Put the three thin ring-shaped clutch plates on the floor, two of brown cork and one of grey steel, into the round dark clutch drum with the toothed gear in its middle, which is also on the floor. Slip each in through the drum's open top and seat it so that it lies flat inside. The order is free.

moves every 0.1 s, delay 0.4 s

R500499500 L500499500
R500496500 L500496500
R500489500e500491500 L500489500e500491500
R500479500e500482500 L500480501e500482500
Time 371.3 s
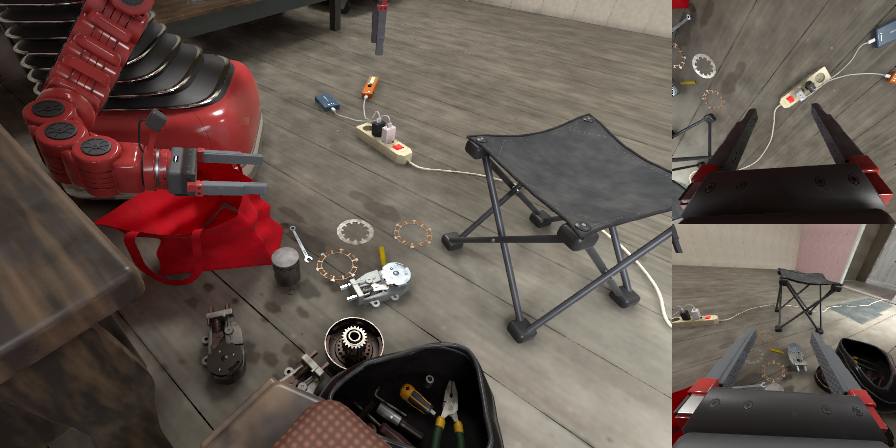C543 R469595387595520522523497403080e384572416 L524582503500600500495500600080e479520522

R499473500e500474500 L500473501e500475500
R499473500e501472500 L500473501e500473500
R499479501e501478500 L499478500e500479500
R500487501
hold
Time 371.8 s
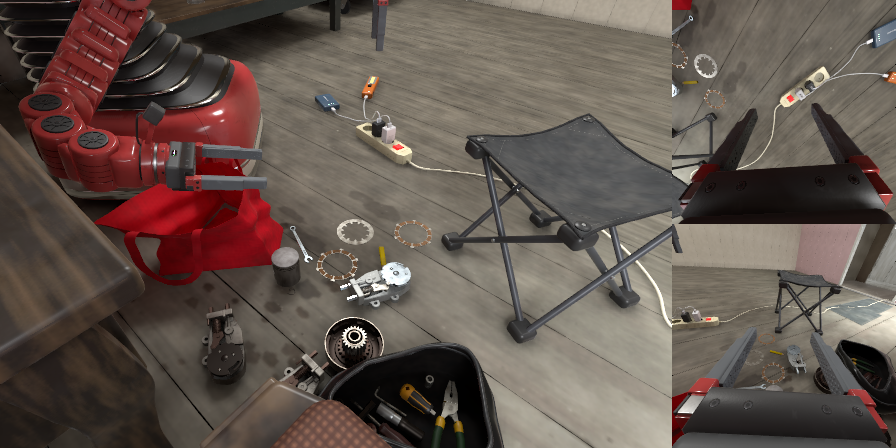C543 R469590387595520522523497403080e384567416 L524577503500600500495500600080e479515521

hold
hold
hold
hold
hold
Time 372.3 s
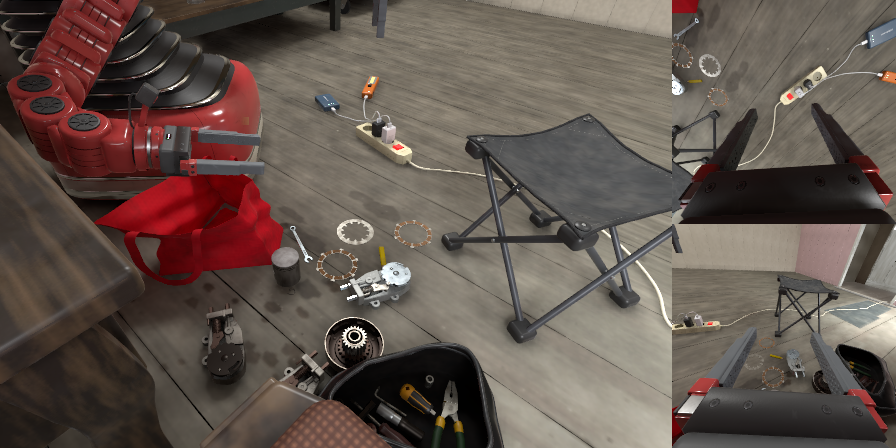C543 R469585387595520522523497403080e384561416 L524572503500600500495500600080e479510521

Re498494497 L500499501
Re496490496
Re496488495
Re496487495
Re497487495
R504502502500502501460
R514510505501506503460 L500499502
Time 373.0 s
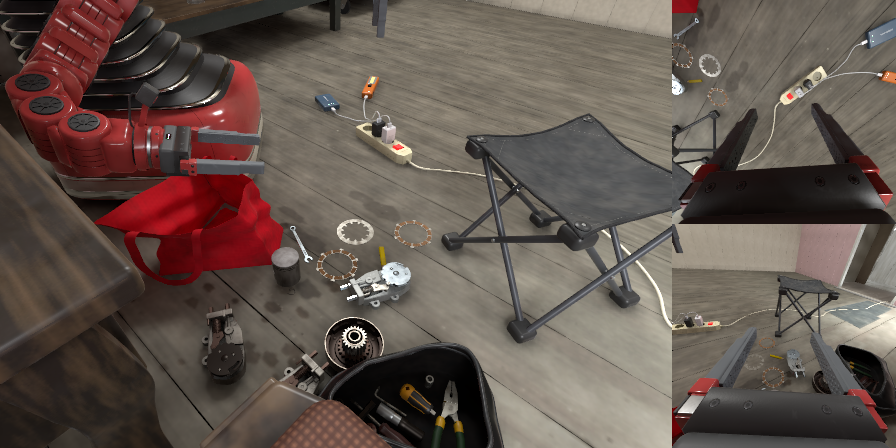C543 R469585387595520522523497403080e383559415 L524572503500600500495500600080e479510522

R527518508502511506460 L502499505500499500500
R538526512503516509460e505512526 L503499509500498500500
R544532515504520511463e508512528 L505499513500497500500
R548533517504522511500e513510525 L507499517500496500500
R547533516504522510500e516503515 L508499519500496500500e506499514
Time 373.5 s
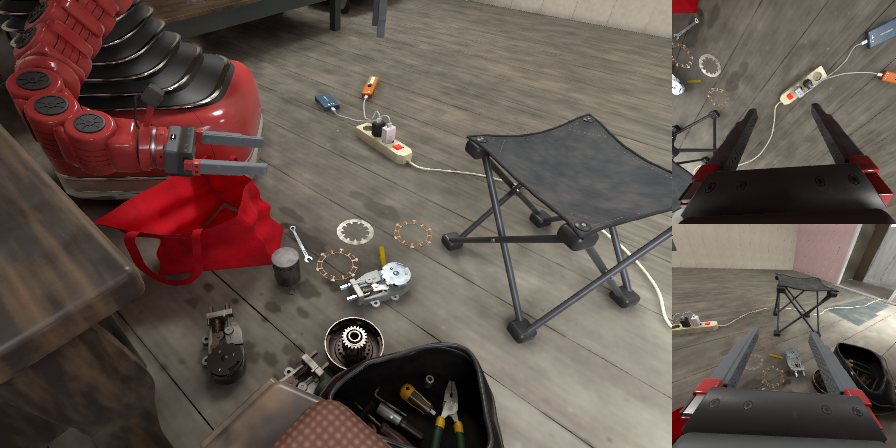C543 R472588388596523518519499402060e382557416 L524572504500600500495500600080e479510522

R542530514503521509500 L508498519500496499500e506498515
R537529514503519509500 L508498519500496499500
R532527512502517509500 L508498518500496499500
R530526512502516508500 L508498518500496500500
R528525510502515507500e542487480 L507499518500496500500
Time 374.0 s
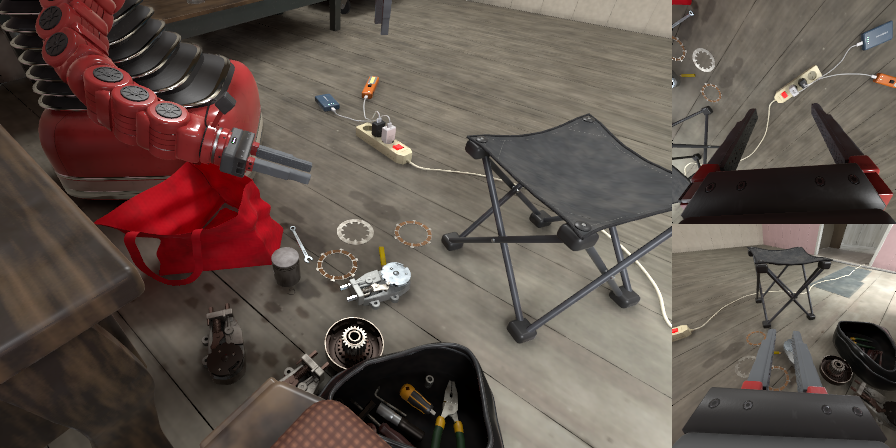C543 R493603394592538492489506401023e388561424 L527572511500600500489500599080e481510526

R526529509502516507500 L508499519500495500500
R522540508502519509500 L509499522500495500500
R516552508503521511500 L510499525500494500500
R509560505503523513500e546532528 L511499526500494500500e510499520
R504564505503523514500e541541543 L511499525500494500500e510496521
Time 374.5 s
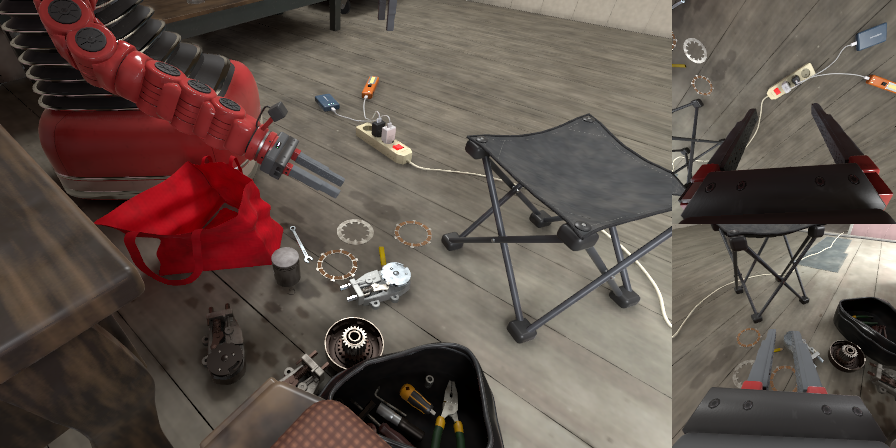C543 R504613398586546478471508405023e401557418 L530572517500600500484500599080e484510530

R501565507504523514500 L510499524500495500500e510494524
R500564508505522513500 L509498522499495500500e508493524
R499560508505521512500e549530556 L508498519499496500500e507493522
R499553507504518511500e550523553 L506498516500496500500e506493519
R499542506503515509500e547515544 L504499512e505494515
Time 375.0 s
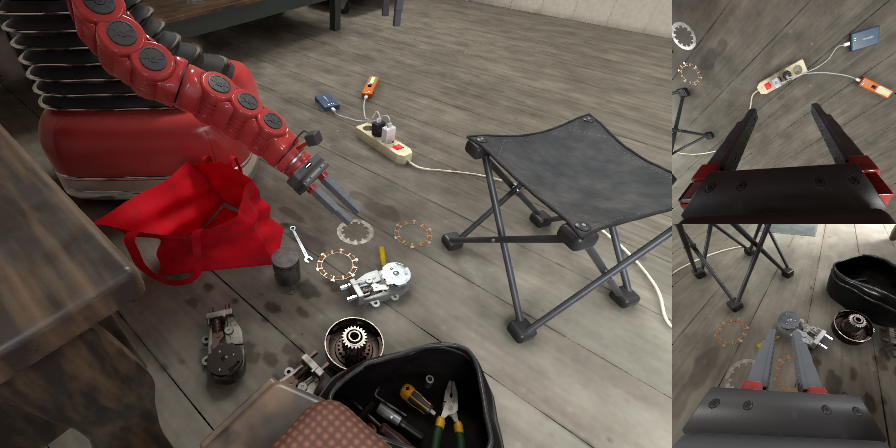C543 R509636399568559458444506417023e419569428 L534572527500600501476499597080e487509538

R501530507502511507500e540507531 L502499508500498500500e503495511
R501517505e527502518
Re515500509
hold
L500499500
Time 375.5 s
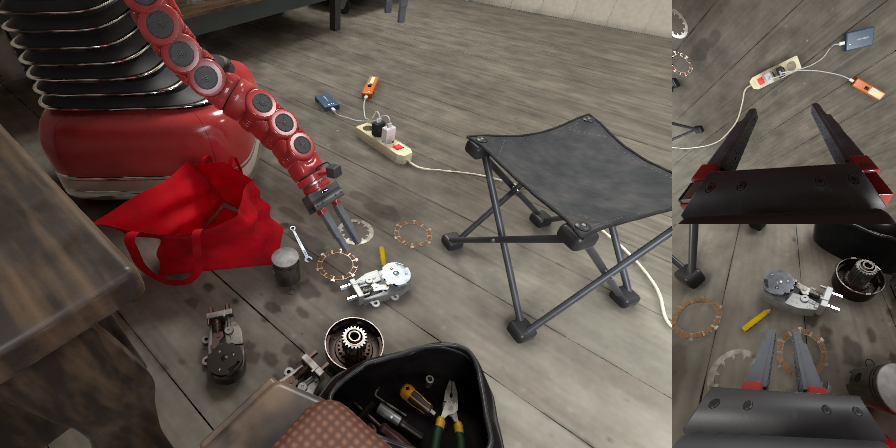C543 R508656401549569447426501433023e437578446 L537572533499600500471500596080e490506545

hold
hold
hold
hold
R500498500 L499498500
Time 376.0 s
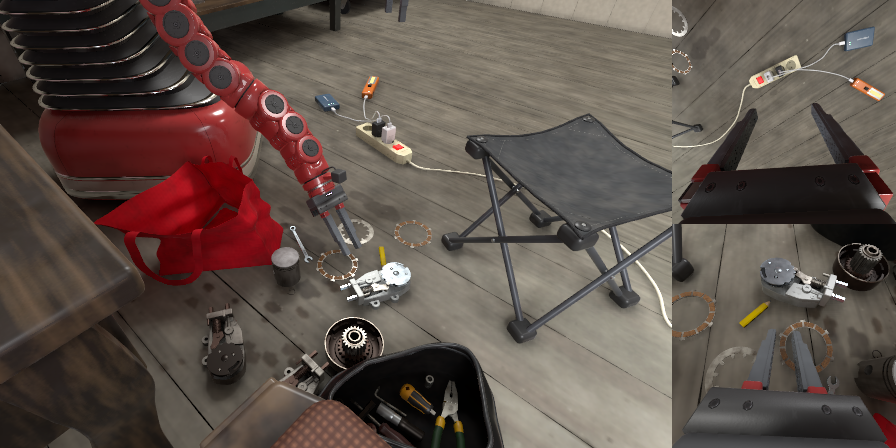C543 R509659402546571446424500435023e440578449 L537572534500600500471500596080e490506546

hold
L499498501
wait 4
R500501499
R500503499
R500505500
R499507501501500500500
R499507501
R499506501
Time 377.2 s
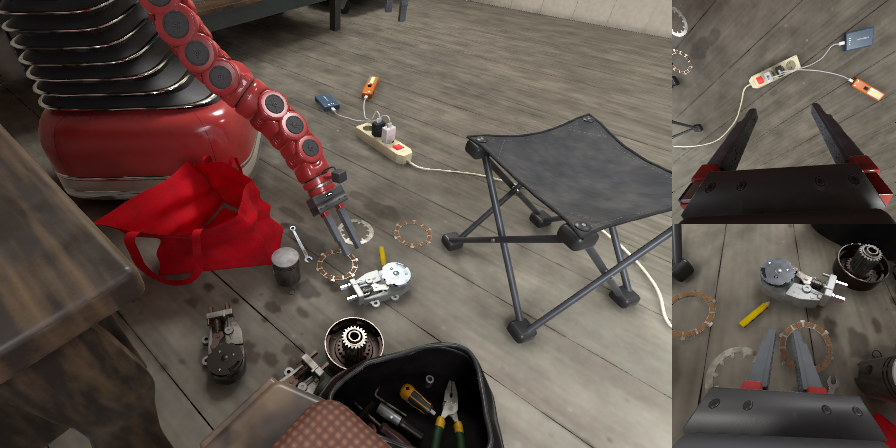C543 R509659402546570446424500435023e441578449 L537572534500600500471500596080e490506546

R500504501
R498504501
R498504501
R499503501
R500502501
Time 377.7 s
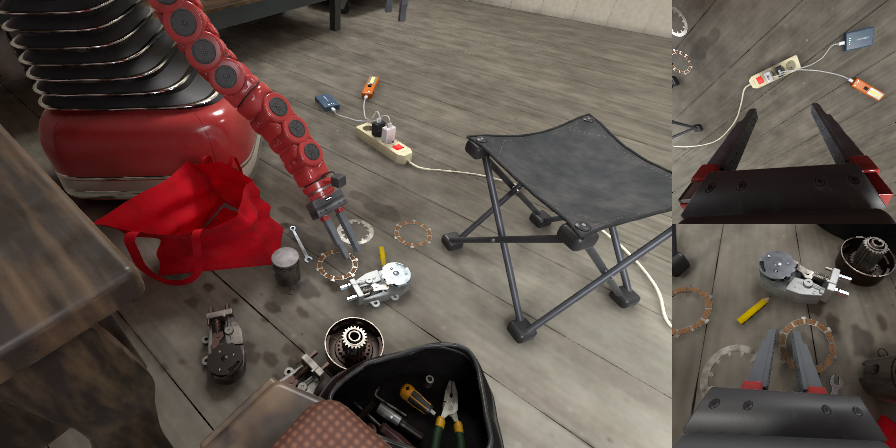C543 R509662402546571446424501435023e444578450 L537572534500600500471500596080e490506546

R500502501
R500502500
R500499500
hold
hold
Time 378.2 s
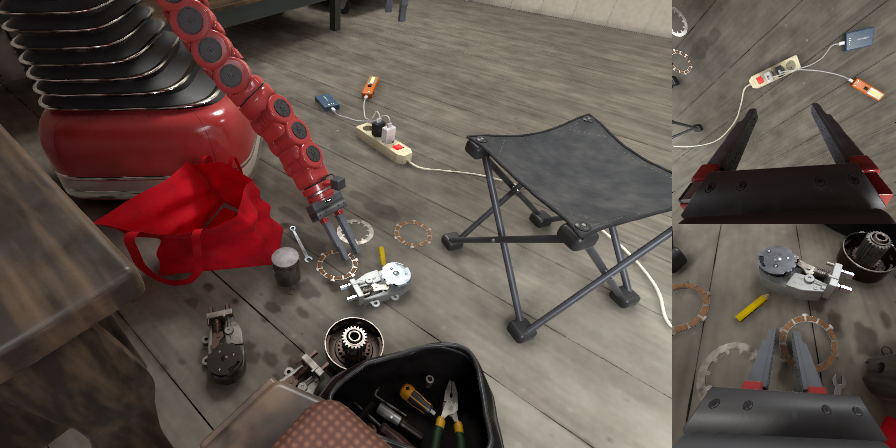C543 R508663402546571446424500435023e446578451 L537572534500600500471500596080e490506546

hold
hold
hold
R500499500500500500477
hold
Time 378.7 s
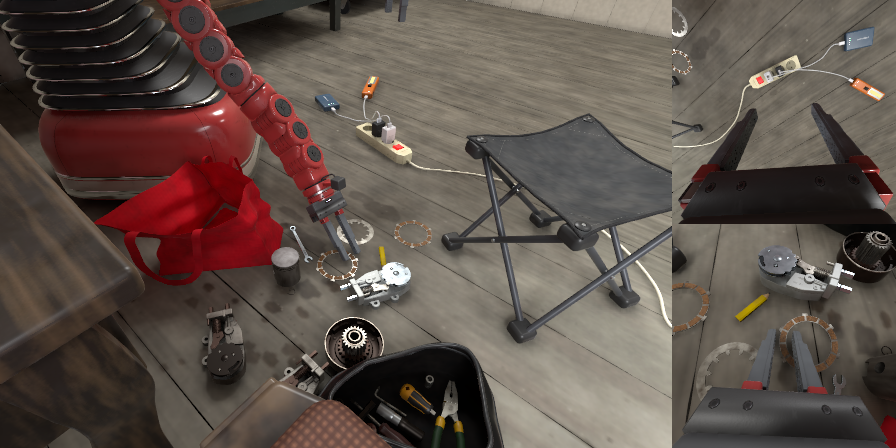C543 R508663402546571446424500435023e446578451 L537572534500600500471500596080e490506546

hold
hold
hold
R500496499
R500491499
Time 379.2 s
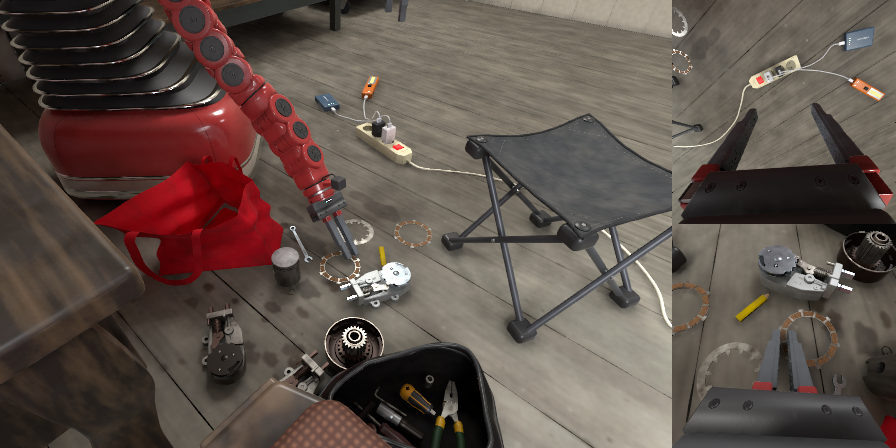C543 R508663402546571446424500436009e446578451 L537572534500600500471500596080e490506546

R500484500
R499476501e474503493
R498477501e476503495
Re485502498
hold
hold
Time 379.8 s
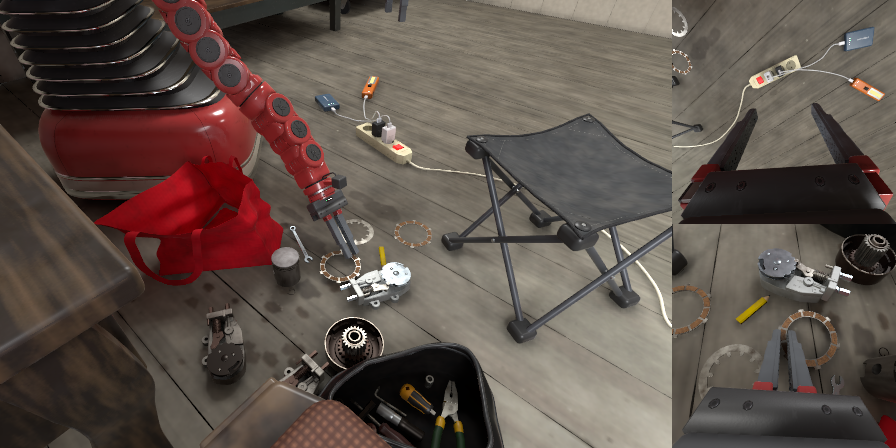C543 R508661402545571446423500436009e441578449 L537572534500600500471500596080e490506546

hold
hold
R500483497e492498499
R501467494e485496498
R501450487500499500500e482494497
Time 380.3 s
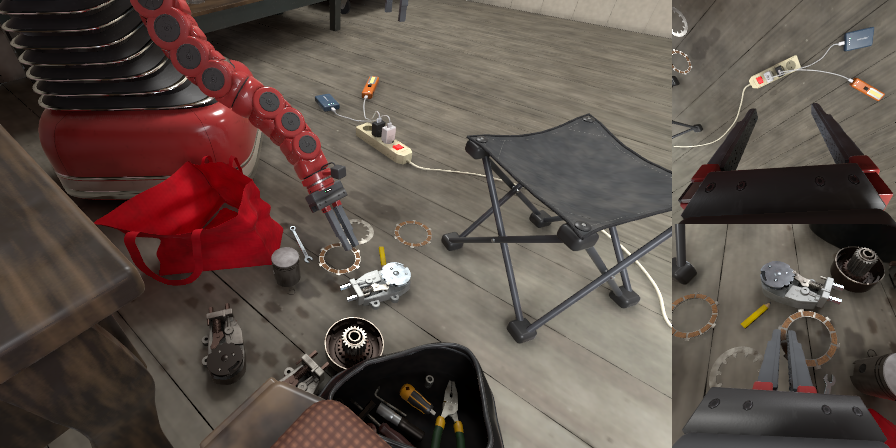C543 R508656402545571446424500436009e437578448 L537572534500600500471500596080e490506546

R502443480499499501500e486491496
R503450465e497491491
R506462449498499500500e510491484
R507474438499499500500e522492482
R507481433499499500500e530491480
R507482431499499500500e534488475
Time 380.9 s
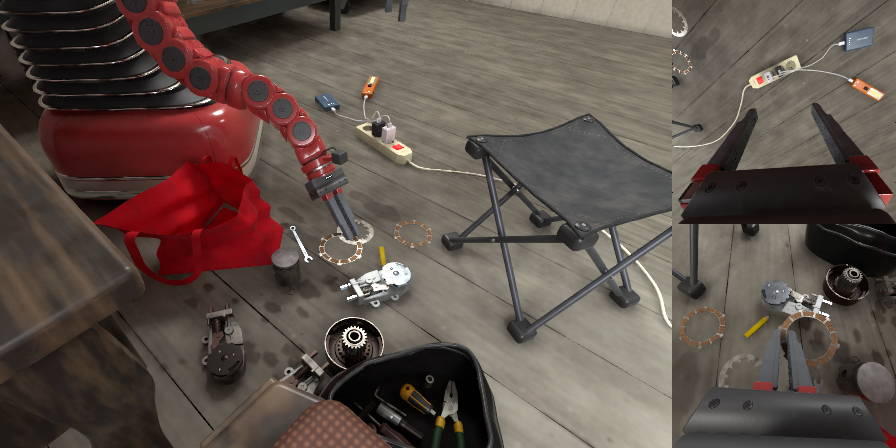C543 R509642398545572447424500435009e432576447 L537572534499600500471500596080e490506546

R510480430499498500500e535482467
R509480435e531479460
R509481440499498500500e526477457
R506484451e519479461
R504488463
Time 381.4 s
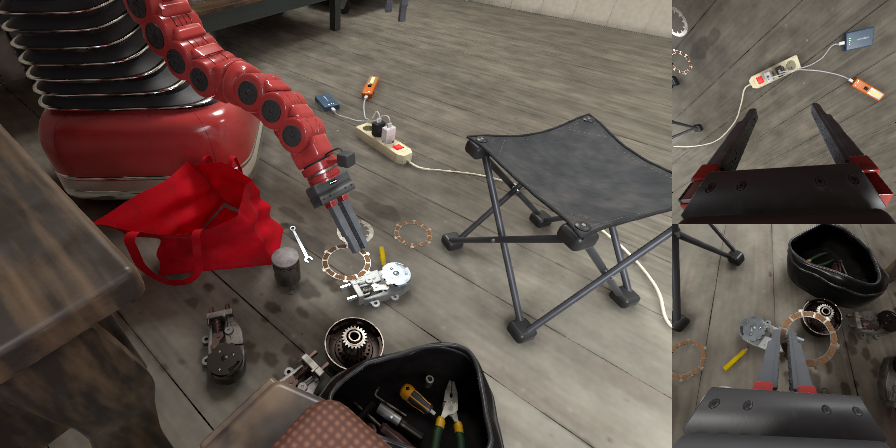C543 R512632371545571447425498434009e443572438 L537572534500600500471500596080e490506546

R502491477
hold
hold
hold
hold
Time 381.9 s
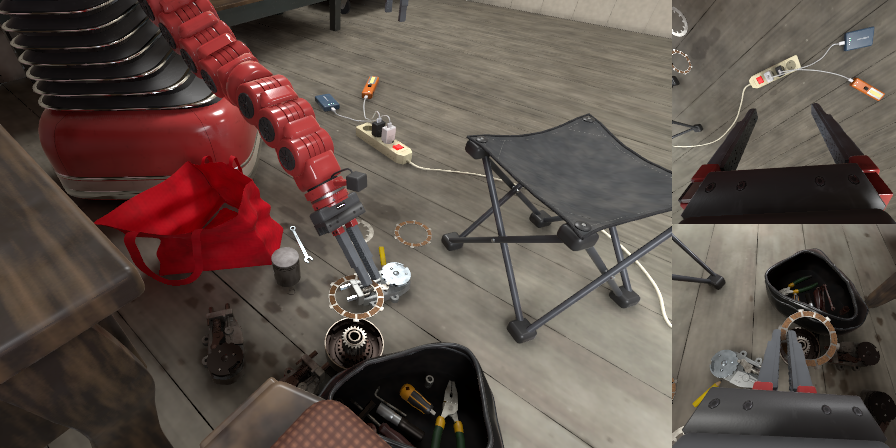C543 R515627353546571447426498433009e451564424 L537572534500600500471500596080e490506546

R500499500
R500503500e501504500 L499503500e501505500
R500510500e501511500 L499511500e501512500
R500520500e501519499 L499520500e501521500
R500528501e501525498 L500529501e501528500
R500531501e501528499 L500532501e501531500
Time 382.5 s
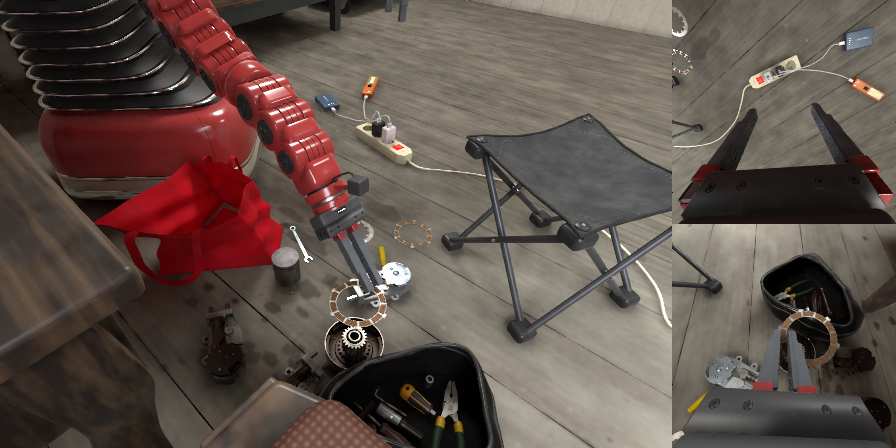C543 R515627351546571447426498433009e451564423 L537572534500600500471500596080e490506546

R499528501e501527499 L500528500e501528500
R500523500e501524499 L499524500e500525500
R500519500e502522500 L499521500e500523500
R499520499e502522501 L499521501e501523501
R500520500e502522501 L499521501e501523501
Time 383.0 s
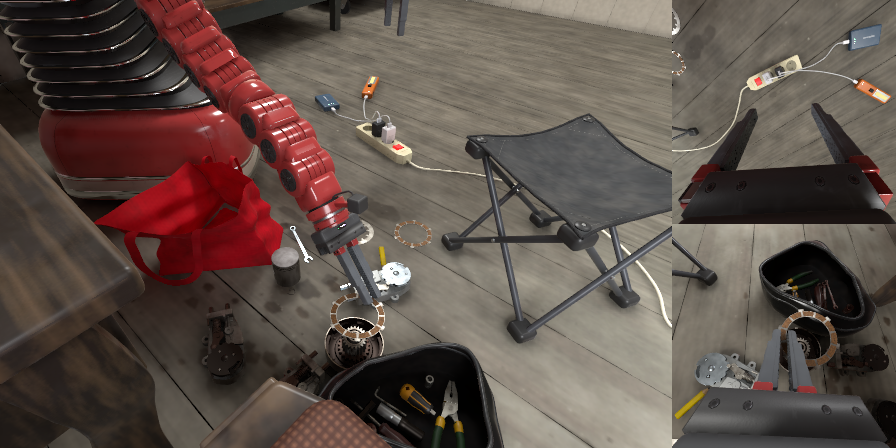C543 R515638351546571447426498433009e451573422 L537583534500600500471500596080e490516546

R500519500e502522501 L499520500e501522501
R500514500e502522503 L499515500e501520500
hold
hold
hold
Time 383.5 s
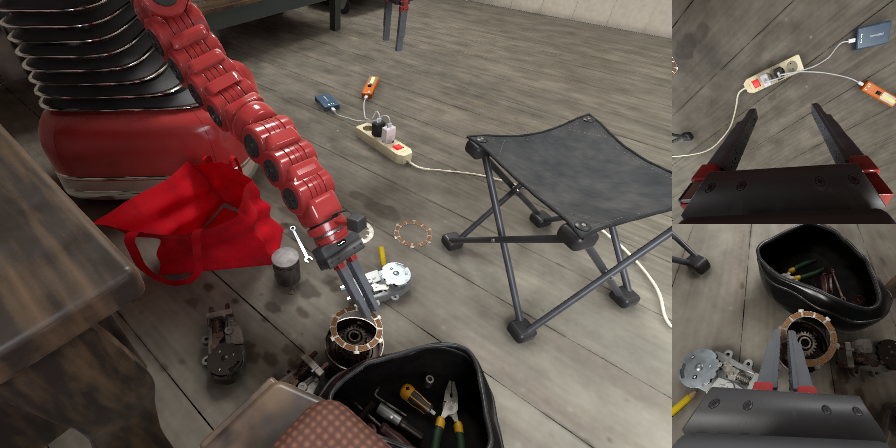C543 R515646351546571447426498433009e451582422 L537592534500600500471500596080e490525546

hold
L500500500
R499501500
R499503501
R499505502
R499506502
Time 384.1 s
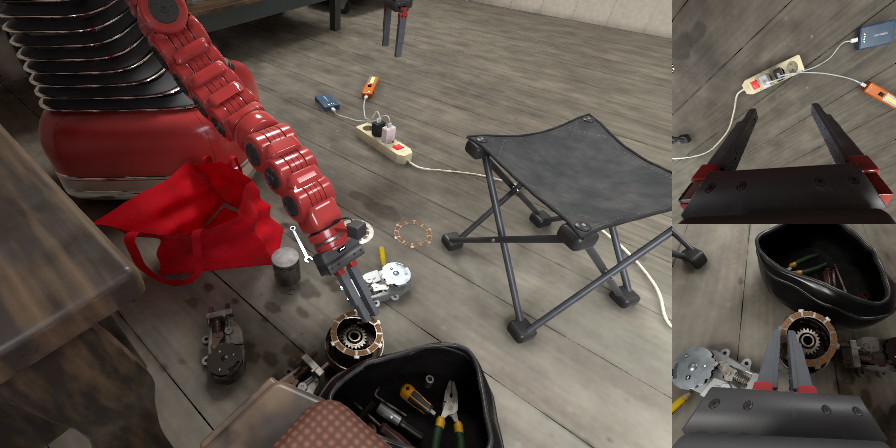C543 R515649351546571447426498433009e451586423 L537594534500600500471500596080e490528546

R499507501500500501500
R499507501
R499506500
R499505499
R499504498e502496495 Le501501500
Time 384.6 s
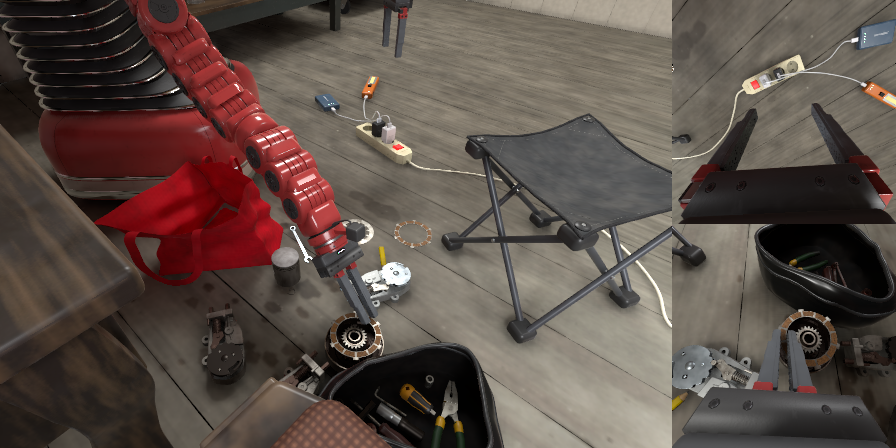C543 R515651351546571447426498433009e451586423 L537594534500600500471500596080e490528546

R500504499e502495495
R500504499e501496494
R500505500e500497495
R499505500e500498495
R499504501
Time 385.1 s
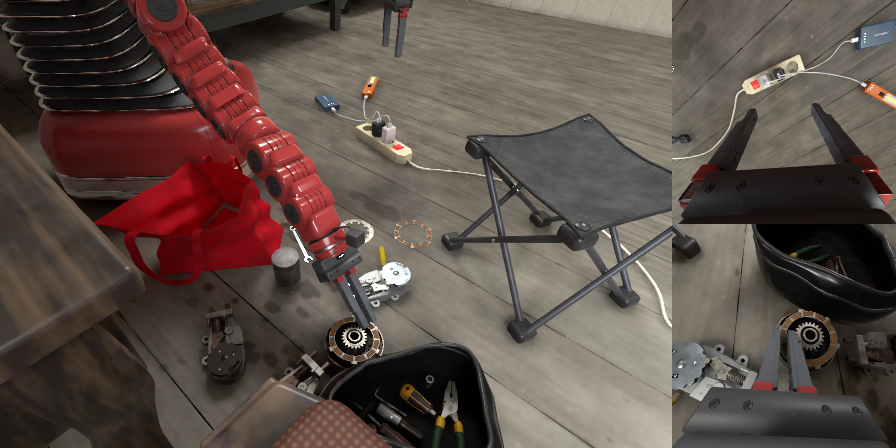C543 R514654351545571446426497433009e452586421 L537594534500600500471500596080e490528546

R500502501
hold
hold
hold
R500499500499500500510
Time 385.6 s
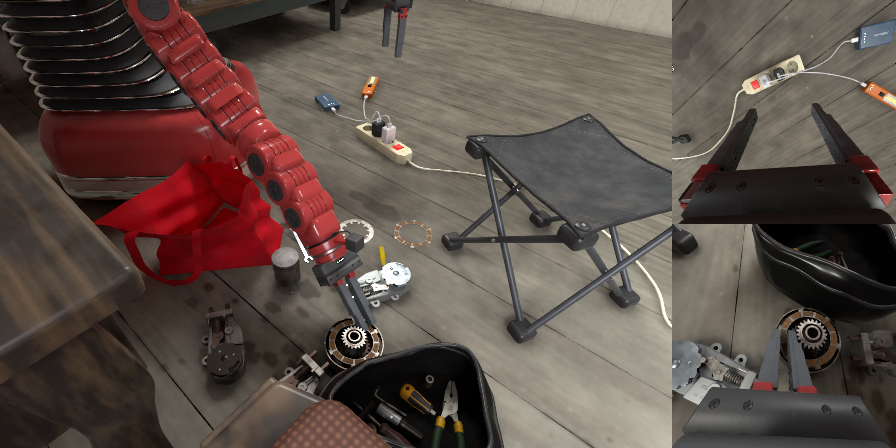C543 R514656351545571447426497433009e452585419 L537594534500600500471500596080e490528546

R500499500499500500503
hold
hold
hold
hold
R499499500
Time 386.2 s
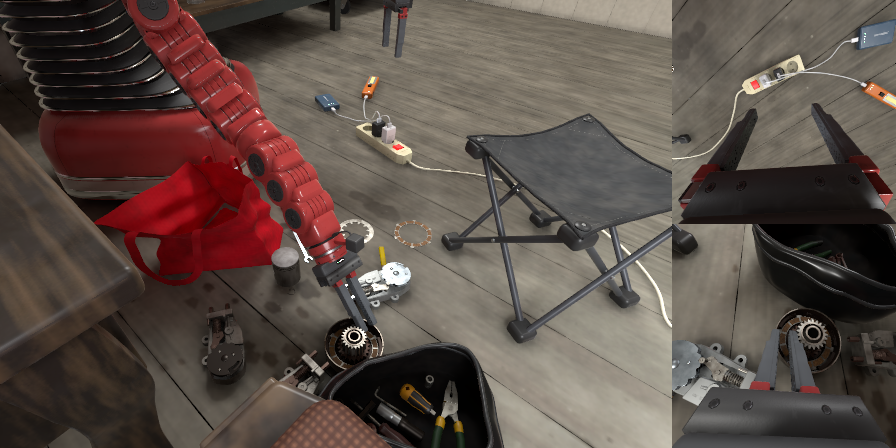C543 R514656351545571446426496433012e452585420 L537594534500600500471500596080e490528546

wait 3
R500494501501500500500
R501488501
R501477502e501491508
R502468502500499500514e504486512 Le501499501
R503468504500495502500e505481510 Le501499500
R506471507499490505500e506479506 Le502500500
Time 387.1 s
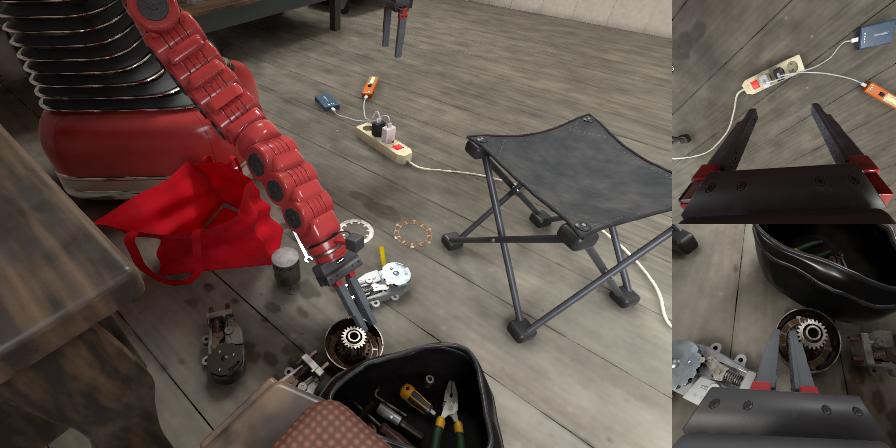C543 R514655351545571447426497433012e452585420 L537594534500600500471500596080e490528546

R510474513499485507500e508477503 Le501501501
R512474517499481509500
R515475520499479510500
R517479524499477511500
R518485528500477512500
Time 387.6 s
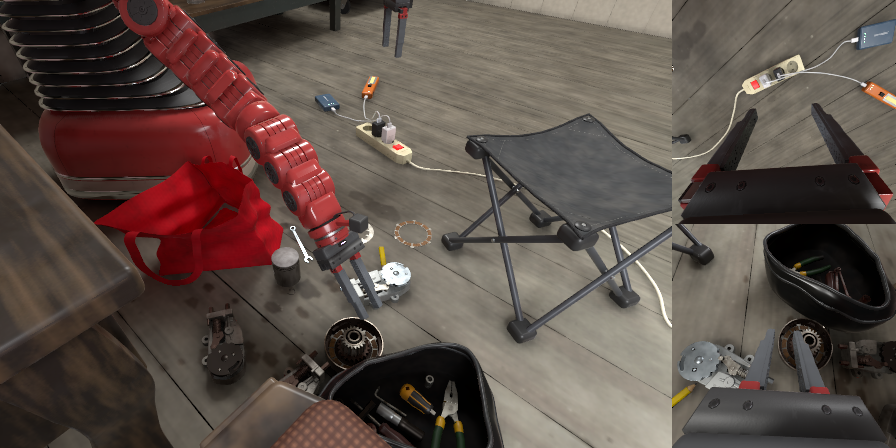C543 R516645354547573450432494427026e454578424 L537594534499600500471500596080e490528546

R518489529500477512500
R519492531500477512500
R519495531500477512500e511487492
R519497532500477512500e511487490
R518497531499477511500e510485486
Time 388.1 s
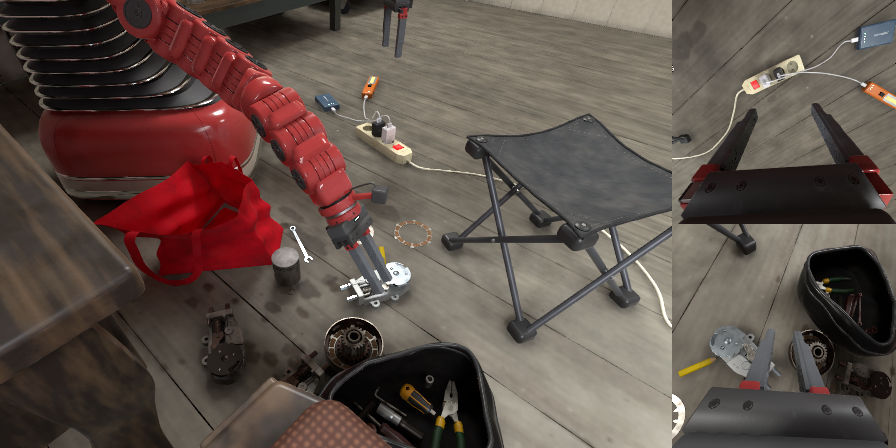C543 R523638363548580464459484410026e458570425 L537594534500600500471500596080e490528546

R515498533500478511500e509482484
R512499535500477512500e510481485
R508498535500478511500e508480486
R504499537500477512500e510484494
R499499536500478511500e510490503
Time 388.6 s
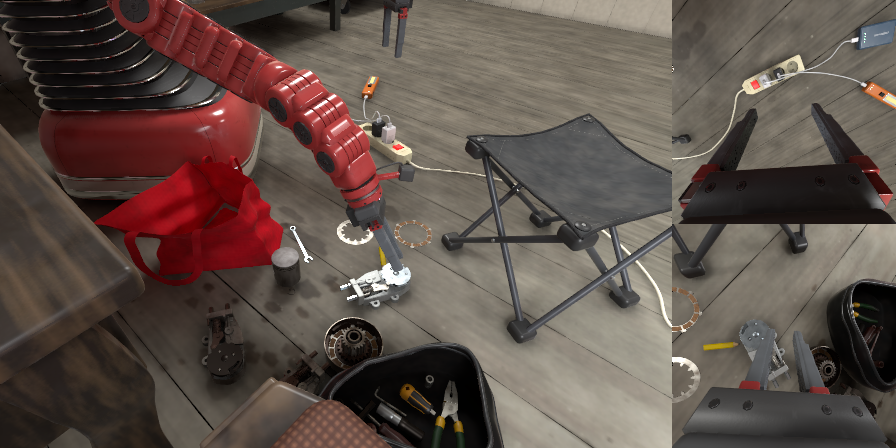C543 R530637376544587478492479403026e462564421 L537594534500600500471500596080e490528546

R495500537500477512500e512497515
R492500536500477512500e512501522
R489499535500477512500e512503526
R487500534500478512500e513505527
R485501534499478512500e511503526
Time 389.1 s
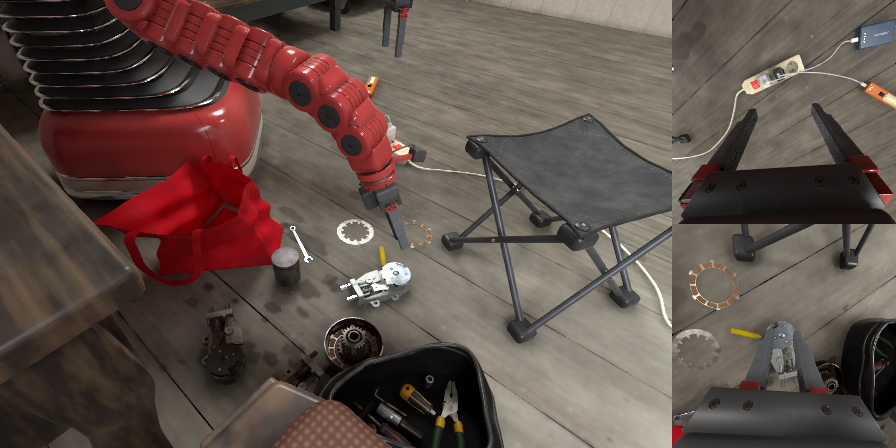C543 R532637390534593489525479405026e466559421 L537594534500600500471500596080e490528546

R485502533499478512500e511503523
R485504533499478512500e510502520
R485507533499478512500e509501516
R486510532499478512500e508500511
R487513529499479511500
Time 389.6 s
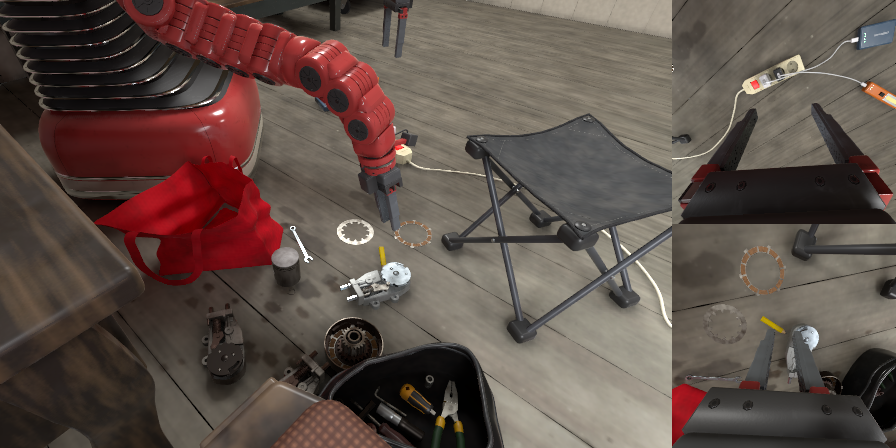C543 R527638404521598497556485419026e471561432 L537594534500600500471500596080e490528546

R488515525500480511500
R490513519500484508500
R492510513500488507500
R495505507500493504500
R497502504
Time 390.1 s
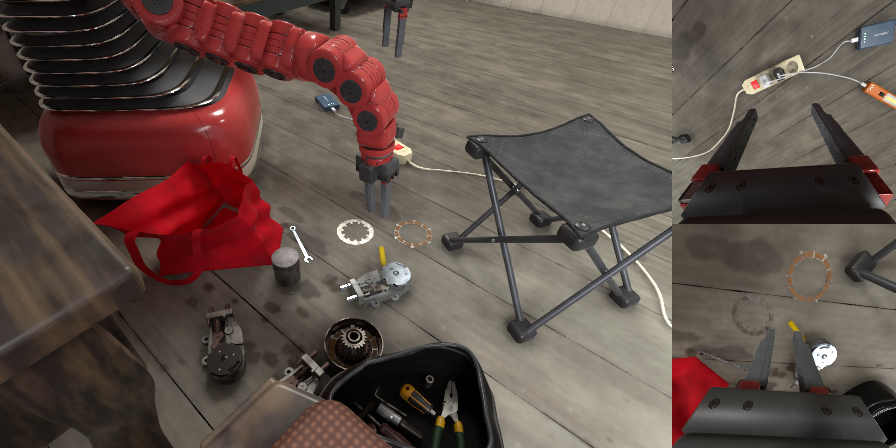C543 R521643417505600500581496442026e474561436 L537594534500600500471500596080e490528546

hold
hold
hold
R500501500 L500501500
R500507500e500509500 L500507500e501509500
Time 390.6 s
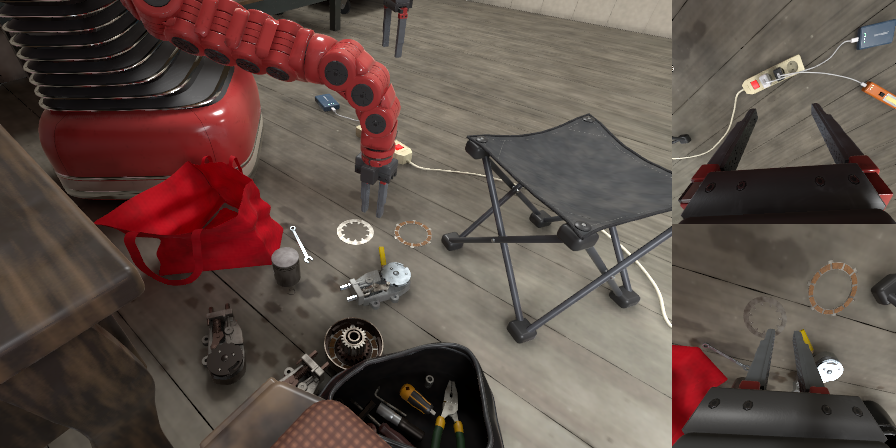C543 R519645420500600500586500449026e475560434 L537594534500600500471500596080e490528546

R500517500e500519500 L499517500e501518500
R500526500e500527500 L499526500e500527500
R500531500e500530498 L499531500e500531500
R500531500e500531498 L500532501e501532500
R500528500e500530500 L500529501e501530500
R500520500e500525502 L499521500e501524500
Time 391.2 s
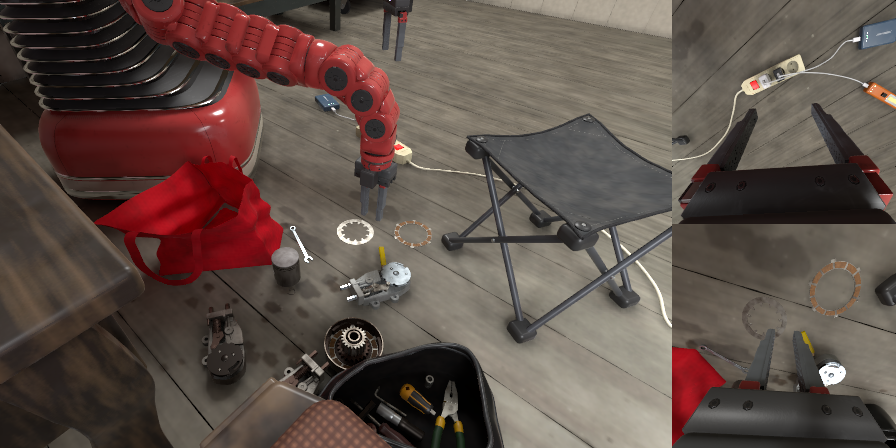C543 R519652420500600500586500449026e475565434 L537600534500600500471500596080e490533546

hold
hold
hold
hold
hold
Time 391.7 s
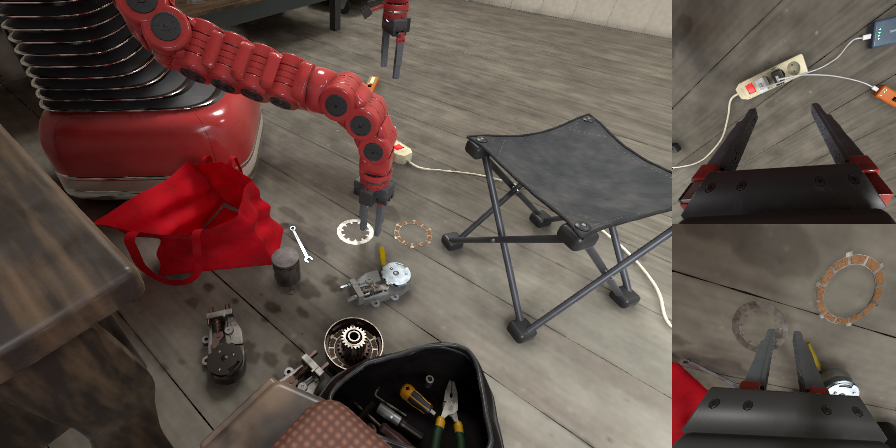C543 R519661420500600500586500449026e475576434 L537610534499600500471500596080e490543546

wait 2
R499501501
R498503501
R497505501500501500500 L500499501
R497505501
R498505500
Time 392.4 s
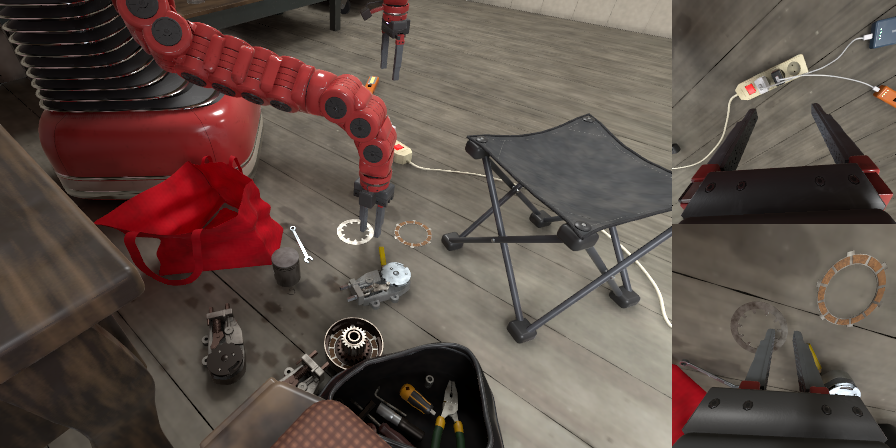C543 R519661420500600500586500449026e475576435 L537610534500600500471500596080e490544546

R499505500500500499500
R500504500
R500503500
R500502500
R500502500
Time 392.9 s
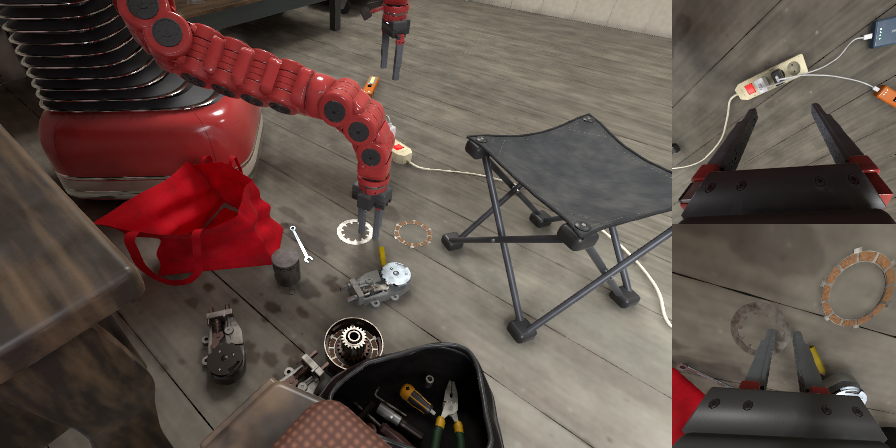C543 R518664420500600500585500448026e475577435 L537610534500600500471500596080e490544546

R500499500
hold
hold
hold
hold
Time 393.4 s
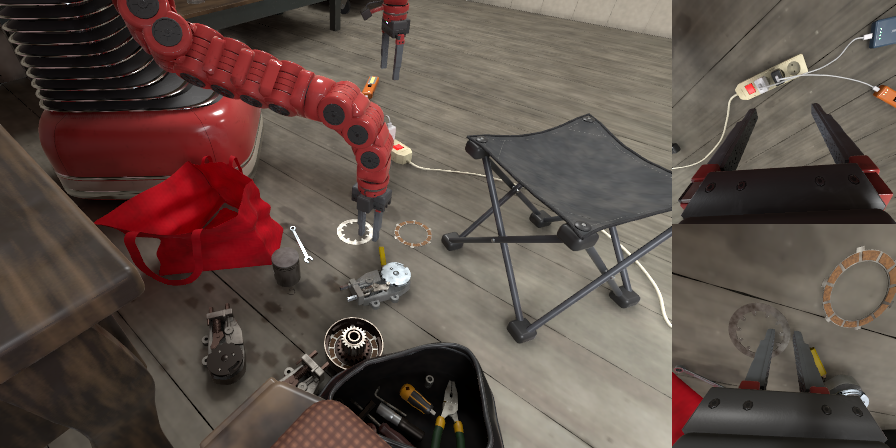C543 R519665420500600500585500448026e475578434 L537610534500600500471500596080e490544546

hold
R500499500500500500489
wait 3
R499499500500500500497
hold
R499499500500500500496
R500499500500500500508
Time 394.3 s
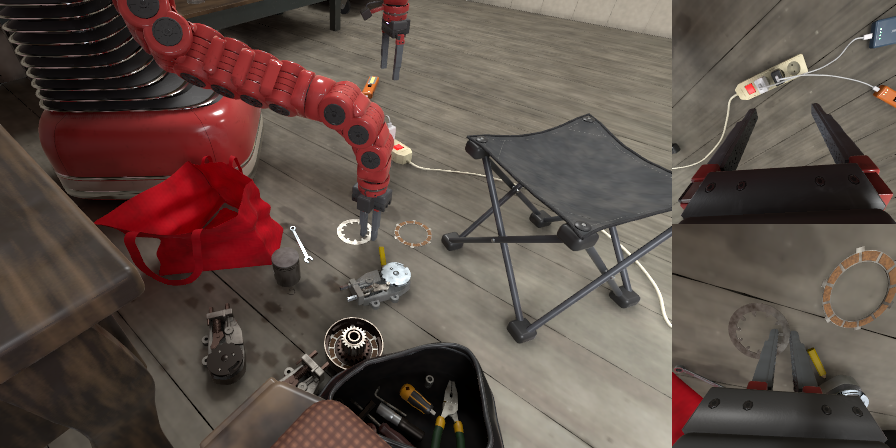C543 R519665420500600500585500448016e475578434 L537610534500600500471500596080e490544546

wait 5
R501495501498500496500
R501492501496500493500e489509535
R501492501496500493500e491510536
R501496499e497508522
R505498499e502501502
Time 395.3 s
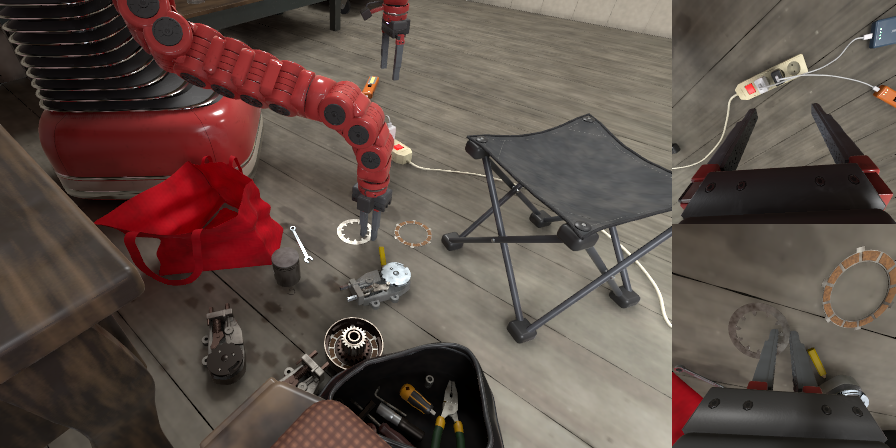C543 R519665420501600500586499448016e474578435 L537610534500600500471500596080e490544546

R510498499
R514498500
R516498499
R516500500
R518498498
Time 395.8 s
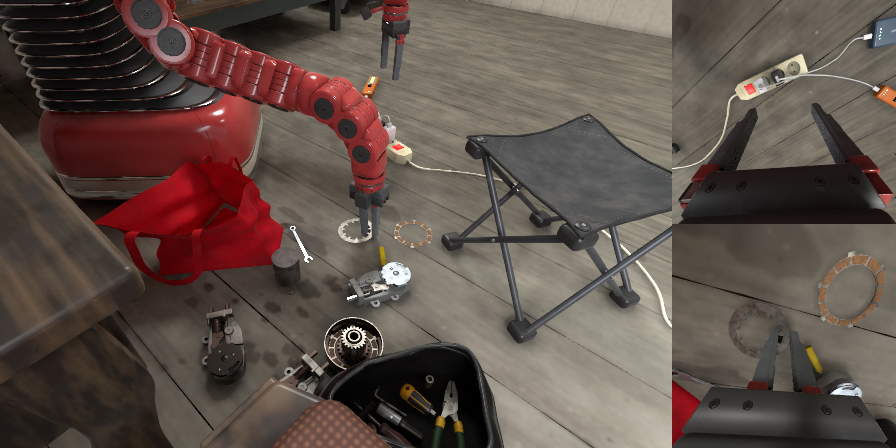C543 R521663420506600496585493448016e473580442 L537610534500600500471500596080e490544546

R518499499
R520497499
R518498499
R518497499
R515497499
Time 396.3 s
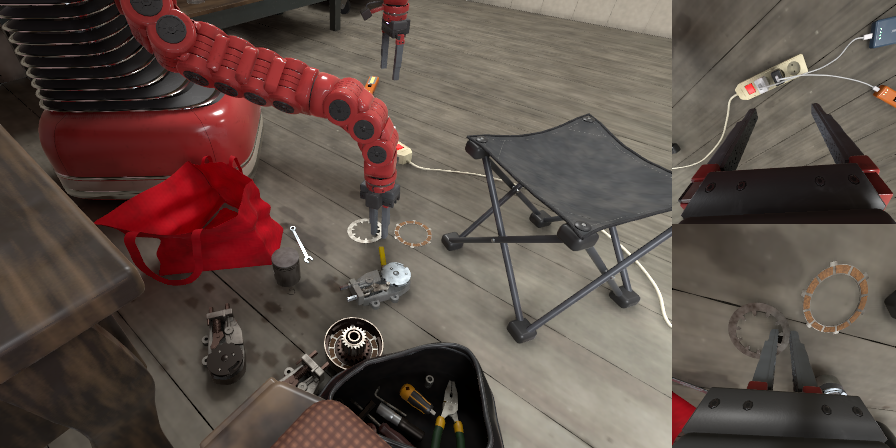C543 R527663420506600496585493448016e479576433 L537610534500600500471500596080e490544546

R512497500
R508497499500501500500e510499502
R503499500500501501500e507503504
Re504504504
hold
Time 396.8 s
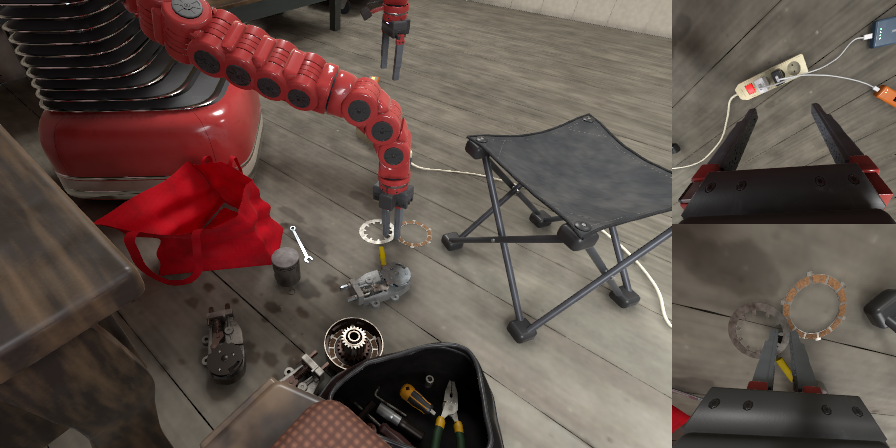C543 R534663419506600496585493448014e486572430 L537610534500600500471500596080e490544546

hold
hold
R500498500
R500495500 L500496500
R500489500e501490499 L500490500e501492500
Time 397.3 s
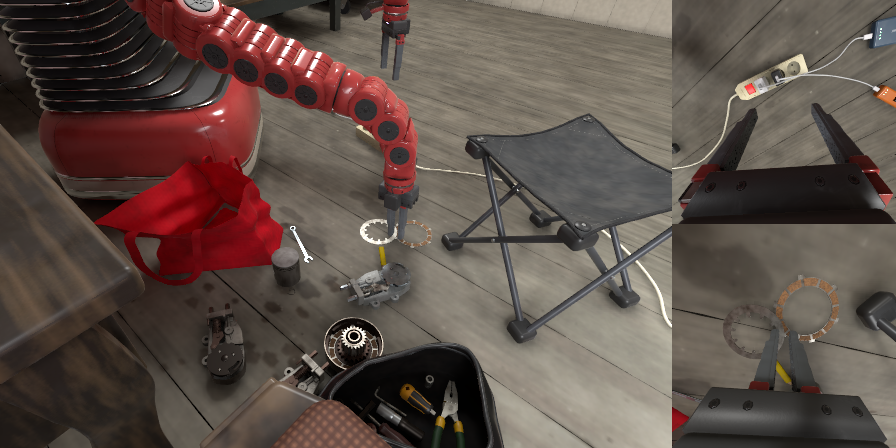C543 R535663419505600497585494448014e488572431 L537610534500600500471500596080e490544546

R499481500e500483499 L500481500e501484500
R499473500e499477500 L500473500e501476500
R499469500e499475501 L499469500e501472500
R500468500e499473501 L499468500e501471500
R500469500e501472500 L499469500e501472500
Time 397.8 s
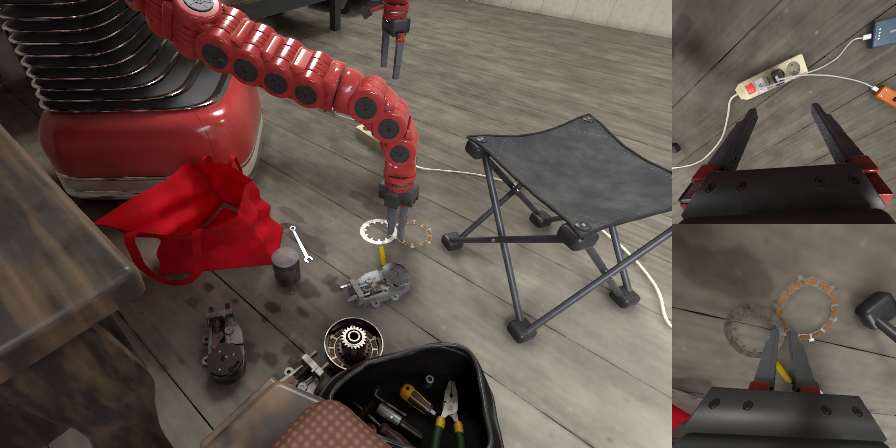C543 R535661419505600496585493448014e488570432 L537607534499600500471500596080e490541546

R500470500e501471499 L500471501e501473500
R500471500e501471499 L500472501e501474500
R500472500e502472499 L500473500e501474500
R500471500e501473500 L500472500e501474500
R499472500e501473500 L500473500e501474500
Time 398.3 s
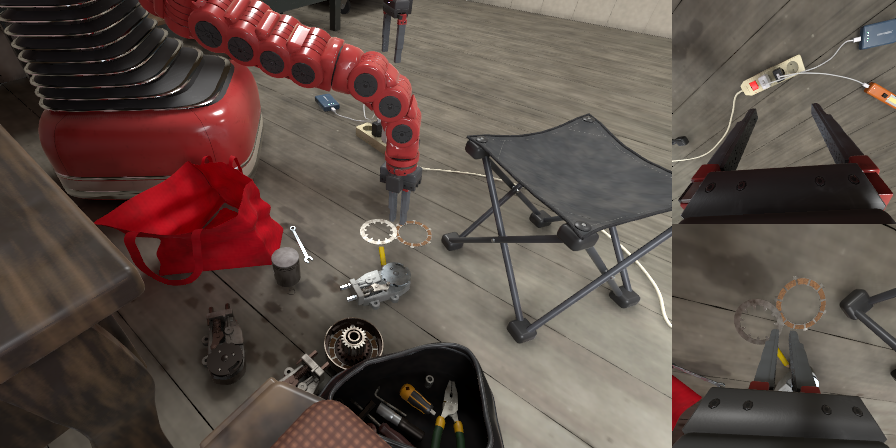C543 R535649419505600496585494448014e487560432 L537595534500600500471500596080e490530546

R499471501e501472500 L499471500e501473500
R499473500e502471499 L499473500e501473500
R500478500e505471498 L499478500e500476501
R500486500e504480498
hold
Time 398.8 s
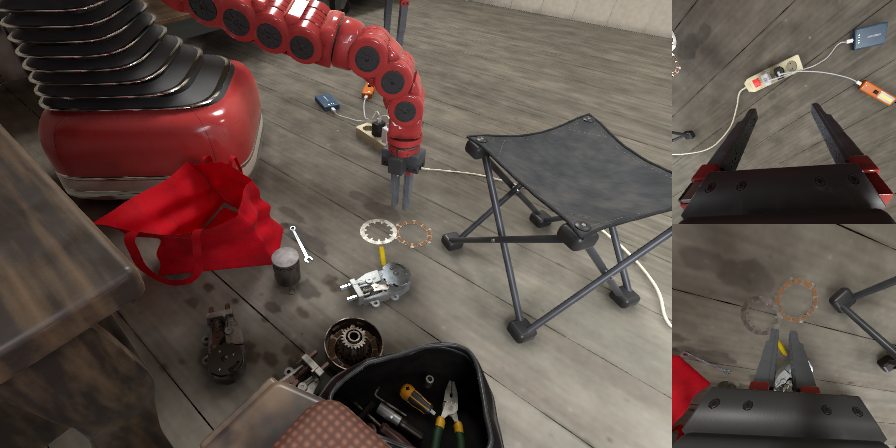C543 R535637419505600496585494448014e487549432 L537584534500600500471500596080e490519546

hold
hold
R499501502501505497512
R499504503502510495500
R498509505503516492500e478525511
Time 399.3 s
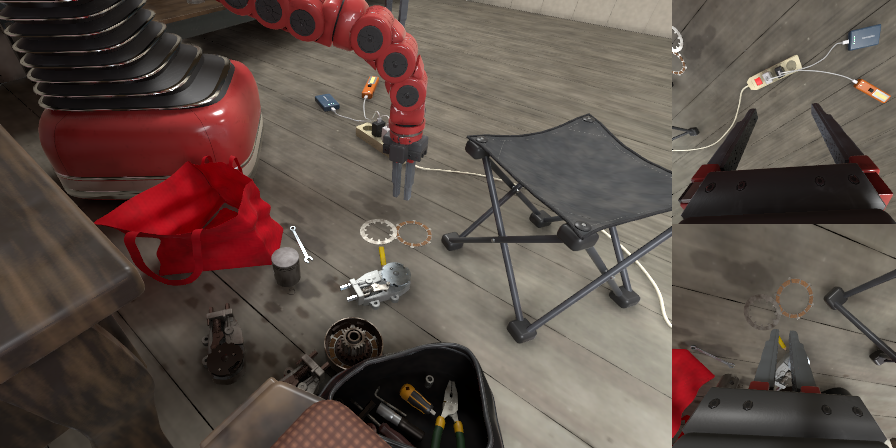C543 R535633419505600496585493448014e488542431 L537580534500600500471500596080e490513546

R500509505503519489500e476524511
R498512508503521489500e474522514
R500511506503522488500e475520514
R500512507503522488500e475520518
R499512507504522487500e475521520
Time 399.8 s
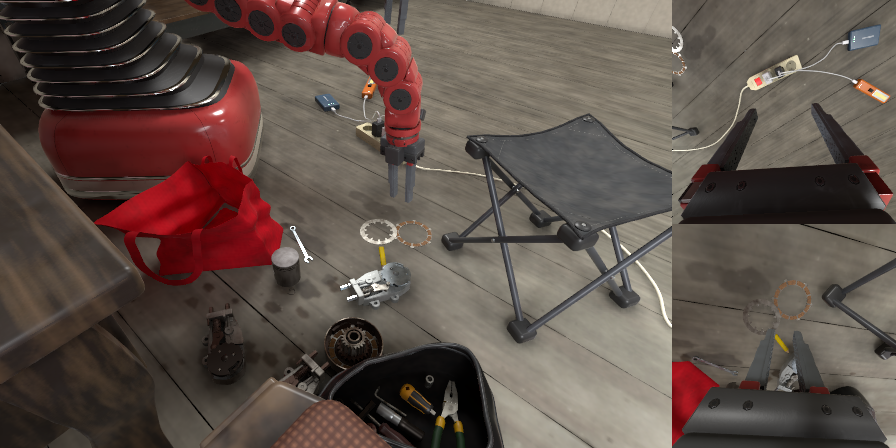C543 R534636421513599498574489434026e482548434 L537580534500600500471500596080e490513546

R500511506504522487500
R499511506504523487500 L500498500
R499512505503523488500
R498513506503522488500
R497513506503522488500
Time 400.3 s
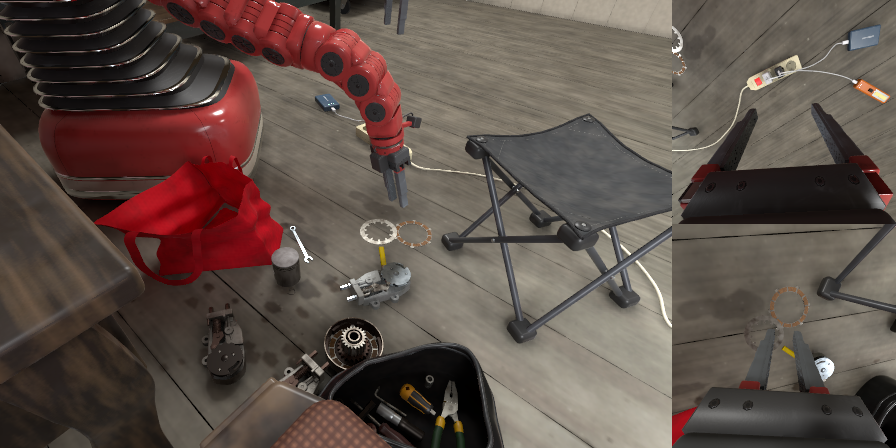C543 R534641423527596497551483416026e472557441 L537580534500600500471500596080e490513546

R497513506503522488500
R498513507503522488500
R498512506503522488500
R498512506503522488500
R497513507503522488500
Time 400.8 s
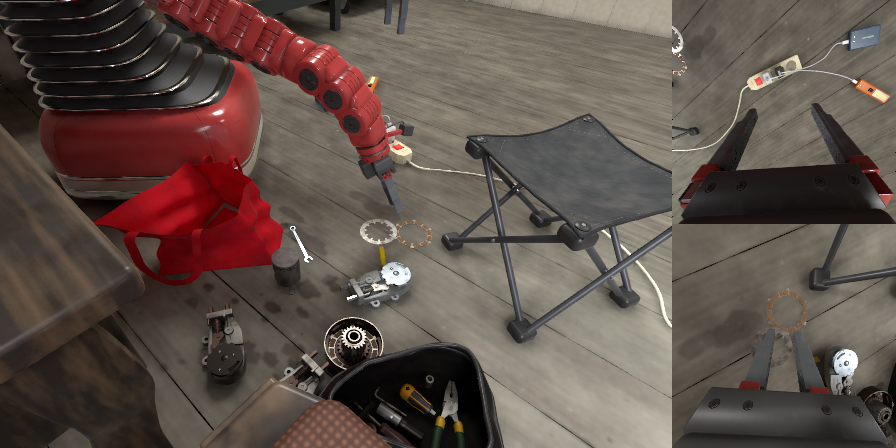C543 R534646426541591491519482403026e464565452 L537579534500600500471500596080e490513546

R498512506503522488500
R497512506503522487500
R497513507503523488500
R497513508503522488500
R497513508503521489500
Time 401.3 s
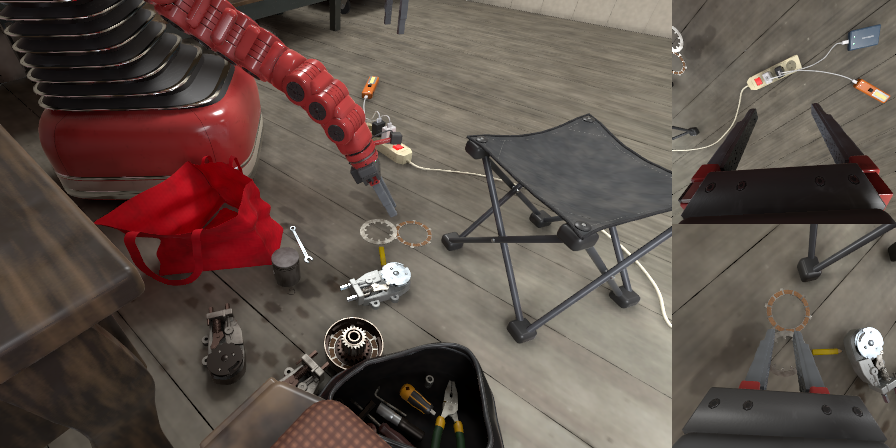C543 R533652428550584481486486402026e459571460 L537579534500600500471500596080e490513546

R497511507503519489500
R498508505503516491500
R500504502502512492500
R501500501501508495500
R500499501
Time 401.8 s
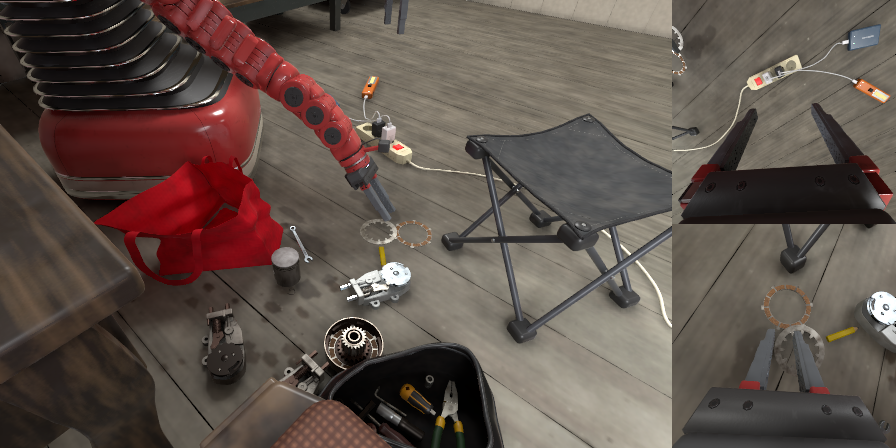C543 R532658431555578469456495410026e454578465 L537579534500600500471500596080e490513546

hold
hold
hold
hold
R500500500
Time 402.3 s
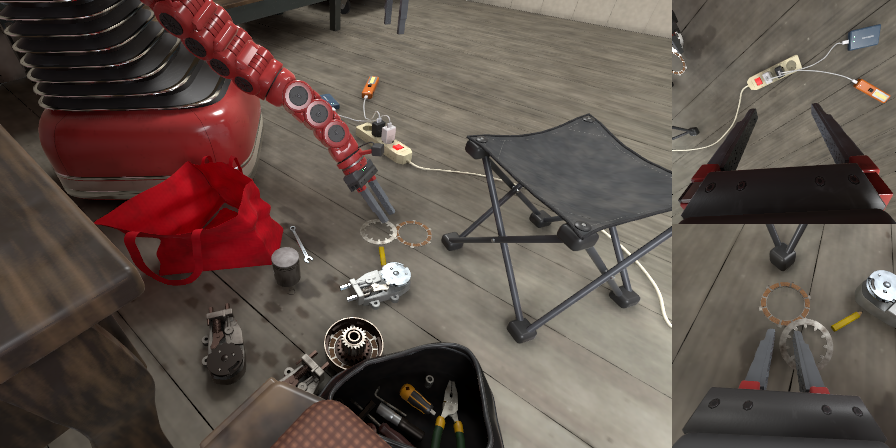C543 R532659432556574464446500416026e453581465 L537579534500600500471500596080e490513546

R500502499
R500504499
R500505498
R500505498
R500505499
R499504500
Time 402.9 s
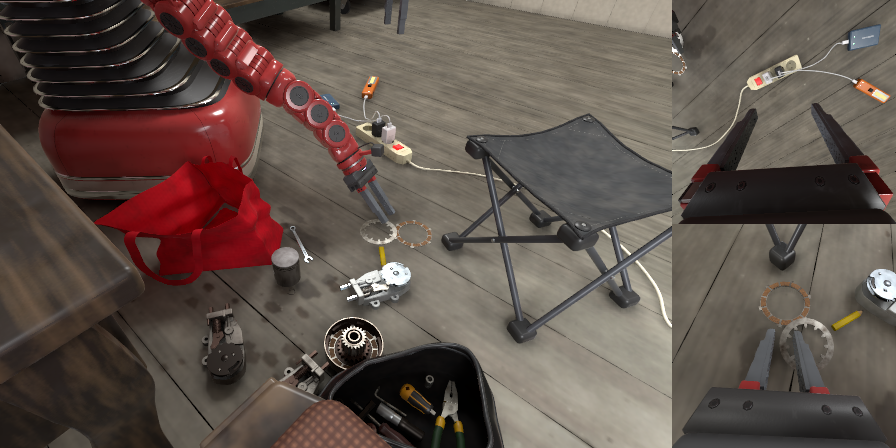C543 R532660432556574464446500416026e453581465 L537579534500600500471500596080e490513546

R499503501
R499503500
R499502500
R499502500
R499501500
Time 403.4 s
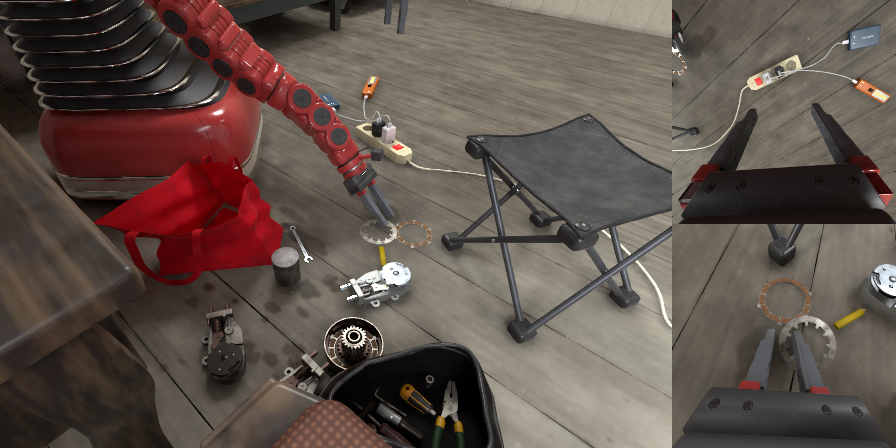C543 R532663431556574464446500416026e454581463 L537579534500600500471500596080e490513546

R500502501
R500499500
hold
hold
hold
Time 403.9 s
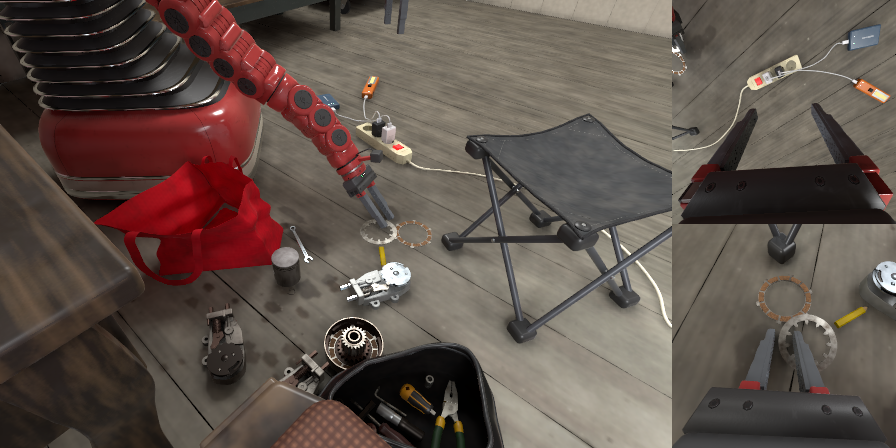C543 R532663431557574464446500416026e454582463 L537579534500600500471500596080e490513546

hold
hold
R500499500500500500483
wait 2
R499499499
R499498501
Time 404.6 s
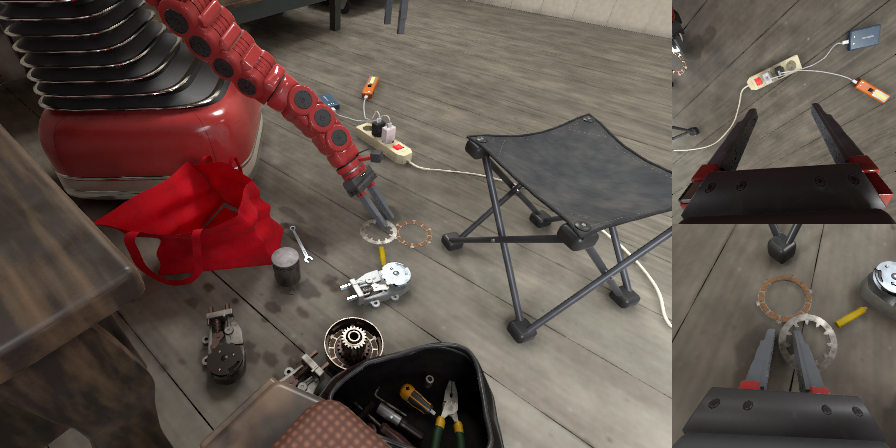C543 R532663431556574464446500416026e454582463 L537579534500600500471500596080e490513546

R499494501
R499488501500500499497
R500479500
R500475499
R501479499
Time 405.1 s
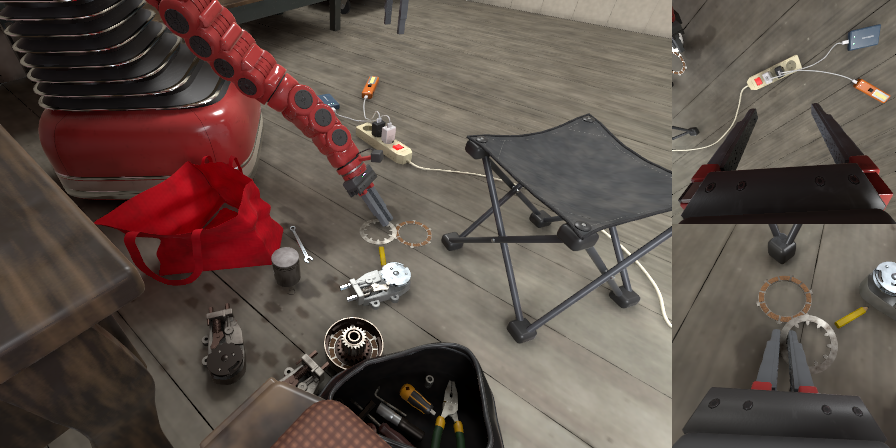C543 R531663431556574464446500416011e454582463 L537579534500600500471500596080e490513546

R500487498
R500494499500500500500
hold
hold
hold
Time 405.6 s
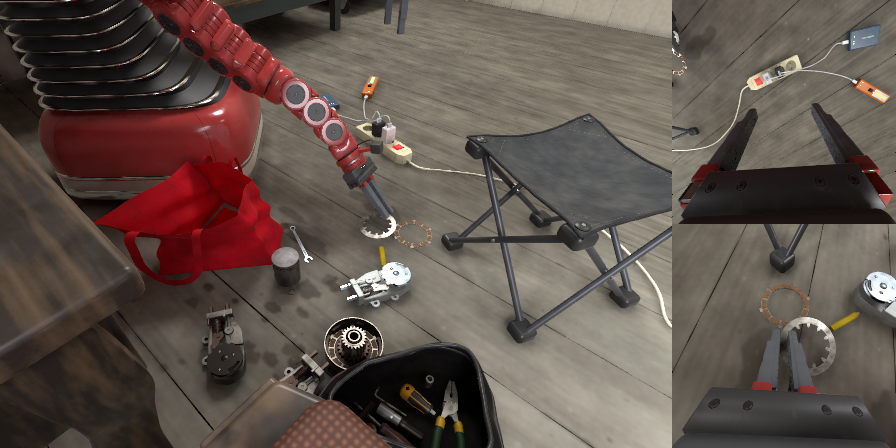C543 R531657432557574464446500416010e452580468 L537579534500600500471500596080e490513546

R499496498
R498484493
R497470485499501500500
R495456475
R492451464
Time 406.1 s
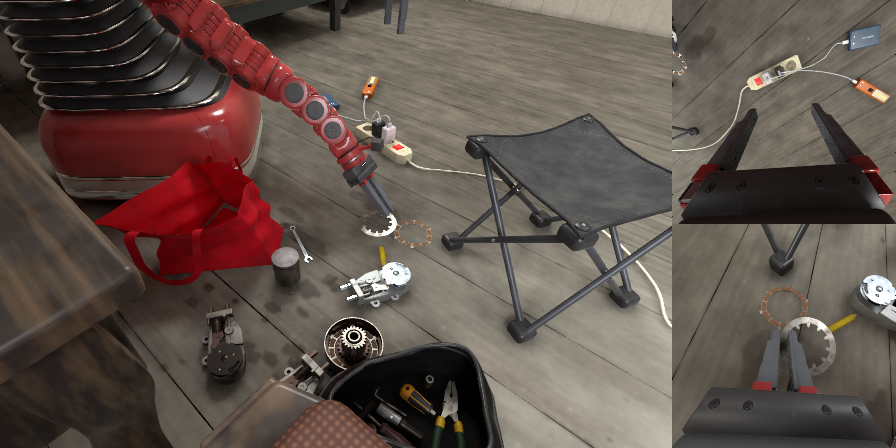C543 R531656431557574464446500416010e452579468 L537579534500600500471500596080e490513546

R489455452499501501500
R488463442498501501500
R487476435
R487485432498501501500
R486491430e503500452
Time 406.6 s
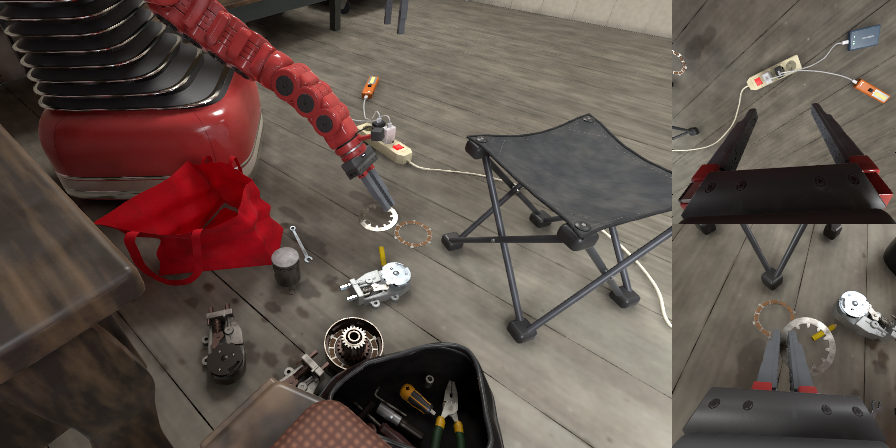C543 R530643423556574464446500416010e451573471 L537579534499600500471500596080e490513546

R485494430e506495451
R484496430499501501500e507490449
R485495429e506487445
R486496432499501500503e502485442
R490496451
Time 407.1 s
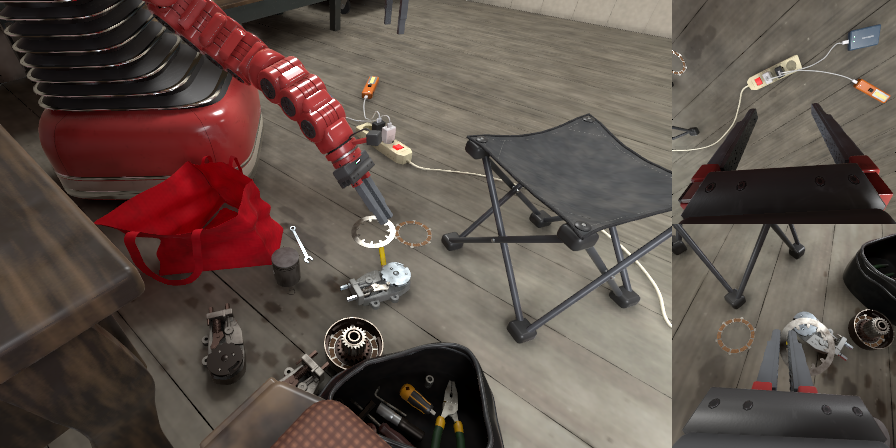C543 R525635397555574461445498417010e452573455 L537579534500600500471500596080e490513546

hold
R498497492
hold
hold
hold
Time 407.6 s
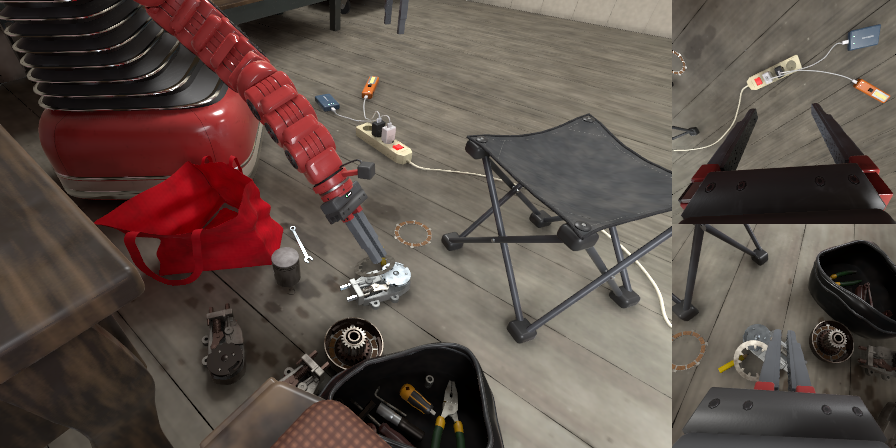C543 R520635372554574459443496418008e453568436 L537579534500600500471500596080e490513546

hold
R504503513499501499519
R509508527497501498500
R514513543496502496500
R515517550494502496500
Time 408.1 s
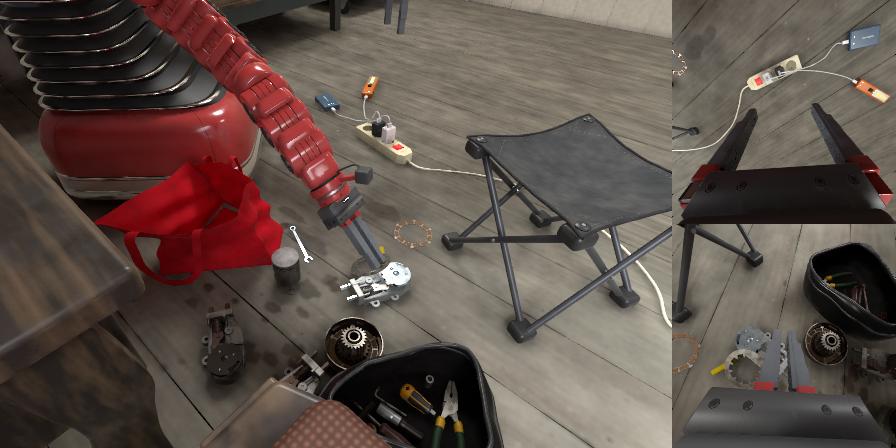C543 R519634370554574460444496417008e453568436 L537579534500600500471500596080e490513546

R514519549494502496500
R511519542494502496500
R508519537495502496500
R504522533497501496500
R500522526497500496500
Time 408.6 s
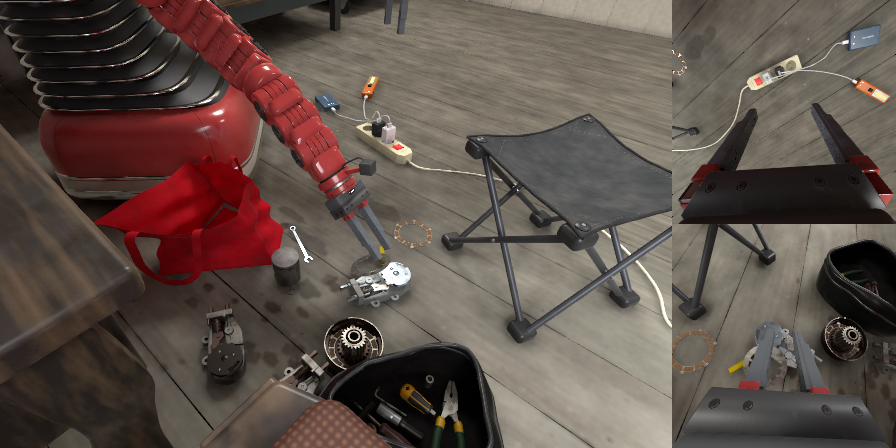C543 R524640385556570455441494419027e454572449 L537579534500600500471500596080e490513546

R496524521498500497500
R495523516498501497500
R495520512497501497500
R497515507497502496500
R500506502
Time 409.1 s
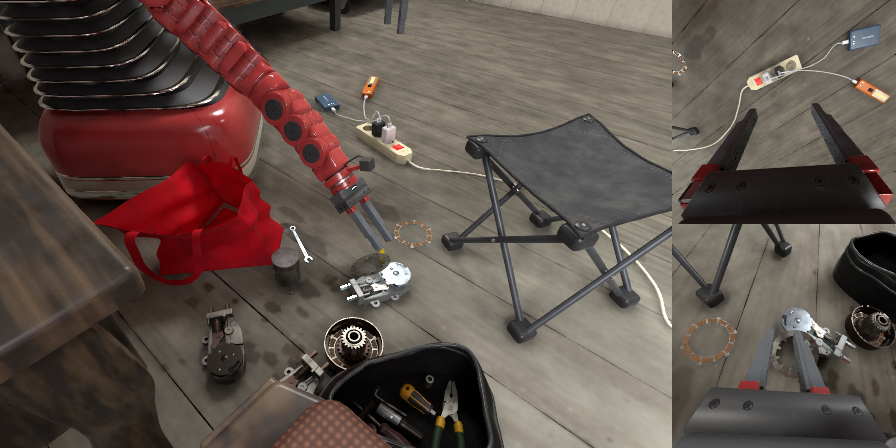C543 R525650398558565451440492420027e450579455 L537579534500600500471500596080e490513546

hold
hold
hold
hold
R502502499
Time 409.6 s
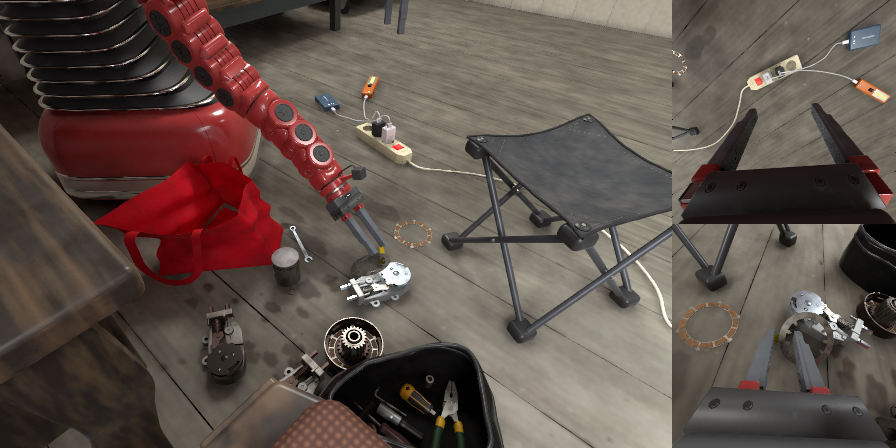C543 R523656401559561448439492421027e446585453 L537579534500600500471500596080e490513546

R503505498501499501500
R504507498
R503506498
R502505498
R502502498
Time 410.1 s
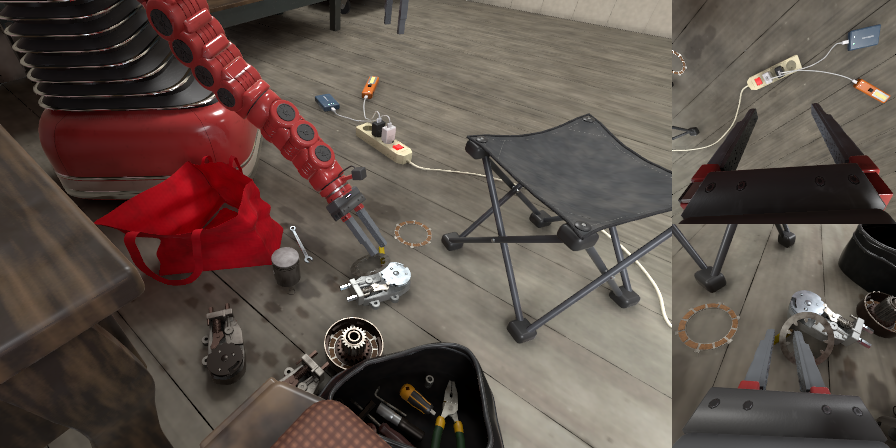C543 R524657401559561448439492421027e447585452 L537579534500600500471500596080e490513546

hold
hold
hold
R499500500500500500482
hold
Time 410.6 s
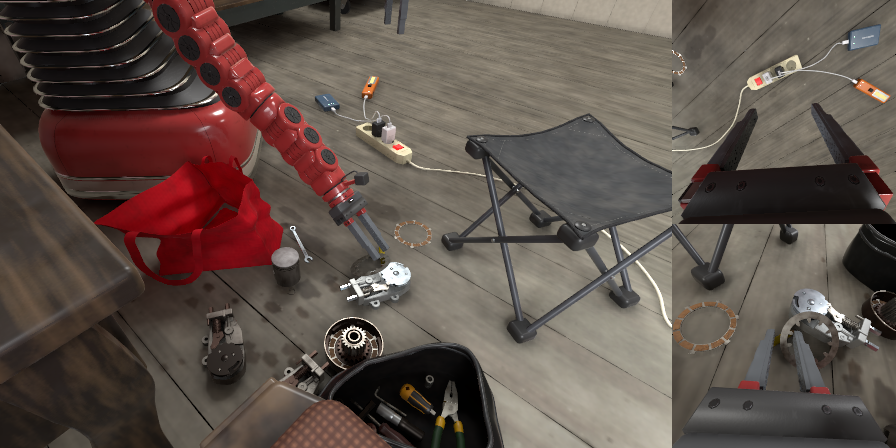C543 R525659400559562449439492421027e450584450 L537579534500600500471500596080e490513546

R500499500
hold
hold
R500498501500500500497
hold
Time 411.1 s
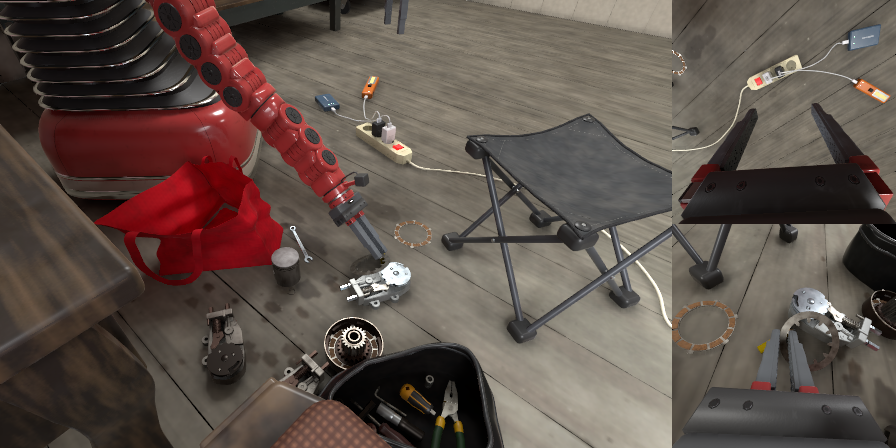C543 R525660400559562448439492421011e450584449 L537579534500600500471500596080e490513546

hold
hold
hold
R499497501
R498494501
R497490502502500502500
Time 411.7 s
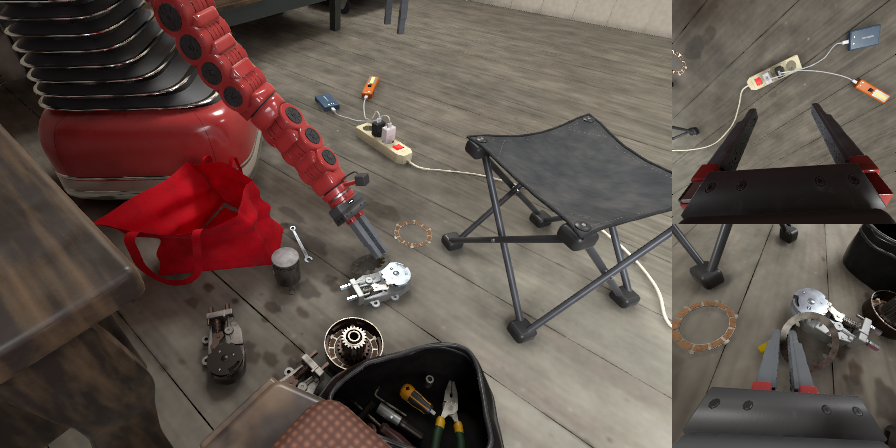C543 R525660400559562448439492421011e450584450 L537579534500600500471500596080e490513546

R497487502504501503500
R498483500505501504500
R501480498506501505500
R502478495507501506500
R505476493508501507500
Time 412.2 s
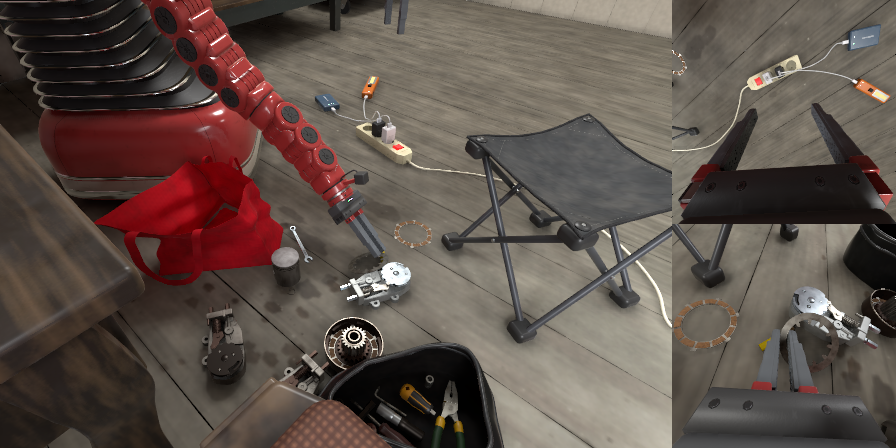C543 R524659401557565450439492421011e448584452 L537579534500600500471500596080e490513546

R505476493511501509500
R504478496513501512500e524469484
R502481497515500513500e522472477 Le501500500
R502484499514500512500e519476473 Le502500500
R501489501512500510500
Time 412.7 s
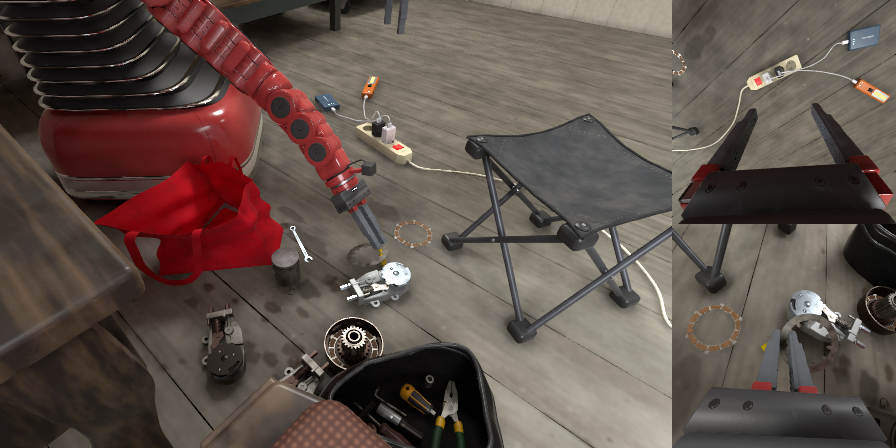C543 R524651401550575456438495422011e455574454 L537579534500600500471500596080e490513546

R500493502509501509500
hold
R498497500503500504500
hold
hold
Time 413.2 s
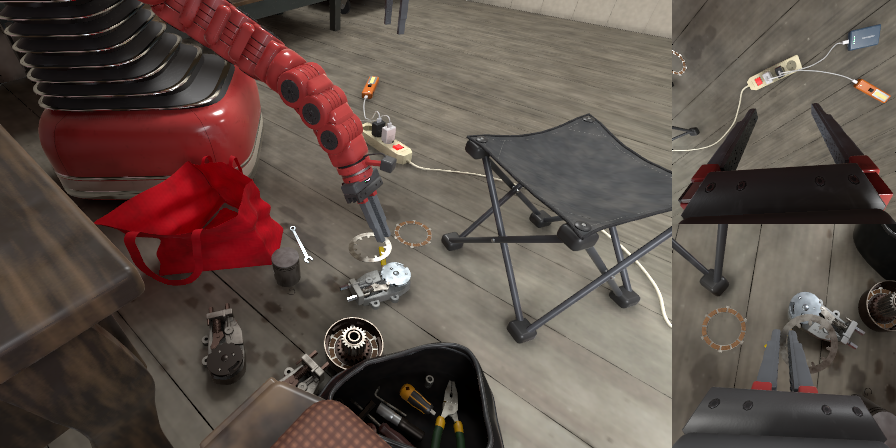C543 R525646400538588470437500422011e462564446 L537579534500600500471500596080e490513546

R499499500
hold
R499497496
R498495491
R496491483500499500500
R495488475
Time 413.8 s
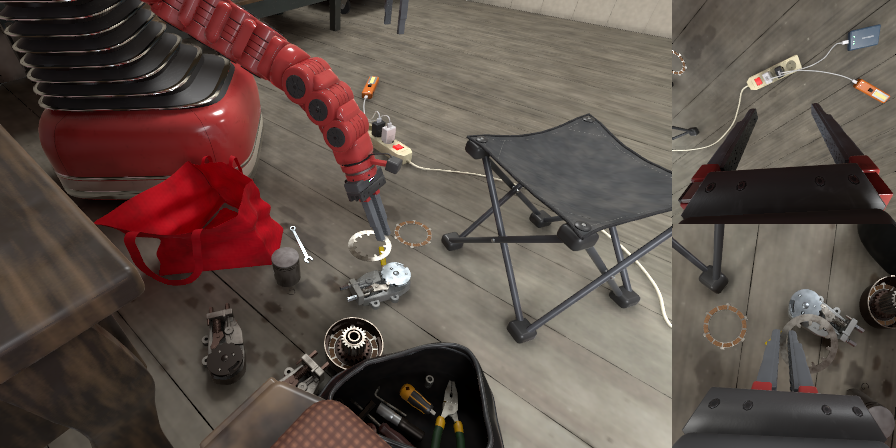C543 R525646400535590472437500422011e463563443 L537579534500600500471500596080e490513546

R493484466499498500500
R492480459499498501500
R490478453499498501500
R490477451500497501500
R489477450
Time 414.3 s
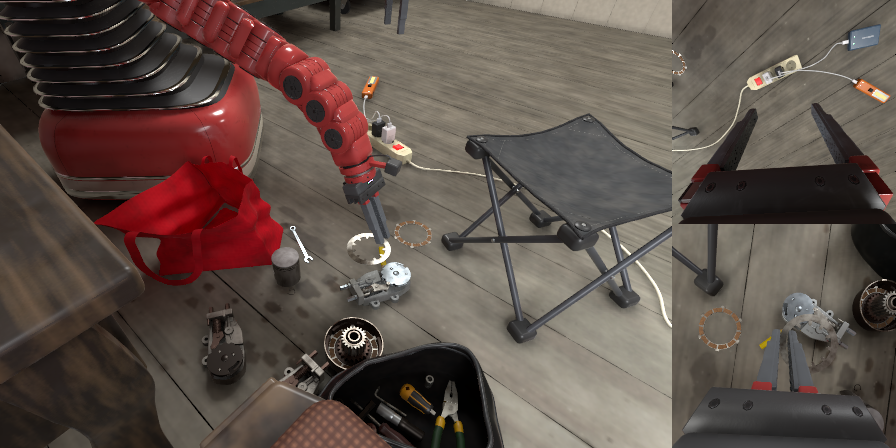C543 R524643394535590473438500422011e462561438 L537579534500600500471500596080e490513546

R490476449500497500500
R490477451500497500500
R489476449499497500500
R489478453
R489479457500498500500
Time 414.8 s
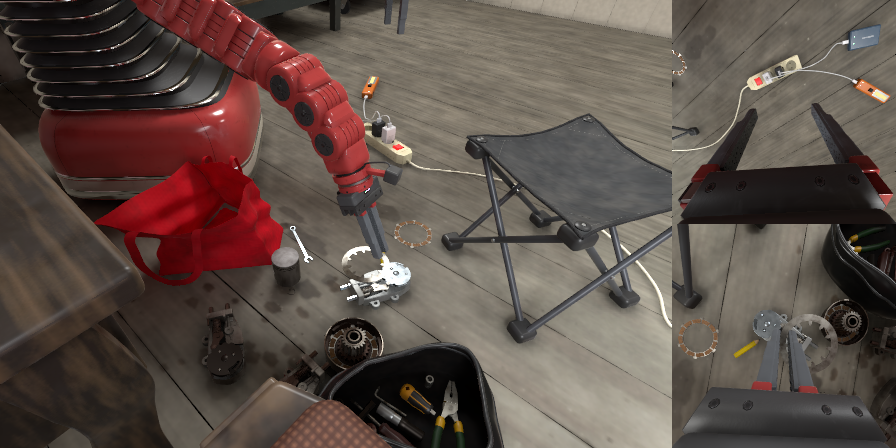C543 R520635375535590473440499420011e459554420 L537579534500600500471500596080e490513546

R492483467
R494486473500499500500
R497490483
hold
hold
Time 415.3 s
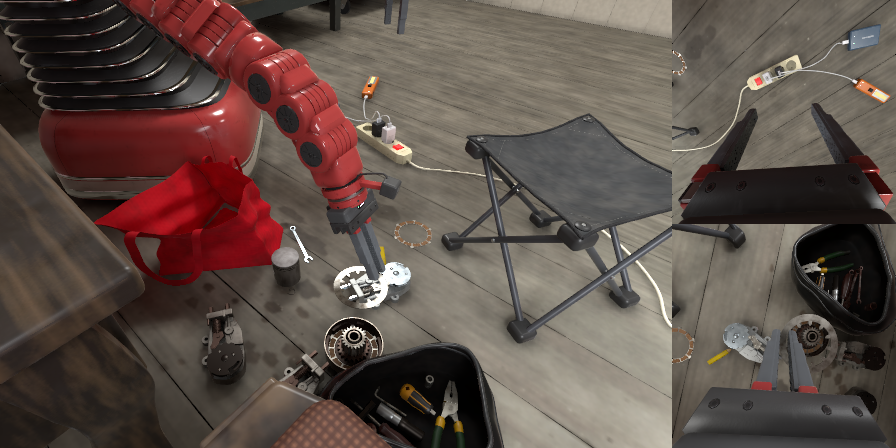C543 R517627357535590473443498418011e455544400 L537579534500600500471500596080e490513546

R500496499
R500497500
hold
hold
hold
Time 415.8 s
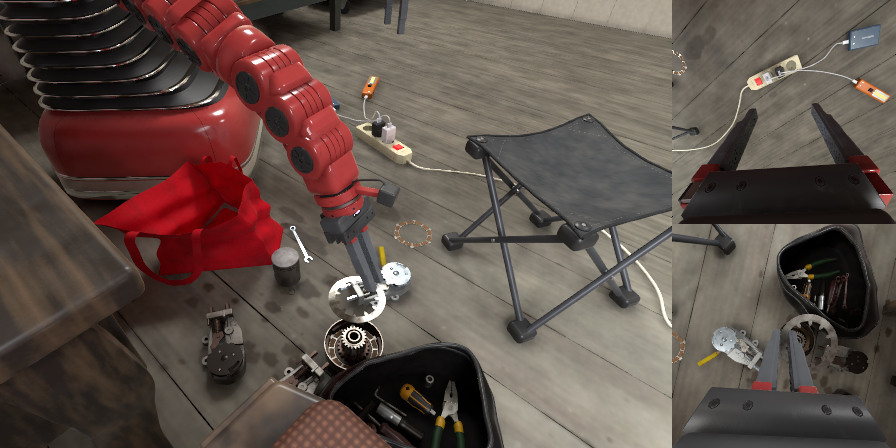C543 R515625351535590474444498417011e455541396 L537579534500600500471500596080e490513546

R500500500 L500501500
R500506500e502508500 L499507500e501509500
R500515500e502517500 L499516500e501517500
R499525500e502525500 L499525500e500525500
R500528501e502528500 L500528501e501528500
R499528501e502529500 L500529501e501529500
R499526500e501527500 L499527500e501527500
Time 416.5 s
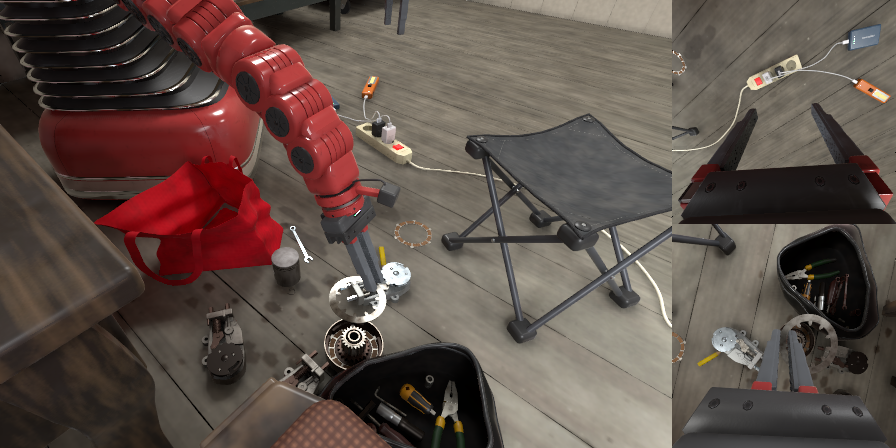C543 R515626351535590474444498417011e456543396 L537581534500600500471500596080e490515546

R499523500e501525500 L499524500e500525500
R500522500e501524500 L499522500e500524500
R500521501e501525500 L499522500e501525500
R500523500e501526500 L499524500e501526500
R500522500e501526500 L500524500e501526501
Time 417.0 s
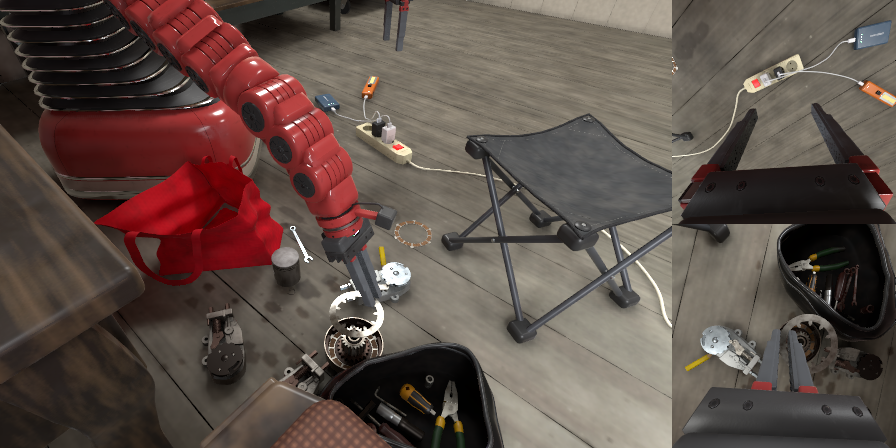C543 R515639351535590474444498417011e456554396 L537593534500600500471500596080e490526546

R500518500e499523500 L500519501e501523501
hold
R499503500
hold
hold
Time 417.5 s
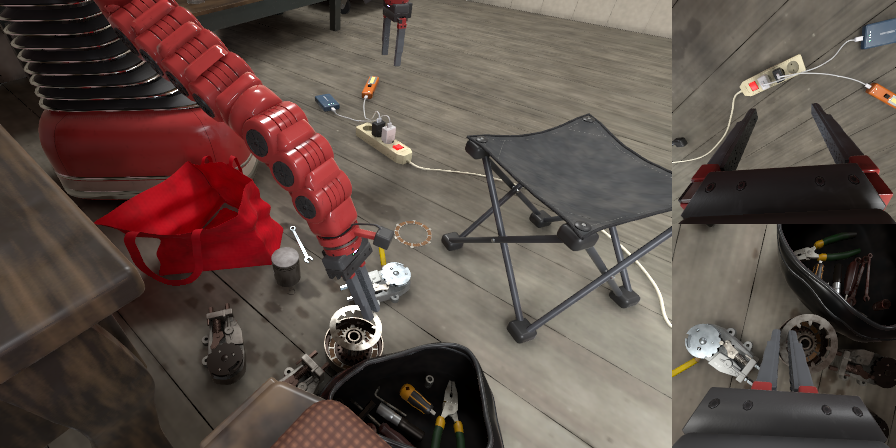C543 R515647351535590474444498417011e456563396 L537602534500600500471500596080e490536546

hold
hold
R500499500
R500501500
R500503501500499500500
R499505501
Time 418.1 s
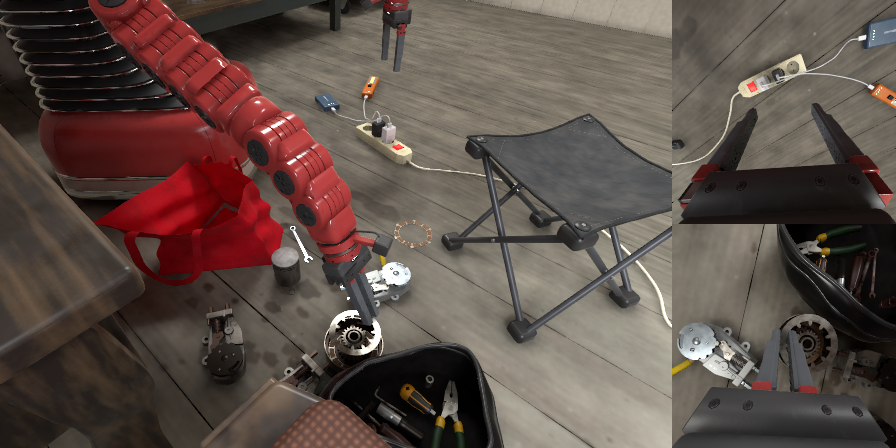C543 R515649351535590474444498417011e455565396 L537604534500600500471500596080e490537546

R499506501
R499506501
R499506500
R500506500
R500506500
R499506499
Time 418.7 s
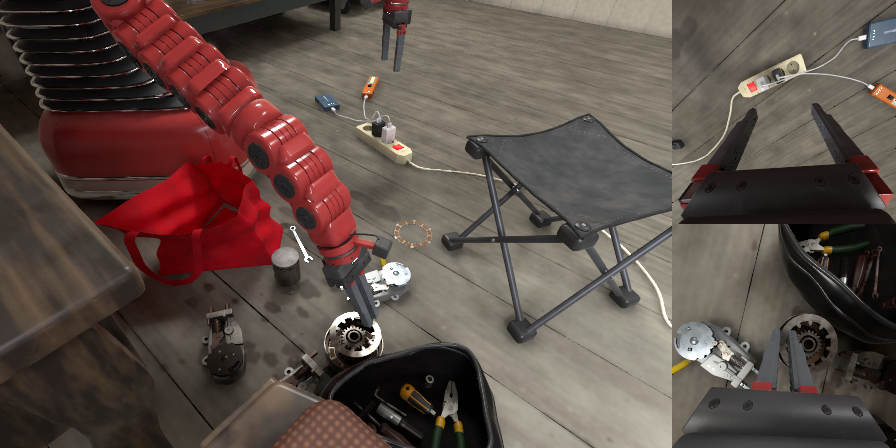C543 R515651351535590474445498417011e456566395 L537604534500600500471500596080e490537546

R499505499499500500500
R500504499
R499505500
R499504500
hold
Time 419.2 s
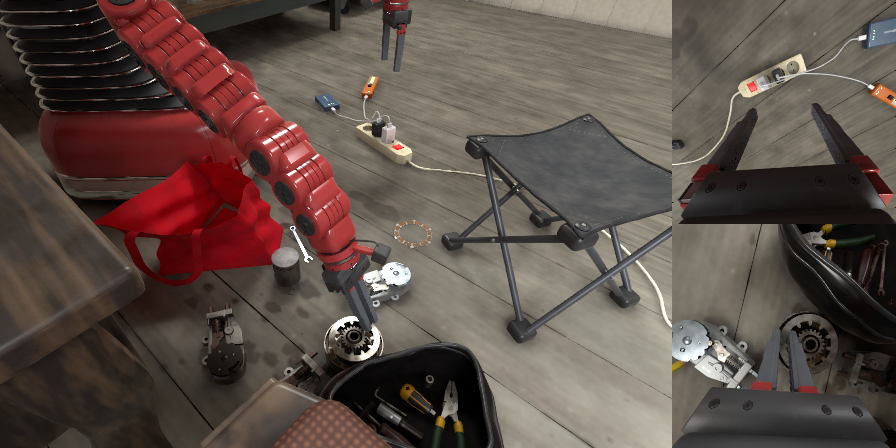C543 R515654351535590474445498417011e457568395 L537604534500600500471500596080e490537546

hold
hold
hold
hold
R500498500500500500503
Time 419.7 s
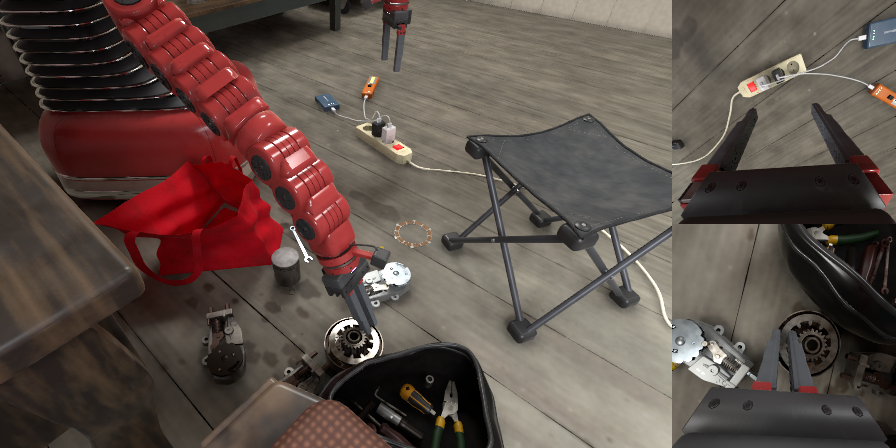C543 R515657351535590473445497417011e457569395 L537604534500600500471500596080e490537546

hold
hold
hold
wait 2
R500489501
R499480501500501500486
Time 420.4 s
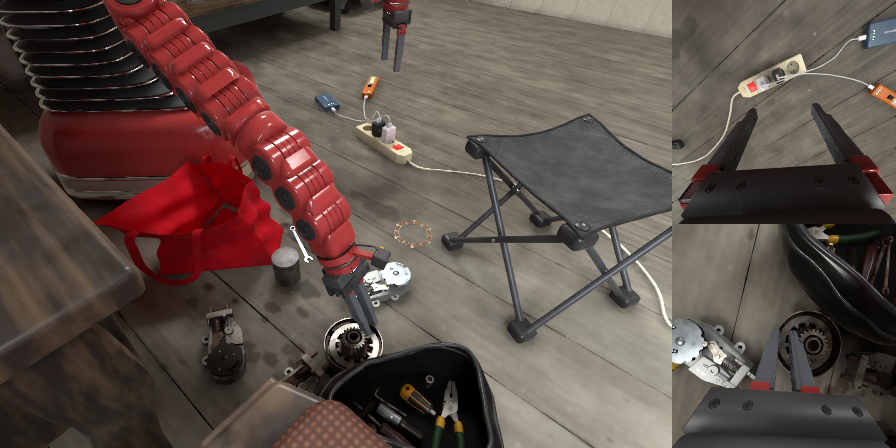C543 R515657351535590474445497417013e458569395 L537604534500600500471500596080e490537546

R495474496498504497500
R489475489495507494500e476500510 L499499500
R481480480493511490500e470511515
R475485473491514488500e469518520
R473491470491515487500e474524523
R474497471491515487500e479525523
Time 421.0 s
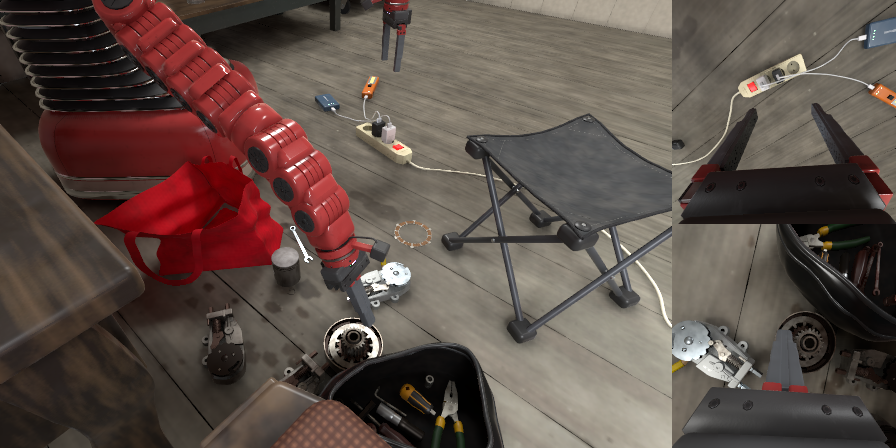C543 R514651350536589471442497419000e453568397 L537604534500600500471500596080e490537546

R478501476492512489500e487524518 L500499500
R482506483494509492500e492521514
R489513490495506495500e495518506
R495520497e498516499
R498522499e498513496
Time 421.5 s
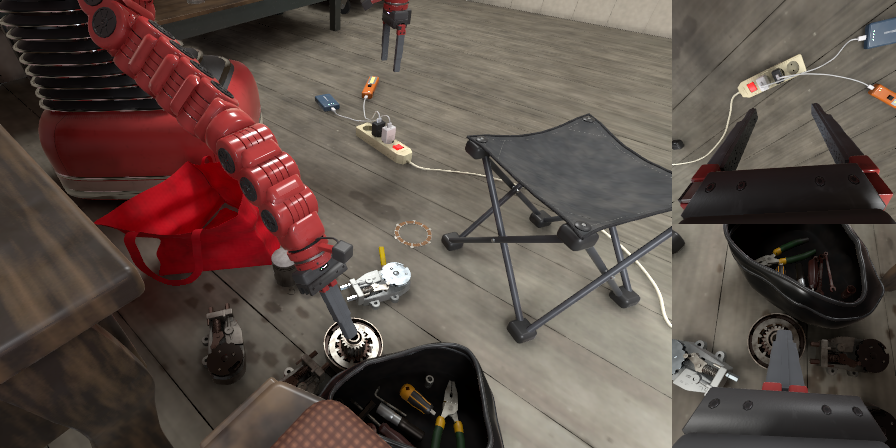C543 R503648339543577453426500432000e443576405 L537604534500600500471500596080e490538546

R500518500e500510494
R499512500e500506494
Re501504497
R500499499
hold
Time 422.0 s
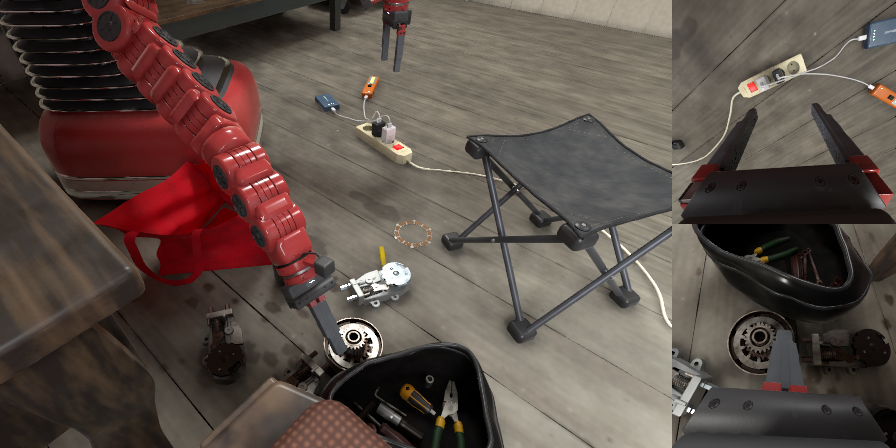C543 R501656337543574449424500435000e442582405 L537604534500600500471500596080e490538546

R500498499500500500500
hold
R500498500
R500499501
R500501501
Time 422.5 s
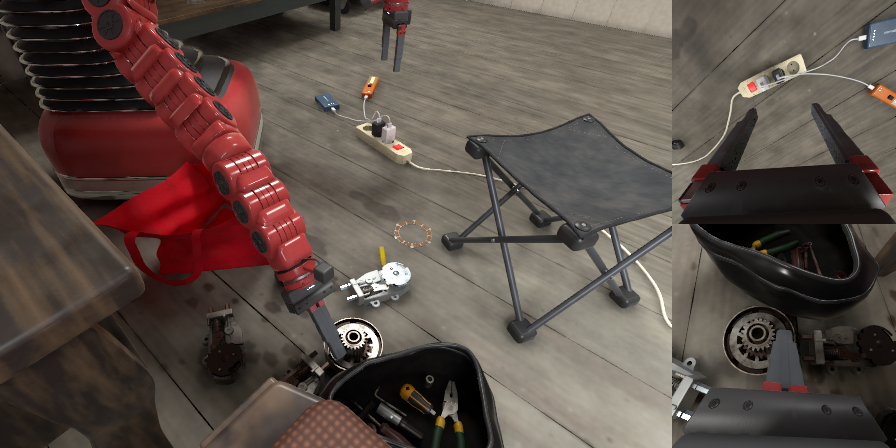C543 R501657337543574449424500435000e442582404 L537604534500600500471500596080e490538546

R500502500
R500503500
R500503500
R500503500
R500502501
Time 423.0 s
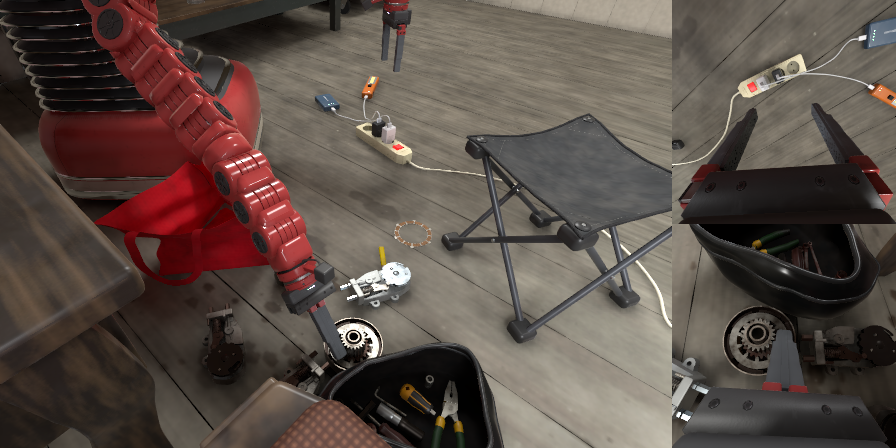C543 R502658337543574449424500435000e442582404 L537604534500600500471500596080e490538546

R500502501
R500502500
R500503500
R500504500
R500498500
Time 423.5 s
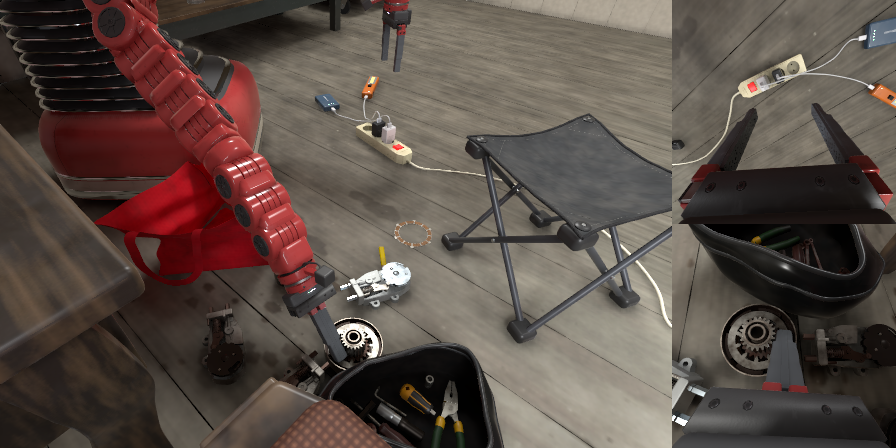C543 R502659337543574449424500435000e442583403 L537604534500600500471500596080e490538546

R499498501
hold
hold
R500498500
hold
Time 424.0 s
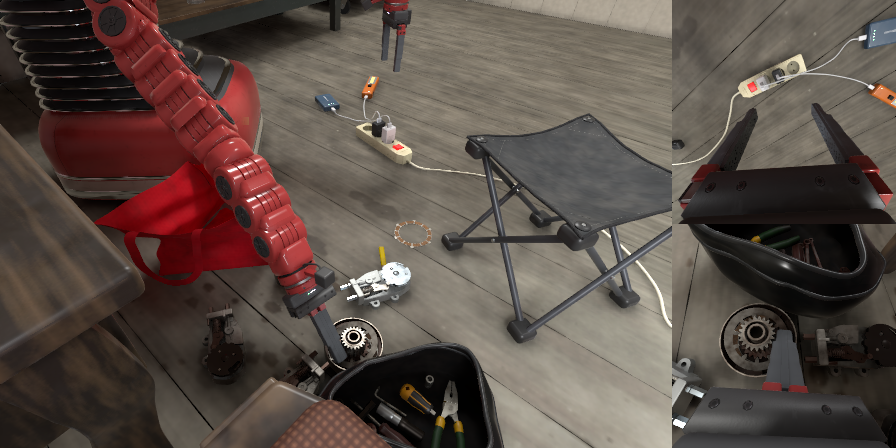C543 R502660337543574449424500435000e442583403 L537604534500600500471500596080e490538546

hold
R500499500
R499500500
hold
R498499499
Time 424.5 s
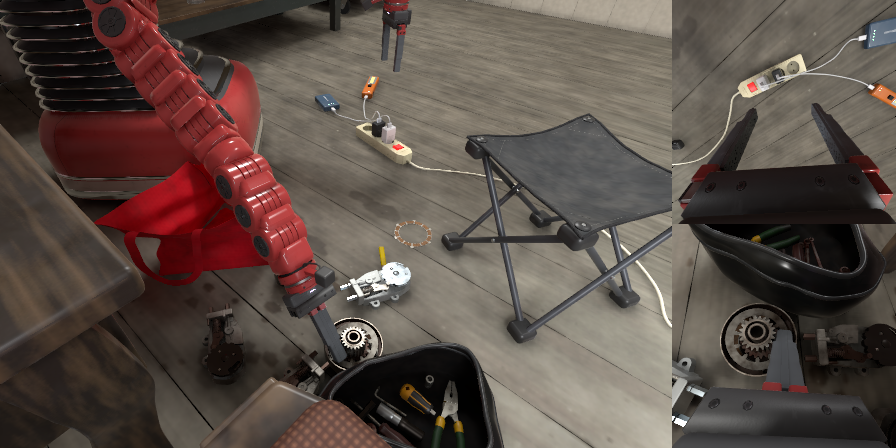C543 R502659337543574449424500435000e442583403 L537604534500600500471500596080e490538546

R498499499
R498497499
R498491499
R499486499
R500486499
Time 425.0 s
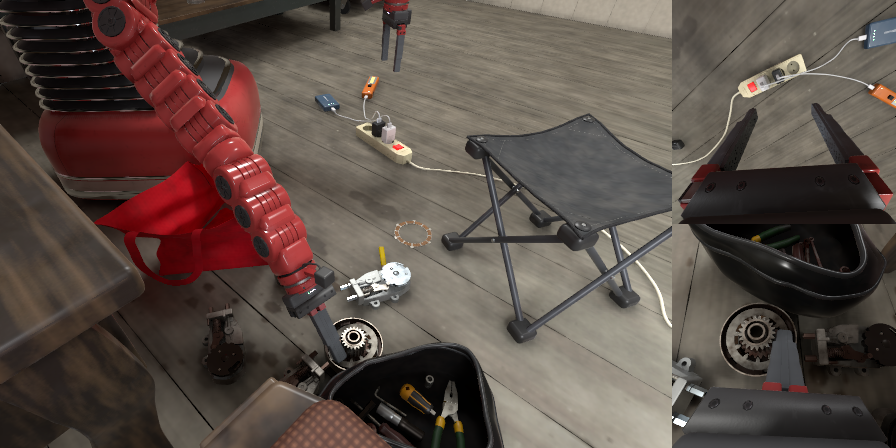C543 R501660337543574449424500435000e442583403 L537604534500600500471500596080e490538546

hold
hold
hold
hold
R501482502
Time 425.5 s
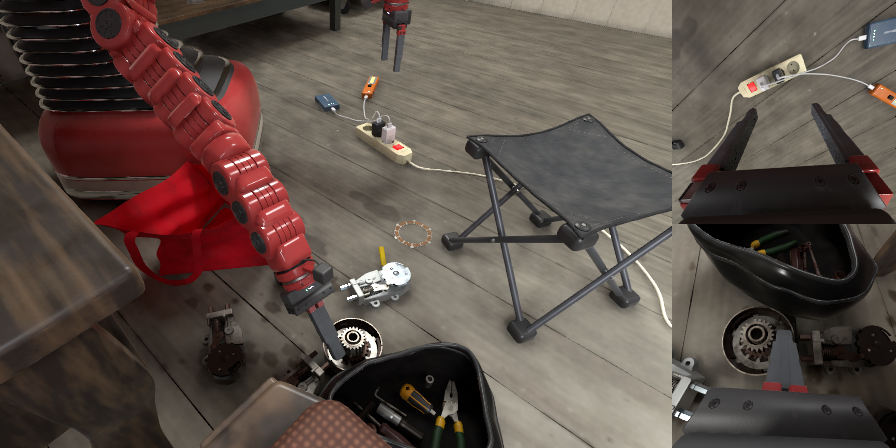C543 R501657337543575449424500435000e441582404 L537604534500600500471500596080e490538546

R501467503500500499523
R502463504500499499500
R502469506500497500500
R504478508500496501500
R505480508500495501500
R505481508500496500500e515493517
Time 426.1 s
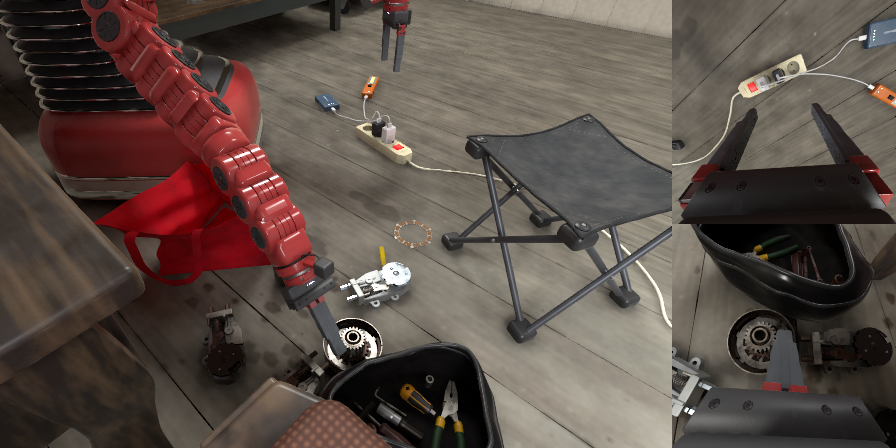C543 R501651338543574449424500435003e442579407 L537604534500600500471500596080e490538546

R507481513500494500500e526496528
R511483525501492500500e533498538
R514483535500490501500e532498542
R519483544500488501500e528497543
R524487554500486502500e524499544
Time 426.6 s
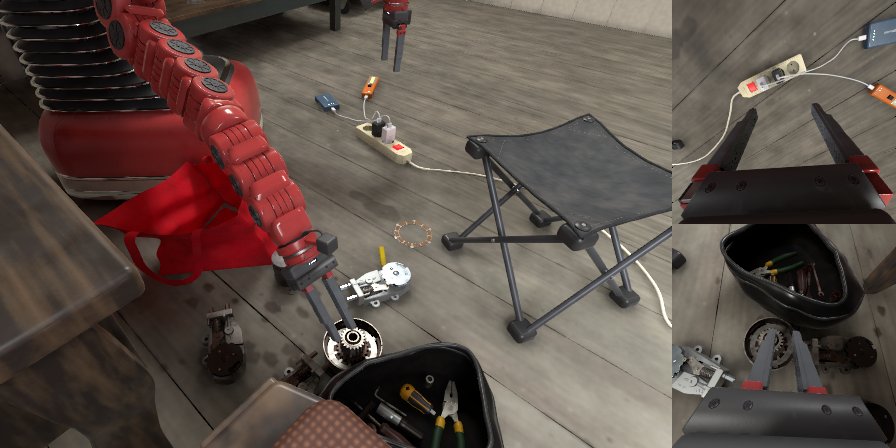C543 R504641341547574452428500430023e446575413 L537604534500600500471500596080e490538546

R529492562500484502500e521505546
R532495567500482502500e516510545
R534496568500481502500e511514542
R534496568500481501500e507515538
R535496569500481501500e507510536
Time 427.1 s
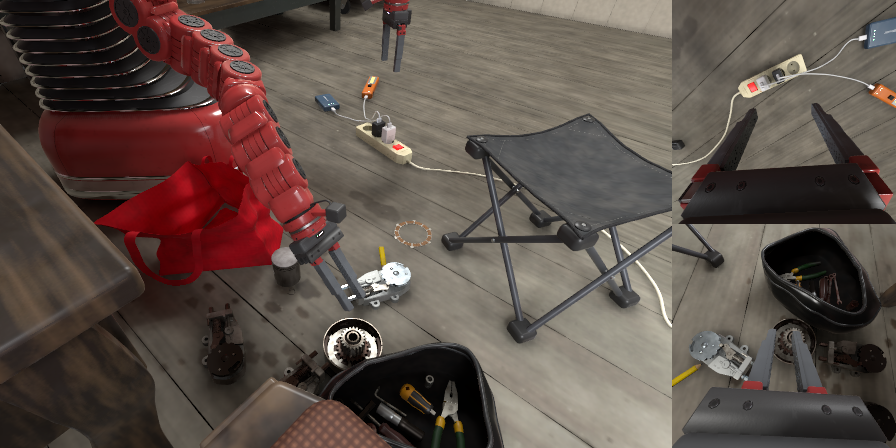C543 R510636356553575460439500420023e457574430 L537604534500600500471500596080e490538546

R535496570500481501500
R535498570500481501500
R534498570500481501500e506503529
R533500570500481501500e505504527
R532504569500481501500
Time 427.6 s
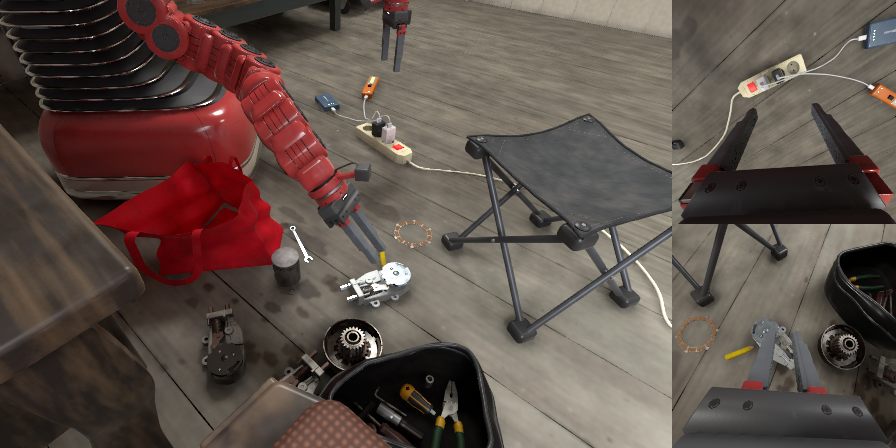C543 R523636383560576475462500408023e460578446 L537604534500600500471500596080e490538546

R531512567501481501500
R528525561501481501500
R525536553501481501500
R519544540500482500500e502515484
R513546530500484500500e500515474
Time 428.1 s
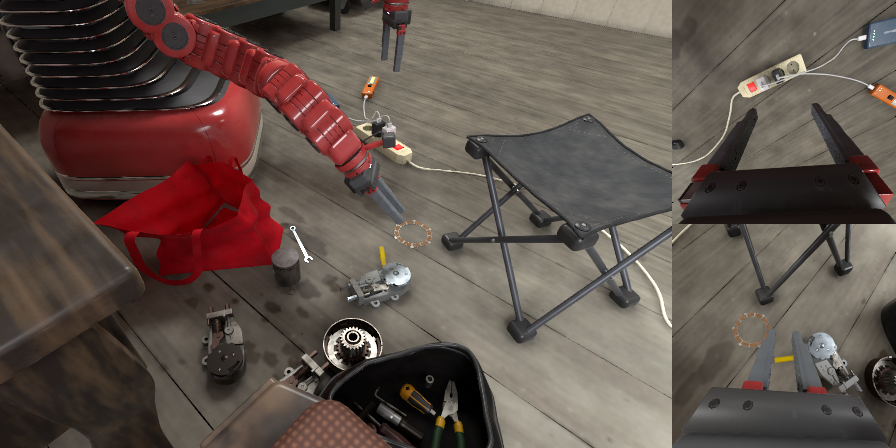C543 R536637411563577491487499401023e463579457 L537604534500600500471500596080e490538546

R508540521501487499500e499511469 Le501501500
R504530514501491499500e497508470 Le502501500
R501517507501495499500e497505478 Le501501499
R500507503e498502488
Re499502493
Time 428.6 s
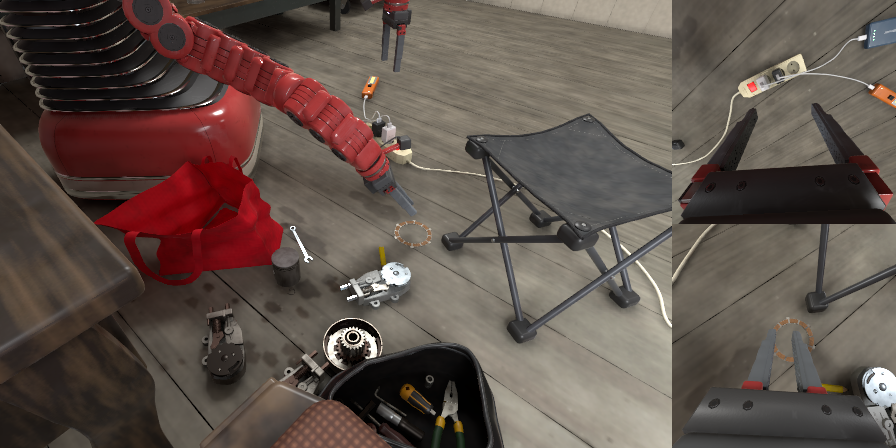C543 R545653430562578507512499401023e464585451 L537604534500600500471500596080e490538546

hold
R500499500
hold
R501500500
R501502501
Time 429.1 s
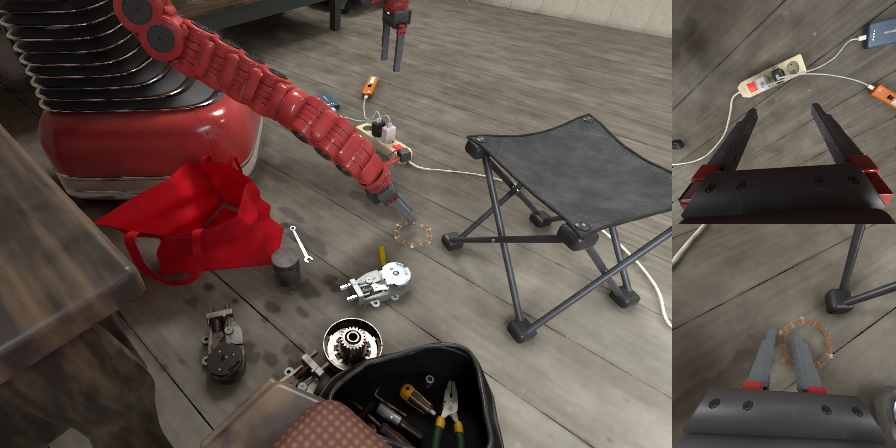C543 R546659432562578511518500402023e463586446 L537604534500600500471500596080e490538546

R501505501
R501505500
R500505499e498500486
R499505499
R498505501
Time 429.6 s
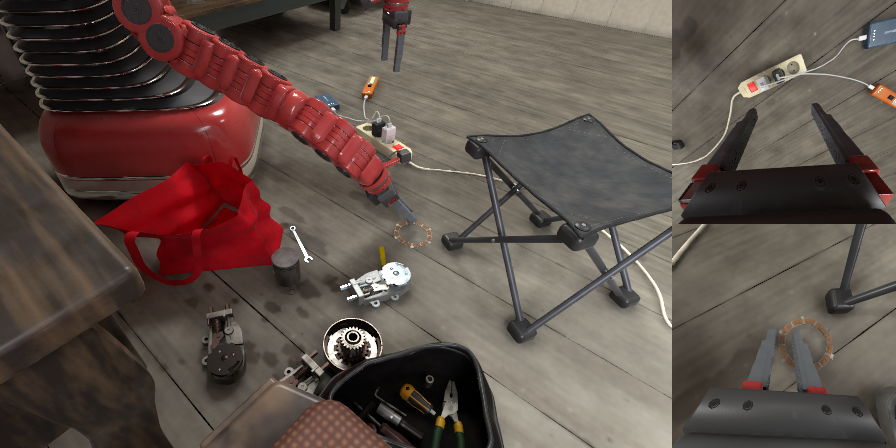C543 R546660433562578511518500402023e463586445 L537604534500600500471500596080e490538546

R499503500e498499487
R500502500e498498486
R500501500e498497485
R499501499
R499502501
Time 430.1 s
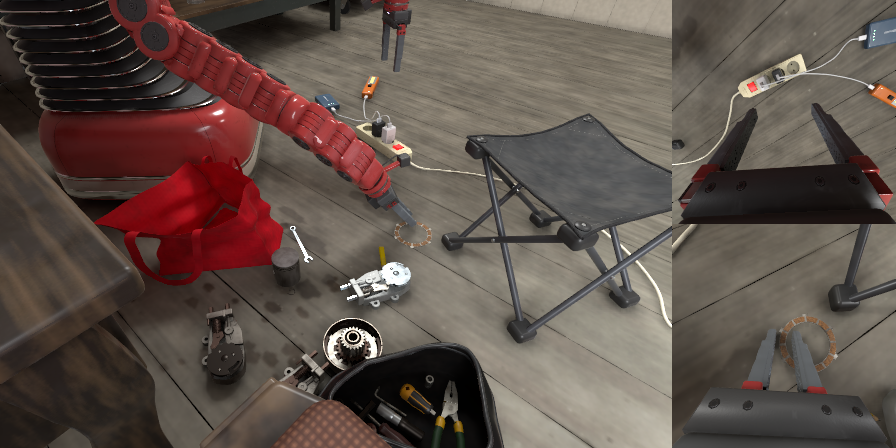C543 R546663433562578511518500402023e463586441 L537604534500600500471500596080e490538546

hold
R500499500
R499499500
hold
hold
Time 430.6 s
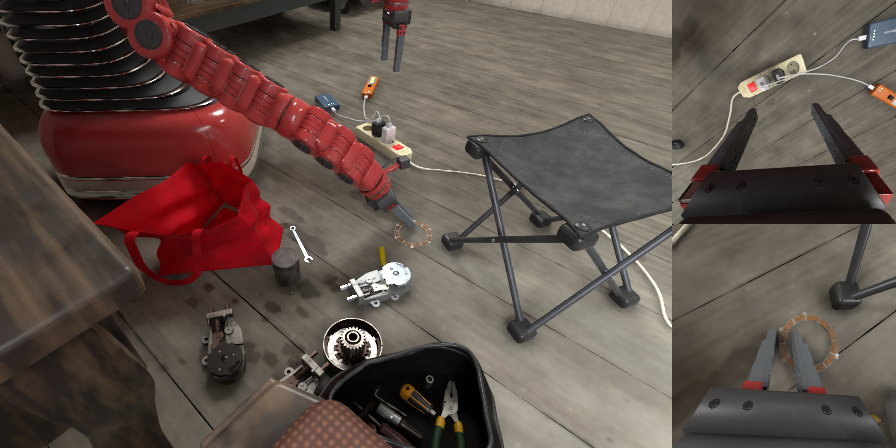C543 R546663432562578511518500402023e462585436 L537604534500600500471500596080e490538546

hold
hold
R499499500500500500477
hold
hold
hold
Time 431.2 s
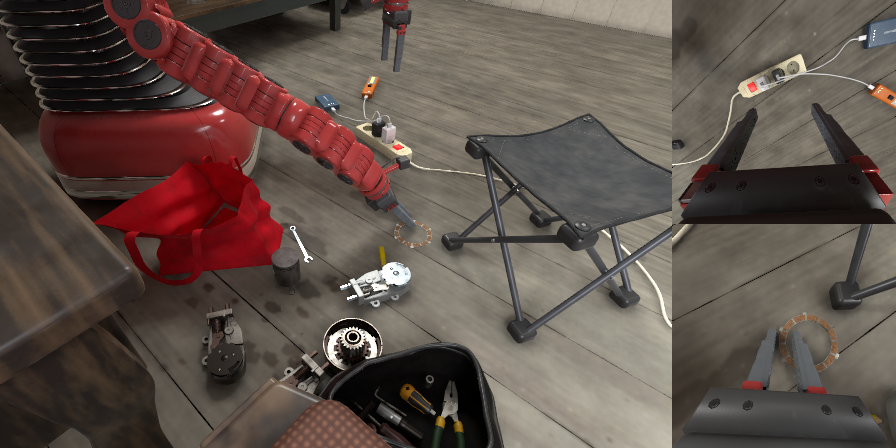C543 R546663432562578511518500402023e462585437 L537604534500600500471500596080e490538546

hold
R500496501
R500491501
R500482501
R500475500
R499477500
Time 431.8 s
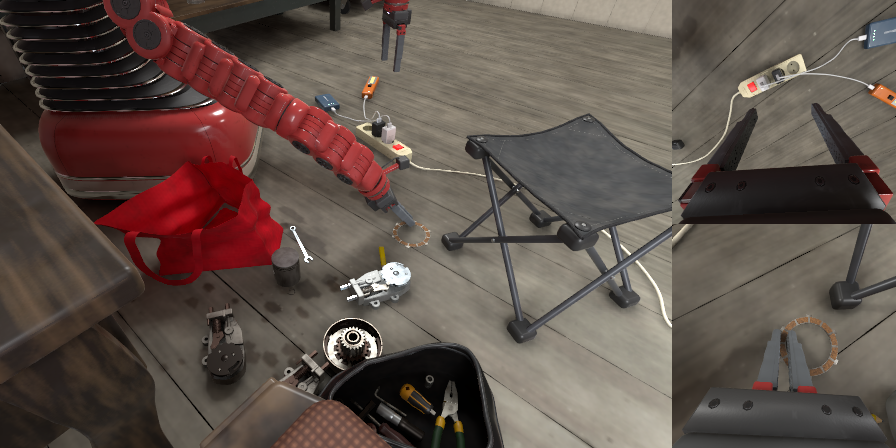C543 R546663432562578511518500402010e462585437 L537604534500600500471500596080e490538546

hold
hold
hold
hold
hold
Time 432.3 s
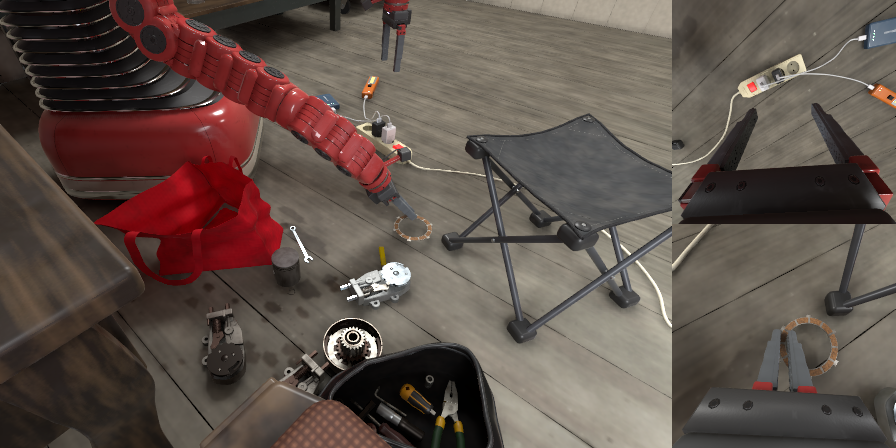C543 R546657433562578512518500402010e464582446 L537604534500600500471500596080e490538546

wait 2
Re500504503
hold
Re501507506
R500493497500501500500
R498480491499504500500e502499517 Le500500500
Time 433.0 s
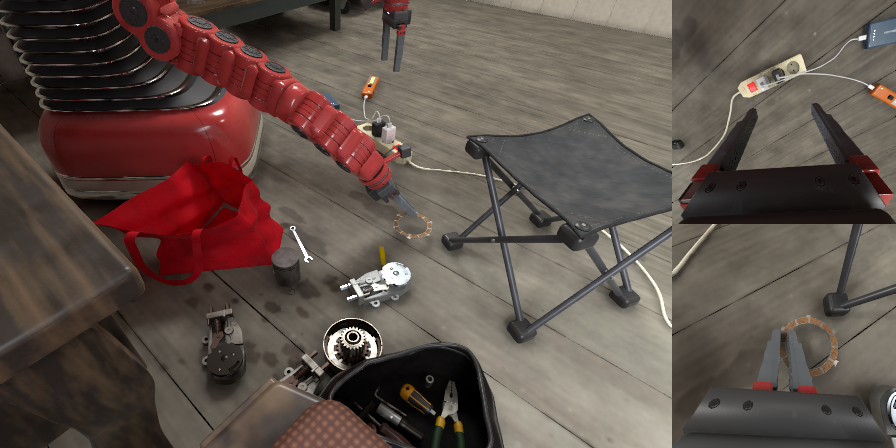C543 R546656433562578512518500402010e464582446 L537604534500600500471500596080e490538546

R495467483499508500500e503491522
R491456474499511500500e503485523
R487453464499514501500e502486515
R482459455499515501500e500489504
R480467447499515501500e498493492
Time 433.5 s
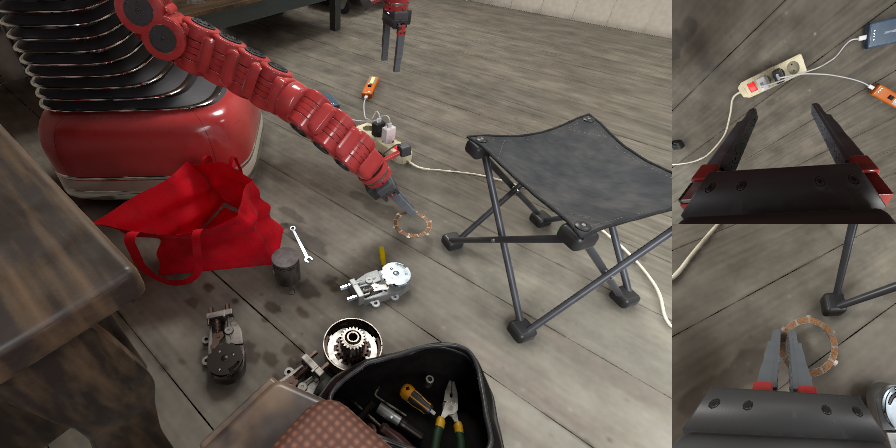C543 R545652431562578510515501401010e464582451 L537604534500600500471500596080e490538546

R478479439499515500500e496497481
R476488435499515501500
R475494433499516500500
R474496432499516500500
R473498433499516500500
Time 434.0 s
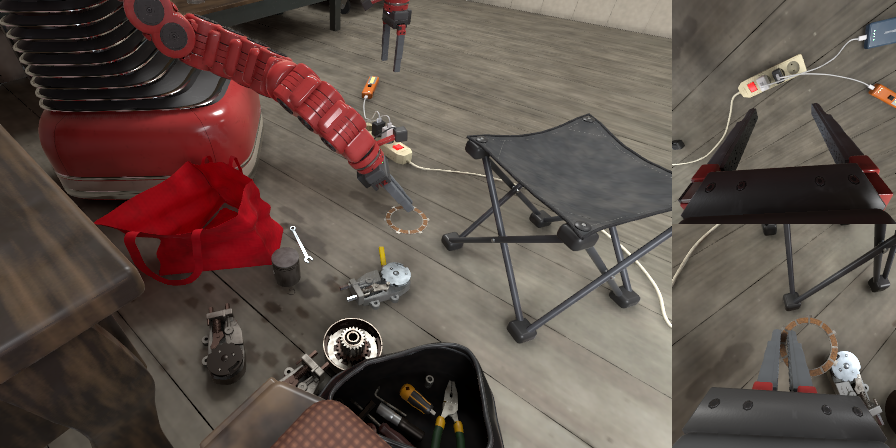C543 R538637410562578496494499400010e464578453 L537604534500600500471500596080e490538546

R473500433499515500500e491499463
R474500434499515500500
R474501435499515500500
R474505435499515500500e486500458
R475511437499515500500e483501455 Le500500500
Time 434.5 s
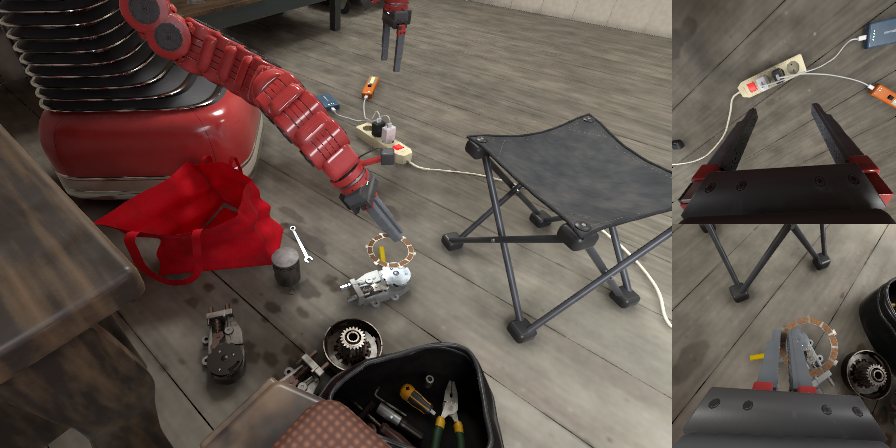C543 R529636386560578483474498403010e461579439 L537604534500600500471500596080e490538546

R478521446500514500500e480502456 Le501500501
R482526456499512499500e477503458
R486527468499510499500e478503463
R490522480499507499500
R495512489
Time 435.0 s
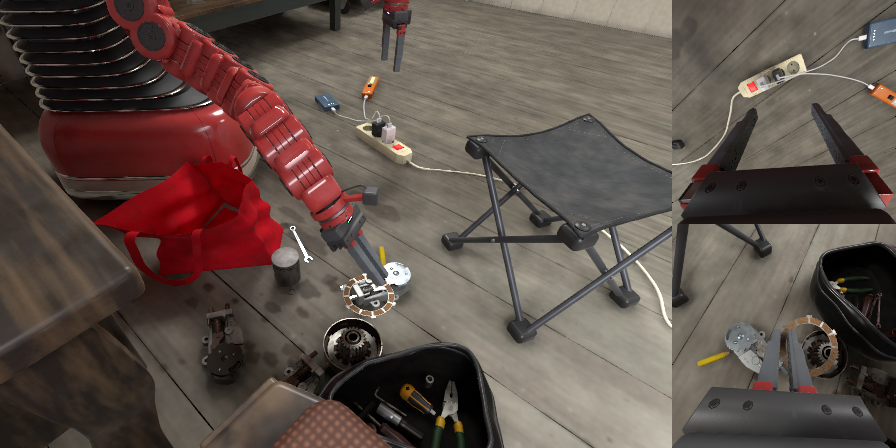C543 R518641358553579469453497412010e456578422 L537604534500600500471500596080e490538546

hold
R499501499
hold
hold
hold
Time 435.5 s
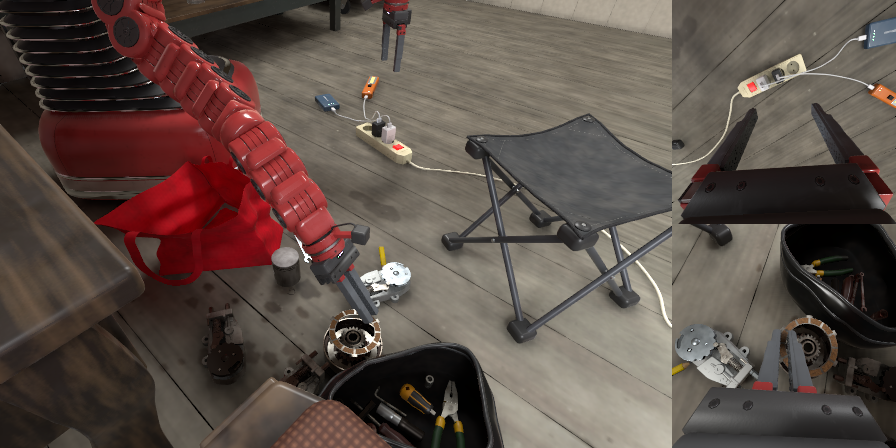C543 R515649351551578464446497416010e449579411 L537604534500600500471500596080e490538546

R500498500
R500499500
R500501501500499500500
R500503501e495497490
R500505501
R499505500500499499500
R499506500
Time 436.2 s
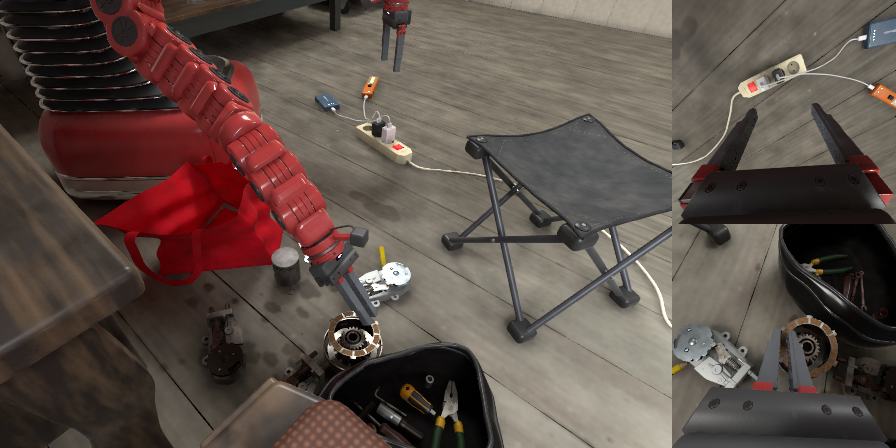C543 R515649351551578464446497416010e449580411 L537604534500600500471500596080e490538546

R499507501
R499506500
R499504499500500500500
R499504499
R500504499
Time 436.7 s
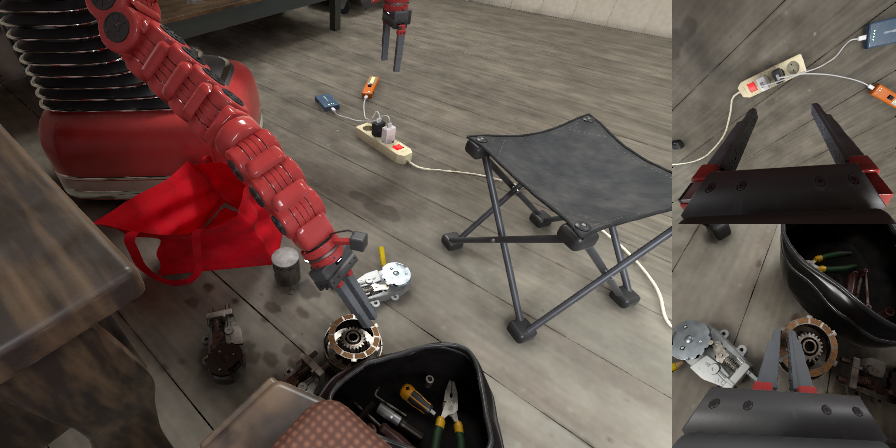C543 R515652351552578465447497415010e447579407 L537604534500600500471500596080e490538546

R500505500
R500506501
R499504500
hold
hold
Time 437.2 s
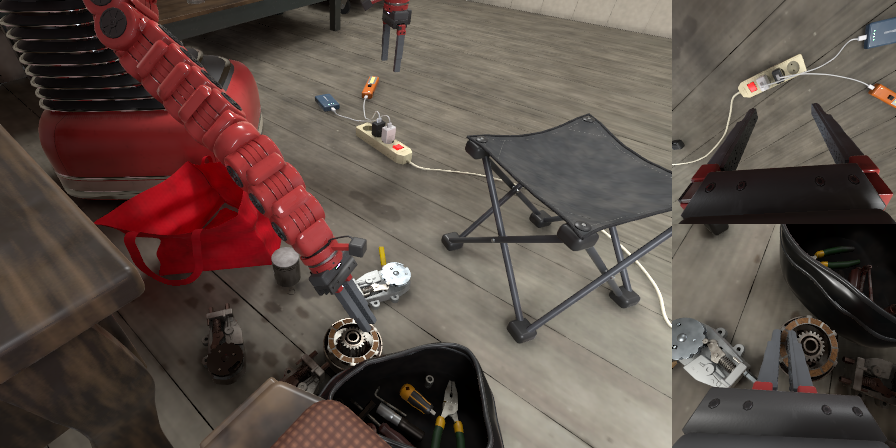C543 R515655351552578465447497415010e446579405 L537604534500600500471500596080e490538546

R500498499
hold
hold
hold
hold
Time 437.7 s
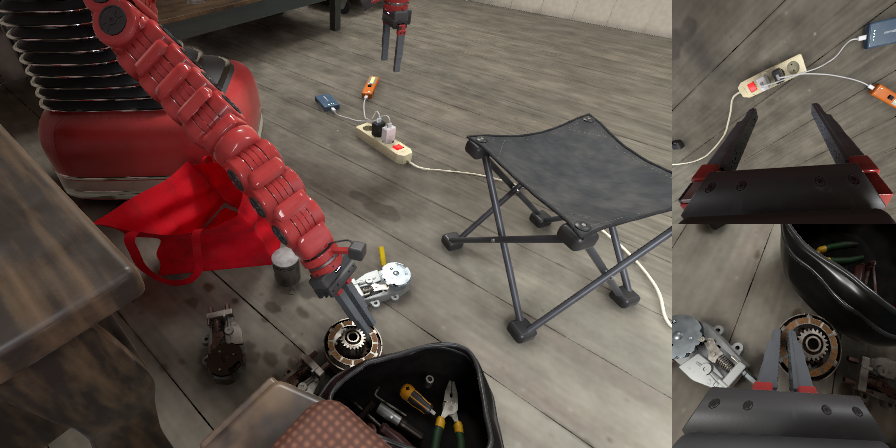C543 R515656351552578465447497415010e446579404 L537604534500600500471500596080e490538546

hold
R499498500500500500510
R499498500500500500503
hold
hold
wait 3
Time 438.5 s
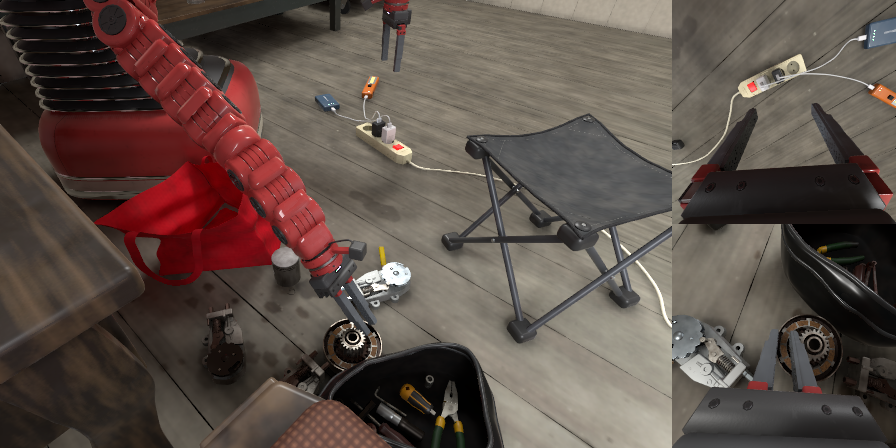C543 R515656351552578466447498415014e446579404 L537604534500600500471500596080e490538546

hold
R501494501
R501488501
R501476501
R500468502500500500527
R496464505e507489526
R492462505
R487463506500501500500
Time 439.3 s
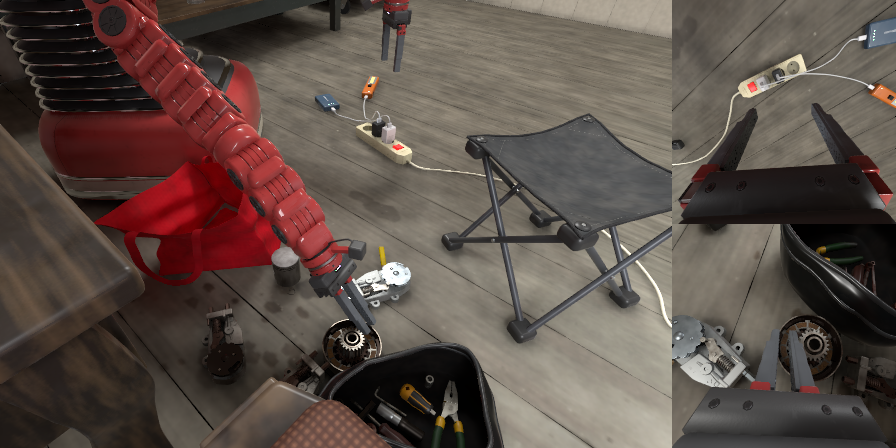C543 R515654351552578465447497415013e446579405 L537604534500600500471500596080e490538546

R483466507
R482468509
R483470511
R487473511
R490477508e509498516 Le500500500
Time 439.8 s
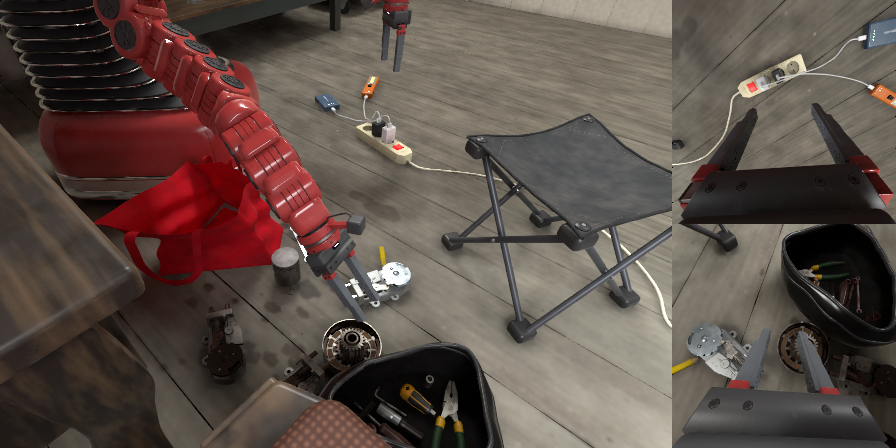C543 R513640352553578465447498415040e451574418 L537604534500600500471500596080e490538546

R495484505
hold
hold
hold
R500499501
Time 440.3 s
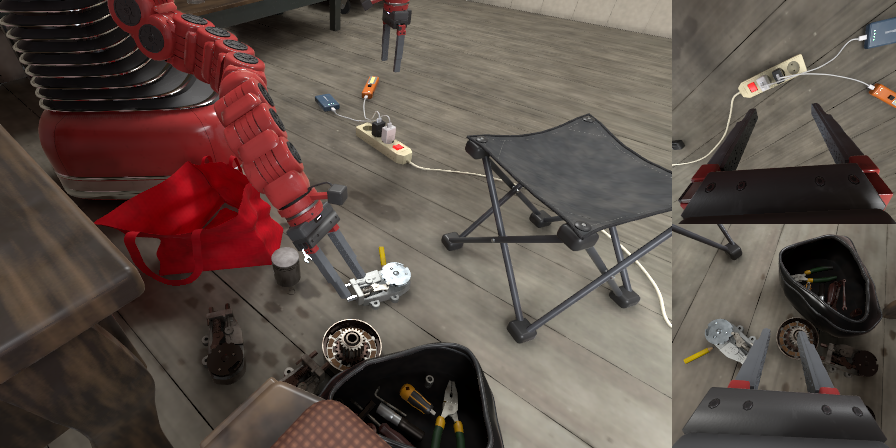C543 R506629356552578465447498415040e456571427 L537604534500600500471500596080e490537546

hold
R500499501
hold
hold
hold
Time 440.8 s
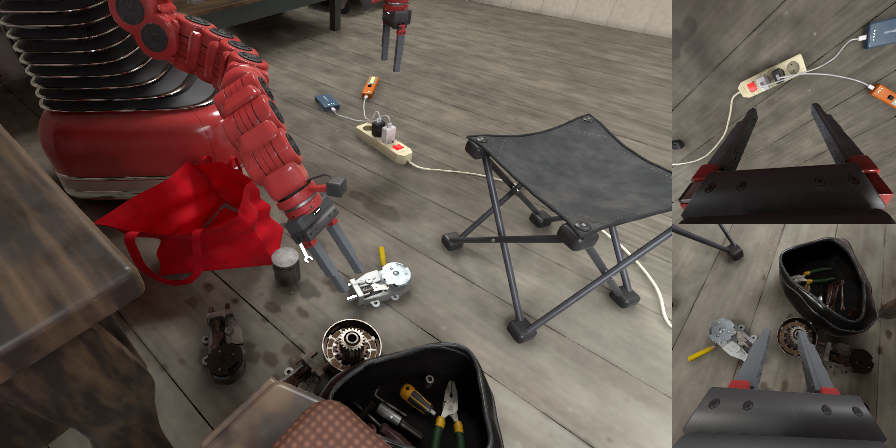C543 R506628356552578465447497415040e457571427 L537604534500600500471500596080e490537546

hold
hold
hold
hold
hold
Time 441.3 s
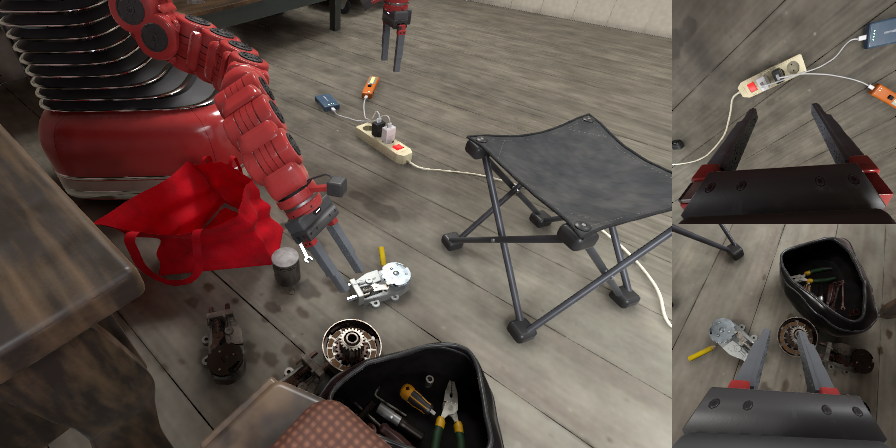C543 R506628356552578465447497415040e457571428 L537604534500600500471500596080e490537546

hold
hold
hold
hold
hold
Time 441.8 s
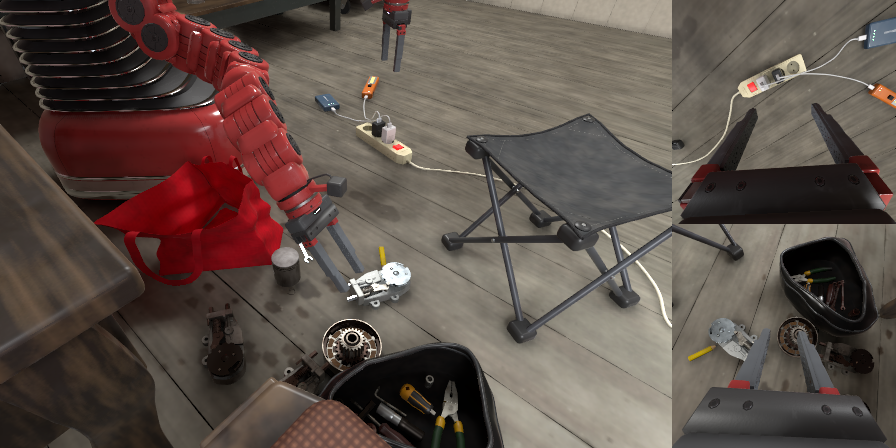C543 R506628356552578465447497415040e457571428 L537604534500600500471500596080e490537546

done
